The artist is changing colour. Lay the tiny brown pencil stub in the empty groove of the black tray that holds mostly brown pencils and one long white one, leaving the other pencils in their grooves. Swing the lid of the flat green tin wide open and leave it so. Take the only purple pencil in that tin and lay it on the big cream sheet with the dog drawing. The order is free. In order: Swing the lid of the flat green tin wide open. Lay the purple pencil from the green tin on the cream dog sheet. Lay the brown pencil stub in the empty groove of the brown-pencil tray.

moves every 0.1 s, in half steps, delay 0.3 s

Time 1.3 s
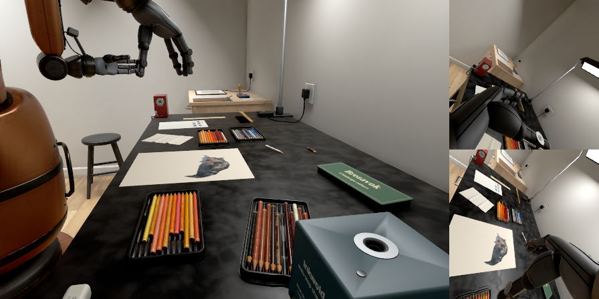C518 R470502378499600500560501580080t513490603i518589604m503590605r489590602e410397344 L428495463600490502501484401080t513510603i518411604m503411605r489410602e386424418

hold
R500504500 L500504500
R500518500e500518500 L500518500e500518500
R500534500e497536500 L500534500e498534499
R498546499e501544498 L500546500e500546500
R500552500e510546497 L500552500e508552503
R500548500e508544499 L500548500e506548502
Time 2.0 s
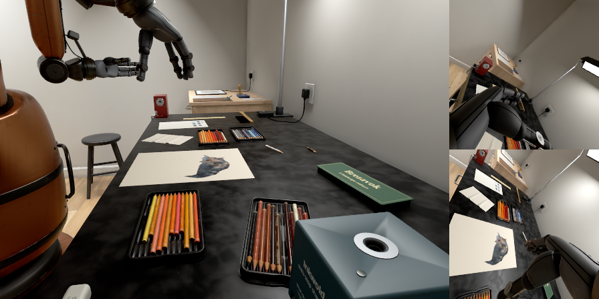C518 R470505378499600500560501580080t513490603i518589604m503590605r489590602e411398344 L428498463600490502501484401080t513510603i518411604m503411605r489410602e386426419

R500542500e500540500 L500540500e500542500
R497538500e497540500 L497538500e498538499
R497536500e494540501 L497536500e497538500
R500526500e488536503 L500526500e490526497
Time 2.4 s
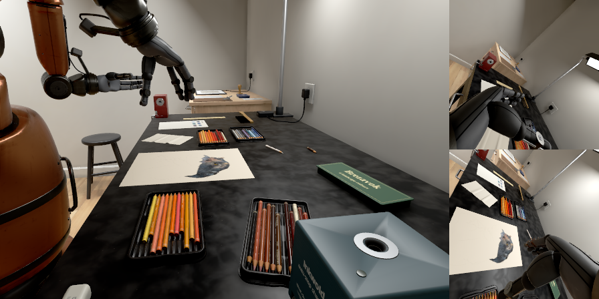C518 R470515378499600500560501580080t513490603i518589604m503590605r489590602e412408344 L429508463600490502501484401080t513510603i518411604m503411605r489410602e387437419

hold
hold
hold
hold
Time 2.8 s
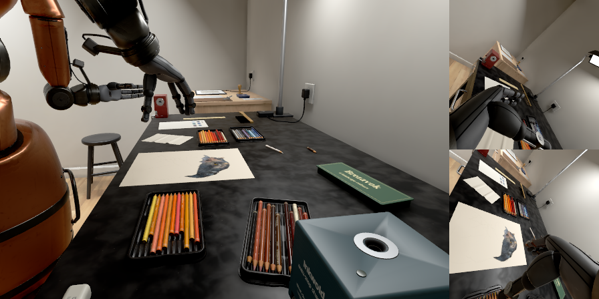C518 R470522378499600500560501580080t513490603i518589604m503590605r489590602e411417344 L428515463600490502501484401080t513510603i518411604m503411605r489410602e386445419

L500502500
R504502498501502498500t500505501i500495501m500495500r500495500
R524504498504506495500
R547506498506510492500i500494501m500495500r500495500
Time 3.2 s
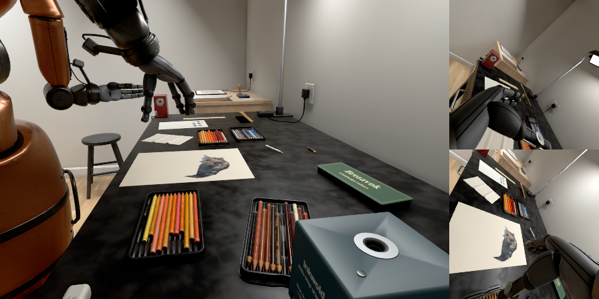C518 R470522378499600500560501580080t513490603i518589604m503590605r489590602e410417344 L428515463600490502501484401080t513510603i518411604m503411605r489410602e385445418

R572510494508518486500t500506500i500495500m500495500r500495500
R589512492510522483500m500495500r500495500
R599514492512524481500t500506501i500498500m500499500
R603514493512524481500t500514501i500493501m500496500
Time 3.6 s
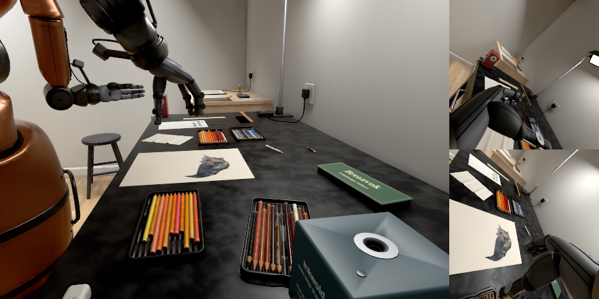C518 R477523377504600503564495576076t513495604i518583606m503584605r490584602e414418343 L428515463600490502501484401080t513510603i518411604m503411605r489410602e386445418

R604516491512526481500t500499500i500500499m500499500
R604516491513526480500t500496499i500501499
R600518493513524480500t500493499
R600520493513524480500i500502500
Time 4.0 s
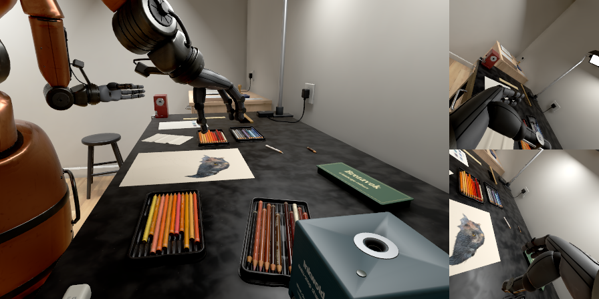C518 R500527376518598510576480562060t513505605i518577606m503580605r490580602e428424341 L428515463600490502501484401080t513510603i518411604m503411605r489410602e386445418

R599522492513526480500
R599524492510524483500
R598524493505518496500
R594522498500514510500
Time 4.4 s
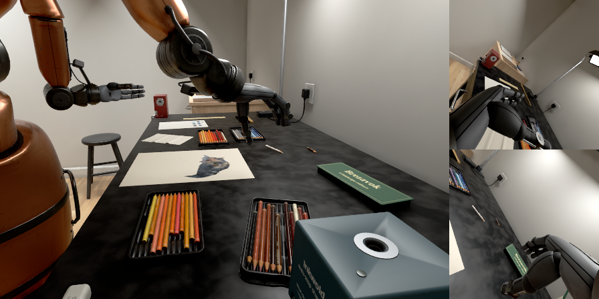C518 R522531375533593514582464545068t513499604i518580605m503580605r490580602e442434342 L428515463600490502501484401080t513510603i518411604m503411605r489410602e386445418

R591524499495512516500
R592526497497510518500
R588528496497510518500
R582526494496510515500
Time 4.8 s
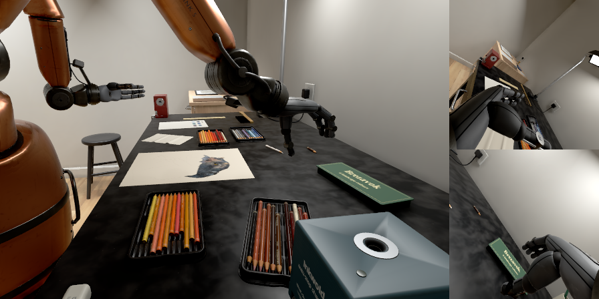C518 R543537374534593511587464533068t513499604i518580605m503580605r490580602e454446345 L428515463600490502501484401080t513510603i518411604m503411605r489410602e386445418

R564520495497508510500
R541514496497506508500
R520504497
R504498501500500500500
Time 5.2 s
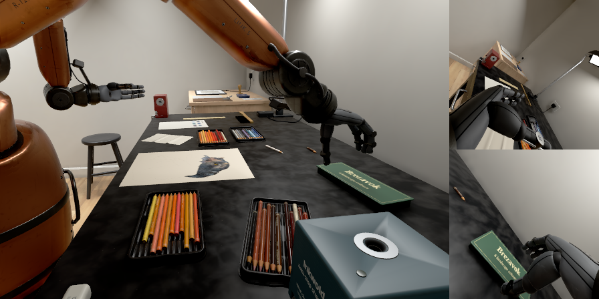C518 R562544373522597507593477527068t513499604i518580605m503580605r490580602e464462345 L428515463600490502501484401080t513510603i518411604m503411605r489410602e386445418

R500498500
R500500500
hold
R500504500
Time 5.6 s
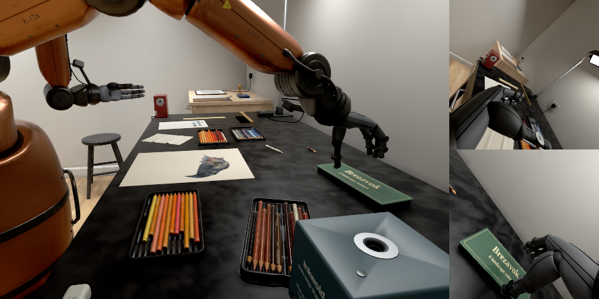C518 R565545373520598505594480526068t513499604i518580605m503580605r490580602e467469345 L428515463600490502501484401080t513510603i518411604m503411605r489410602e386445418

R504518501498500506500
R510536500497500510500
R513546502498500513500
R512544501498500513500
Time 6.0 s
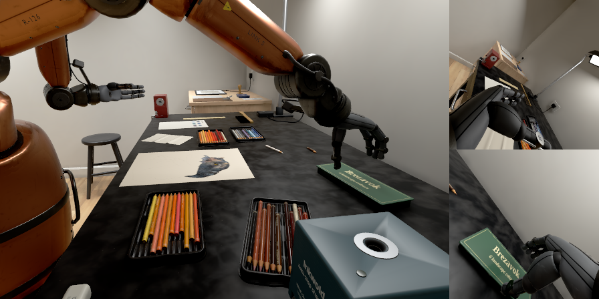C518 R565546373519598505594480526068t513499604i518580605m503580605r490580602e467469345 L428515463599490502501484401080t513510603i518411604m503411605r489410602e386445418

R506532499498500509500
R503520500498500503500
R500512500
R497514500
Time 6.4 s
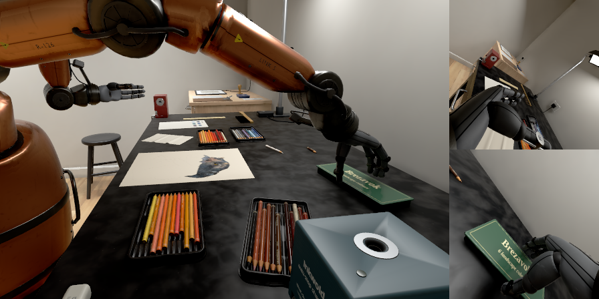C518 R568555373510599503596490527068t513499604i518580605m503580605r490580602e470481347 L428515463600490502501484401080t513510603i518411604m503411605r489410602e386445418

R498514499
hold
hold
R497512500t500502500i500498500m500498501r500499500
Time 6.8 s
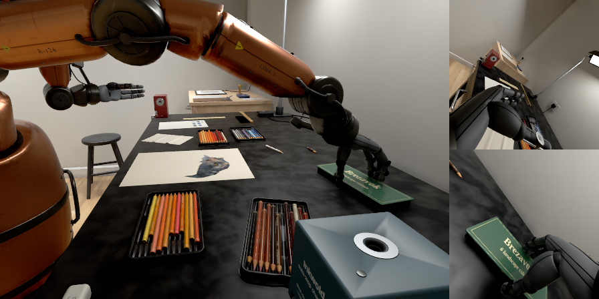C518 R568556373510599503596489527068t513499604i518580605m504579604r490580602e471484348 L428515463599490502501484401080t513510603i518411604m503411605r489410602e386445418

Rt500503500i500497500r500495500
Rt500508501i500495501m500496501
Rt500513501i500492501m500494501
Rt501515500i500491501m500493501
Ri500491500r500496500
hold
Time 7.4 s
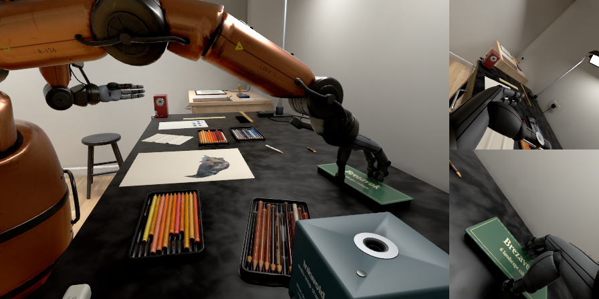C518 R568556373511599503596489527062t513504605i518577605m504578604r490576602e471484348 L428515463599490502501484401080t513510603i518411604m503411605r489410602e386445418

Rr500496500
Rt500512499i500493500m500493500r500497500
Rt500510499i500494500
Rt500507499i500496500m500495500
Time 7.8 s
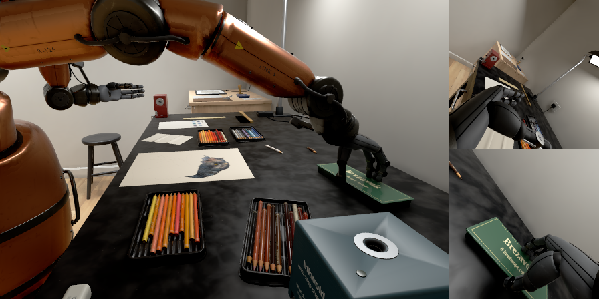C518 R568556373511599503596489527057t513507605i518574605m504577605r490572602e471484348 L428515463599490502501484401080t513510603i518411604m503411605r489410602e386445418

Rt500503500i500498500m500496500
R496514499t500501500i500499500m500497500
R493514500t500500501
R491514498t500499500i500500501m500498500
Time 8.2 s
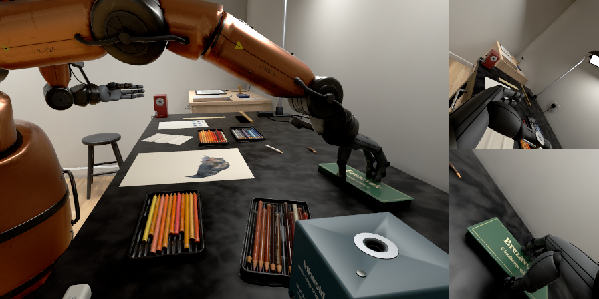C518 R568556373511599503596488527055t513507605i518574605m504576605r490570602e471484348 L428515463599490502501484401080t513510603i518411604m503411605r489410602e386445418

R488514499m500498501
R487514498t500502500i500498500m500497501
R490514497t500498500i500499500m500498501r500505500
R490514497t500498500m500496501
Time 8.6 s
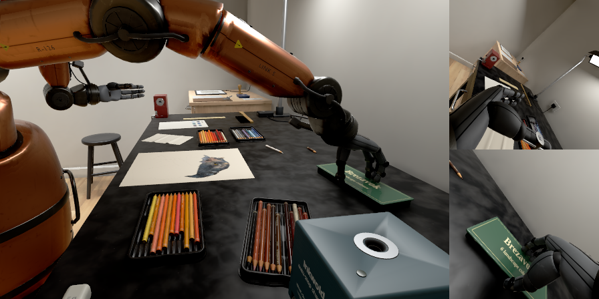C518 R567556373511599503596488527057t513505605i518575606m503576605r490570602e471483347 L428515463599490502501484401080t513510603i518411604m503411605r489410602e386445418

Ri500499500
Ri500498500m500493501
Rm500492500r500501500
Ri500498500m500491500
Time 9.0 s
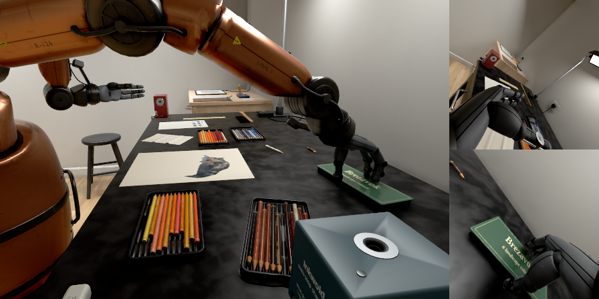C518 R566556373511599503596488527061t513504605i518576606m503580605r490574602e470481347 L428515463599490502501484401080t513510603i518411604m503411605r489410602e386445418

R494514498500500503500m500490500
R494516498502500501500m500490500
R492516497501500498500m500490500
R491518498501500496500m500489500
hold
R494514498500500503500m501489500
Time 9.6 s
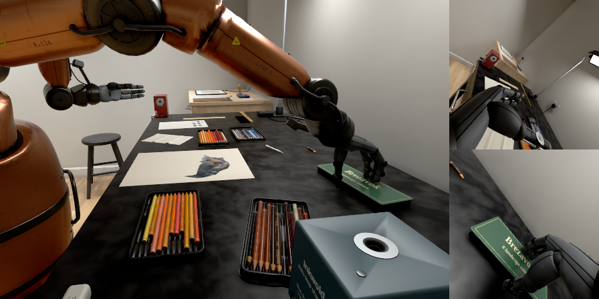C518 R566557373513599504595486527060t513504605i517575605m503578605r490575602e470480346 L428515463599490502501484401080t513510603i518411604m503411605r489410602e386445418

R494514498
Rm501489500
Ri501500500
Rt501506500m500493500
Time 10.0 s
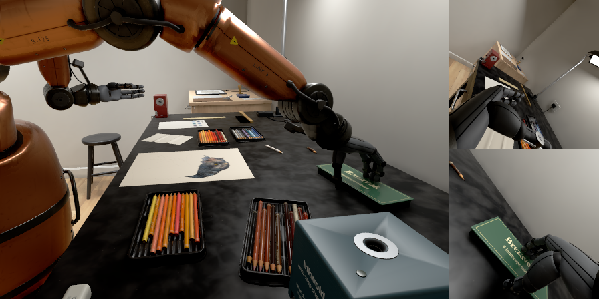C518 R566557373517598505595482527059t513504605i517574605m503576605r490575602e470479346 L428515463599490502501484401080t513510603i518411604m503411605r489410602e386445418

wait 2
Ri499500500
hold
Rm500496500
hold
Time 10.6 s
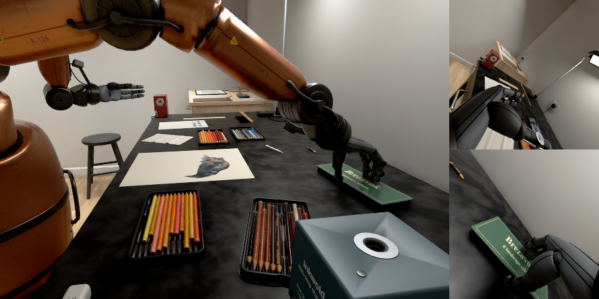C518 R566557373517598505595482527053t513510605i518574605m503576605r490575602e470479346 L428515463599490502501484401080t513510603i518411604m503411605r489410602e386445418

hold
hold
R496514499499500502500
R496516499500500500500m500497500
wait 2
R496514499t500502500
hold
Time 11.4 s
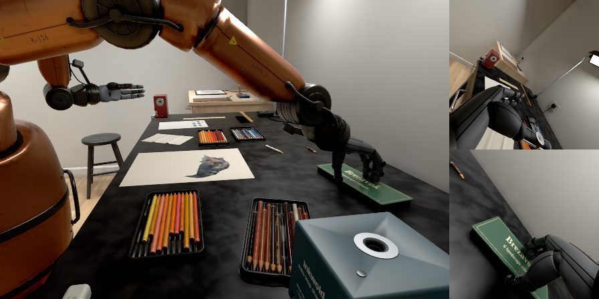C518 R566557373519598505594481527053t513510605i517575605m503577605r490575602e470479346 L428515463599490502501484401080t513510603i518411604m503411605r489410602e386445418

hold
hold
hold
hold
hold
hold
hold
Rt500502500
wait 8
R496512499500500507500
R496510499497500510500
R496510499496500512500
R497510500496500512500
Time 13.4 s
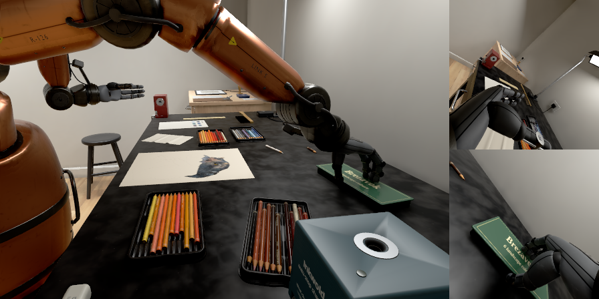C518 R566557373519598505594481527051t514513605i517575605m503577604r490575602e470479346 L428515463599490502501484401080t513510603i518411604m503411605r489410602e386445418

R498508499498500513500t500501499
R497508500498500513500
R498508499496500515500
R498506499496500515500i500498500
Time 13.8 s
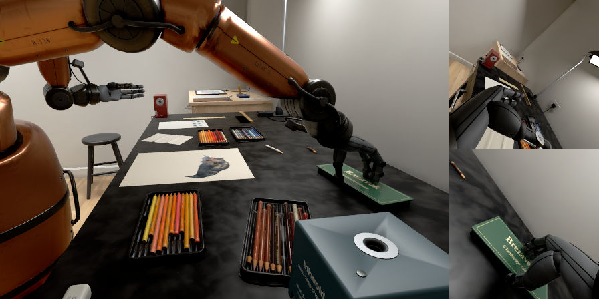C518 R566557373513599503595487527051t514512605i517575605m503577604r490575602e470480346 L428515463599490502501484401080t513510603i518411604m503411605r489410602e386445418

R500506500496500515500
R499506502495500514500
R497508500497500510500i500499500
Rm500498500
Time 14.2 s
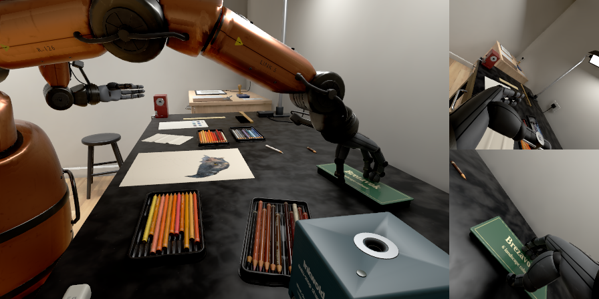C518 R566556373505600502596495527050t514513604i518575605m503577604r490575602e470483347 L428515463599490502501484401080t513510603i518411604m503411605r489410602e386445418

Rm500499500
R496510499
R496510499499500502500
R494504498500500497500
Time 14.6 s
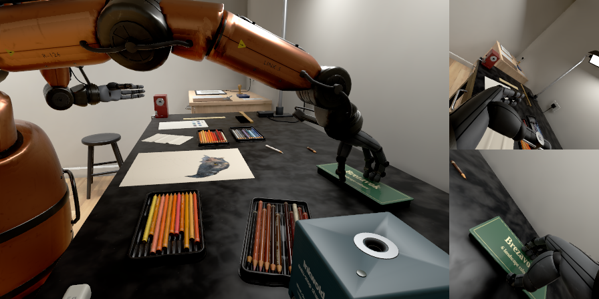C518 R566555373501600501596499527049t514513604i517575605m503576604r490575602e471485350 L428515463599490502501484401080t513510603i518411604m503411605r489410602e386445418

R491498498500500493500
R491496498502500487500i500498500
R493496500506500482500i500499500m500498500
R494502498506500479500m500499500
R494508498505500476500
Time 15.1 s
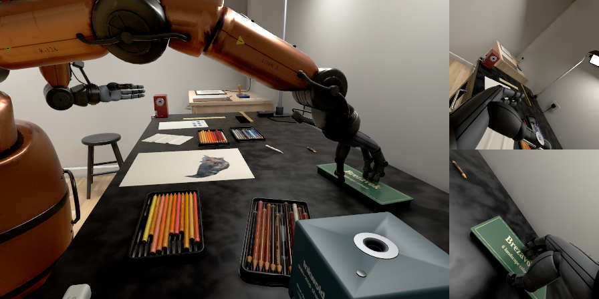C518 R566555372504600501596496527049t514513604i517575605m503575604r490575602e470482348 L428515463600490502501484401080t513510603i518411604m503411605r489410602e386445418

R494508501506500482500
R496504499504500488500
R497502498502500494500
hold
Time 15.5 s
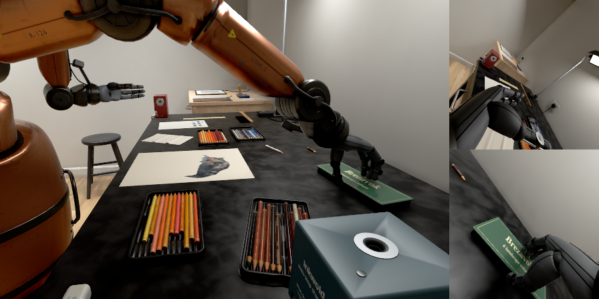C518 R565556372519598505594480527048t514513604i517574605m503574604r490575602e469476346 L428515463600490502501484401080t513510603i518411604m503411605r489410602e386445418

R500500500
hold
Ri500505500m500507501r500507500
Ri500502501m500512500r500508500
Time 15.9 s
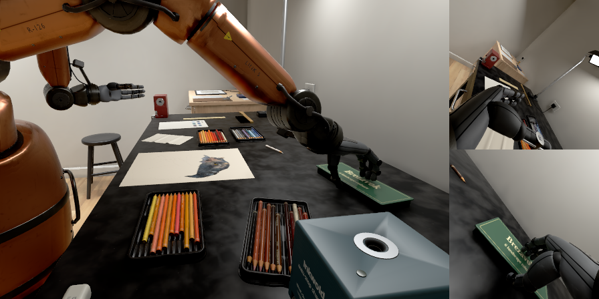C518 R564557372525597507593474526048t514513604i517574605m503574604r490575602e469474347 L428515463600490502501484401080t513510603i518411604m503411605r489410602e386445418

Ri500502501m500511500r500508500
Ri500502501m500508500r500506500
Ri500504500m500505500r500505500
Ri500505500r500505500
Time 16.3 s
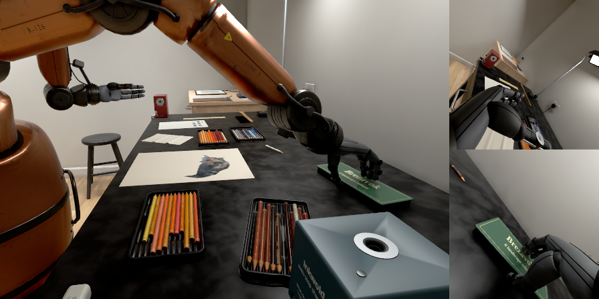C518 R564557372525597507593474526052t514513604i517577605m503580605r490580602e469475347 L428515463600490502501484401080t513510603i518411604m503411605r489410602e386445418

Ri500505499r500504500
Ri500505499
Ri500505499
hold
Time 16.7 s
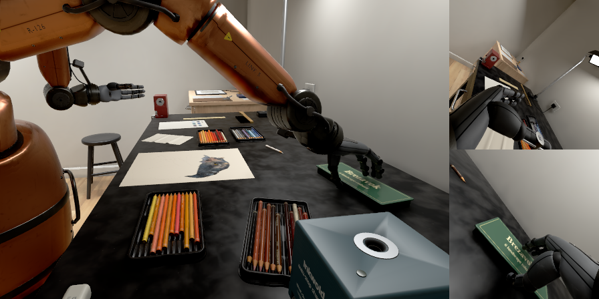C518 R564557372525597507593474526059t514513604i518582606m503589605r489589602e469475347 L428515463600490502501484401080t513510603i518411604m503411605r489410602e386445418

Ri500503499
Ri500503499
hold
Rt499494500
Rt499492501
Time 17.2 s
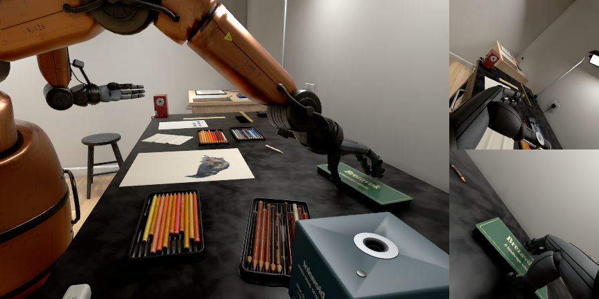C518 R564557372525597507593474526062t514514604i518588605m503589605r489590602e469475347 L428515463600490502501484401080t513510603i518411604m503411605r489410602e386445418

hold
hold
hold
hold
hold
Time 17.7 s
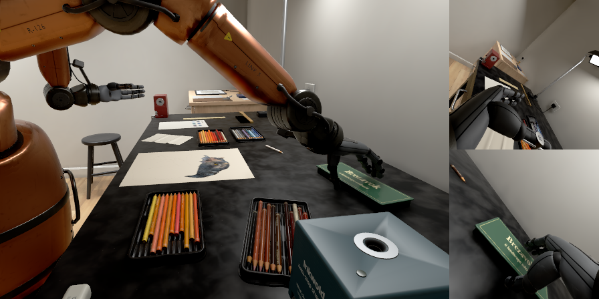C518 R564557372525597507593474526071t512506605i518590604m503589605r489590602e469475347 L428515463600490502501484401080t513510603i518411604m503411605r489410602e386445418

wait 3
R503498502499500504500
R510496503496500509500
R513496502496500509500
R510498503498500509500
R507500500
R504502501499500504500
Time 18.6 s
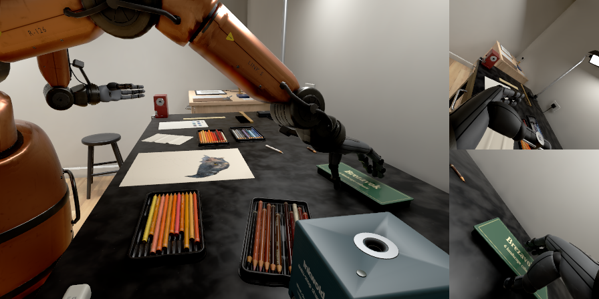C518 R565557372521598506594478526071t512506605i518590604m503589605r489590602e469476346 L428515463600490502501484401080t513510603i518411604m503411605r489410602e386445418

R500502500
hold
R497504498
R496506499499500502500
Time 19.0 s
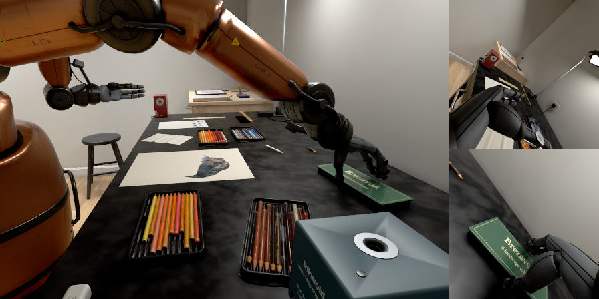C518 R567557373516599504595483527071t512506605i518590604m503589605r489590602e470480346 L428515463600490502501484401080t513510603i518411604m503411605r489410602e386445418

R496506499499500504500
R496506499499500504500m500500501
R494510498498500506500m501500501
R493514500498500506500m502498502
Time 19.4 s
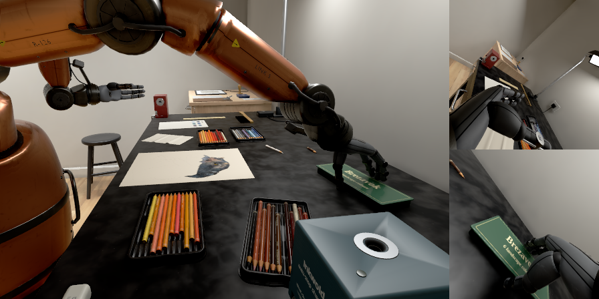C518 R566558373516599504595484527071t512506605i518590604m503590605r489590602e470480346 L428515463600490502501484401080t513510603i518411604m503411605r489410602e386445418

R491518498498500506500i500498501m502496503
R491520498498500509500i500497501m501493503
R493520500i500496502m501488503
Ri500495502m500486502
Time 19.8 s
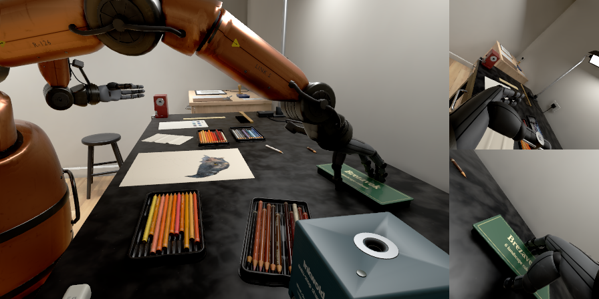C518 R566558372514599503595486527073t512506605i518592603m503593605r489590602e470481346 L428515463599490502501484401080t513510603i518411604m503411605r489410602e386445418

R493522500i500494502m500486502
Rm499486502
Rt500498500i500497501m499495501
R493516500498500506500m500497501
R496510499499500504500
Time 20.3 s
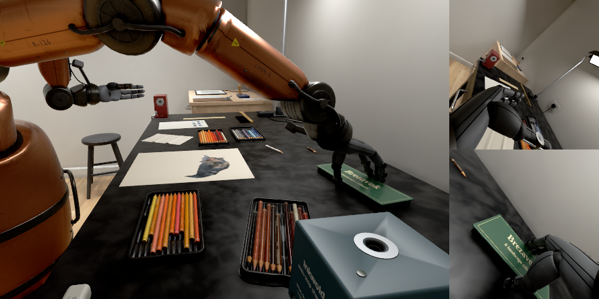C518 R566558372513599503595486526072t512506605i518590604m504592605r489590602e470481346 L428515463599490502501484401080t513510603i518411604m503411605r489410602e386445418

R499502502500500503500
R502494501500500500500
R502490501497500500500
R503488502495500504500
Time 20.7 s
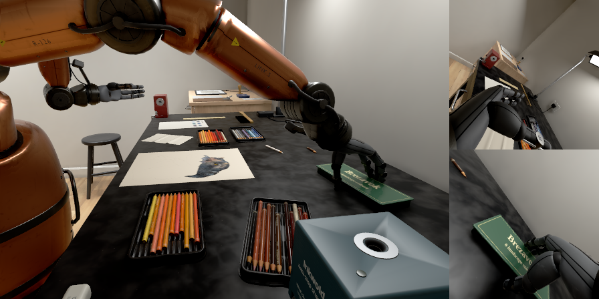C518 R566558372514599503595486526074t512504605i518590604m503592605r489590602e470480346 L428515463599490502501484401080t513510603i518411604m503411605r489410602e386445418

R508488503492500507500m499499500
R511490506491500508500
R506496505494502505500
R502498501
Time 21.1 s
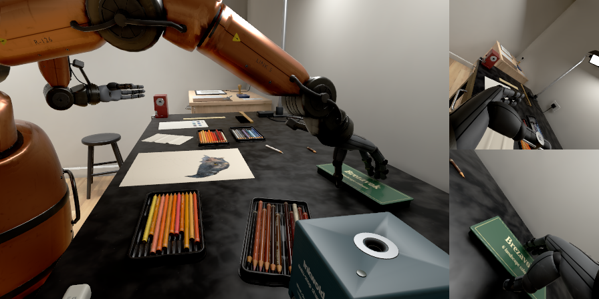C518 R566556373513599501596488527071t512504605i518587605m503589606r489590602e470479347 L428515463600490502501484401080t513510603i518411604m503411605r489410602e386445418

Rt500501500
hold
Rt499497500r500499500
Rt499497500
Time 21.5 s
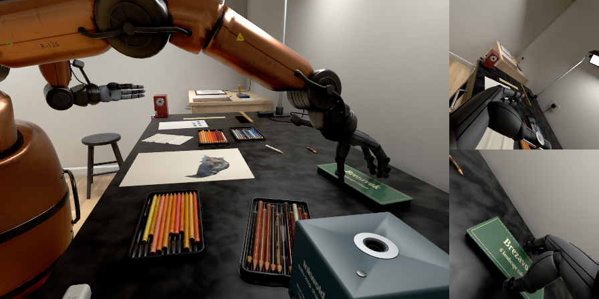C518 R568555373509600497596492526071t512504605i518587605m503588606r489590602e471481351 L428515463600490502501484401080t513510603i518411604m503411605r489410602e386445418

Rr500499500
Rt499497500r500499500
Rt499497500r500499500
Rr500499500
Rr500499500
Rr500499500
Rr500499500
Rr500499500
Rr500499500
Rr500499500
Rr500499500
Rr500498500
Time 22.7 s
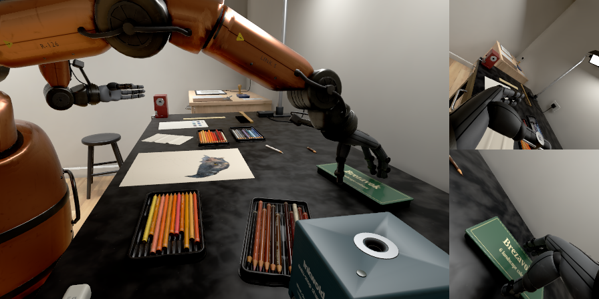C518 R568555373509600497596492526077t511498605i518587605m503588606r490586603e471481350 L428515463600490502501484401080t513510603i518411604m503411605r489410602e386445418

Rr500497500
hold
Rr500497500
hold
Rr500498500
Rr500498500
hold
Rr500498500
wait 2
R503500502500498503500
R506502502501498506500
R504504498
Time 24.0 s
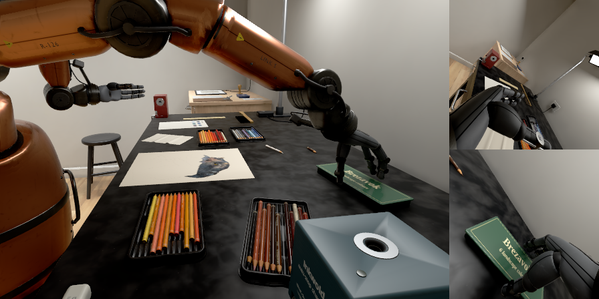C518 R568555373509600497596492526077t511498605i518587605m503588606r490579602e471481350 L428515463600490502501484401080t513510603i518411604m503411605r489410602e386445418

R501504498500500503500
R500504500503500502500
R497504500
R496504499500500503500
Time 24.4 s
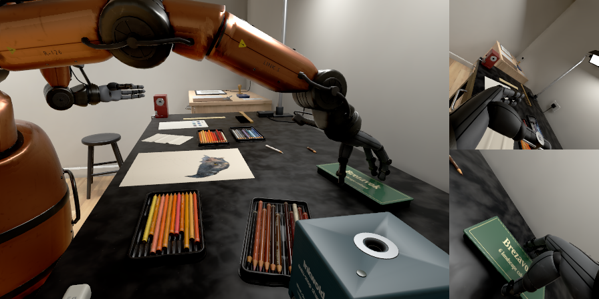C518 R568556373507600497596494527077t511498605i518587605m503588606r490579602e471485351 L428515463600490502501484401080t513510603i518411604m503411605r489410602e386445418

R494506498
R494510498499500504500
R492514497498500506500
R490518497498500509500
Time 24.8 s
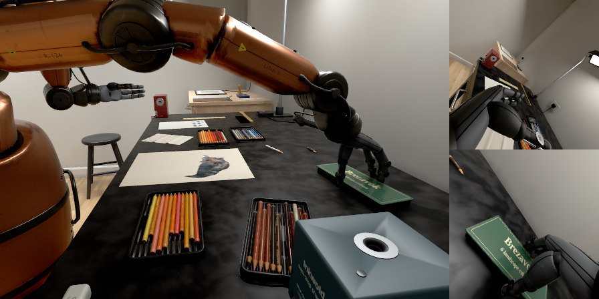C518 R568557373505600499596496527077t511498605i518587605m503588606r490580602e471486351 L428515463599490502501484401080t513510603i518411604m503411605r489410602e386445418

R487520498498500509500r499498500
R485522496498500509500i500497501r499496501
R485524496498500509500m500498500
R484524495r500494501
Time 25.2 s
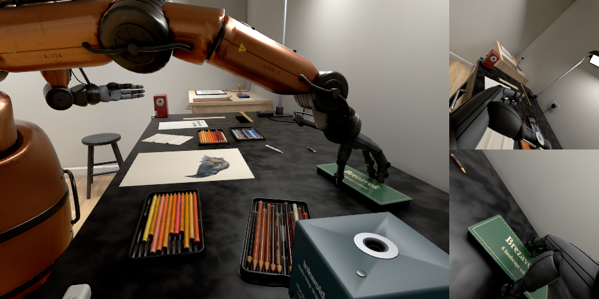C518 R567557373503600498596498527078t511498605i518589604m502590606r490583601e471486351 L428515463599490502501484401080t513510603i518411604m503411605r489410602e386445418

R481524496m500497501r500494501
R481524496i500497501
R482522494
Ri500498501r500492502
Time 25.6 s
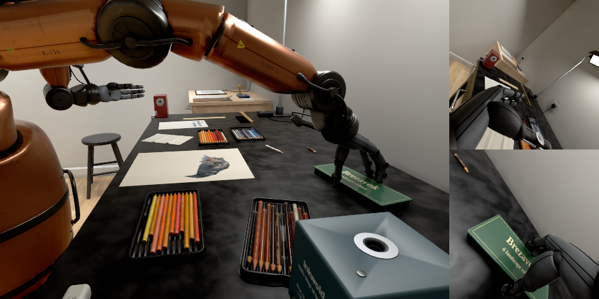C518 R566557372503600497596498527079t511498605i518589604m502590605r489584600e471485350 L428515463599490502501484401080t513510603i518411604m503411605r489410602e386445418

hold
Rr500493501
Rr500492501
R490522497500500510500
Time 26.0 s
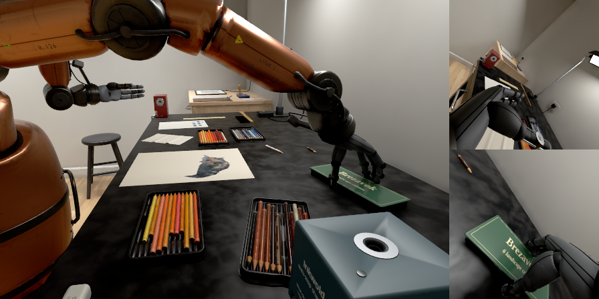C518 R564557372503600497596498527078t511498605i518589604m502590606r490584600e471482349 L428515463599490502501484401080t513510603i518411604m503411605r489410602e386445418

R490522497499500512500m499498500
R490524497499502512500r500492502
R490526497499502514500i500499500m500499500r500492501
R490526497499500514500
Ri500498501m500498501r500499501
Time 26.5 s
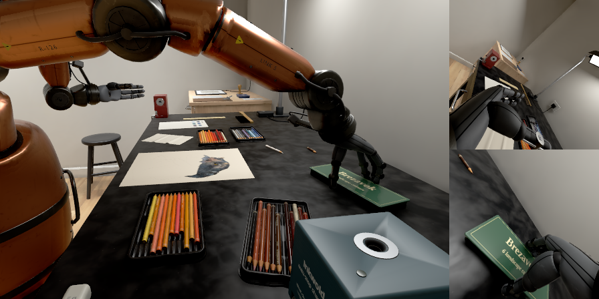C518 R564557372501600496596500528078t511498605i518589604m502589606r490584600e471482349 L428515463599490502501484401080t513510603i518411604m503411605r489410602e386445418

hold
hold
hold
R491526498499500512500m500497500
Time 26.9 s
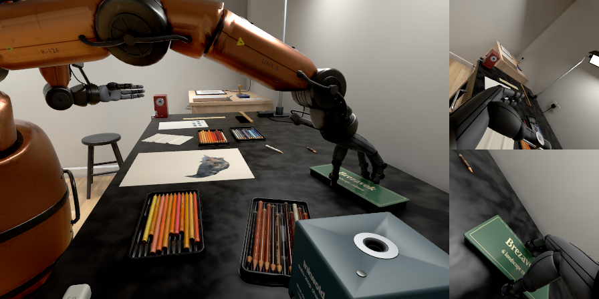C518 R564557372499600496596502528078t511498605i518588605m502589606r490584599e471484350 L428515463599490502501484401080t513510603i518411604m503411605r489410602e386445418

hold
hold
Rt501501500
Rt501503500
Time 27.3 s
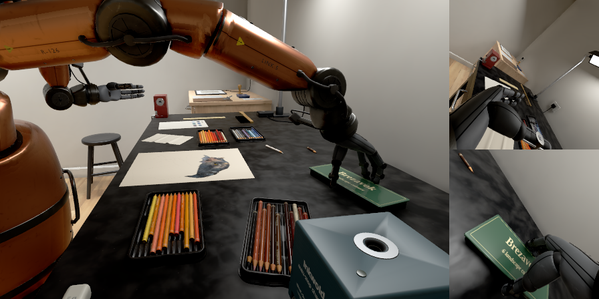C518 R564557372498600495596503527078t511498605i518589604m502589606r490584599e471484350 L428515463599490502501484401080t513510603i518411604m503411605r489410602e386445418

Rt501504500r500499501
Rt501504500
Rt501505500
Rt501505500m500498500
Rt501505500
Rt501506500
Rt502507500
R490526500t503508500r500498501
Rt503508500m500497501
Rr500497501
Rt503509500i500497501
R488524499500502510500
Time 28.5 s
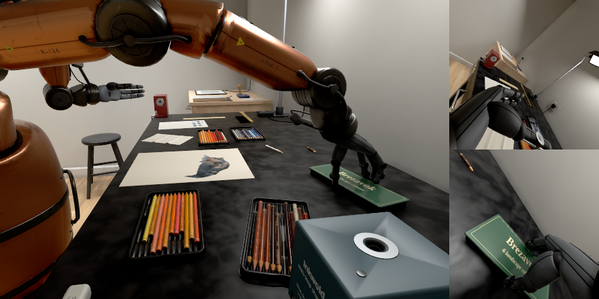C518 R564557372498600495596503527070t514507605i518590604m502590606r490585598e471484350 L428515463599490502501484401080t513510603i518411604m503411605r489410602e386445418

R487524498500502513500t503509500
R486524499499500514500r499495502
R484524498498500516500t503506501r499493502
R483522500497500518500t503504501r499494502
R481522498496500519500
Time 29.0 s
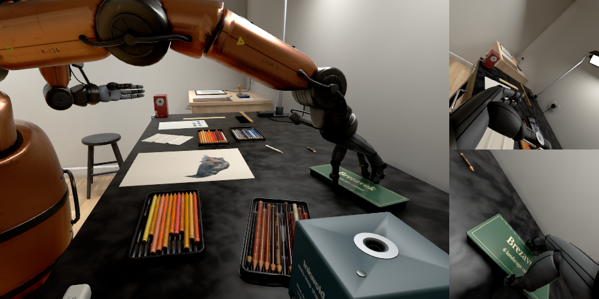C518 R563557371496600495596505527070t514509605i518591603m502591606r490587597e471484350 L428515463599490502501484401080t513510603i518411604m503411605r489410602e386445418

R482522497496502519500
R482522497497502520500
R485522496497500520500t500498499
R484522498497500518500t500498499r500497501
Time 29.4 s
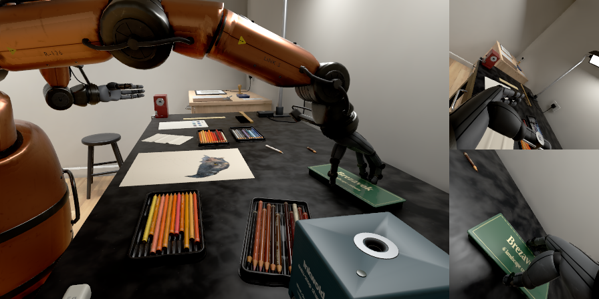C518 R562557371491599492596511527070t516509606i518592603m502591606r489586597e471485352 L428515463599490502501484401080t513510603i518411604m503411605r489410602e386445418

R484524498498500516500t499498498
hold
Rt500501499i500498500m499498500r500499502
Ri500498501
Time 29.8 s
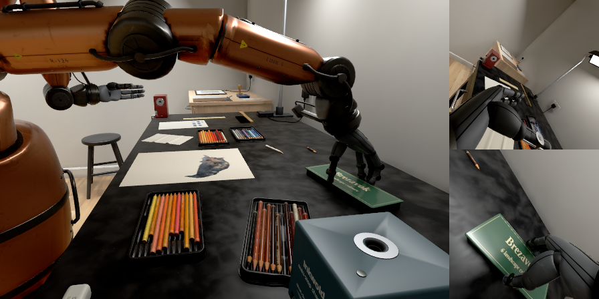C518 R561556371484598490595518527069t517508605i518590604m502589606r489585596e472489355 L428515463599490502501484401080t513510603i518411604m503411605r489410602e386445418

Rr500499501
Rt500497501m500498501
Ri500497501
Rt500497501r500499502
Rt499496500
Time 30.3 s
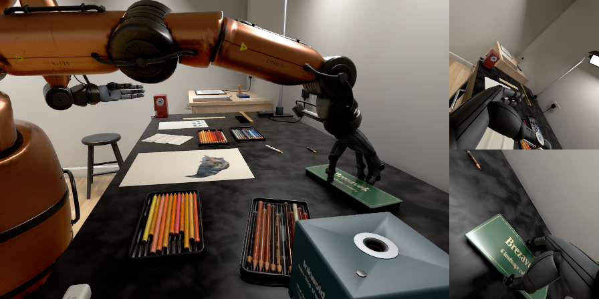C518 R561556371483598490594519527068t516509604i518590604m502589606r489585596e472490356 L428515463599490502501484401080t513510603i518411604m503411605r489410602e386445418

Rt499495500i500498501r500499501
Rt499494500
Rt499495500
hold
Rr500499502
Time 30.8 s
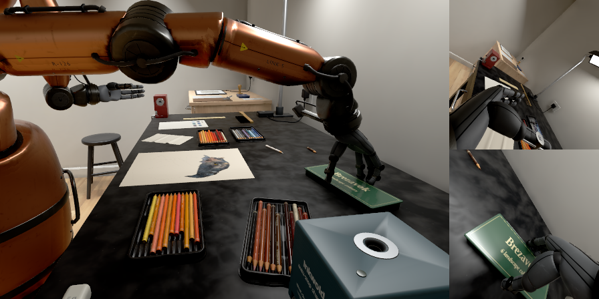C518 R561556371483598490594519527075t515502605i518590604m502589606r489585595e472490356 L428515463599490502501484401080t513510603i518411604m503411605r489410602e386445418

hold
Rr500499501
hold
R488522499500500507500
R487522498500500503500
R485524496504500498500
R485524496505500494500
R487526498506500492500
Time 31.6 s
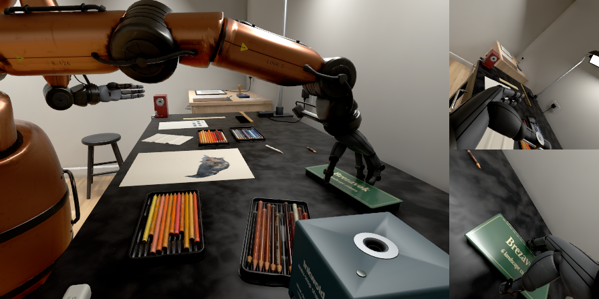C518 R561557371484598490595519527079t515498605i518590604m502589606r489585594e472490356 L428515463599490502501484401080t513510603i518411604m503411605r489410602e386445418

R488524496506500492500r500498501
R487524498506500492500i499498501m500499500
hold
R491520498502500504500
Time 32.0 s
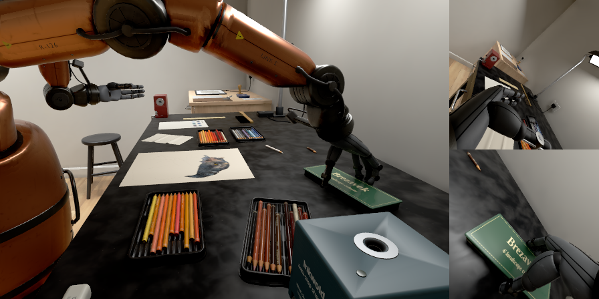C518 R560558371494600494596508527079t515498605i518590604m502589607r489585594e471482350 L428515463599490502501484401080t513510603i518411604m503411605r489410602e386445418

Rm499498501r501497501
hold
R493516500i500499500m500499500
R496512499501500506500r500499501
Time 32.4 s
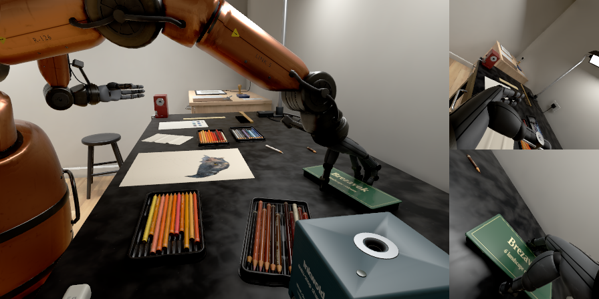C518 R560559371499600496596502527079t515498605i517590604m502588606r488585593e470478348 L428515463599490502501484401080t513510603i518411604m503411605r489410602e386445418

R497508500502498504500t500499500i500500501m501500499r500501500
R499502502505496504500r500502500
R502498504506494502500t500499500m500501500
R505492504507494498500i500501500
R506488502508492496500t499496499i500499501m500499500r500504503
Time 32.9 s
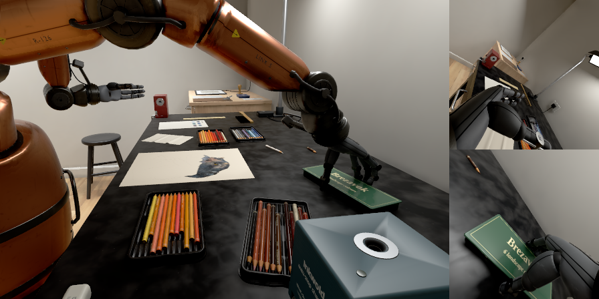C518 R560559371499600497596502528078t515498605i517589604m501587607r489584593e470479347 L428515463599490502501484401080t513510603i518411604m503411605r489410602e386445418

R504490501507494498500t499495499i500498501m501499499r501503505
R503496500504496498500r501501506
Rt499497499m501500499r501500505
R500498500t499499500r500498504
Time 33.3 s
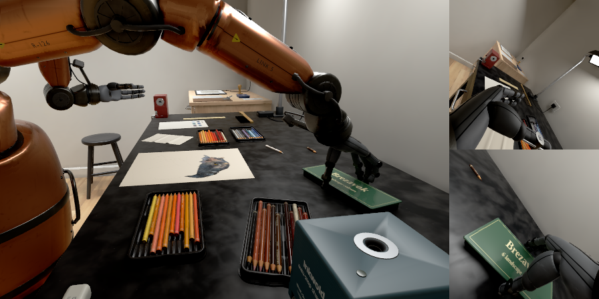C518 R561557372500600502594500533080t515496605i517590604m501588606r489587594e470480344 L428515463600490502501484401080t513510603i518411604m503411605r489410602e386445418

R500498500501500498500r500499502
Rr500499501
hold
Rt501507501
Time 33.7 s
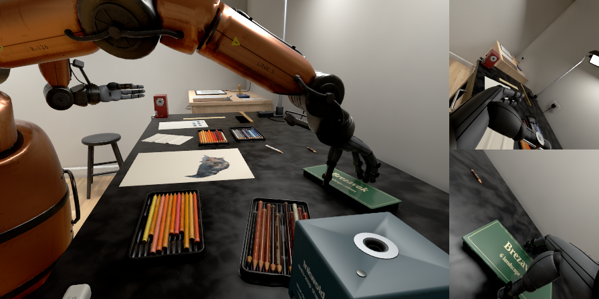C518 R561557372501600504594498534080t513491604i517588605m503587605r489590601e469481343 L428515463600490502501484401080t513510603i518411604m503411605r489410602e386445418

Rt502510501
Rt503522502
Rt503525501
Rt503525499
Rt503525497
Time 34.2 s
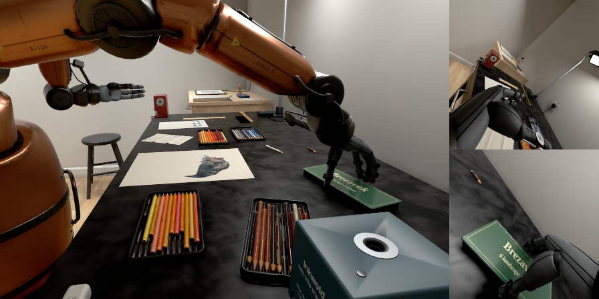C518 R561557372501600504594497534078t514497605i517588605m503587605r489589602e469481342 L428515463600490502501484401080t513510603i518411604m503411605r489410602e386445418

Rt502526495
Rt501526493m501495501
Rt501524491i500499500
hold
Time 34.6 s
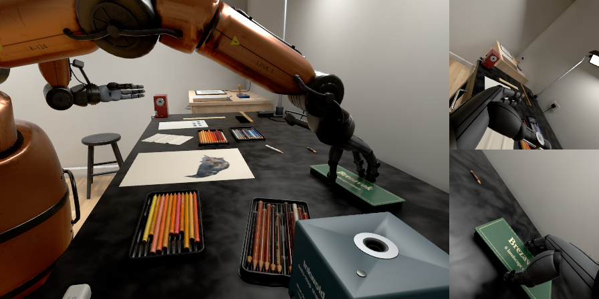C518 R561556372502600504594497534062t517517606i517590604m503592604r489589602e469481342 L428515463599490502501484401080t513510603i518411604m503411605r489410602e386445418

Rt499518493m501489502
hold
hold
Rt499486500i501500500m501500500r501500500
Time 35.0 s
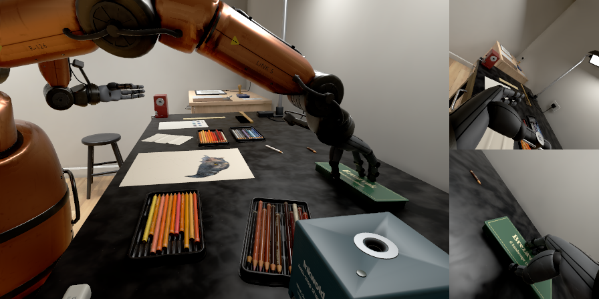C518 R561556372502600504594497534054t519527604i517591603m502598603r489590601e469481342 L428515463600490502501484401080t513510603i518411604m503411605r489410602e386445418

Rt498478501i501500500r501500500
Rt498478501i500501500r499500500
Rt499483500m499501500r499500500
Rt499487499
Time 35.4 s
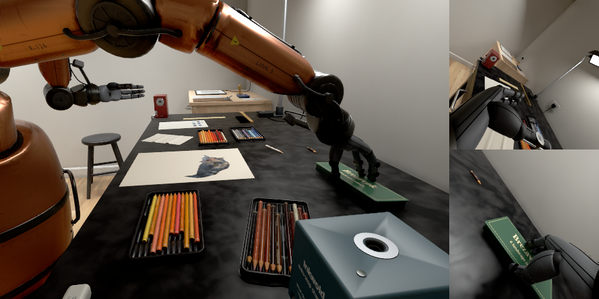C518 R561556372502600505594497534056t519526604i517591603m502598603r489590601e469481342 L428515463599490502501484401080t513510603i518411604m503411605r489410602e386445418

Rt499492500m499500500
Rt499497500i500499500
Rt500501500
hold
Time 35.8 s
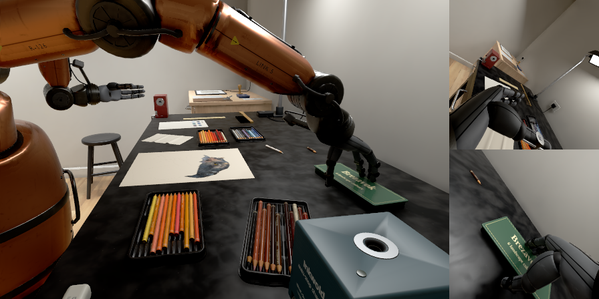C518 R561556372502600504594497534080t517502604i517592603m502598603r489590601e469481342 L428515463599490502501484401080t513510603i518411604m503411605r489410602e386445418

hold
hold
hold
R500496500498504499500
R502490501495508496500
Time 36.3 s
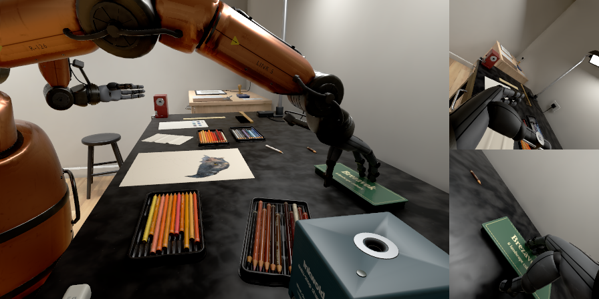C518 R561556372502600504594497534080t516500604i517592603m502598603r489590601e469481342 L428515463599490502501484401080t513510603i518411604m503411605r489410602e386445418

R510490503492512494500
R516492505493514492500t499500500
R516496505495512494500t499501500
R512496504496508495500
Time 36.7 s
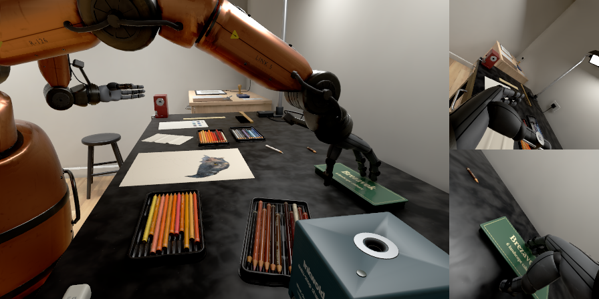C518 R562556372504600502595496531080t517500604i517591603m502598603r489590601e469479344 L428515463600490502501484401080t513510603i518411604m503411605r489410602e386445418

R506498502498504496500
Rt500501500
hold
hold
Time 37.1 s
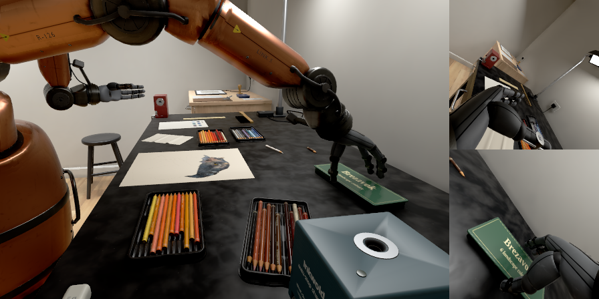C518 R565555373508600498597493523080t516501604i517591603m502598603r489590601e470477350 L428515463600490502501484401080t513510603i518411604m503411605r489410602e386445418

Rt500501501i500499501m502497501r500497501
hold
Rm501497501r500497501
Rt499498500i500498501m500496501r500497501
Ri500497501r500497501
Rt499497500m500496501
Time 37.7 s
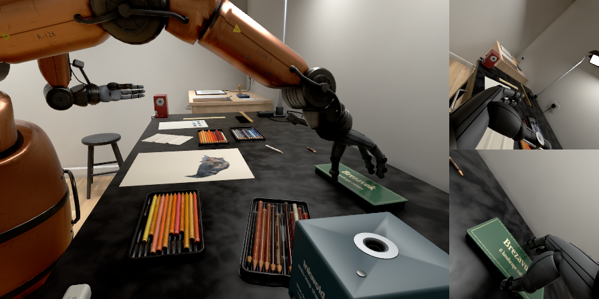C518 R565555373509600498597492523079t516502605i517591604m503596604r489588602e470477351 L428515463600490502501484401080t513510603i518411604m503411605r489410602e386445418

Rt500497500m500496501
hold
Rt500497499i500499500m500497500
hold
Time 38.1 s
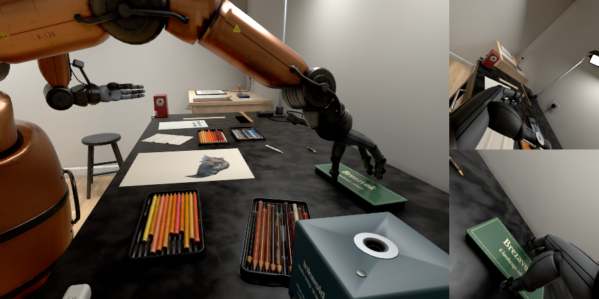C518 R565555373509600498597492523077t515500605i517587605m503591605r489584603e470477351 L428515463600490502501484401080t513510603i518411604m503411605r489410602e386445418

Rt500499500i500499501
Rt500501500i500499501
Rt500501500
Ri500501500
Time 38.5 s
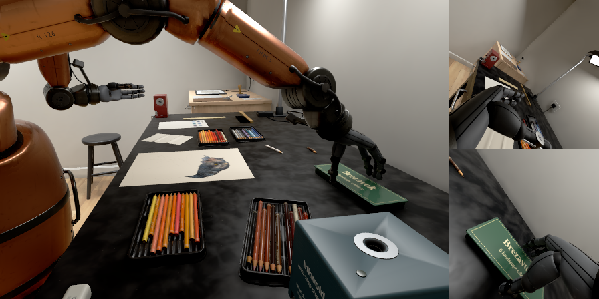C518 R565555373509600498597492523078t515497604i517586605m503588605r489584603e470477351 L428515463600490502501484401080t513510603i518411604m503411605r489410602e386445418

hold
Ri500501500
Ri500501500
hold
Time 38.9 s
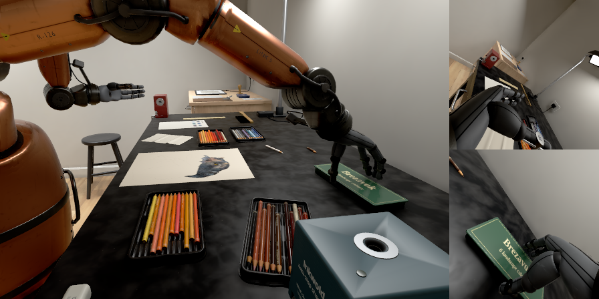C518 R565555373509600498597492523076t515498605i517586605m503588605r489584603e470477351 L428515463600490502501484401080t513510603i518411604m503411605r489410602e386445418

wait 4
R503500500499502502500r500497499
R506500499498502503500
R504500501r500497499
R503500500
hold
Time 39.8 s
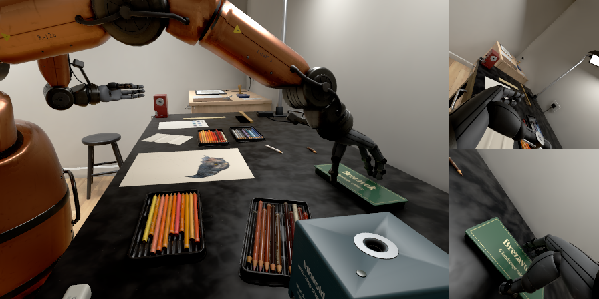C518 R566555373508600497597493523077t515497605i517587605m503588605r489582603e470478351 L428515463600490502501484401080t513510603i518411604m503411605r489410602e386445418

hold
hold
R500502500502500501500
R500504500503500502500
R498506499
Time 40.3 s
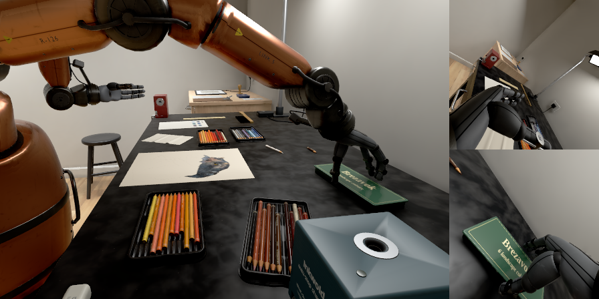C518 R566555373507600497597494523077t515498605i517587605m503588605r489580602e470479352 L428515463600490502501484401080t513510603i518411604m503411605r489410602e386445418

R498504499502500501500
R496504499500500503500
R496506499
R493508500499498504500
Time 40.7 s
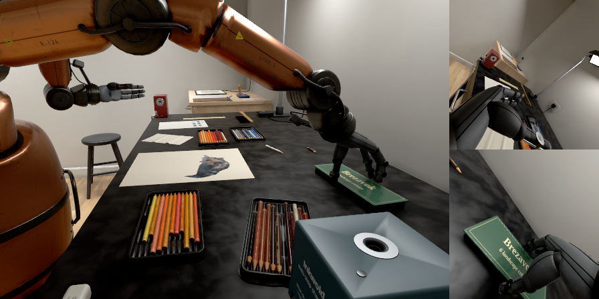C518 R566556372506600498597495522077t515497605i517587605m503588605r489580602e471480351 L428515463600490502501484401080t513510603i518411604m503411605r489410602e386445418

R491512498500498507500i501500500r501499500
R491516498498500509500i501499501r501497501
R490518497497500510500i501497501m501497501r502495502
R487522498498500513500i501495502m501496502r501493502
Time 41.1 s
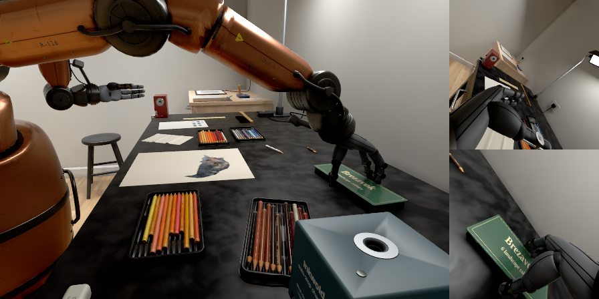C518 R565557372504600498597497523078t515497605i517588604m503588605r489582602e471481351 L428515463599490502501484401080t513510603i518411604m503411605r489410602e386445418

R486526499499500514500i500494502m501494502r501491502
R486526499i499496501m500494501r500490502
Rm499494500r499490502
R488528499i498501500m498495499r499490502
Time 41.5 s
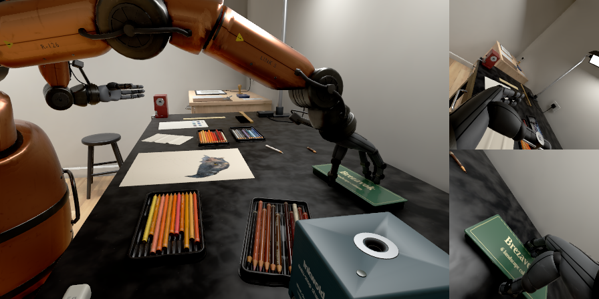C518 R564557372500600497597500523077t515498605i519587605m504588606r490582602e471482351 L428515463599490502501484401080t513510603i518411604m503411605r489410602e386445419

Ri498506498m498498499
Ri499502499m499503499r499498500
Ri500502499m500504499
R488528496501502508500i501500500m501504499
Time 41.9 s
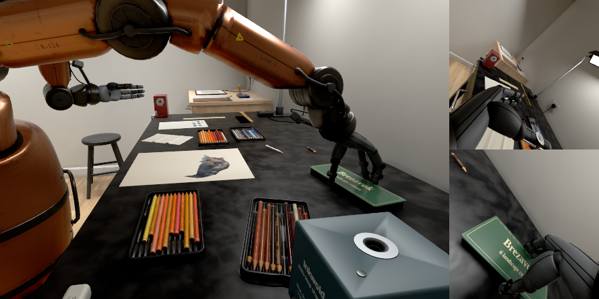C518 R564557372500600496597501523075t515497604i517585606m503585605r489580602e471482351 L428515463599490502501484401080t513510603i518411604m503411605r489410602e386445419

Ri501498501m502502500
Ri501498501m501500501
Ri501499501m500498501
Rr500498501
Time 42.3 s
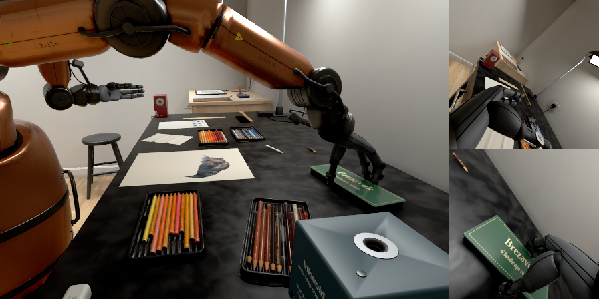C518 R564557372500600496597501523079t515497604i517588604m503589604r489582601e471481351 L428515463599490502501484401080t513510603i518411604m503411605r489410602e386445419

Rt501505500i501501500
Rt501510501
Rt501510501i500502499m500499500
Rt501509501i499501500m500498501r499497502
Rt501510500i499499500m500497500r499498501
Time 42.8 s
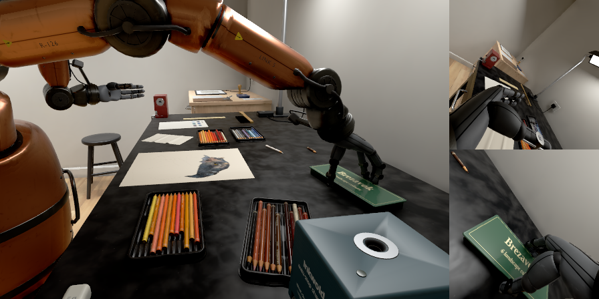C518 R564557372500600497597501523075t516500605i518588605m503588605r490583600e471481351 L428515463599490502501484401080t513510603i518411604m503411605r489410602e386445418

Rm500496501
hold
Rt500508500i501498501
Rt500507500r500497502
Ri501498501r500498501
hold
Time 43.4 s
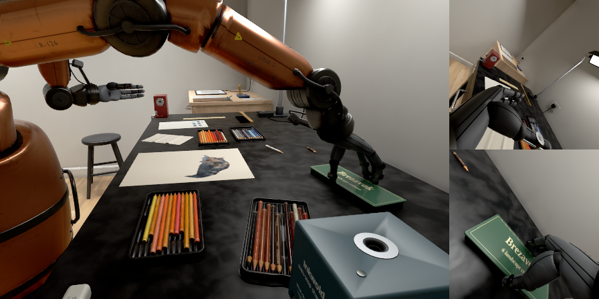C518 R563557372500600496597501523070t516506605i517589604m503589605r490584599e471481351 L428515463599490502501484401080t513510603i518411604m503411605r489410602e386445418

hold
R491524498i499498501m500498500
R490524497500500510500i498497501
R488524496499500512500r500498501
R487522498499500512500t500506500i498495502m499496501
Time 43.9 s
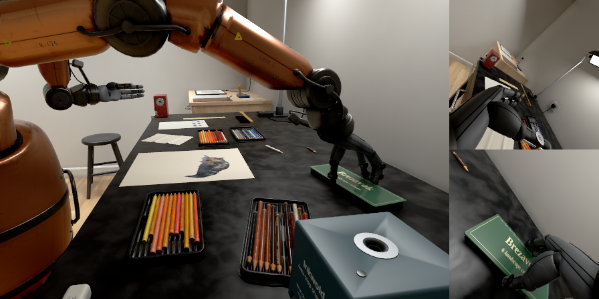C518 R563557372500600497597501523070t516506605i518589604m503589605r490584599e471481351 L428515463599490502501484401080t513510603i518411604m503411605r489410602e386445418

R485522496499500514500t500505500m499494501
R485522496498500516500t500504500i500495502m499494501
R484520495497502518500
R485520496497502518500
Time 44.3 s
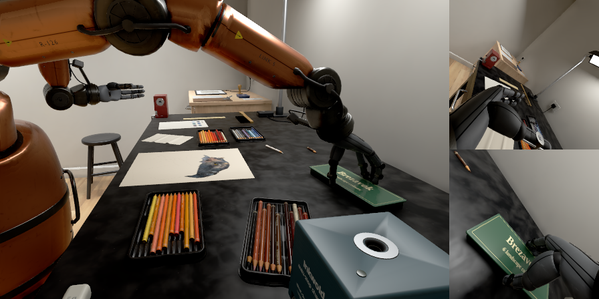C518 R563557372498600496597503523070t516508605i517591604m503591605r489586598e471481351 L428515463599490502501484401080t513510603i518411604m503411605r489410602e386445419

R485520496498500519500
R485520496498500519500
R485522496497500520500
R487522498497500518500t500504500
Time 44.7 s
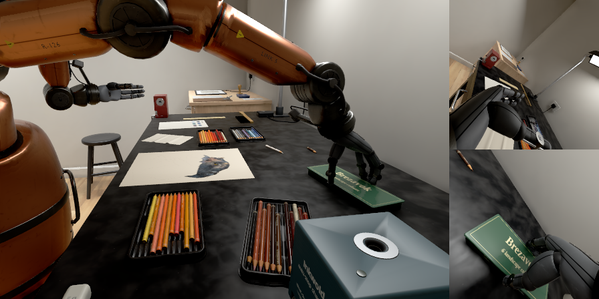C518 R561557371492599494597509523070t516508605i517590604m503590605r489585598e471482352 L428515463599490502501484401080t513510603i518411604m503411605r489410602e386445419

R487522498499500514500t500505500m500497501r500499501
R487524498t500504500
Rm500497500
hold
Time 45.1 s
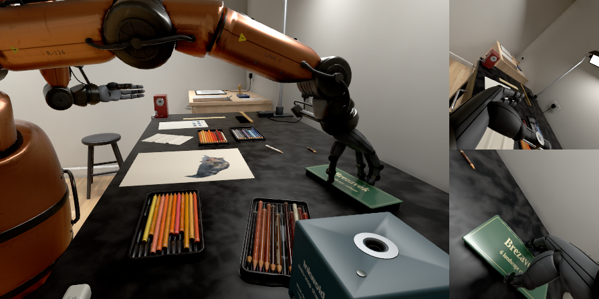C518 R561556371486599492596516523065t516512605i517589604m503589605r489585598e471485354 L428515463599490502501484401080t513510603i518411604m503411605r489410602e386445419

R488522499i500498501m500498500r500499501 L504500498
R494512498501500506500i500499500m500499500 L510500493505504504500
R500500500500500503500t500499500i500501500m500500501r500501500 L516502485511508508500
R500484503500500500500t500496500r500504500 L525502476518512513500
R500470507501498498500t500494500r500506499 L532502471521516516500
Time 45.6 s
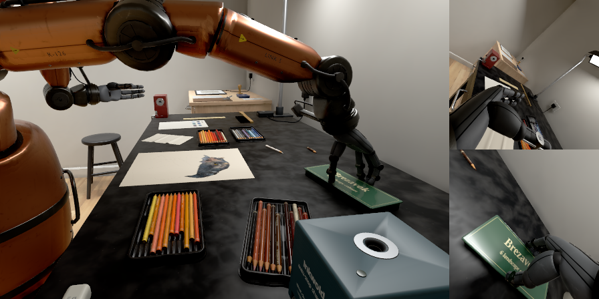C518 R561556371485599492596517523062t516514605i517589604m503589605r489585598e472486354 L429515463600491502500484401080t513510603i518411604m503411605r489410602e386445418

R497474518505488494500t499477498r500506501 L534502468522518517500e504504465
R493490530508480489500t498478498r500504503 L537502468524520518500e503504460
R491500536511476486500r500501503 L538504466526520519500
R489500537512476484500t498494499r500499503 L538504466526518519500
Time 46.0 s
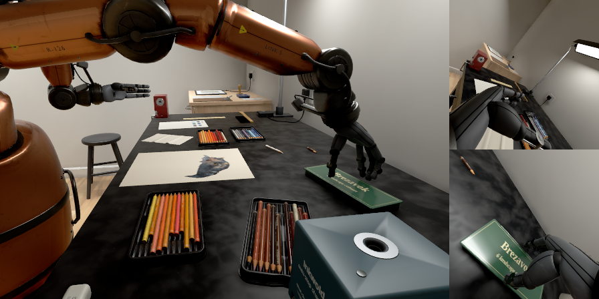C518 R561552372487599492596515525066t516510606i517588605m503589606r489589598e471483354 L435516457600501491491497400080t513510603i518411604m503411605r489410602e386445414

R492500527507482488500 L537506468525518516500
R495500516504488491500r500499501 L535508467525520516500
R497500510 L537508468524520518500
Ri501501500 L537508465524518518500e499504464
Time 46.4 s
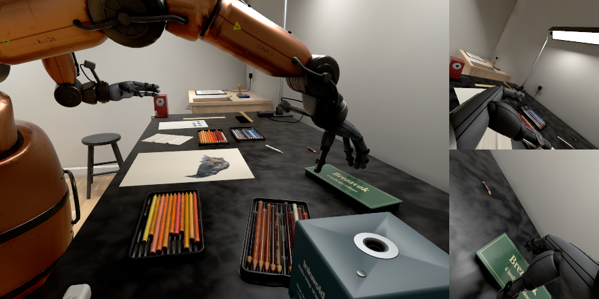C518 R559552380498600499591502542080t514490603i517588605m503589606r489591601e470477349 L443517449596518479476513404080t513510603i518411604m503411605r489410602e386446406

Re500506493 L535510467524518518500e501508463
L534512468526518519500e498508469
L536514469526518519500e498508473
Rt500499500 L536514469524520518500e499510474
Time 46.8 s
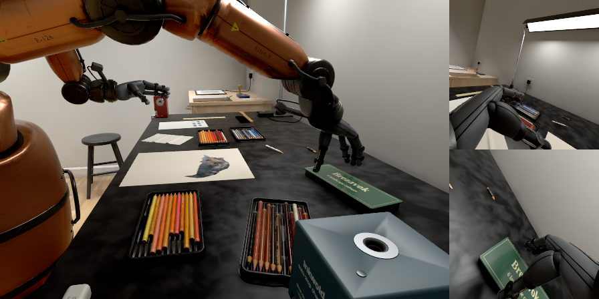C518 R559552382501600500589499545080t513490603i518589604m503589606r489591602e469477347 L451520442589536470460526412080t513510603i518411604m503411605r489410602e387447400

L534516468524520518500
L534518468526518519500
L534518468526518519500
L534520468524518518500
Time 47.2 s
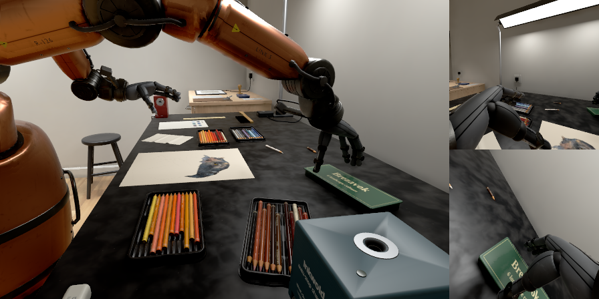C518 R559552382501600500589499545080t513489603i518589604m503589606r489591602e469477346 L459524435577554466443534425080t513510603i518411604m503411605r489410602e386449394

L534522468524520518500e506518479
L534522468524520518500
L533524470525518516500
L533524470525518516500
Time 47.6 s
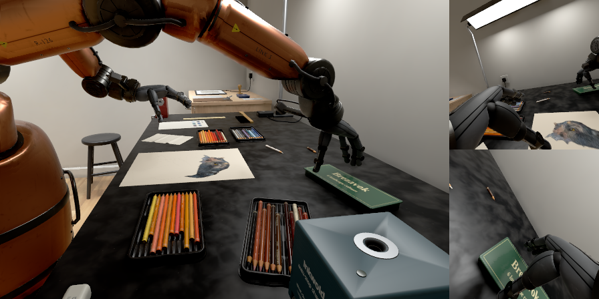C518 R559552382501600500589499545080t513489603i518589604m503589606r489591602e469477346 L466529428564570468429538441080t513510603i518411604m503411605r489410602e387451389

L533526470526520519500
L534528468526520519500e509520492
L533530470524518518500e510524493
L531528468524518518500e511522498
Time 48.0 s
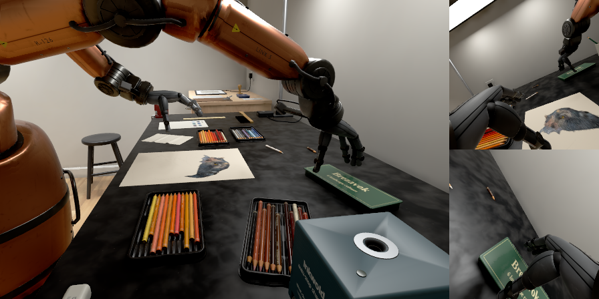C518 R559552382501600500589499545080t513489603i518589604m503589606r489591602e469477346 L473535421549584474416536460080t513510603i518411604m503411605r489410602e388455386

L533530470524518518500
L533528470524518518500
L529528472522518517500
L528524473522516514500
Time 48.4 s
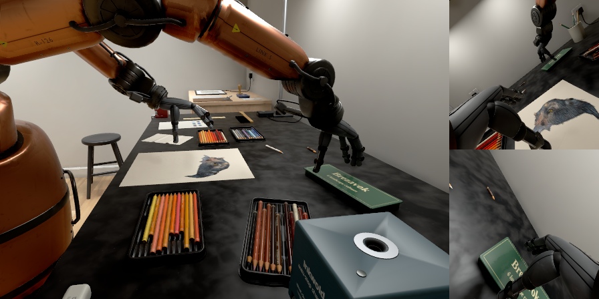C518 R559552382501600500589499545080t513489603i518589604m503589606r489591602e469477346 L480542415532593485407529479080t513510603i518411604m503411605r489410602e390460385

L520516480517512510500
L512510487510508507500
L506504495
hold
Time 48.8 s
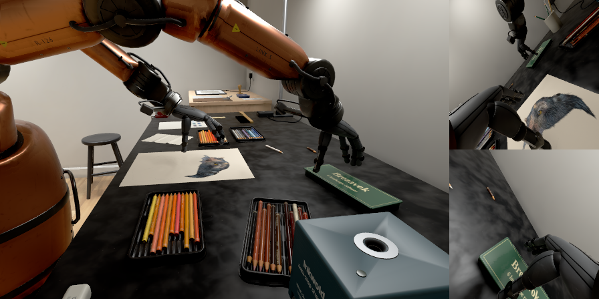C518 R559552382501600500589499545080t513489603i518589604m503589606r489591602e469477346 L486549409519598498402519495080t513510603i518411604m503411605r489410602e394463389

hold
hold
Ri499500500m501495500r500498500
Ri497500500m501474495r500483501
Ri496500500m501454478r501456490
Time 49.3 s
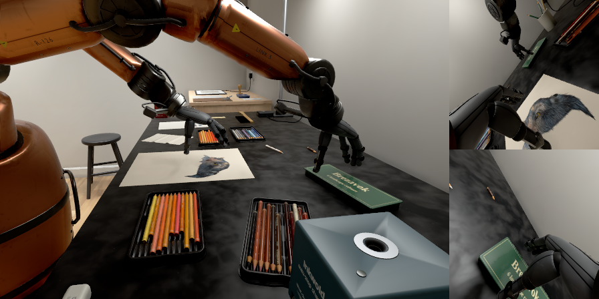C518 R559552382501600500589499545080t513489603i518589604m503589606r489591602e469477346 L488549408517599500401517498080t513510603i518411604m503411605r489410602e395464392

Ri496500500m501457463r502447465
Rm503475466r502463457
hold
hold
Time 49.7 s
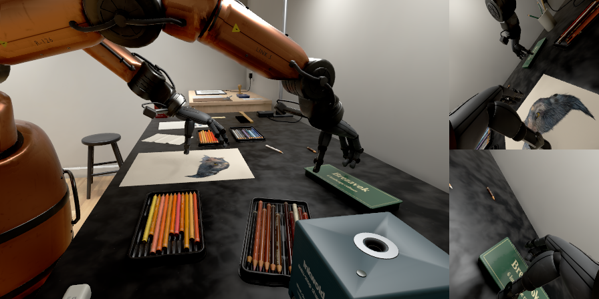C518 R559552382501600500589499545068t513489603i515589604m502552593r490558599e469477346 L487550408517599500402517498080t513510603i518411604m503411605r489410602e395464392

Rm500499495r500499495
Rr500501496
Lt515493502i501494498m500497500
Rr500501498 Lt540468497i502483491m500486497r499494498
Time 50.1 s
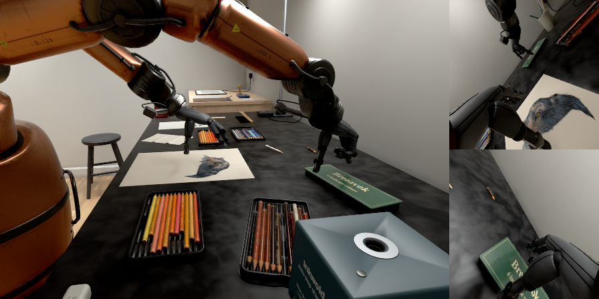C518 R559552382501600500589499545061t513489603i513589604m505537566r492533560e469477346 L487550408517599500401517498080t513510603i518411604m503411605r489410602e395464392

Lt550442483i503476485m500477493r498483492
Lt532425466i504474480m500471487r497478488
Lt500432462m500478487r497477484
Lt484456475r498487490
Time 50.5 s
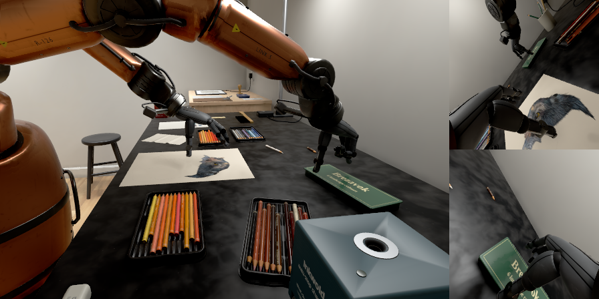C518 R559552382501600500589499545061t513489603i513589604m505536562r492534556e469477346 L487550408517599500402517498080t540494604i519401600m503402604r489406601e395464392

Lt484480489m500493493r499492492
Lt490493497m501495495r499496496
R500502500t500502501i500498501 Lt494497499i500499499
R498514499 Lt496498499
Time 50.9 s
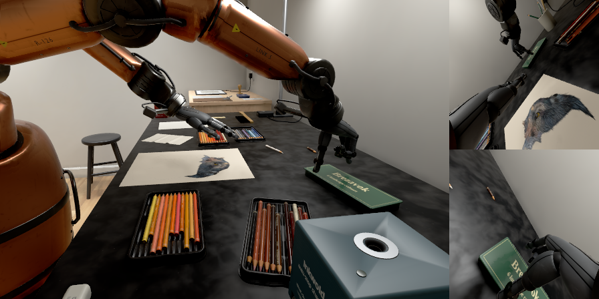C518 R559552382501600500589499545061t513489603i513589604m505536562r492534556e469477346 L487550408517599500401517498028t555418565i522380582m503376590r486382586e395464392

R497526500
R498526499 Lt499499499
R500518500
R500510500
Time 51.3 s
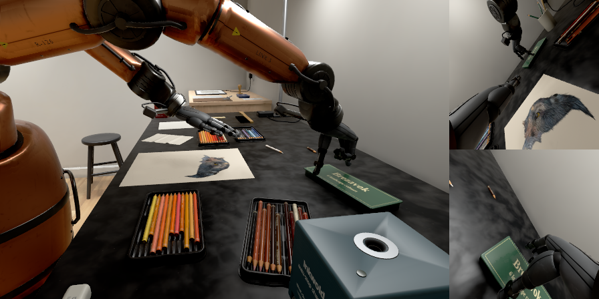C518 R559554381501600500589499545058t513491604i513587604m505536562r492534556e469478346 L487550408517599500402517498026t547414563i522379581m504371586r485378582e395464392

hold
hold
hold
hold
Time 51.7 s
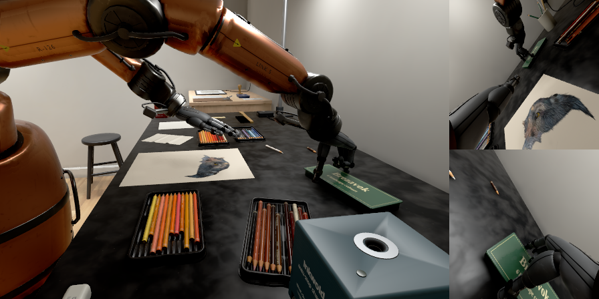C518 R559558382501600500589499545058t513491604i513587605m505536562r492534556e470481346 L487550408517599500401517498025t546413562i522379581m504371586r485378582e395464392

hold
hold
R499496502
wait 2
R498500499
Rt500505501i500495501
Rt500512501i500488501
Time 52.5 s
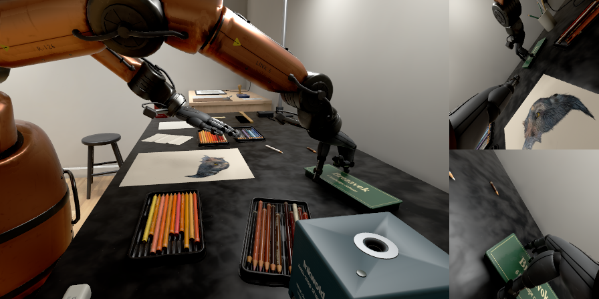C518 R559557382501600500589499545058t513491604i513587605m505536562r492534556e470481346 L487550408517599500401517498025t546413562i522379581m504371586r485378582e395464392

Ri500488500
Rt499504500i499500500
Rt499506502i500492502m500500499r500500499
Rt500516503i501481502m500500497r500500497
Rt501525502i502472500
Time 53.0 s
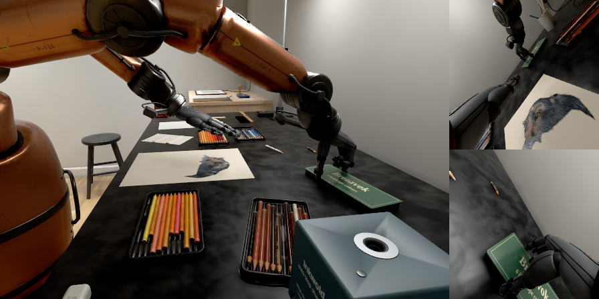C518 R559557381501600500589499545048t513497605i513580605m505536562r492534556e470481346 L487550408517599500401517498025t546413562i522379581m504371586r485378582e395464392

Rt501526501m500500497
R500500500m500500497r500500498
Rr500500498
Rt499525501m500500497r500500498
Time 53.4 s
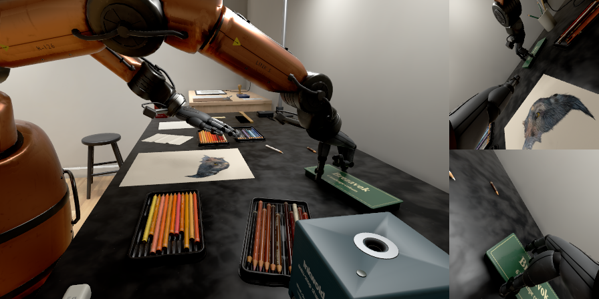C518 R559557382501600500589499545047t513497606i513579606m505537560r492534553e470481346 L487550408517599500402517498025t546413562i522379581m504371586r485378582e395464392

Rr500500498
hold
Rm500500498r500501498
R500502500
hold
Rm500501499r500501498
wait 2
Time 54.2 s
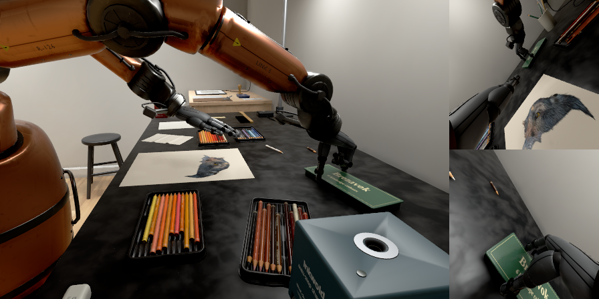C518 R559557382501600500589499545047t513498606i513578606m505537554r492535548e470481346 L487549408517599500402517498025t546413562i522379581m504371586r485378582e395464392

R489500514 L508514499e506520492
R478500529500502500500 L515530496e512534497
R467500540502504501500 L520540497
R459500544502506501500 L520540500501500498500
R456500545500506500500t504525501m500500499r500501500 L521536498
R456500545500506500500 L521532498
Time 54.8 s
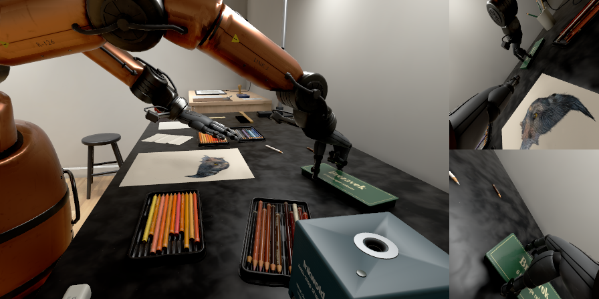C518 R557557384501600500590499544047t511498605i513579606m505538553r492536547e470478348 L489553408517599500401517498025t546413562i522379581m504371586r485378582e396467392

R455500543500508500500 L521530498
R453500539500510500500 L518526499
R451500538500510500500 L517520500
R455500533500510500500 L516516502
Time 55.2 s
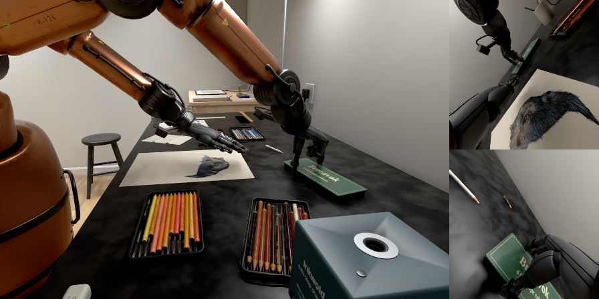C518 R547557394501600501592499540047t511498605i513579606m505538553r492536547e467467356 L494561407517598500402517498025t546413562i522379581m504371586r485378582e399476395

R462500527500508500500 L510510500
R472500517
R487500508500502500500 L501500498
R496500502
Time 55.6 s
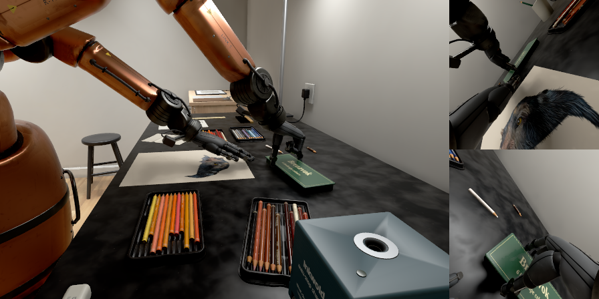C518 R537557402501600501594499533047t512498606i513579606m505538552r492537547e462458372 L497566407517598500402517498025t546413562i522379581m504371586r485378582e401483398

hold
hold
Rt504525501i500475499 L506500502
L513500502
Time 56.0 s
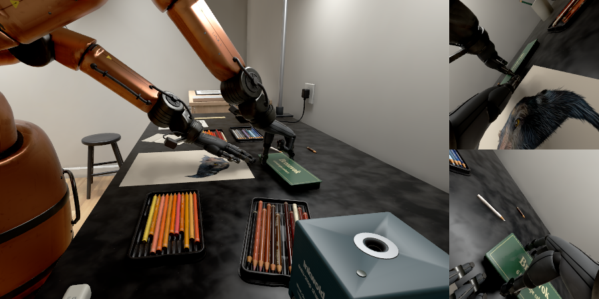C518 R533557404501600501595499531047t512498606i513578606m505538552r492537547e460456377 L498567407517598500402517498025t546413562i522379581m504371586r485378582e401484398

L515500504
R500500500 L513500502
L510500503
L507500500
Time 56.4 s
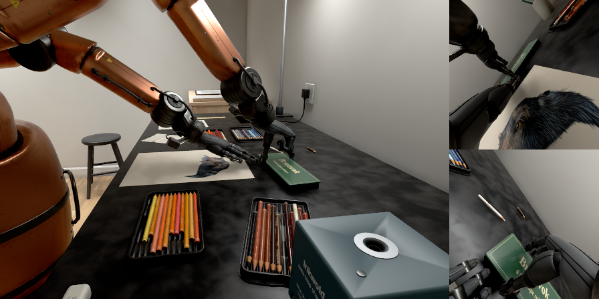C518 R533557404501600500595499531047t513498606i512578606m505538552r492537547e460456377 L500567408517598500402517498025t546413562i522379581m504371586r485378582e402486398

R500502500 L507498500m499499499
Rt500524501i502474500 L504500501m500499498
hold
Lm500499498
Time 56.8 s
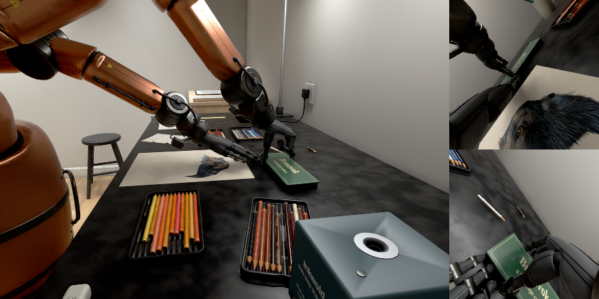C518 R534557404501600501595499531047t514499606i511579606m505538552r492537547e460456377 L502567408517598500402517498024t546413562i522379581m504372587r485378582e402490398

Lm500498497
Rt499523501i503472500 Lm500498498
Lm500499499
R496502502500494500500 L502500501
R496502505500490500500t498522501 L503500502m500498498
R496504505500488500500 L505500504
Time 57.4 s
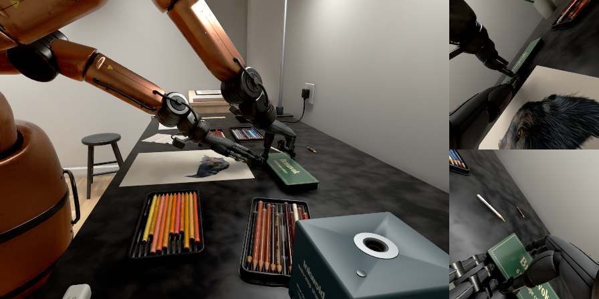C518 R534557404501600501595499531046t514500606i511580606m505538552r492537547e460456377 L502567408518598500402518498024t546413562i522379581m503373587r485378582e402491398

R496504505500486500500 L505500504
R495504504499488502500 Lm500496495
R493504502499490502500t496520500i505471500 L502502501m500494494
hold
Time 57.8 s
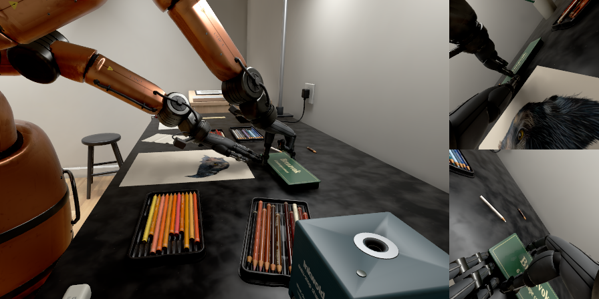C518 R534557405501600501593499536046t514501606i510581605m505538552r492537547e461456374 L503567408518598500402518498023t546413562i522379581m504375589r485378582e402493398

L500500503m500493493
R492504501t495517500 Lm500492490
Lm500491488
R492504501499496502500t496517500i504466500 Lm499492489
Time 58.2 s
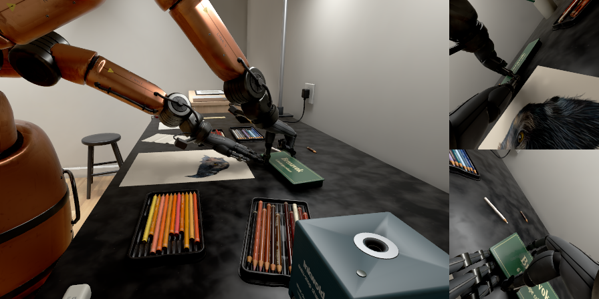C518 R534557405501600501591499541045t514503606i511584605m505538552r492537547e462457371 L504567408518598500402518498023t546413562i522379581m504375590r485378582e402494398

R492506501498496503500t497519500 L499494502m499492489
R490506500498498506500i505465500 L497494500
R493506500497498510500t497519500i504465500 Lm498492488
R493504500496498512500 L499494502
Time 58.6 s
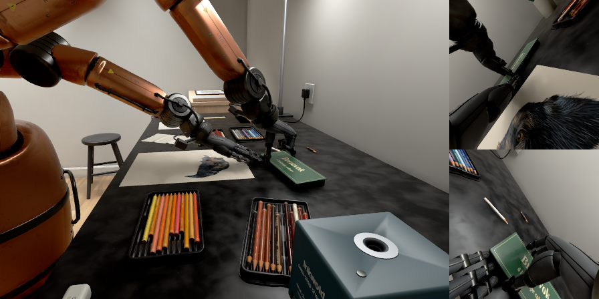C518 R534557405501600501591498541045t512504606i511584605m505538552r492537547e462457371 L503568408518598500402518498024t546413562i522379581m505374589r485378582e402494398

R493502500496498512500 Lm498491487
R494498501496496515500
R496498499495496516500 Lm497491487
R496498499495498516500 Lm497491486
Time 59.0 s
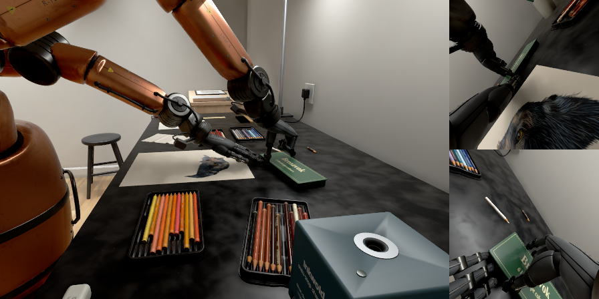C518 R534557405496600499591504541045t512503606i512584605m505538552r492537547e463458368 L503568408517598500402517498024t546413562i522379581m505373589r485378582e402493398

R496498499494498518500 Lm497492486
R496498499496498519500 Lm497492486
R496500499496498519500 Lm497492486
R496500499497498518500 Lm497492486
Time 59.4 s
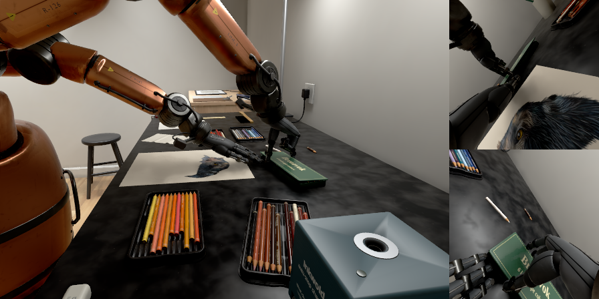C518 R534556406487599497590514541045t511503606i512584605m505538552r492537547e465461364 L503568408517598500402517499024t546413562i522379581m505372588r485378582e402493398

R494500501496498515500 Lm497493486
R493500500496498512500 Lm496493486
R492502501498496509500
Lm496490483
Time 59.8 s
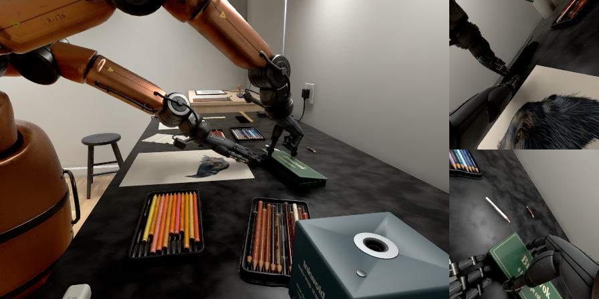C518 R535555406475597494588525540045t511503606i512584605m505538552r492537547e467466363 L503568408517598500402517499025t546413562i522379581m505371586r485378582e402493398

R491504498499498504500 Lm496492489
Lm497493491
Lm497493493
R492504497499498502500t499519500i503464499 L499494504
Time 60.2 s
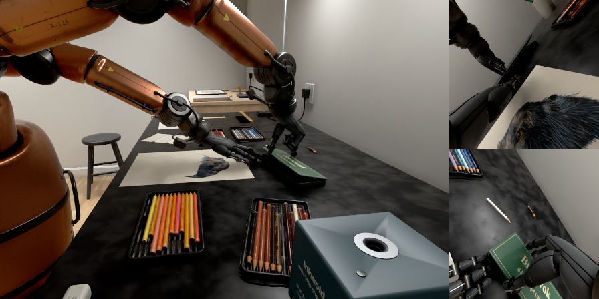C518 R535554406471595493587530540045t511503606i512584605m505538552r492537547e468468363 L503568408517598500402517499025t546413562i522379581m504371582r485378582e402493398

R495504494498502496500 L483490502m496493493
R497502490499506492500 L464484498
R500498493499504494500 L452478497m496496495e491418506
R505498496t500525501 L450478497500498503500m500501503
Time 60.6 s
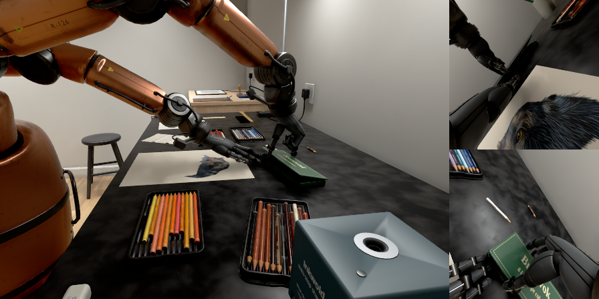C518 R535554406471595493587530540045t511503606i512583605m505538552r492537547e468468364 L503568408517598500402517499025t546413562i522379581m504371583r485378582e402493398

R511500496t502527501i501472498 L446474502500496500500m503505508
R524498485500502500500 L434460511501494498500m503506509
R535498474500504497500 L422442521500492497500
R543498463t504528501 L418442533500490497500m501502503
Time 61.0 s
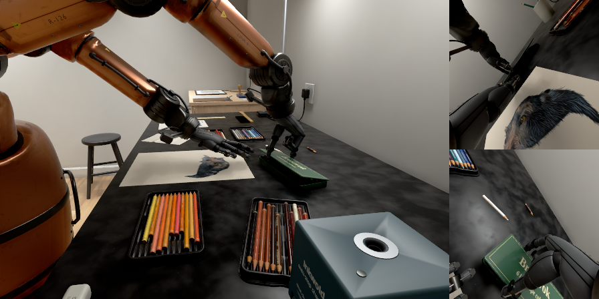C518 R535555404474596493589527537047t509497605i514577606m505538552r492537547e467466364 L494563408518598500402518498028t546413562i522379581m500365576r485378582e400478397

R547500455500502497500 L417446543500490497500
R546500452 L420452550500490497500e465450476
R539498452501502498500 L422456554500492500500e471456486
R536498449 L423460559500492500500
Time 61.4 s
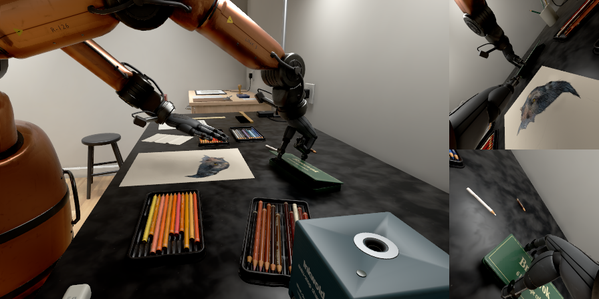C518 R543555399475597493590526535047t510497605i514577606m505538552r492537547e469472362 L479552412521598502402521493025t546413562i522379581m503371585r485378582e392465383

R533498450500502500500t504528501 L423460562500492497500
R526500459 L425462563500492497500e478460513
R518498473 L426462562501492498500e480462517
R509498484 L425460563501492498500e479460522
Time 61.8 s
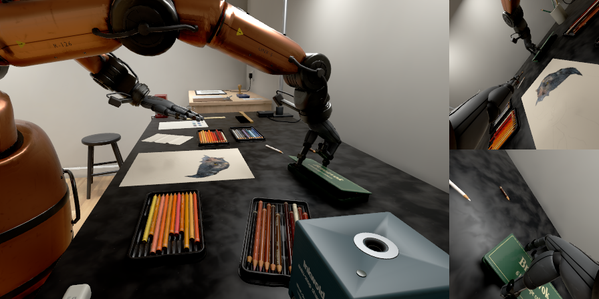C518 R552555388475597494591525534047t511497605i514577606m505538552r492537547e471481360 L462542424523597504404523486025t546413562i522379581m504371585r485378582e385454379

L426460565500492497500e480460527
L430464563500492497500e482464531
L436466555501494498500e482466531
L451474541500496500500e484472525
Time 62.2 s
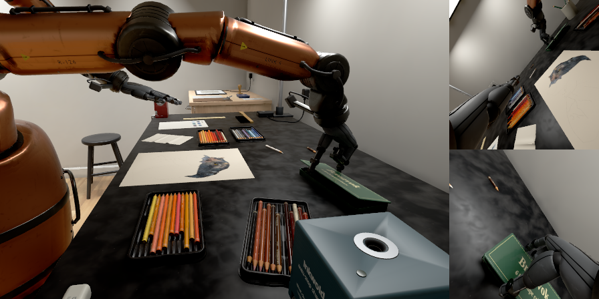C518 R556555382475597494591525534048t513497605i513577606m505538552r492537547e472490360 L445533438525597506405526481025t546413562i522379581m504371585r485378582e380445383

L467482528500496500500
L485492514
hold
hold
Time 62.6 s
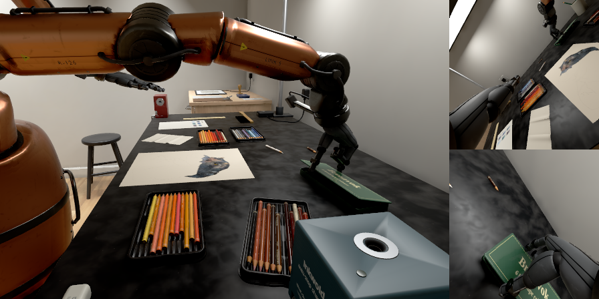C518 R556555382475597494591525534048t513497605i513577606m505538552r492537547e472490360 L431526450526596507407527476025t546413562i522379581m504371585r485378582e376438389

Rt502527501i501474499
R500500500t501513502i500488501
Rt500499500i500501500
Rt500498499i500502500
Rt500496499i500503500
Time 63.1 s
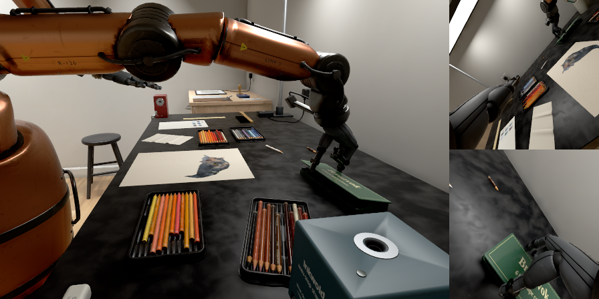C518 R556555382475597494591525534048t513497605i513577606m505538552r492537547e472490360 L430525452526596507407527475025t546413562i522379581m504371585r485378582e375437390

Rt500496499i500508499m500499503r500499502
Rt500496499i500508498m500500505r500498505
Rm500500506r500498505
Rm500500505r500498505
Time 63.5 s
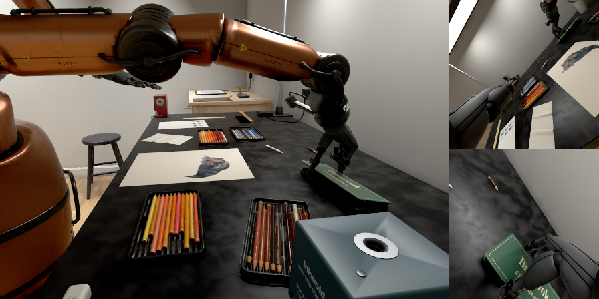C518 R556555382475597494591525534052t513494605i513580606m505538552r492537547e472490361 L430525452526596507407527475025t546413562i522379581m504371585r485378582e375437390

Rm500500505r500499504
hold
Rt500499500i500501500m500500502
Rr500500501
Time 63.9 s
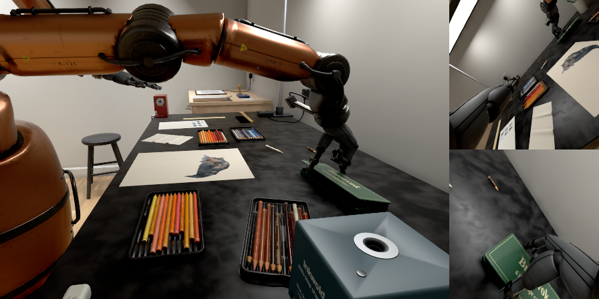C518 R556555382475597494591525534059t513490604i513588604m505537559r492534552e472490361 L430525452526596507407527475025t546413562i522379581m504371585r485378582e375437390

R501498498501502496500
R498496496503504490500
R497492490503504482500
R497490488505506474500
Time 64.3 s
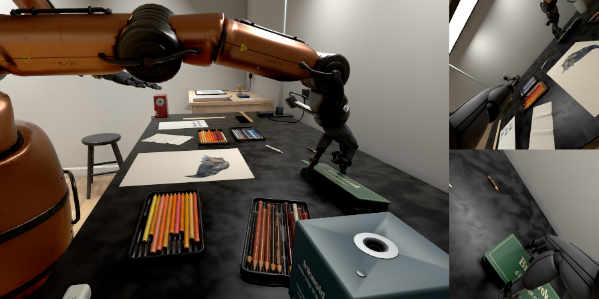C518 R556555382475597494591525534060t513490603i513588604m505537562r492534555e472490361 L430525452526596507407527475025t546413562i522379581m504371585r485378582e375437390

R496490485506508469500
R495488484507508468500
R495490486508506466500
R495494486508506466500
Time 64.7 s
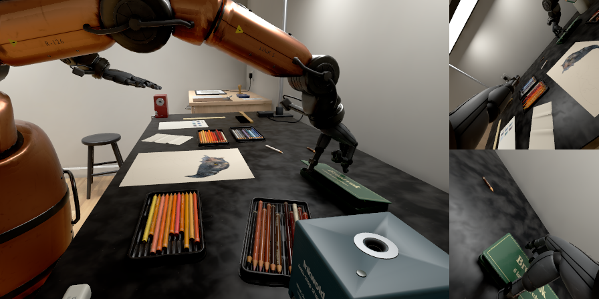C518 R556554380488599498594512531060t513489603i513588604m505537562r492534555e470477353 L430525452526596507407527475025t546413562i522379581m504371585r485378582e375437390

R494496485510504467500
R496494485510500467500e493480522
R495496484508500466500e498490523
R495498486508500466500e501500516
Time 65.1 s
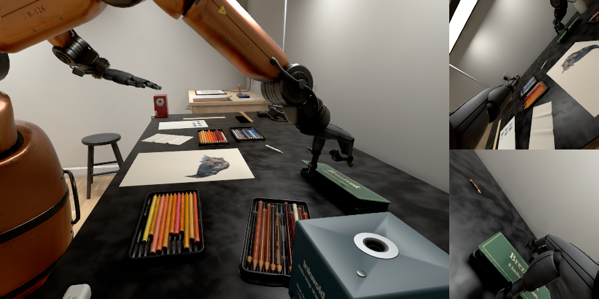C518 R556552377513599503596487526060t513489603i513588604m505537562r492534555e466465352 L430525452526596507407527475025t546413562i522379581m504371585r485378582e375437390

R496498482509500464500
R498498483508500466500
R501500486507500470500
R505502494506500475500
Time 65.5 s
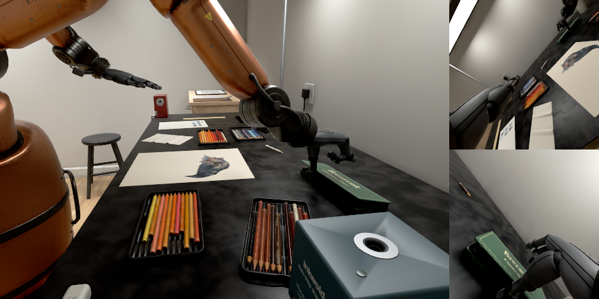C518 R556552374537592510589461523060t513489603i513588604m505537562r492534555e465462356 L430525452526596507407527475025t546413562i522379581m504371585r485378582e375437390

R516500499504500481500
R526498505503500490500
R530496507502500494500
R527498508501500496500
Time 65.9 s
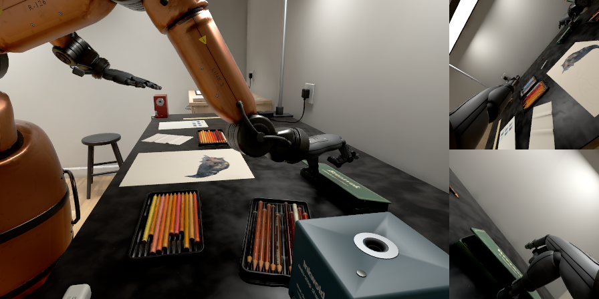C518 R557551371557581515578441521060t513489603i513588604m505537562r492534555e467467355 L430525452526596507407527475025t546413562i522379581m504371585r485378582e375437390

R518494506
R506486502
R503482500
R509486502
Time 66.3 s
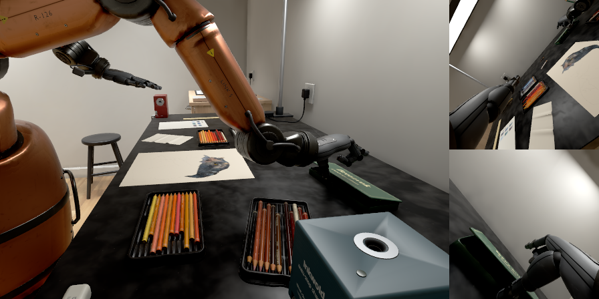C518 R563551372562577516574436520061t513489603i513588604m505537562r492534555e469472356 L430525452526596507407527475025t546413562i522379581m504371585r485378582e375437390

R516490505
R520492507
R518486506499500502500
R515476504499500504500
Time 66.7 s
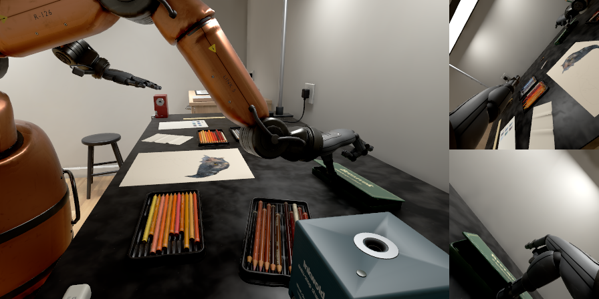C518 R565548373562577516574436520061t513489603i513588604m505537562r492534555e469471356 L429525452526596507407527475025t546413562i522379581m504371585r485378582e375437390

R516464505499500504500t499500500
R522460507498500506500
R531464508500500507500
R538470509500500507500
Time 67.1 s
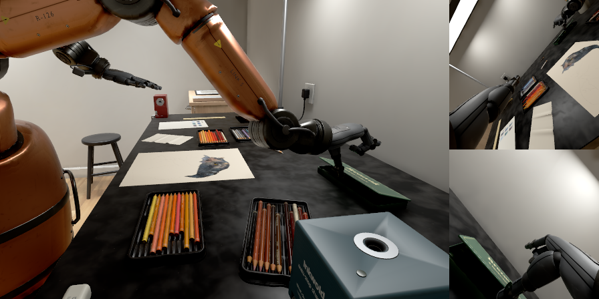C518 R569545374560578516575437520061t513489603i513588604m505537562r492534555e469471356 L430525452526596507407527475025t546413562i522379581m504371585r485378582e375437390

R541478509498500509500
R543484513497500510500
R542492511497500508500
R537498511498500506500
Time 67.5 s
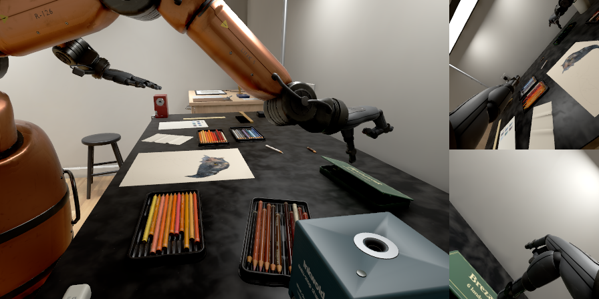C518 R575538376556581515578442520061t512489603i513588604m505537562r492534555e468470357 L430525452526596507407527475025t546413562i522379581m504371585r485378582e375437390

R527506520499498504500
R519508524499496502500e504564481
R516500505498500499500e503562472 Le500500500
R517492480500504497500e501554478 Le500500500
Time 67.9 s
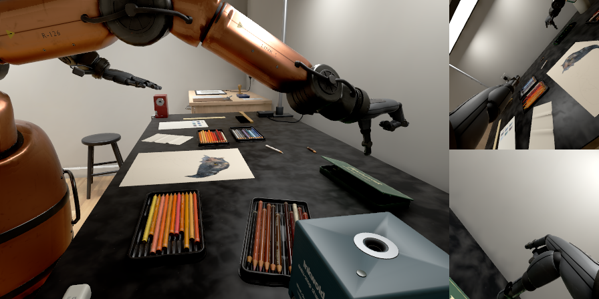C518 R584536379551585514582447522061t512489603i513588604m505537562r492534555e471480355 L430525452526596507407527475025t546413562i522379581m504371585r485378582e375437390

R515496484e501544496
R502494501e503510500
R483494502499500504500e500458487 L499500502
R470494493498500509500e494436475 Le500498500
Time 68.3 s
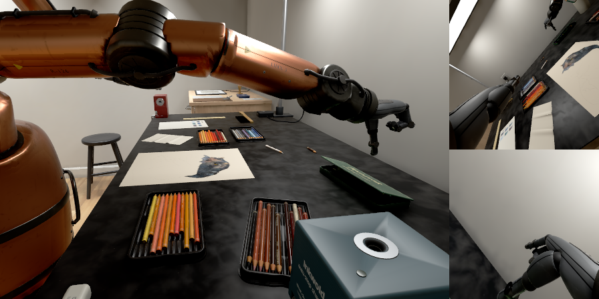C518 R588537380551585513582448522061t512489603i513588604m505537562r492534555e472493350 L430525452526596507407527475025t546413562i522379581m504371585r485378582e375437390

R460496480499500512500e489436459
R446498469497502518500e481434443
R435500456496502522500e474424445
R439510441495502524500e475442454
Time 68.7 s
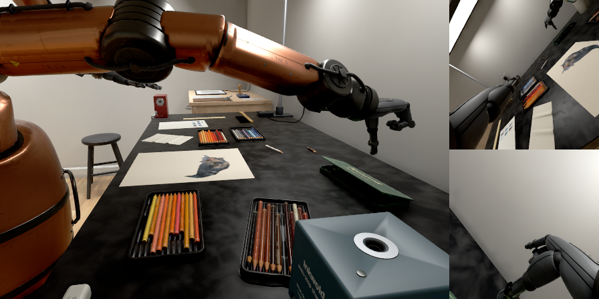C518 R586536379548587512584450522061t512489603i513588604m505537562r492534555e471488348 L429525452526596507407527475025t546413562i522379581m504371585r485378582e375437390

R451520433494502521500
R456526432494502521500
R461520435496504519500
R471514453498502516500
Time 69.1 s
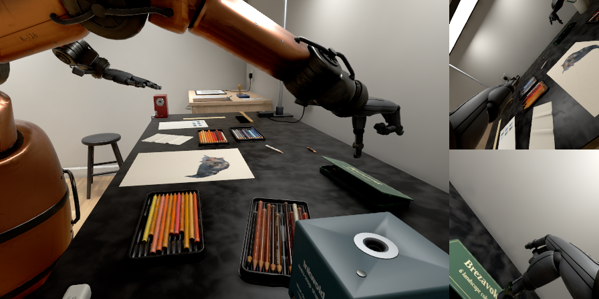C518 R574537369535593509591464522061t512489603i513588604m505537562r492534555e467474337 L429525452526596507407527475025t546413562i522379581m504371585r485378582e375437390

R482510471497500510500
R491506486
hold
hold
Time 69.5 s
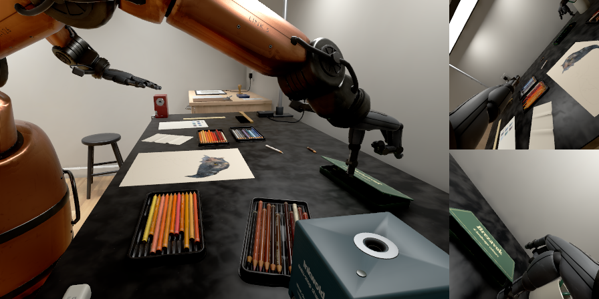C518 R565541355522597505595477521061t512489603i513588604m505537562r492534555e463474326 L429525452526596507407527475025t546413562i522379581m504371585r485378582e375437390

hold
hold
Re503488512
Re504482521
Re503480522
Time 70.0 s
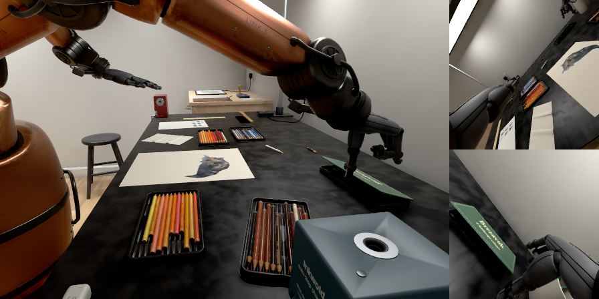C518 R564542353520598504595479522061t512489603i513588604m505537562r492534555e462474325 L429525452526596507407527475025t546413562i522379581m504371585r485378582e375437390

Re503484520
hold
Rt500503501i499497501e502490514
R498500506501500496500t500512501i499488501
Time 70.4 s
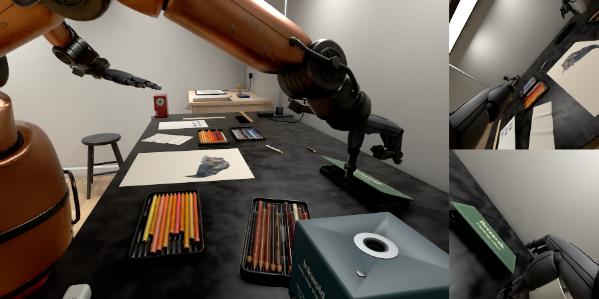C518 R564542353520598504595479522061t512489603i513588604m505537562r492534555e463471328 L429525452526596507407527475025t546413562i522379581m504371585r485378582e375437390

R490500513504500488500
R482506521504500481500t500513500i500489500
R477508528505500474500t500511500i500490500
R474506531507500468500t500513500i500489500
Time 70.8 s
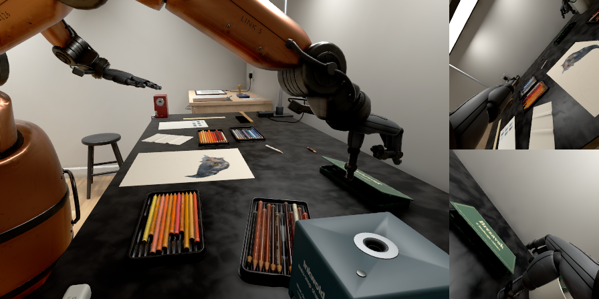C518 R564542354522598505595478522054t512493604i512583606m505537562r492534555e463468332 L430525452526596507407527475025t546413562i522379581m504371585r485378582e375437390

R472508527508500466500t500513500i500489500
R472510527508500466500t500510500i500488500
R474512531508502466500t500508500i500489500
R480512530506502469500t500509500i500493500
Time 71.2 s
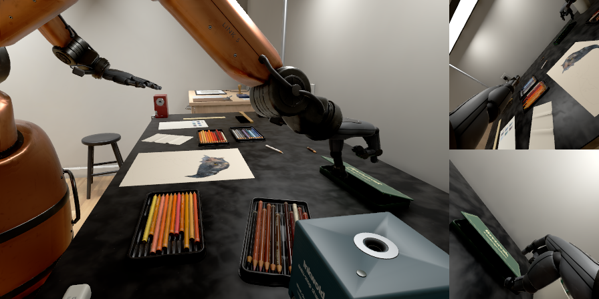C518 R560544360539592509589460520031t512509605i512568606m505537562r492534555e463460343 L429525452526596507407527475025t546413562i522379581m504371585r485378582e376437390

R489510522504500475500t501503499i501494498
R498510516503500482500t501500500i500498500
R505512516504500488500t501504499i501494499
R513512520502500491500t501514496i502486495m500500498r500500498
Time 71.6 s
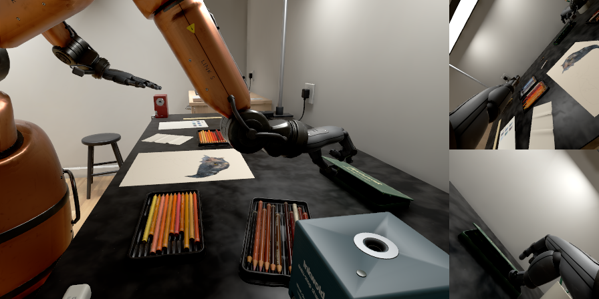C518 R555546366561578513577438517013t512520605i512556606m505537562r492534555e465463347 L429525452526596507407527475025t546413562i522379581m504371585r485378582e375437390

R516512515500500493500t499500500i500501500m500499500r500500499
R516512512502500494500t499500500i500501500m500500501r500501500
R517508508t499494502i498509503r500500501
R518506506t500501500i500500501
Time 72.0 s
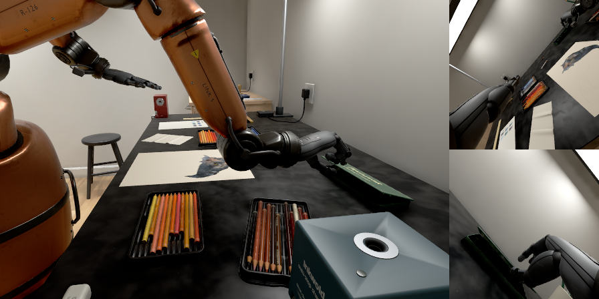C518 R556548370568571515570430515003t513526603i514548604m505537562r492534555e467469348 L429525452526596507407527475025t546413562i522379581m504371585r485378582e375437390

R516506505t500499501i499504501
R516506505
R516506505
R510504503i500501500
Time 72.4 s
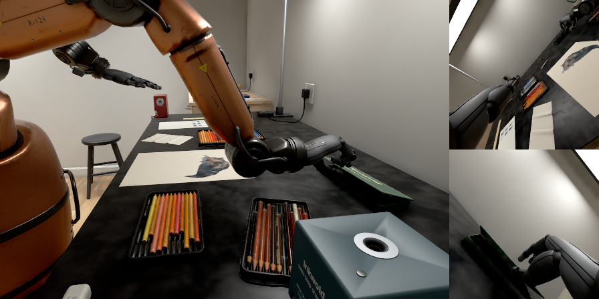C518 R560550372570569515568428515006t513525604i513551605m505537562r492534555e469474350 L429525452526596507407527475025t546413562i522379581m504371585r485378582e375437390

hold
hold
Rt500503500i500498500
Rt500506500i500495500
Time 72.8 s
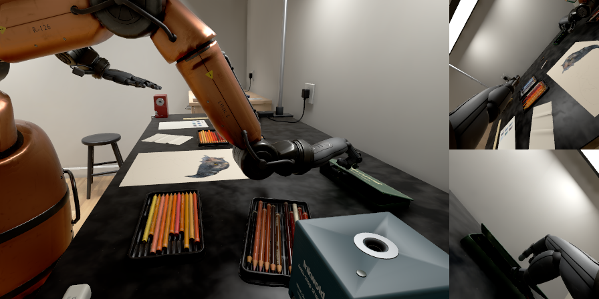C518 R563552373570569515568428515008t512525605i513553605m505537563r492534555e470477351 L430525452526596507407527475025t546413562i522379581m504371585r485378582e375437390

hold
Rt500505500i501495500
Rt500505500i501495500
Rt500505500i501495500
Ri500495500
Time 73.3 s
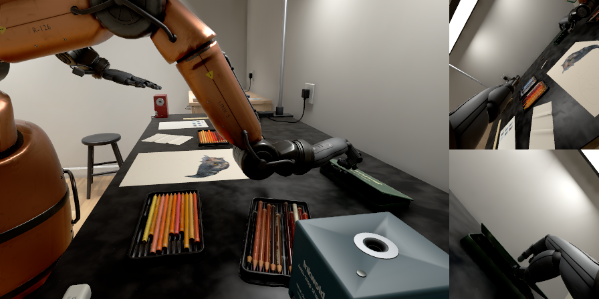C518 R563552373570569515568428515002t512529605i513550605m505537563r492534555e470477351 L429525452526596507407527475025t546413562i522379581m504371585r485378582e375437390

Rt500505498i500496498m500500499
Rt501509496i501491496m500500497r500500498
Ri501492496
Rt501510496i501494497m500500497r500500497
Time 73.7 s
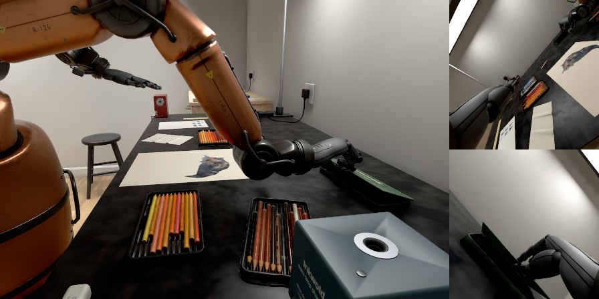C518 R563552372570569515568428515000t512532605i514546606m505537563r492534555e470477351 L429525452526596507407527475025t546413562i522379581m504371585r485378582e375437390

Rt501510497i501496498m500500497
Ri501496498r500500498
R500498500
R498496499499500502500i501496498m500500497r500500498
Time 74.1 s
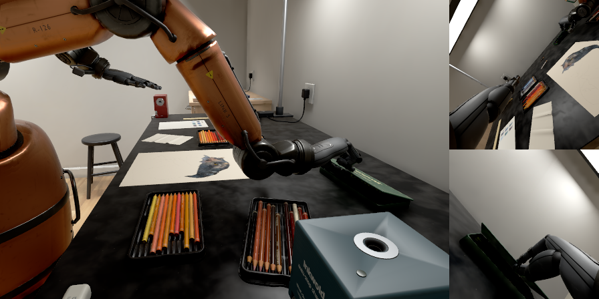C518 R563552373570569515568428515000t513531605i514543605m505537559r492534553e470477351 L429525452526596507407527475025t546413562i522379581m504371585r485378582e376437390

R497492500499498504500
R496488499500498507500
R494484498498500509500i500496498m500500498r500501498
R493484500497500508500
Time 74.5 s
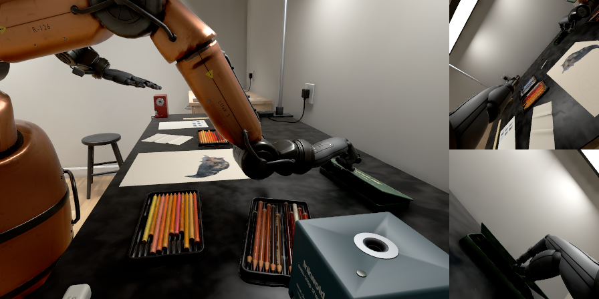C518 R563551372570570515568428515000t513531605i514543605m505537557r492534551e470476351 L429525452526596507407527475025t546413562i522379581m504371585r485378582e375437390

R496484499497500508500
R498488499498500509500i501496498m500501499r500501498
R500490500500500507500
hold
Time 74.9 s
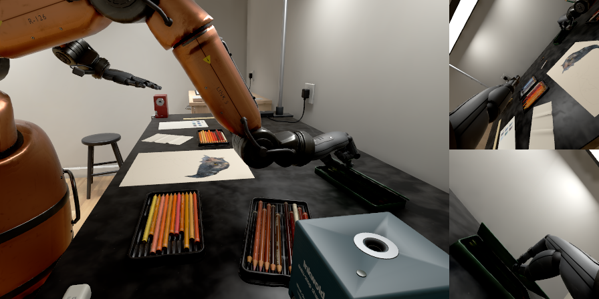C518 R562549372566574515572432516000t513531605i514543605m505537554r492534549e468472350 L429525452526596507407527475025t546413562i522379581m504371585r485378582e375437390

hold
hold
R503494502498496506500
R510490503496492512500
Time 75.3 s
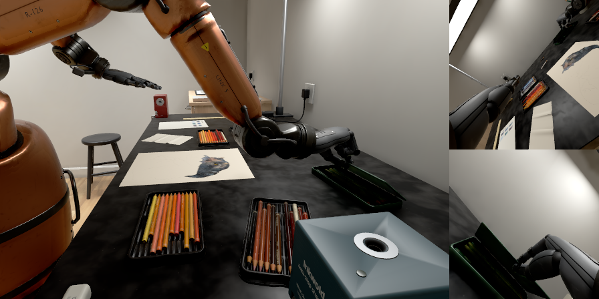C518 R562547372563577514575436517000t513531605i514543605m505538553r492535547e467469350 L429525452526596507407527475025t546413562i522379581m504371585r485378582e375437390

R515486504494494521500
R518484506494498528500
R520482507493500532500
R522484507492500534500
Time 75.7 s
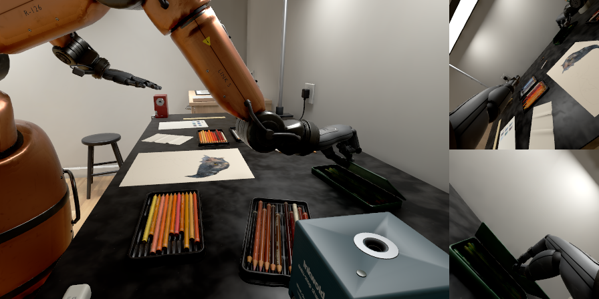C518 R563546373559580515577439520000t513531605i514543605m505538553r492535547e467468350 L429525452526596507407527475025t546413562i522379581m504371585r485378582e375437390

R524488505490500533500
R524490505490500533500
R525490504492500531500
R524492501491502528500
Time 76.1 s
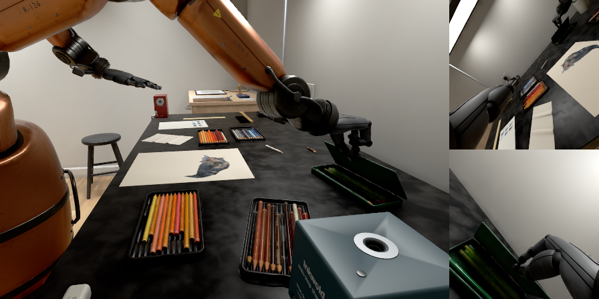C518 R567543374539592511589460523000t513532605i514543605m505538553r492535547e466466350 L429525452526596507407527475025t546413562i522379581m504371585r485378582e375437390

R520496503493500522500
R514498505497500518500
hold
hold
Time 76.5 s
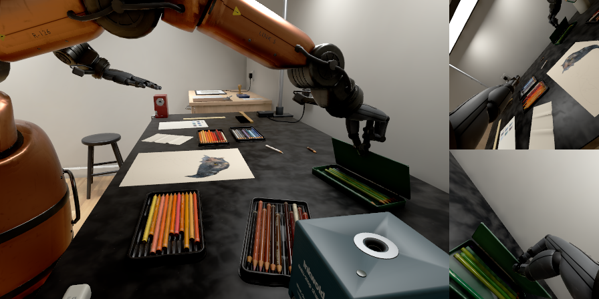C518 R572542375516599504595483525000t513532605i514543605m505538553r492535547e469477348 L429525452526596507407527475025t546413562i522379581m504371585r485378582e375437390

R498500499500500500500
hold
Rt501507498i500497499r500501500
R500500500t500503499i500499500r500501500
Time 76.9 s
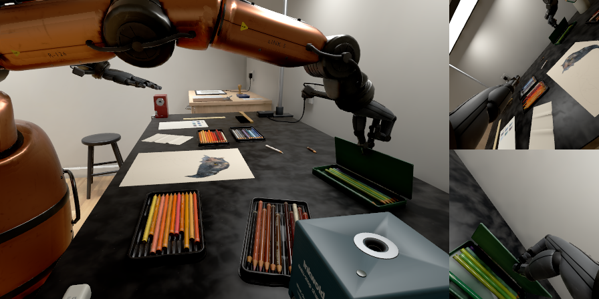C518 R573541375509600502596491525000t513532605i514543605m505538553r492535547e471484353 L429525452526596507407527475025t546413562i522379581m504371585r485378582e375437390

Rt500499500i500501500r500499500
Rt500497500i500503501r500499500
Rt500495500i499505501
Rt500484499i498521499m500499504r500499504
Rt500478499i499525499m500498506r500499506
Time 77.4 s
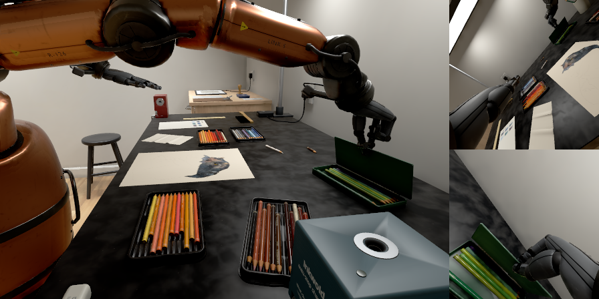C518 R573541375509600502596491525000t512531605i514544606m505538553r492536547e471484353 L429525452526596507407527475025t546413562i522379581m504371585r485378582e375437390

Rt500485500i499520499m500499506r500499506
Ri500510499m500499505r500500505
Rm500500504r500500503
hold
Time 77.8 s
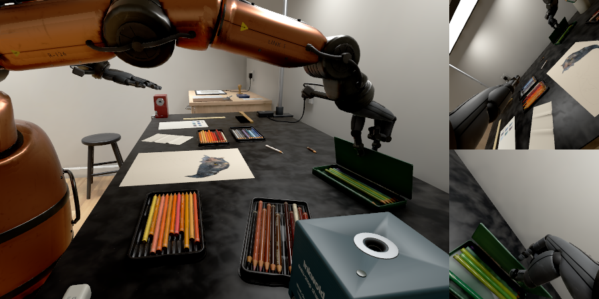C518 R573542375509600502596491525018t512517605i513559606m505537556r492534550e471484353 L429525452526596507407527475025t546413562i522379581m504371585r485378582e375437390

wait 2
R500498500
R500496500500498500500
R496488499501494496500
R492478497502490491500
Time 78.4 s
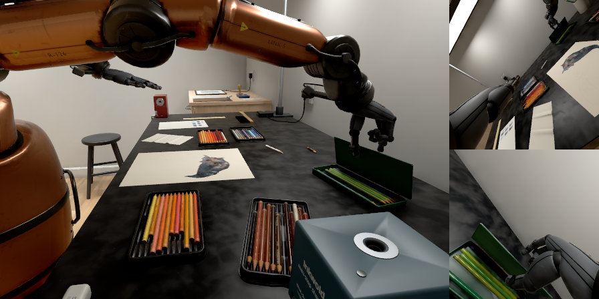C518 R573542375509600502596491525030t512510605i513569605m505536562r492534555e471484353 L429525452526596507407527475025t546413562i522379581m504371585r485378582e375437390

R488472496504492485500
R485476496507496480500
R476484495508498476500
R468494493510500470500
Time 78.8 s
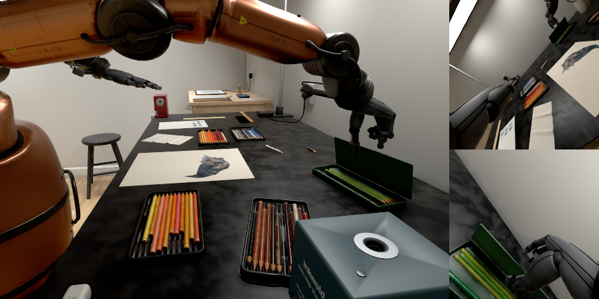C518 R573539375512599503595488529030t512510605i513569605m505536562r492534555e470480349 L430525452526596507407527475025t546413562i522379581m504371585r485378582e376437390

R463510489510500467500
R463522489511498468500
R472534491511500468500
R485540494510500467500
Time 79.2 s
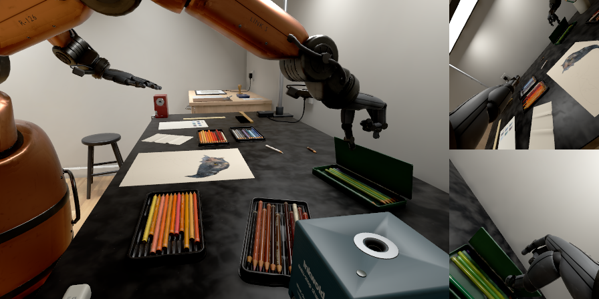C518 R568536374530595509590469529030t512510605i513569605m505536562r492534555e465467342 L429525452526596507407527475025t546413562i522379581m504371585r485378582e376437390

R498542499508500469500
R507540500509500474500
R509534502506500482500
R508528503504500488500
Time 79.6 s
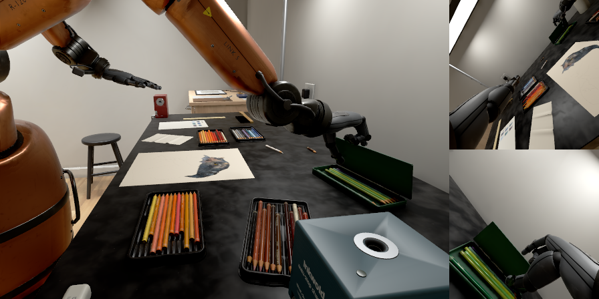C518 R563542372551584517580446526030t512510605i513569605m505536562r492534555e465465343 L429525452526596507407527475025t546413562i522379581m504371585r485378582e375437390

R505518504
R502512501
R500508500
R498506499
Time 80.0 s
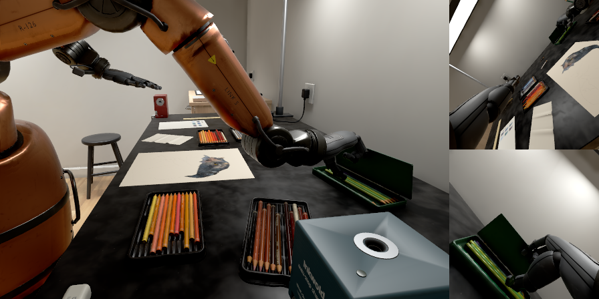C518 R565550372563575521571434523030t512510605i513569605m505536562r492534555e468476343 L429525452526596507407527475025t546413562i522379581m504371585r485378582e375437390

hold
hold
hold
R499500502t501487499i500511500
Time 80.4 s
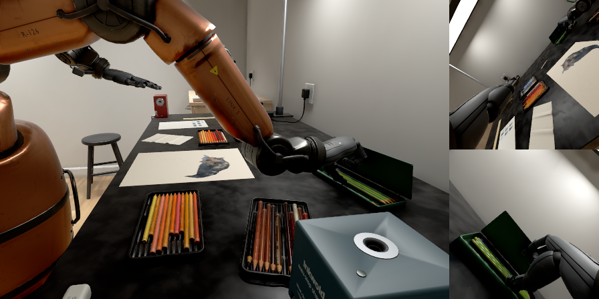C518 R565552373563575521571433523030t512510605i513569605m505536562r492534555e469478343 L429525452526596507407527475025t546413562i522379581m504371585r485378582e375437390

R499500502499500502500t501480499i500515500
R502500501499500504500t501477498i500513500
R503502502498500506500t501476495i500510499
R506500502497500508500t501483494
R504500501497500510500t500488494
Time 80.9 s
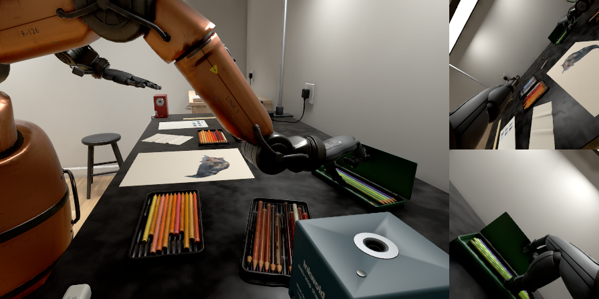C518 R565551373563575521571434523043t512503606i513581605m505536562r492534555e469478343 L429525452526596507407527475025t546413562i522379581m504371585r485378582e375437390

R504502501498500509500
R504502501498500509500t500491496
R504502501497500510500t496493496
R506502502494500511500t499494497
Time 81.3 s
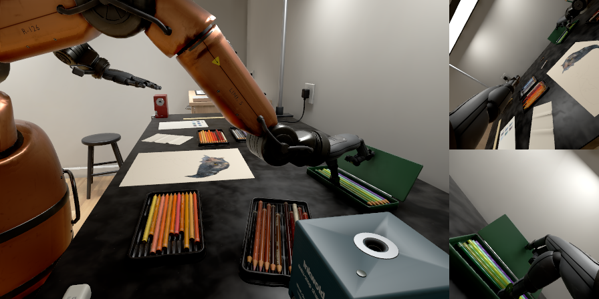C518 R566551373558579519575438524059t513489602i513586605m505536562r492534555e469476344 L429525452526596507407527475025t546413562i522379581m504371585r485378582e376437390

R506502502496500509500t497495497i501503499
R506502502498500509500t498496498i501504499
R506502502498500509500t502496499
R506502502497500508500t502497499
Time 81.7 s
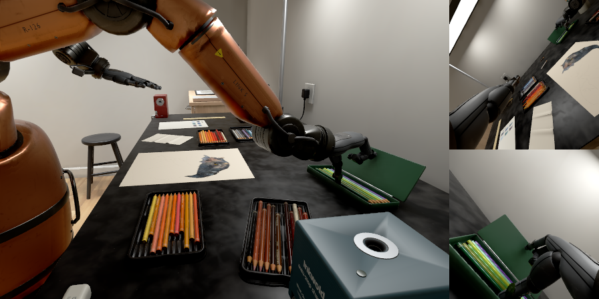C518 R567551374553583517579444526061t513487601i512585605m505536562r492534555e469475345 L429525452526596507407527475025t546413562i522379581m504371585r485378582e375437390

R506504502497500508500t502498499i500505498
R503504502498500506500
R502504501499500504500t498499499
R500502500t502499500
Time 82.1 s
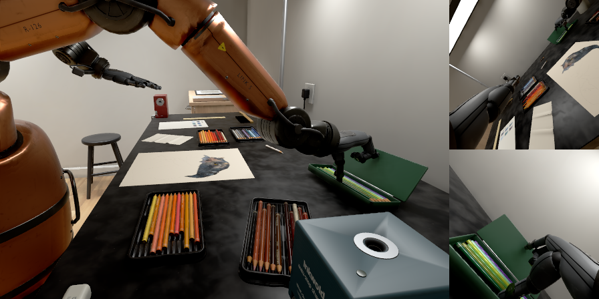C518 R568550374549586516582449526061t514488601i513586605m505536562r492534555e469475345 L429525452526596507407527475025t546413562i522379581m504371585r485378582e375437390

R498486496498500506500t502500500i500505498
R493470490496500509500t502500501
R492470474492502514500t498501501i500502499
R491486458486506519500t496502502i501500500
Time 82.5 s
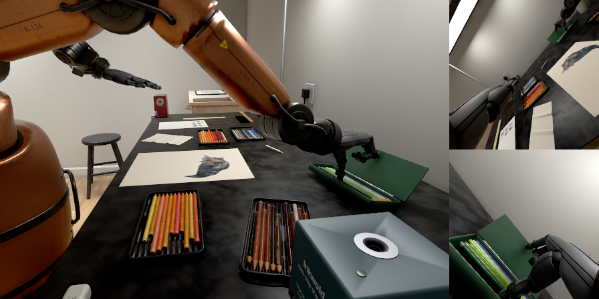C518 R568550374546587515583452527060t514489602i513587604m505536562r492534555e469475345 L429525452526596507407527475025t546413562i522379581m504371585r485378582e375437390

R492502441482508524500t499502502i500499500
R491508433481508526500
R490510430479508524500t501501500
R491508438480506523500t500501500
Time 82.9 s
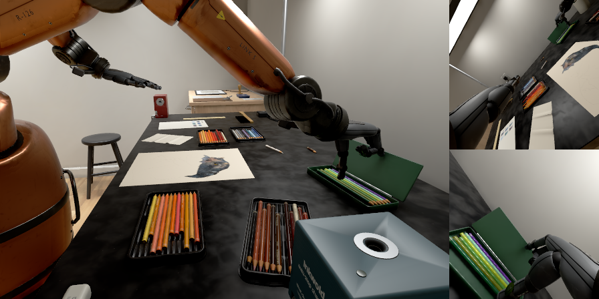C518 R567546367535593506589464528059t512490603i513586605m505536562r492534555e467469344 L429525452526596507407527475025t546413562i522379581m504371585r485378582e375437390

R492506454486506519500
R494504471490504513500i500504499
R498500486
R499500494
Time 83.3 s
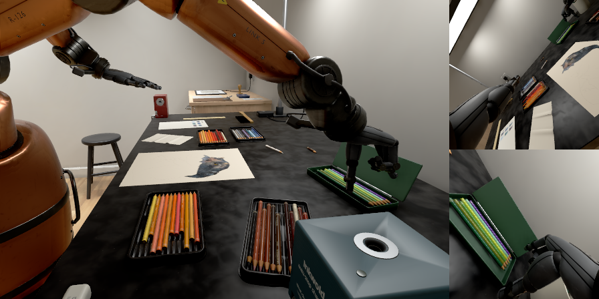C518 R564549352518598491595485526056t513491604i513583606m505536562r492534555e466470339 L429525452526596507407527475025t546413562i522379581m504371585r485378582e375437390

hold
hold
R499498502
Rt512507502i501506498m500500505r500500501
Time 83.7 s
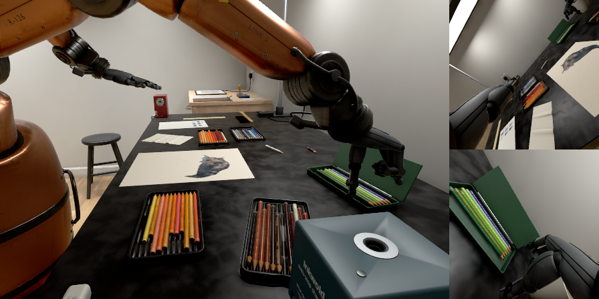C518 R564549349514598488596489526058t513491603i513587604m505536562r492534555e466471338 L429525452526596507407527475025t546413562i522379581m504371585r485378582e375437390

Rt539531498i504517492m499508526r500499513
Rt549556483i507527483m497544543r497521540
Rt534573466i508525481m498581525r494564540
Rt500569461i506517485m500580499r494582515
Ri503508492r497565490
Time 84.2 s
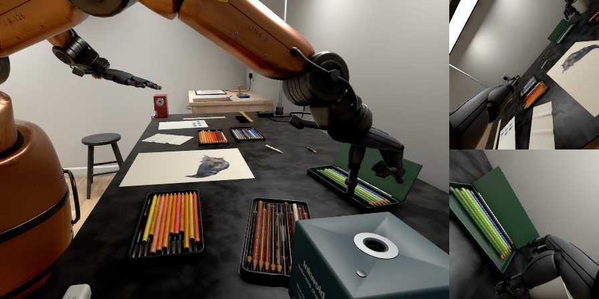C518 R563549349514598488596489526053t528499605i514594602m505536571r492533558e466470338 L429525452526596507407527475025t546413562i522379581m504371585r485378582e375437390

Rt482521488
Rt491505500i501501499m500500499
Rt494496508i502493506m500459516r501482511
Rt491489513i502482513m500419499r504436510
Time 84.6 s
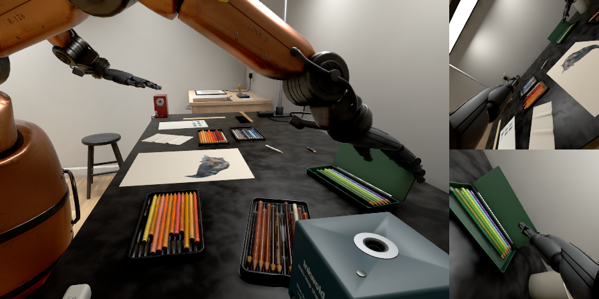C518 R563549349514598488596489526026t558580566i522617586m504621593r486610592e466470338 L429525452526596507407527475025t546413562i522379581m504371585r485378582e375437390

Rt484484513i502483512m501420465r506416478
Rt481485508i501487507m502451452r504439450
Rt487491503
Ri501498500m500498488
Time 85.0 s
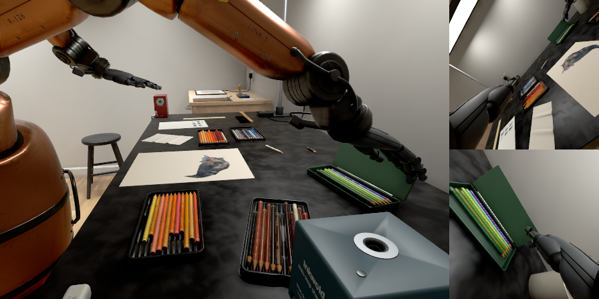C518 R563549349514598488596489526001t546581571i523608594m503581606r487593600e466470338 L429525452526596507407527475025t546413562i522379581m504371585r485378582e375437390

Rt499498500i500499500m500500494r500500494
R500500500t500498501i500501499m500501496
R497510500499502504500t500499500m500501497
R493520500498502506500t500499500
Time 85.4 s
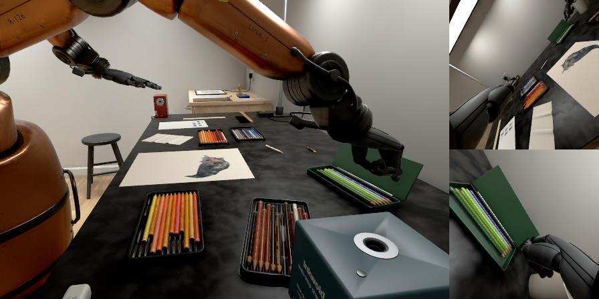C518 R563549349514598488596489526000t527567579i524592603m505533558r491532551e466470338 L429525452526596507407527475025t546413562i522379581m504371585r485378582e375437390

R494526501498500506500i501503498
R497528500498500509500
R500524500498500509500
R500518500
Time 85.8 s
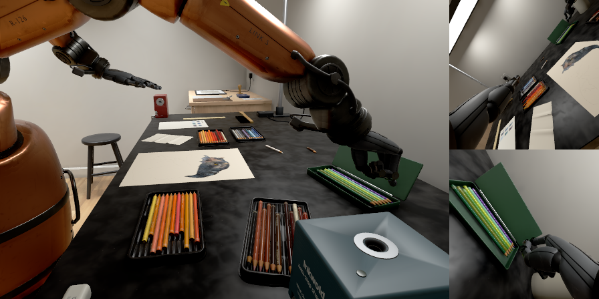C518 R563551349512598487596492525000t527566579i524590604m505534554r491531549e466471339 L429525452526596507407527475025t546413562i522379581m504371585r485378582e375437390

R500510500499500502500
R503506500i500503498
R504504501
R504502501
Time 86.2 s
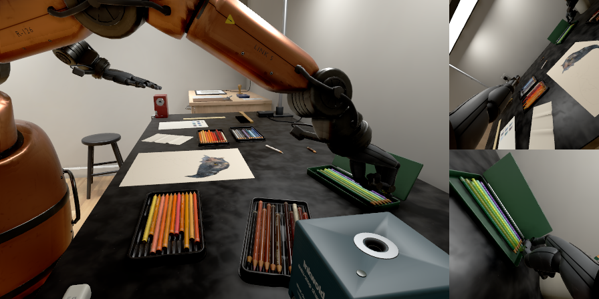C518 R562557349507599486597497525000t528565579i524590604m505534554r491531549e468476339 L430525452526596507407527475025t546413562i522379581m504371585r485378582e375437390

R503500502
R500502503
R500504500
R500504500i501503498
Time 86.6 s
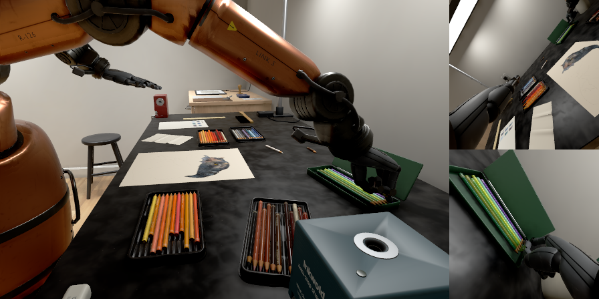C518 R563558349506599485597498525000t528565579i524589604m505534554r491531549e468478340 L429525452526596507407527475025t546413562i522379581m504371585r485378582e375437390

Ri501503498
Ri501503498
Ri501504497
Ri501504497
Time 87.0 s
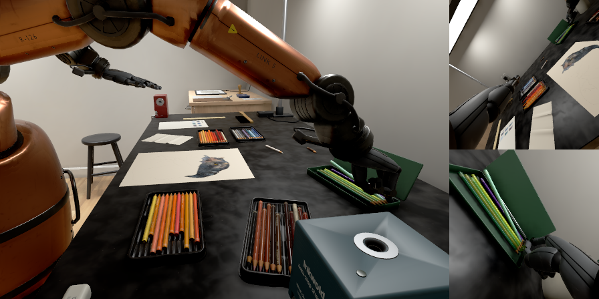C518 R563559349507599486597497525000t528565579i524589604m505534554r491531549e468479340 L429525452526596507407527475025t546413562i522379581m504371585r485378582e375437390

Ri501504496
R498500503i501504496
R498500506i501503496
R498500506i501502497
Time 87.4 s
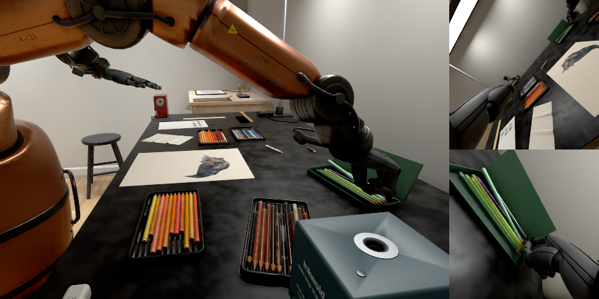C518 R563559349507599486597497525000t528565579i524590604m505534554r491531549e468479340 L429525452526596507407527475025t546413562i522379581m504371585r485378582e375437390

R498498506i500499501
Ri499498502
hold
hold
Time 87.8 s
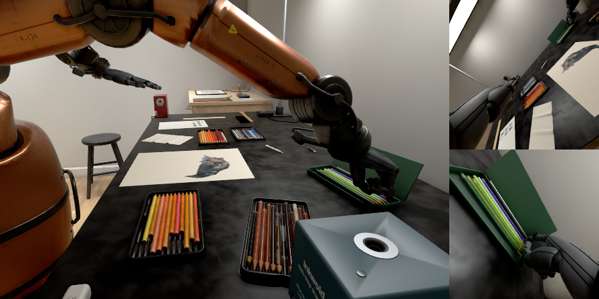C518 R563559350506599486597497525000t528565579i525594600m505534554r491531549e468478340 L429525452526596507407527475025t546413562i522379581m504371585r485378582e375437390

Ri500499501
Ri500498501
Ri500499501
hold
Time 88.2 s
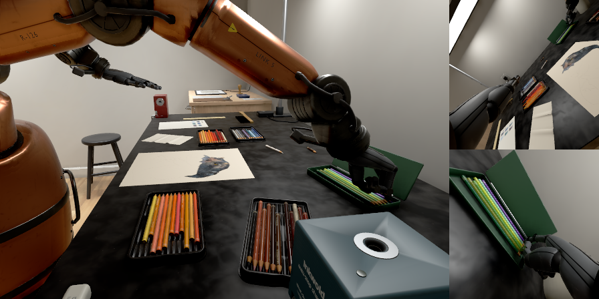C518 R563559351507599486597497525000t528565579i524592601m505534554r491531549e468478341 L429525452526596507407527475025t546413562i522379581m504371585r485378582e375437390

hold
Ri501499500
hold
hold
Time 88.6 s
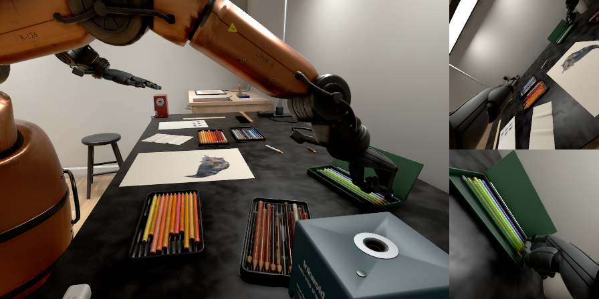C518 R563559351507599486597497525000t528565579i524592602m505534554r491531549e468478341 L429525452526596507407527475025t546413562i522379581m504371585r485378582e375437390

R501502498
R502502494
R502502494
R501502496
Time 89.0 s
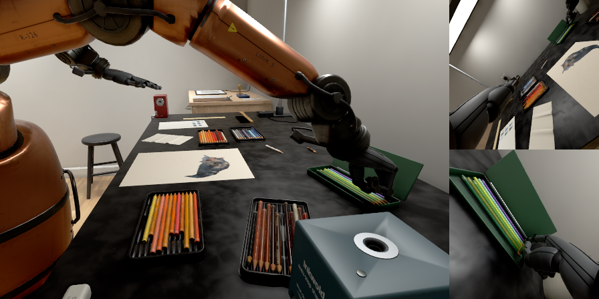C518 R563559351507599486597497525000t528565579i524592602m505534554r491531549e468478341 L429525452526596507407527475025t546413562i522379581m504371585r485378582e375437390

R501502498i499500501
R500502500
hold
R500500500i500499500
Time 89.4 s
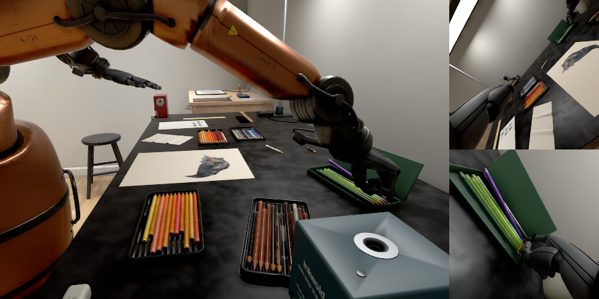C518 R563559350507599486597497525000t528565579i525592602m505534554r491531549e469479340 L429525452526596507407527475025t546413562i522379581m504371585r485378582e375437390

Ri500498501
Ri500498500
Ri500499500
Ri500498500
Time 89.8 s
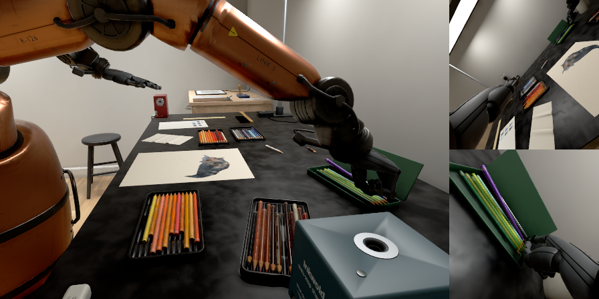C518 R564559350507599486597497525000t528565579i524592603m505534554r491531549e469479340 L429525452526596507407527475025t546413562i522379581m504371585r485378582e375437390

Ri501500500
Ri501500500
R499500502
R499500504
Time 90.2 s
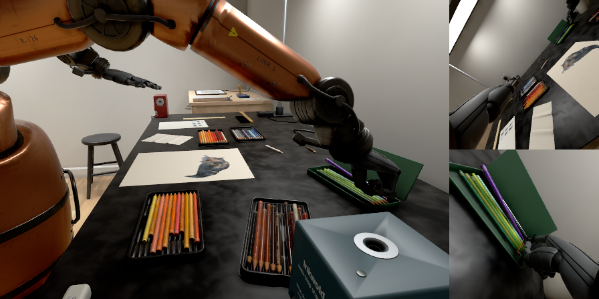C518 R564559350507599486597497525000t528565579i524592602m505534554r491531549e469480340 L429525452526596507407527475025t546413562i522379581m504371585r485378582e375437390

R498500506i501500500
R497500508
R496500512
R495500514
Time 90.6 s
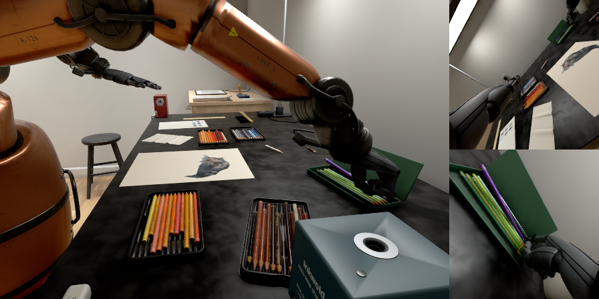C518 R563559350507599486597497525000t528565579i524592602m505534554r491531549e469479340 L429525452526596507407527475025t546413562i522379581m504371585r485378582e375437390

R496500512
R496500512
R495498514i500499500
R496498512
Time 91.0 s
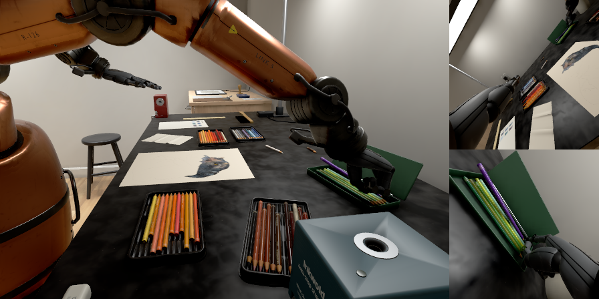C518 R563559352507599486597497525000t528565579i524593602m505534554r491531549e469478342 L429525452526596507407527475025t546413562i522379581m504371585r485378582e375437390

hold
R499500502
hold
hold
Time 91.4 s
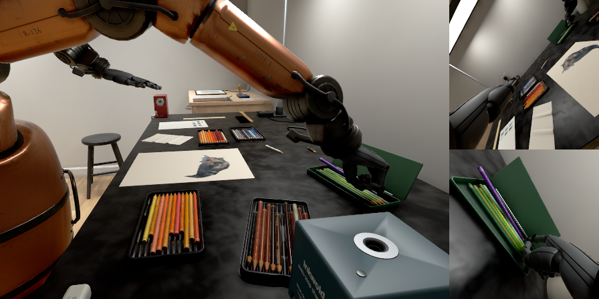C518 R562559355507599486597497525000t528565579i524592602m505534554r491531549e469476344 L429525452526596507407527475025t546413562i522379581m504371585r485378582e375437390

hold
R499500502
R498500506
R497500510
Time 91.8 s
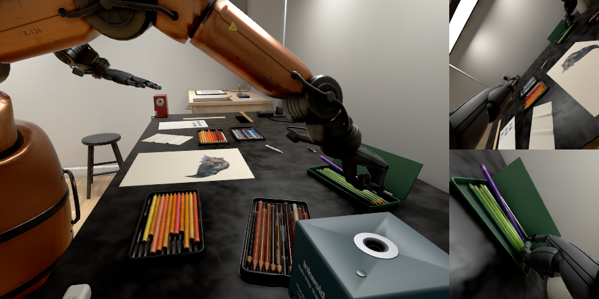C518 R562559355507599486597497525000t528565579i524592602m505534554r491531549e469476344 L429525452526596507407527475025t546413562i522379581m504371585r485378582e375437390

R494500515
R493498520
R493498522
R493500522
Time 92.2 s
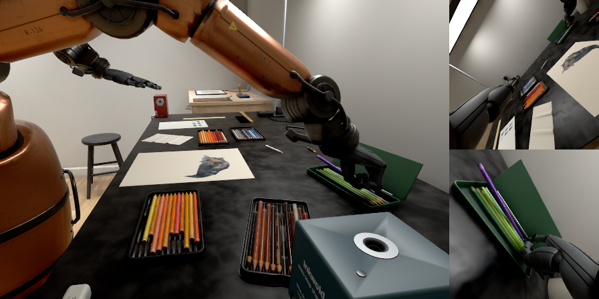C518 R561559356507599485597497525000t528565579i524592602m505534554r491531549e469476345 L429525452526596507407527475025t546413562i522379581m504371585r485378582e375437390

R493500522
R492498521
R493498520
R495498516
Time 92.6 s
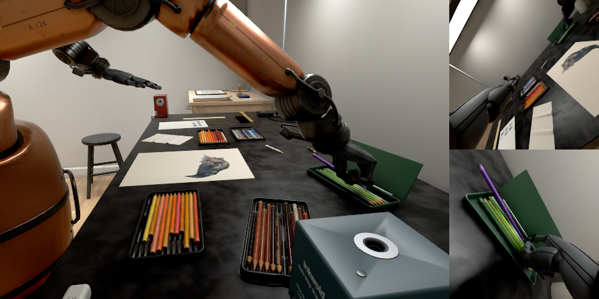C518 R560559361507599485597497525000t528565579i524592602m505534554r491531549e469474348 L429525452526596507407527475025t546413562i522379581m504371585r485378582e375437390

R496498509
R496496505
R499494502
R500490500
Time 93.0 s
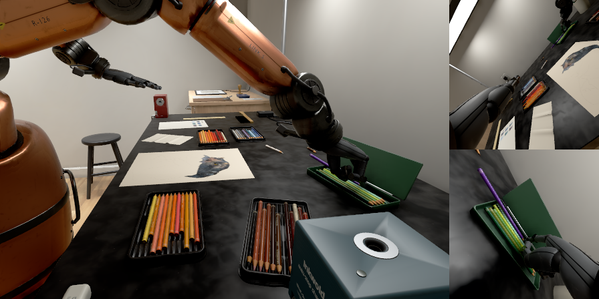C518 R559559365507599485597497525000t528565579i524592602m505534554r491531549e469472352 L429525452526596507407527475025t546413562i522379581m504371585r485378582e375437390

R498484499501500498500
R494478501502500494500
R489472504502500491500
R487468510502500491500
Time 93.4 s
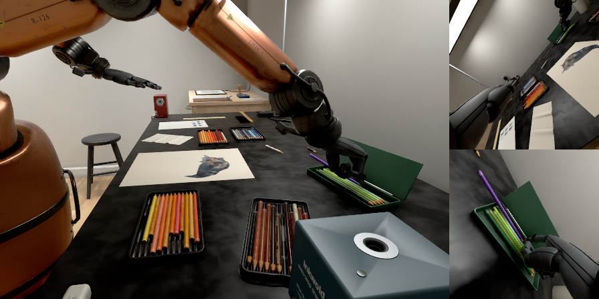C518 R558558365507599485597497525000t528565579i524592602m505534554r491531549e468471352 L430525452526596507407527475025t546413562i522379581m504371585r485378582e375437390

R484472515503500492500
R484478518503500492500
R490486510
hold
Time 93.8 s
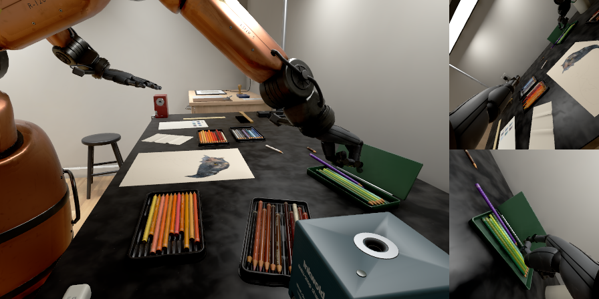C518 R556552367513598487596491525000t528565579i524592602m505534554r491531549e466463355 L429525452526596507407527475025t546413562i522379581m504371585r485378582e375437390

hold
R500500500
hold
Rt500495507i498500501
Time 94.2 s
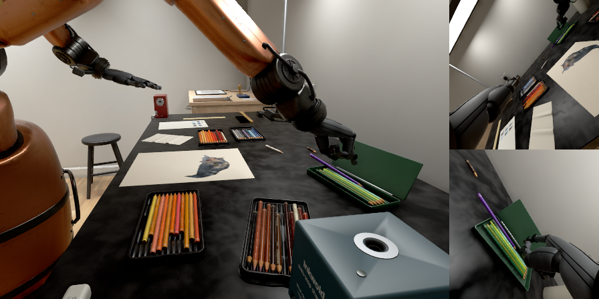C518 R555549368515598488596488525000t528565579i524592602m505534554r491531549e464459360 L429525452526596507407527475025t546413562i522379581m504371585r485378582e375437390

Rt497477520i494499501m500501502r500501501
Rt492446527i492498502m500502506r500501503
Rt489437518i492497501m500501506r500501504
Rt488450506i494497501m500501505r500501504
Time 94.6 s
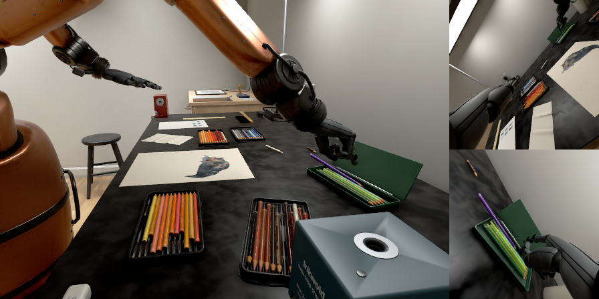C518 R555549369515598488596488525000t528563583i523593602m505534554r491531549e464459360 L429525452526596507407527475025t546413562i522379581m504371585r485378582e375437390

Rt491468496m500501504r500502503
Rr500501502
hold
hold
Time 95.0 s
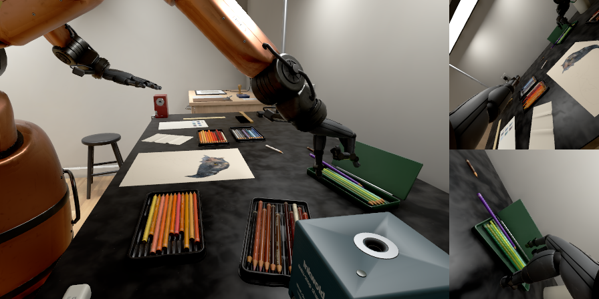C518 R555549369515598488596488525049t516500606i514589604m505535560r491533554e464459360 L429525452526596507407527475025t546413562i522379581m504371585r485378582e375437390

hold
R499494512505498496500t500508500i499490499
R497490528512494494500t501514496i500483490
R493486542518488493500t500516489i500484488
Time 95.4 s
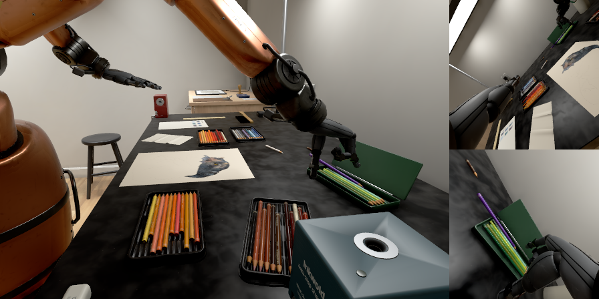C518 R555549369515598488596488525060t512489603i513589604m505536563r491533555e464459360 L429525452526596507407527475025t546413562i522379581m504371585r485378582e375437390

R494486551520486493500t500513488i500490489
R493488555518486496500t500511491i501490495
R494492558514486501500t501511496i501490499
R497496558508488509500t501510498i502488499
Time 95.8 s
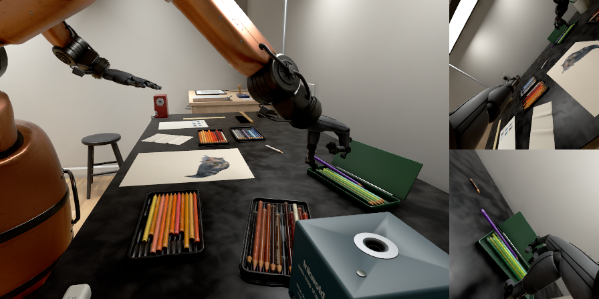C518 R554547376520598499594482529035t513505597i513570594m505536563r491533555e463458358 L429525452526596507407527475025t546413562i522379581m504371585r485378582e375437390

R496498555503488512500t501511499i500495500
R498498546502490511500i501495500
R498500536501492508500t500499499i501497498m500500499
R497500520t500497500i500497500m500501500
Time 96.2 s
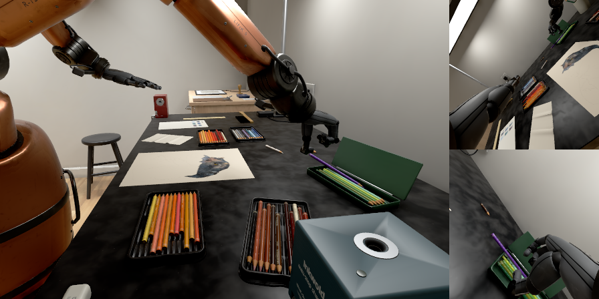C518 R553546389516598509591482537017t514518591i514558592m505536563r491533555e464460352 L429525452526596507407527475025t546413562i522379581m504371585r485378582e375437390

R500500507t500500501
Rt500502501
Rt500504500
R500500503500500503500t501505498i501495498m500500499
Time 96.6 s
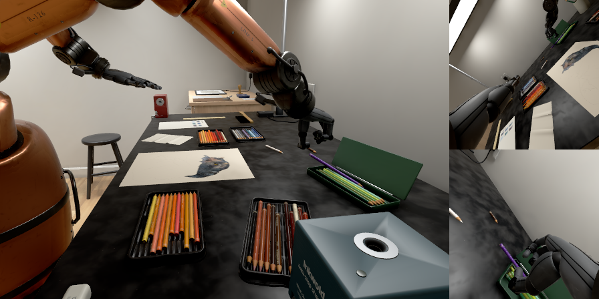C518 R552546395511599510590486541013t514520590i515555591m505536562r491533555e466466348 L430525452526596507407527475025t546413562i522379581m504371585r485378582e375437390

R508510519501500508500t500502499i500498499m501500500
R518520533499502514500t500501500i500501500
R523528542500504517500m500500501
R522528544501504518500
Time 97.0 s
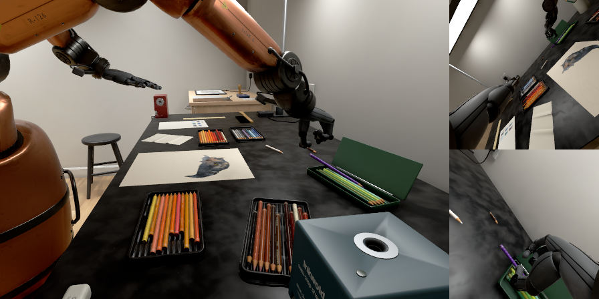C518 R553546396509599511590487541007t514525590i515552591m505537562r491533555e466466348 L429525452526596507407527475025t546413562i522379581m504371585r485378582e375437390

R514528528500502513500
R506526512501502506500
R502524504
R500522503
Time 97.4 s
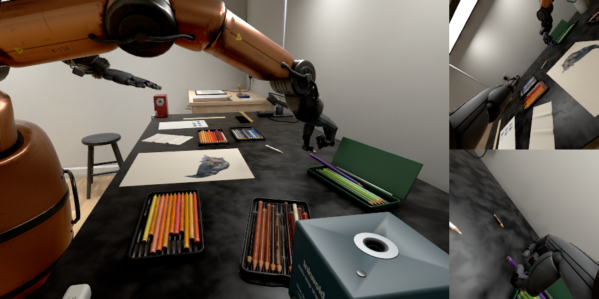C518 R557552405496599511592499539008t514525590i515554591m505537563r491533555e471480355 L429525452526596507407527475025t546413562i522379581m504371585r485378582e375437390

R500514500
hold
hold
hold
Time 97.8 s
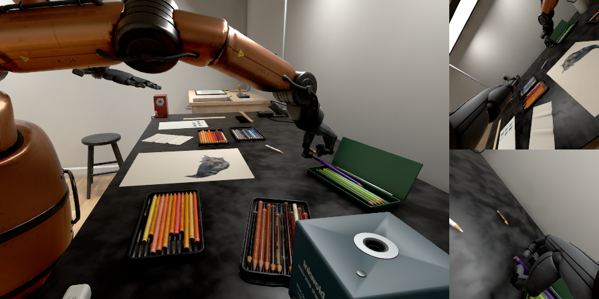C518 R557558406495599511592500538008t514525590i515554591m505537563r491533555e472486358 L429525452526596507407527475025t546413562i522379581m504371585r485378582e375437390

Rt500505500i500495500
hold
hold
Ri500495500
Rt500501500i500495500
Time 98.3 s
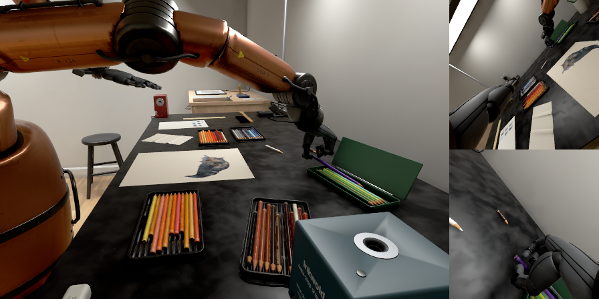C518 R557558406495599511592500538005t514527590i515552592m505537563r491533555e472486358 L429525452526596507407527475025t546413562i522379581m504371585r485378582e375437390

Rt500502500i500495500
Rt500503500i501495500
R500500500t500504500
Rt501501498i501498498m500500499
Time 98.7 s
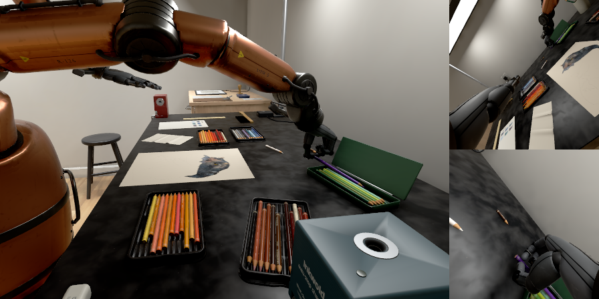C518 R557558406495599511592500538000t514530591i515547592m505537563r491533555e472486358 L429525452526596507407527475025t546413562i522379581m504371585r485378582e375437390

Rt501504497i501496496m500500497r500501498
Rr500500497
Rt500505498i500495498m500500497
Rm500500497r500500498
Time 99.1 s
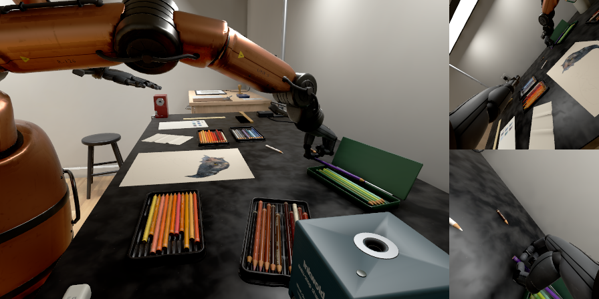C518 R557558406495599511592500538000t515530591i516545592m505537562r491533555e472487358 L429525452526596507407527475025t546413562i522379581m504371585r485378582e375437390

Rr500500498
Rm500500497r500500498
R500496500
R500488500m500500497r500501498
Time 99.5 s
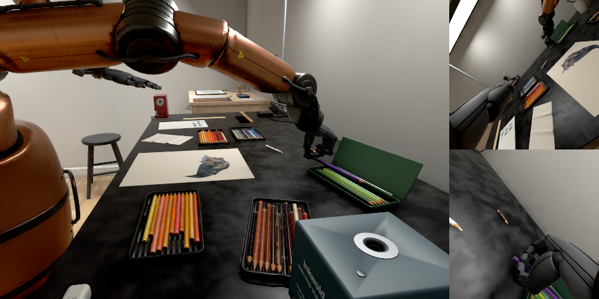C518 R557558406495599511592500538000t514530591i516545592m505537558r491534552e472487358 L429525452526596507407527475025t546413562i522379581m504371585r485378582e375437390

R497478500
R494474501498500496500
R491472498493500492500
R484464498488500486500t501506497m500501500r500501499
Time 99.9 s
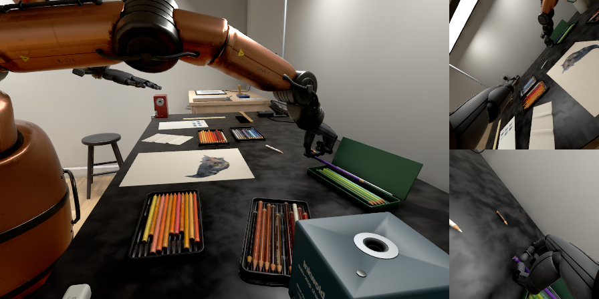C518 R557556406495599511592500538000t514530591i516545592m505537555r491534549e472486358 L430525452526596507407527475025t546413562i522379581m504371585r485378582e375437390

R478458496484500481500e478416509
R476460495486500482500
R481468496488502486500
R491482496
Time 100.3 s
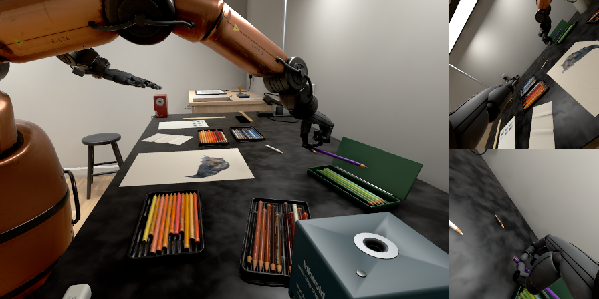C518 R555550405504600505592495538000t514530591i516545592m505537554r491535548e470476358 L430525452526596507407527475025t546413562i522379581m504371585r485378582e375437390

R497494498498500499500
hold
hold
hold
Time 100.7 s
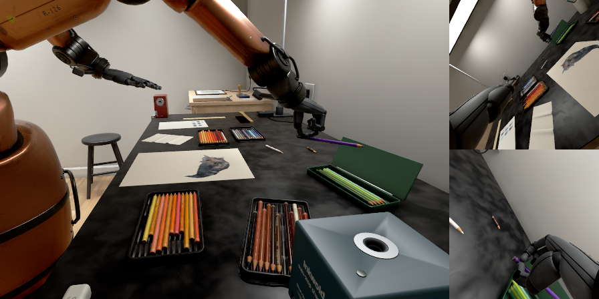C518 R552544404512599498592490538000t514530591i516545593m505538554r491536548e465462362 L429525452526596507407527475025t546413562i522379581m504371585r485378582e375437390

hold
R488498506500500497500
R477500510502500494500
R473502512
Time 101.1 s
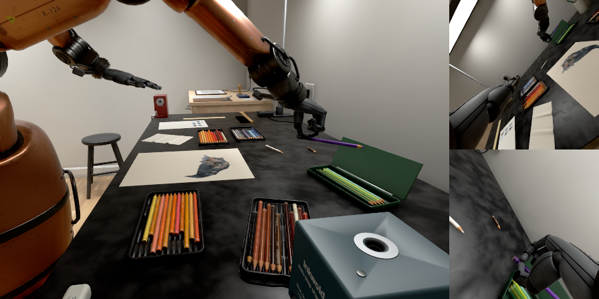C518 R552544404512599498592490538000t514530591i516545593m505538554r491536548e465462362 L429525452526596507407527475025t546413562i522379581m504371585r485378582e375437390

R471502508502502497500
R472504507502502497500
R474492508504502495500e456486607
R479488504503502492500
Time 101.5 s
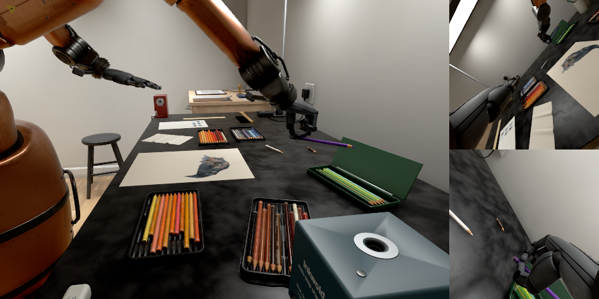C518 R548545406515599499592487538000t514530591i516545593m505538554r491536548e462457369 L429525452526596507407527475025t546413562i522379581m504371585r485378582e375437390

R479492502502502494500
R478498503502502494500
R476498505502502494500
R477498508501500496500
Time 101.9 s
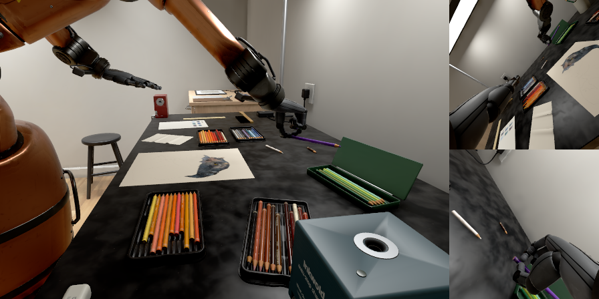C518 R542544407519598502591482537000t514530591i516545593m505538554r491536548e454454389 L429525452526596507407527475025t546413562i522379581m504371585r485378582e375437390

R458500513503502492500
R429502521505504486500
R410500530509504482500
R404502531510504480500e413518589
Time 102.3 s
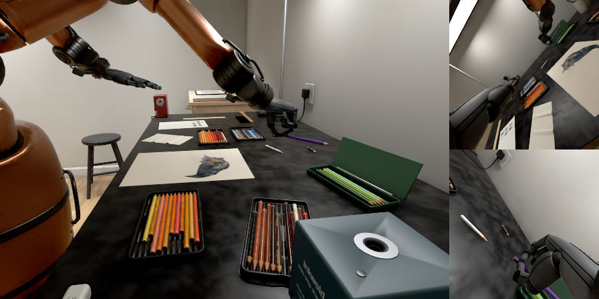C518 R537543409523597503591478535000t514530591i516545593m505538554r491536548e449453397 L429525452526596507407527475025t546413562i522379581m504371585r485378582e375437390

R408506526508504486500e417518573
R416510525503504500500
R421516525500504513500
R425520526497504520500
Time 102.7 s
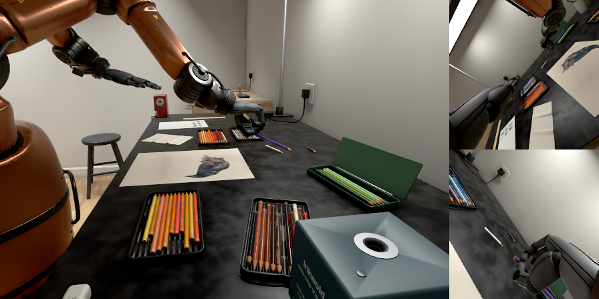C518 R518543415536593509588464531000t514530591i516545593m505538554r491536548e433455416 L429525452526596507407527475025t546413562i522379581m504371585r485378582e375437390

R425522526498504523500
R425526526498502523500
R428526526498502523500e474482498
R429528524498502523500e476484499
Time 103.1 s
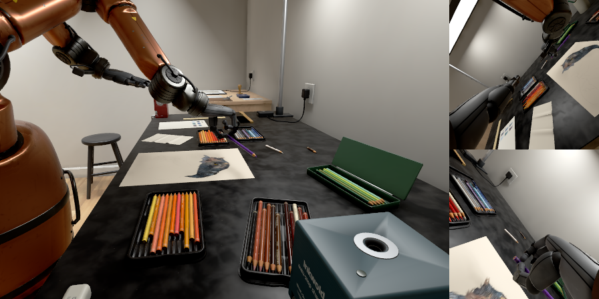C518 R501547420527596507592472528000t514530591i515545593m505538554r491536548e420452421 L430525452526596507407527475025t546413562i522379581m504371585r485378582e375437390

R436526522498502523500e484488498
R448526519498502519500e492492497
R465524513499502514500
R480520507
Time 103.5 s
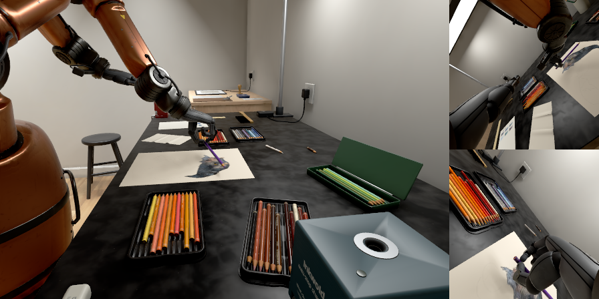C518 R484553425510599505596489527000t514530591i515545593m505538554r491536548e414448421 L429525452526596507407527475025t546413562i522379581m504371585r485378582e375437390

R492516504501500506500
R496516502t502505498i501495497
R500516500502500504500
R500518500502500504500
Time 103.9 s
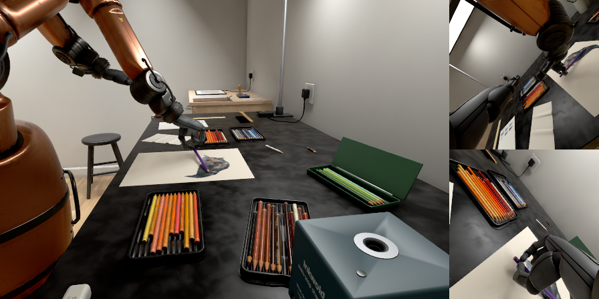C518 R477558428502600504597497526000t514530591i515545593m505538554r491536548e413447421 L429525452526596507407527475025t546413562i522379581m504371585r485378582e375437390

R501514498
hold
R498504499
hold
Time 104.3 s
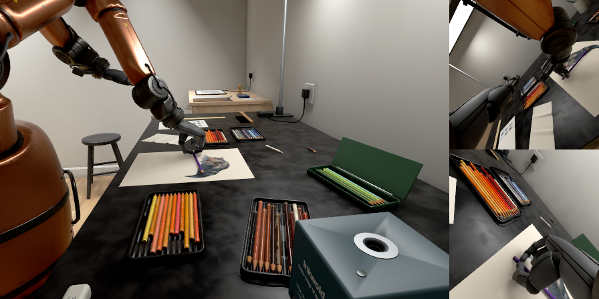C518 R477562428499600506597500525000t515530591i516545592m505538554r491536548e417449421 L429525452526596507407527475025t546413562i522379581m504371585r485378582e375437390

hold
hold
Rt500504498i500497498
Rt500501500i500499500
R500500500t500499500i500501500
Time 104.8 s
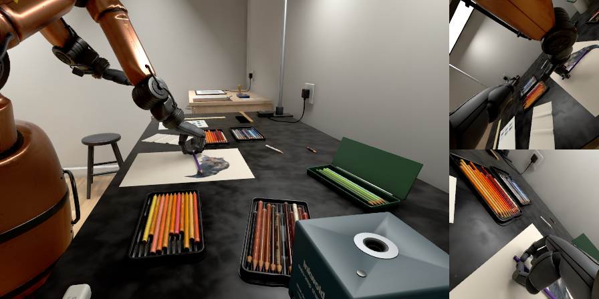C518 R477562428499600506597500525000t515530591i516545592m505538554r491536548e417450421 L429525452526596507407527475025t546413562i522379581m504371585r485378582e375437390

Rt500496500i500503500
R500500500t500493501i499507500
Rt499489500i498512499m500499504r500499503
Rt499494500i499509500m500499506r500499505
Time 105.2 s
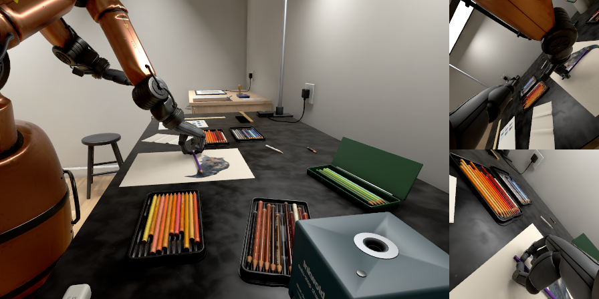C518 R477562428499600506597500525000t515529591i516546592m505538554r491536548e417450421 L429525452526596507407527475025t546413562i522379581m504371585r485378582e375437390

Rt499498499m500499506
Rm500500504r500499504
Rr500499503
hold
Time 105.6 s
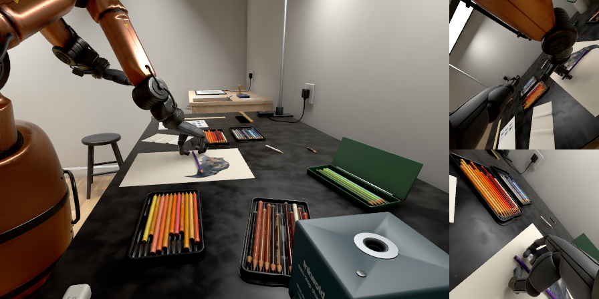C518 R477562428499600506597500526014t514520591i514557592m505537559r491535552e417450421 L429525452526596507407527475025t546413562i522379581m504371585r485378582e375437390

R500498500m500500501
R500492500
R501474498502500497500
R507458498506500492500
R524456498508502486500
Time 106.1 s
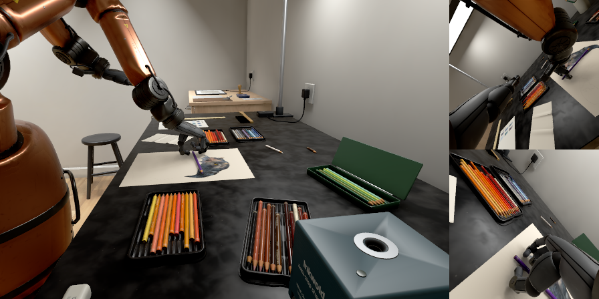C518 R477562428499600506597500526013t514521591i514557592m505537562r491534555e417450421 L429525452526596507407527475025t546413562i522379581m504371585r485378582e375437390

R546462499512506481500
R573468500517510478500
R592472497522510474500e530532513
R597478498523510472500
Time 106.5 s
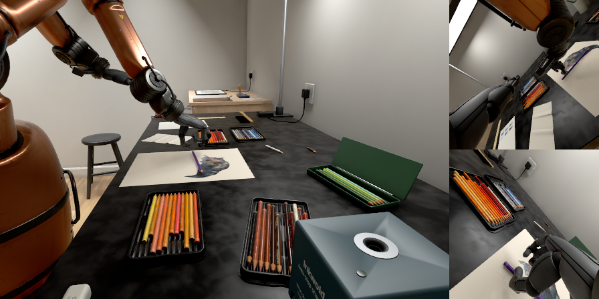C518 R480555428505599510597493525013t514521591i514557592m505537562r491534555e415446419 L429525452526596507407527475025t546413562i522379581m504371585r485378582e375437390

R594480498524512471500
R592484497524512471500
R592488497522512477500
R596494499522512491500
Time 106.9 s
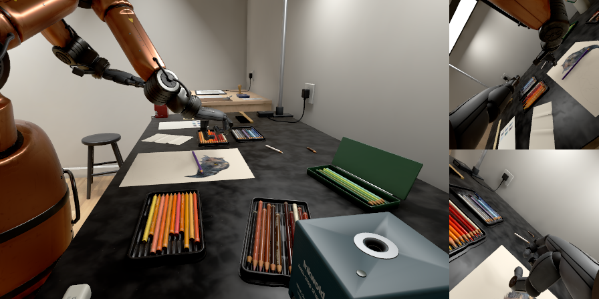C518 R499548428523594523595473515013t514521591i514557592m505537562r491534555e420451421 L429525452526596507407527475025t546413562i522379581m504371585r485378582e375437390

R597498501524512505500e571520463
R601500499522510514500e577514448
R601502499521508518500e582514434
R600506497522508521500e581520426
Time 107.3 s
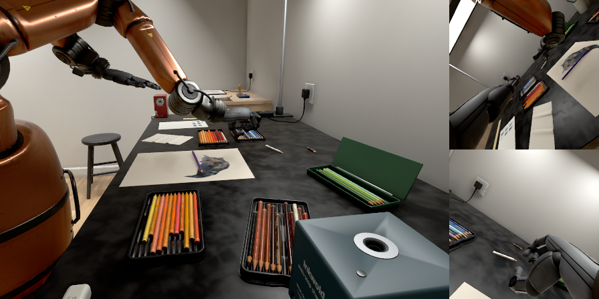C518 R520546429540585536591458500013t514521591i514557592m505537562r491534555e431461420 L429525452526596507407527475025t546413562i522379581m504371585r485378582e375437390

R600508497522508521500
R597510498520508520500
R590510497518508519500
R570508497515506516500
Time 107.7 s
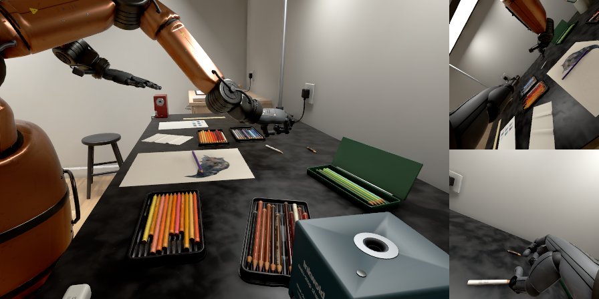C518 R542547429531582547595471488013t514521591i514557592m505537562r491534555e449465407 L429525452526596507407527475025t546413562i522379581m504371585r485378582e375437390

R548502496510506510500
R524498495505504504500
hold
R499500502
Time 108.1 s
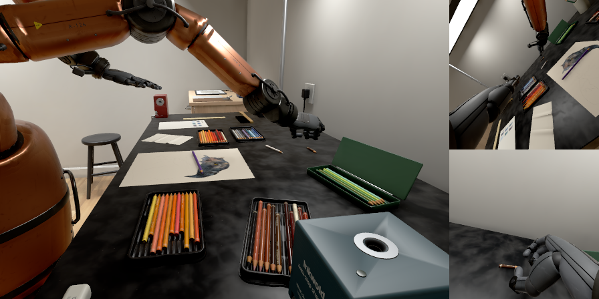C518 R560550430522579557597487479013t514521591i514557592m505537562r491534555e464476387 L430525452526596507407527475025t546413562i522379581m504371585r485378582e375437390

hold
hold
R503516512501500506500
R506532525503498510500
R511540526503500512500
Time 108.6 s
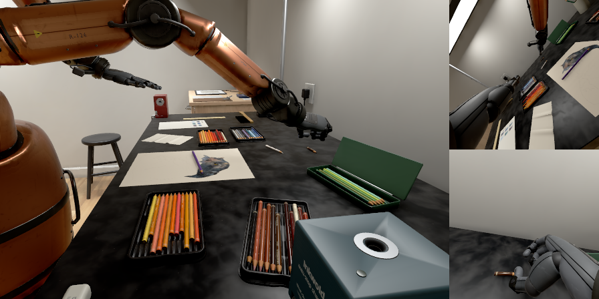C518 R564550429522578558597489477013t514521591i514557592m505537562r491534555e467479383 L430525452526596507407527475025t546413562i522379581m504371585r485378582e375437390

R512538524503500512500
R508532513502500507500
R504526505
R501518506502500501500
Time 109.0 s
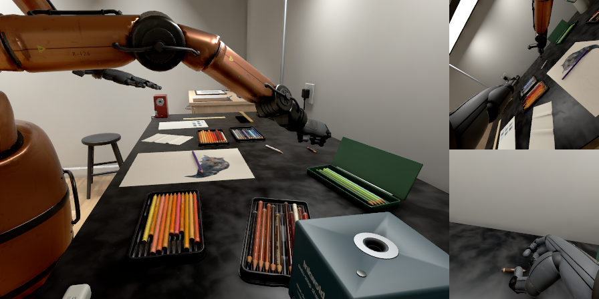C518 R565556434517579559597496478013t514521591i514557592m505537562r491534555e469490380 L430525452526596507407527475025t546413562i522379581m504371585r485378582e375437390

R499516502
R500510500
hold
hold
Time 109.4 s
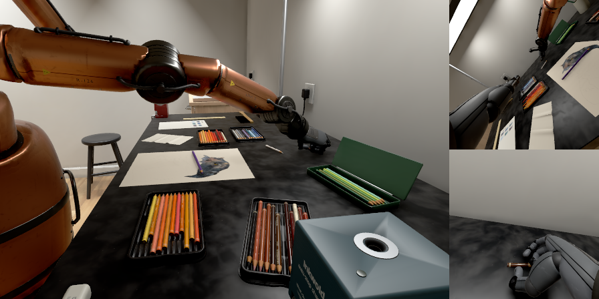C518 R566562436514579560597500477013t514521591i514557592m505537562r491534555e469503381 L429525452526596507407527475025t546413562i522379581m504371585r485378582e375437390

hold
Rt500505500i500495500
hold
R497502500i501495500
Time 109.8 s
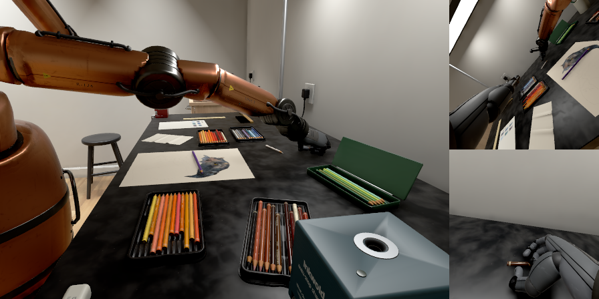C518 R566563436514579560597500477013t514521591i514557592m505537562r491533555e468504381 L429525452526596507407527475025t546413562i522379581m504371585r485378582e375437390

Ri501494500
Ri501495500
Rt500497500i500495500
Ri500495500
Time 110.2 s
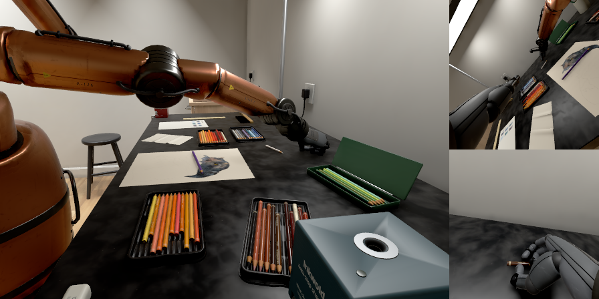C518 R566563436514579560597500477006t514526591i515552592m505537562r491533555e468504381 L429525452526596507407527475025t546413562i522379581m504371585r485378582e375437390

Ri500495499
Rt500502499i500498498
Rt501506498i501497497m500500498r500501498
Rm500500497r500500497
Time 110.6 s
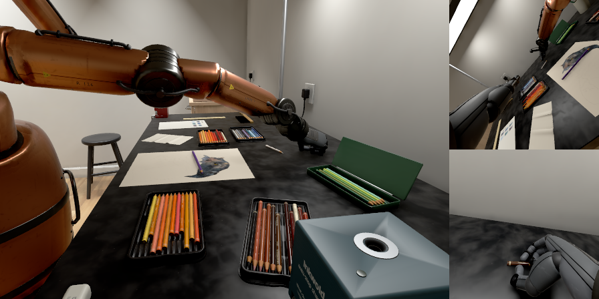C518 R566563436514579560597500477004t514524591i516546592m505537562r491533555e468504381 L429525452526596507407527475025t546413562i522379581m504371585r485378582e375437390

Ri500498499
Rt500503499m500500497r500500498
Ri500497499r500500498
Rm500500497r500500498
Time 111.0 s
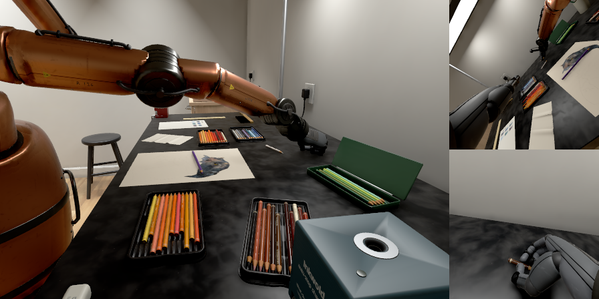C518 R566563436514579560597500477000t515527590i516544590m505537560r491534553e468504381 L429525452526596507407527475025t546413562i522379581m504371585r485378582e375437390

R500498500t500503499r500500498
R500492500m500500497r500501498
R500484500
R499478502t500502500i500498500m500500499r500501499
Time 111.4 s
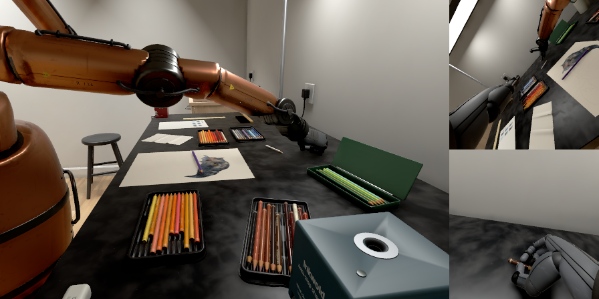C518 R566563436514579560597500477000t515528590i516544591m506537557r491534551e468504381 L429525452526596507407527475025t546413562i522379581m504371585r485378582e375437390

R499472502m500500501r500500501
R499466502m500500502
R500468500t500503499i501497498
hold
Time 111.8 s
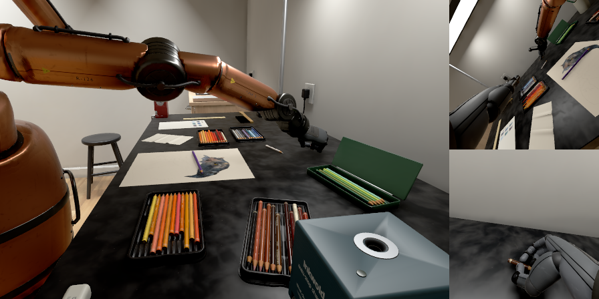C518 R566560436514579560597500477000t515528590i516543591m506537555r491535549e469500380 L429525452526596507407527475025t546413562i522379581m504371585r485378582e375437390

R498496499
hold
hold
R486492489498500496500
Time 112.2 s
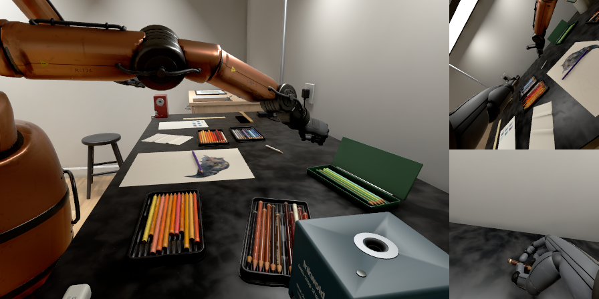C518 R566555436514579560597500477000t515528591i516543591m506537557r491535550e469495380 L429525452526596507407527475025t546413562i522379581m504371585r485378582e375437390

R470486473498498493500
R464480455499500492500
R463482449499500492500
R464478445497500490500
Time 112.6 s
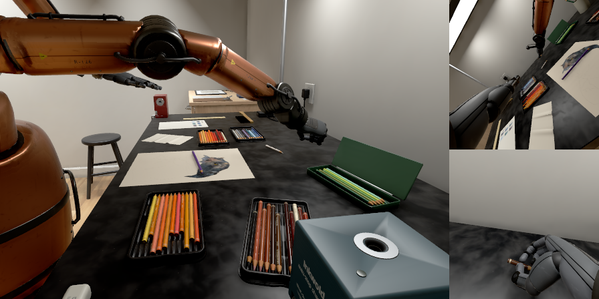C518 R564554434515579559597498478000t515528591i517543591m506537557r491535550e469490379 L430525452526596507407527475025t546413562i522379581m504371585r485378582e375437390

R458480433496500489500
R453478419495502486500
R452482411497502490500
R451488408498502496500t500504499i500497499
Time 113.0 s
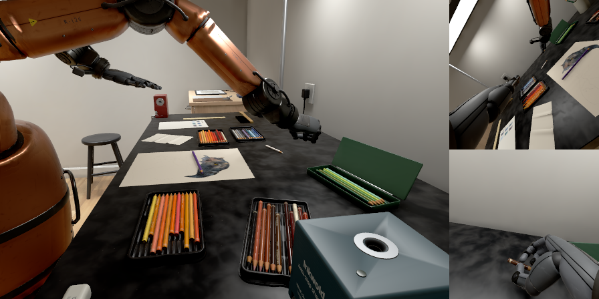C518 R556549423521578559597491478000t515528591i517543591m506537557r491535550e464471384 L430525452526596507407527475025t546413562i522379581m504371585r485378582e375437390

R455494403i500496498
R458496403t500505498m500500499e495468456
R459498401500502500500r500501499
R459500401t501504498
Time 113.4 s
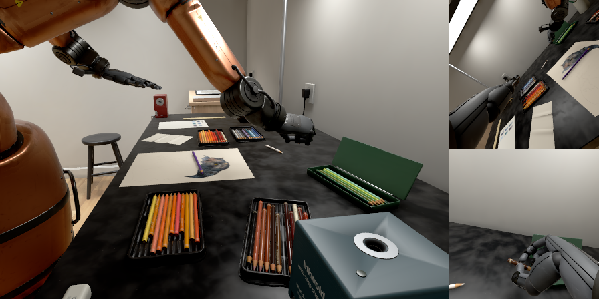C518 R546546403527578557596484476000t514528591i516543591m506537557r491535550e459458383 L430525452526596507407527475025t546413562i522379581m504371585r485378582e375437390

R462502401m500500501r501500500
R461504398499502502500
R462510404500502503500i501497498r500499501
R464514408502500504500e509506459
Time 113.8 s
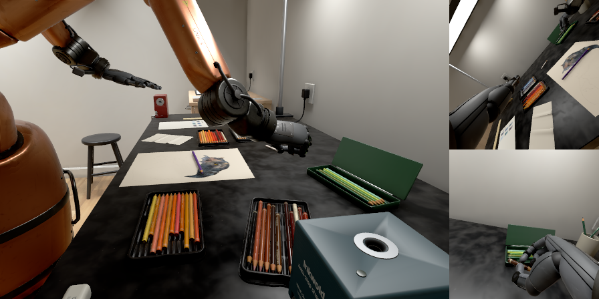C518 R537545381528578557596484475000t514528591i516543591m506537556r491535549e459453373 L429525452526596507407527475025t546413562i522379581m504371585r485378582e375437391

R471516413503500510500
R473520417502500514500
R474522418504502515500
R475524424505502514500
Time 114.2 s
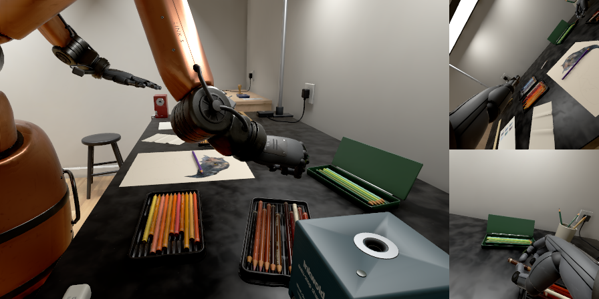C518 R529548360526578557596487474000t515528591i517543591m506537557r492534550e460452362 L429525452526596507407527475025t546413562i522379581m504371585r485378582e375437391

R480520440503500510500
R487514458501500508500
R494508478
R498502493
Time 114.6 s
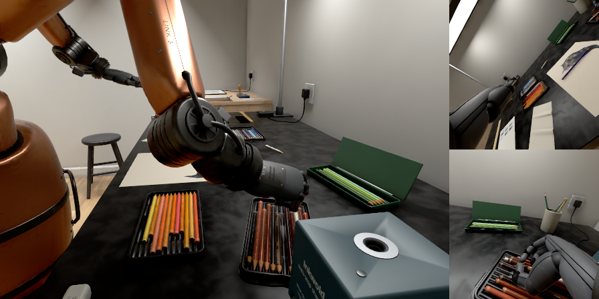C518 R523553343519579559596497473000t515528591i517543591m506537557r491534550e462455352 L429525452526596507407527475025t546413562i522379581m504371585r485378582e375437391

hold
hold
hold
R506510499500496500500
R511522498500492500500
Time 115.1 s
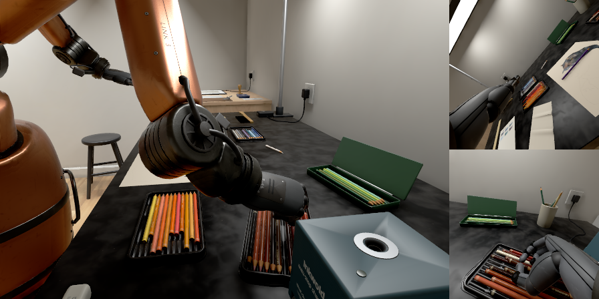C518 R522554339516579559596500473000t515528591i517543591m506537557r491534550e462457349 L429525452526596507407527475025t546413562i522379581m504371585r485378582e375437390

R511522498
R504514501500496500500
R500512500
R500512500e506514505
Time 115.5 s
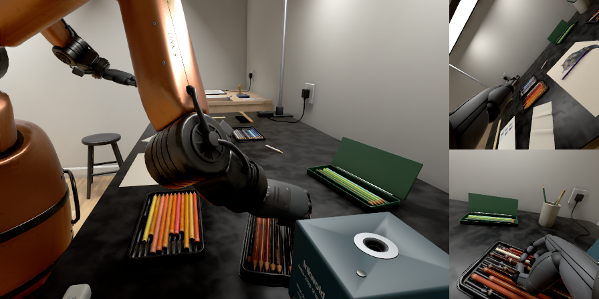C518 R523557339514579560597500476000t515528591i517543591m506537557r491534550e464460349 L430525452526596507407527475025t546413562i522379581m504371585r485378582e375437390

hold
hold
hold
hold
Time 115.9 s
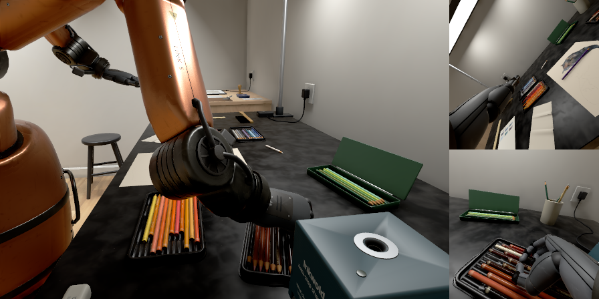C518 R524560339513579560597501478000t515528591i517543591m506537557r491534550e465463349 L429525452526596507407527475025t546413562i522379581m504371585r485378582e375437390

Rt500503499i500498499
Rt500501500i500499500
Rt500499500i500501500
Rt500496500i500503500
Rt500494501i500506500
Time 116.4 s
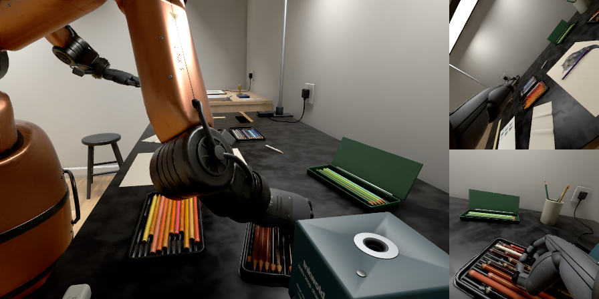C518 R524560339514579560597500477000t515528591i516543591m506537557r491534550e465463349 L429525452526596507407527475025t546413562i522379581m504371585r485378582e375437390

Rt500498500i499508500m500500502r500500502
Rt500501499m500500504r500499504
Rt500503499i499504500m500500504
Rm500500503r500500503
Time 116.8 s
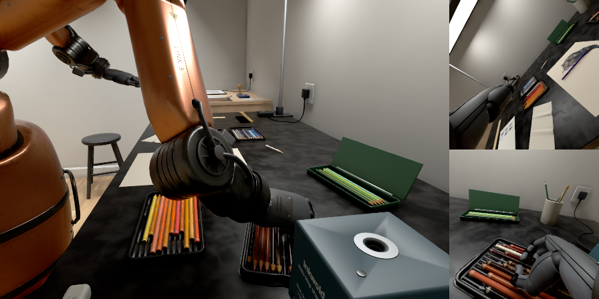C518 R524560339514579560597500477006t514524591i516547591m506537557r491534550e465463349 L429525452526596507407527475025t546413562i522379581m504371585r485378582e375437390

Ri499501500
hold
hold
R500488500
R499474502500500497500
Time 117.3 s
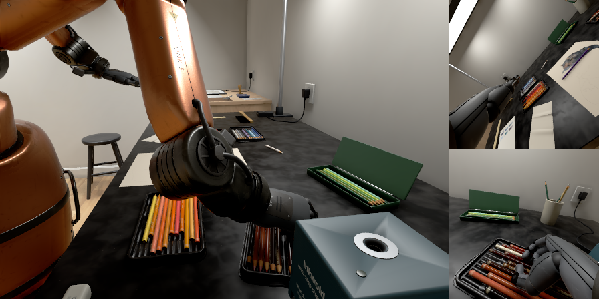C518 R524560339514579560597500477006t514526591i515552591m506537562r491534555e465463349 L429525452526596507407527475025t546413562i522379581m504371585r485378582e375437390

R494464505496500495500
R488458509491502488500m499500501
R482446517486502482500
R476432522481502478500
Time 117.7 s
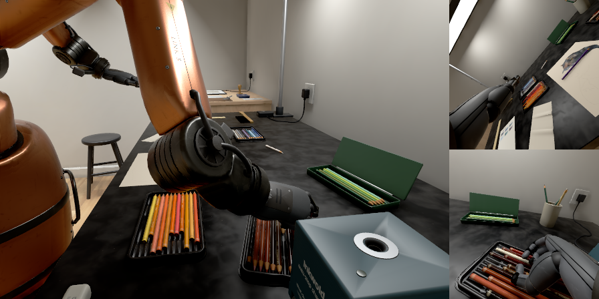C518 R524556339515579559597499477006t514526591i515553591m506537562r491534555e464461349 L429525452526596507407527475025t546413562i522379581m504371585r485378582e375437390

R473424522478504476500e453430522
R474426525479504474500e450434520
R475428524481502476500e447440510
R477436520483502480500
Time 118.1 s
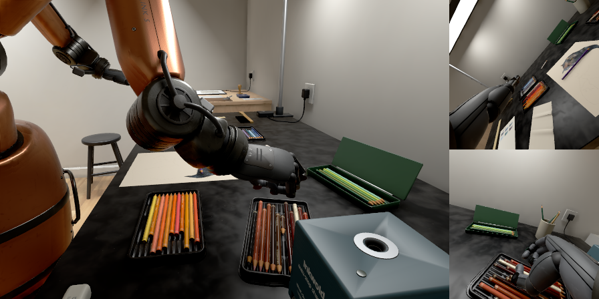C518 R520544342527583549596483477006t514526591i515553592m505537562r491534555e458449352 L429525452526596507407527475025t546413562i522379581m504371585r485378582e375437390

R481452516486502485500
R487470510491502488500
R496486505
hold
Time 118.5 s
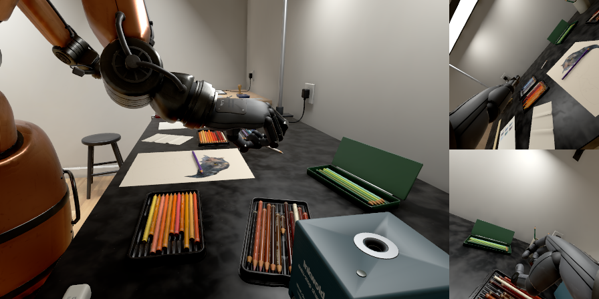C518 R515529347542583537591463479006t514526591i515553592m505537562r491534555e446435355 L429525452526596507407527475025t546413562i522379581m504371585r485378582e375437390

R500498500
hold
hold
hold
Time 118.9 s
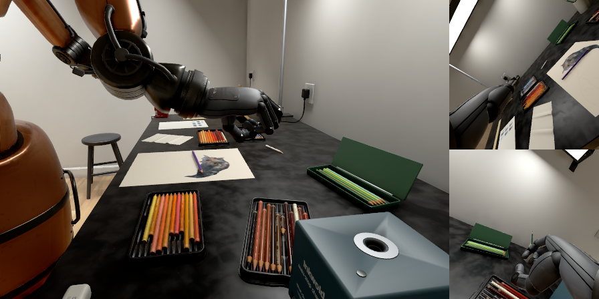C518 R514526347546582534589459479006t514526591i515553592m505537562r491534555e443432354 L429525452526596507407527475025t546413562i522379581m504371585r485378582e375437390

hold
hold
hold
hold
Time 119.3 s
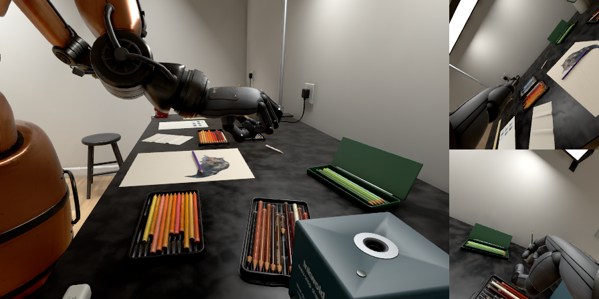C518 R514526347545582535589460479006t514526591i515553592m505537562r491534555e443432354 L429525452526596507407527475025t546413562i522379581m504371585r485378582e375437390

hold
hold
hold
hold
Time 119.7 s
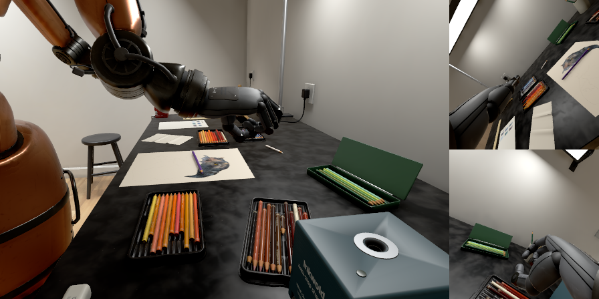C518 R514526348545582535589460479006t514526591i515553592m505537562r491534555e443432354 L429525452526596507407527475025t546413562i522379581m504371585r485378582e375437390

done
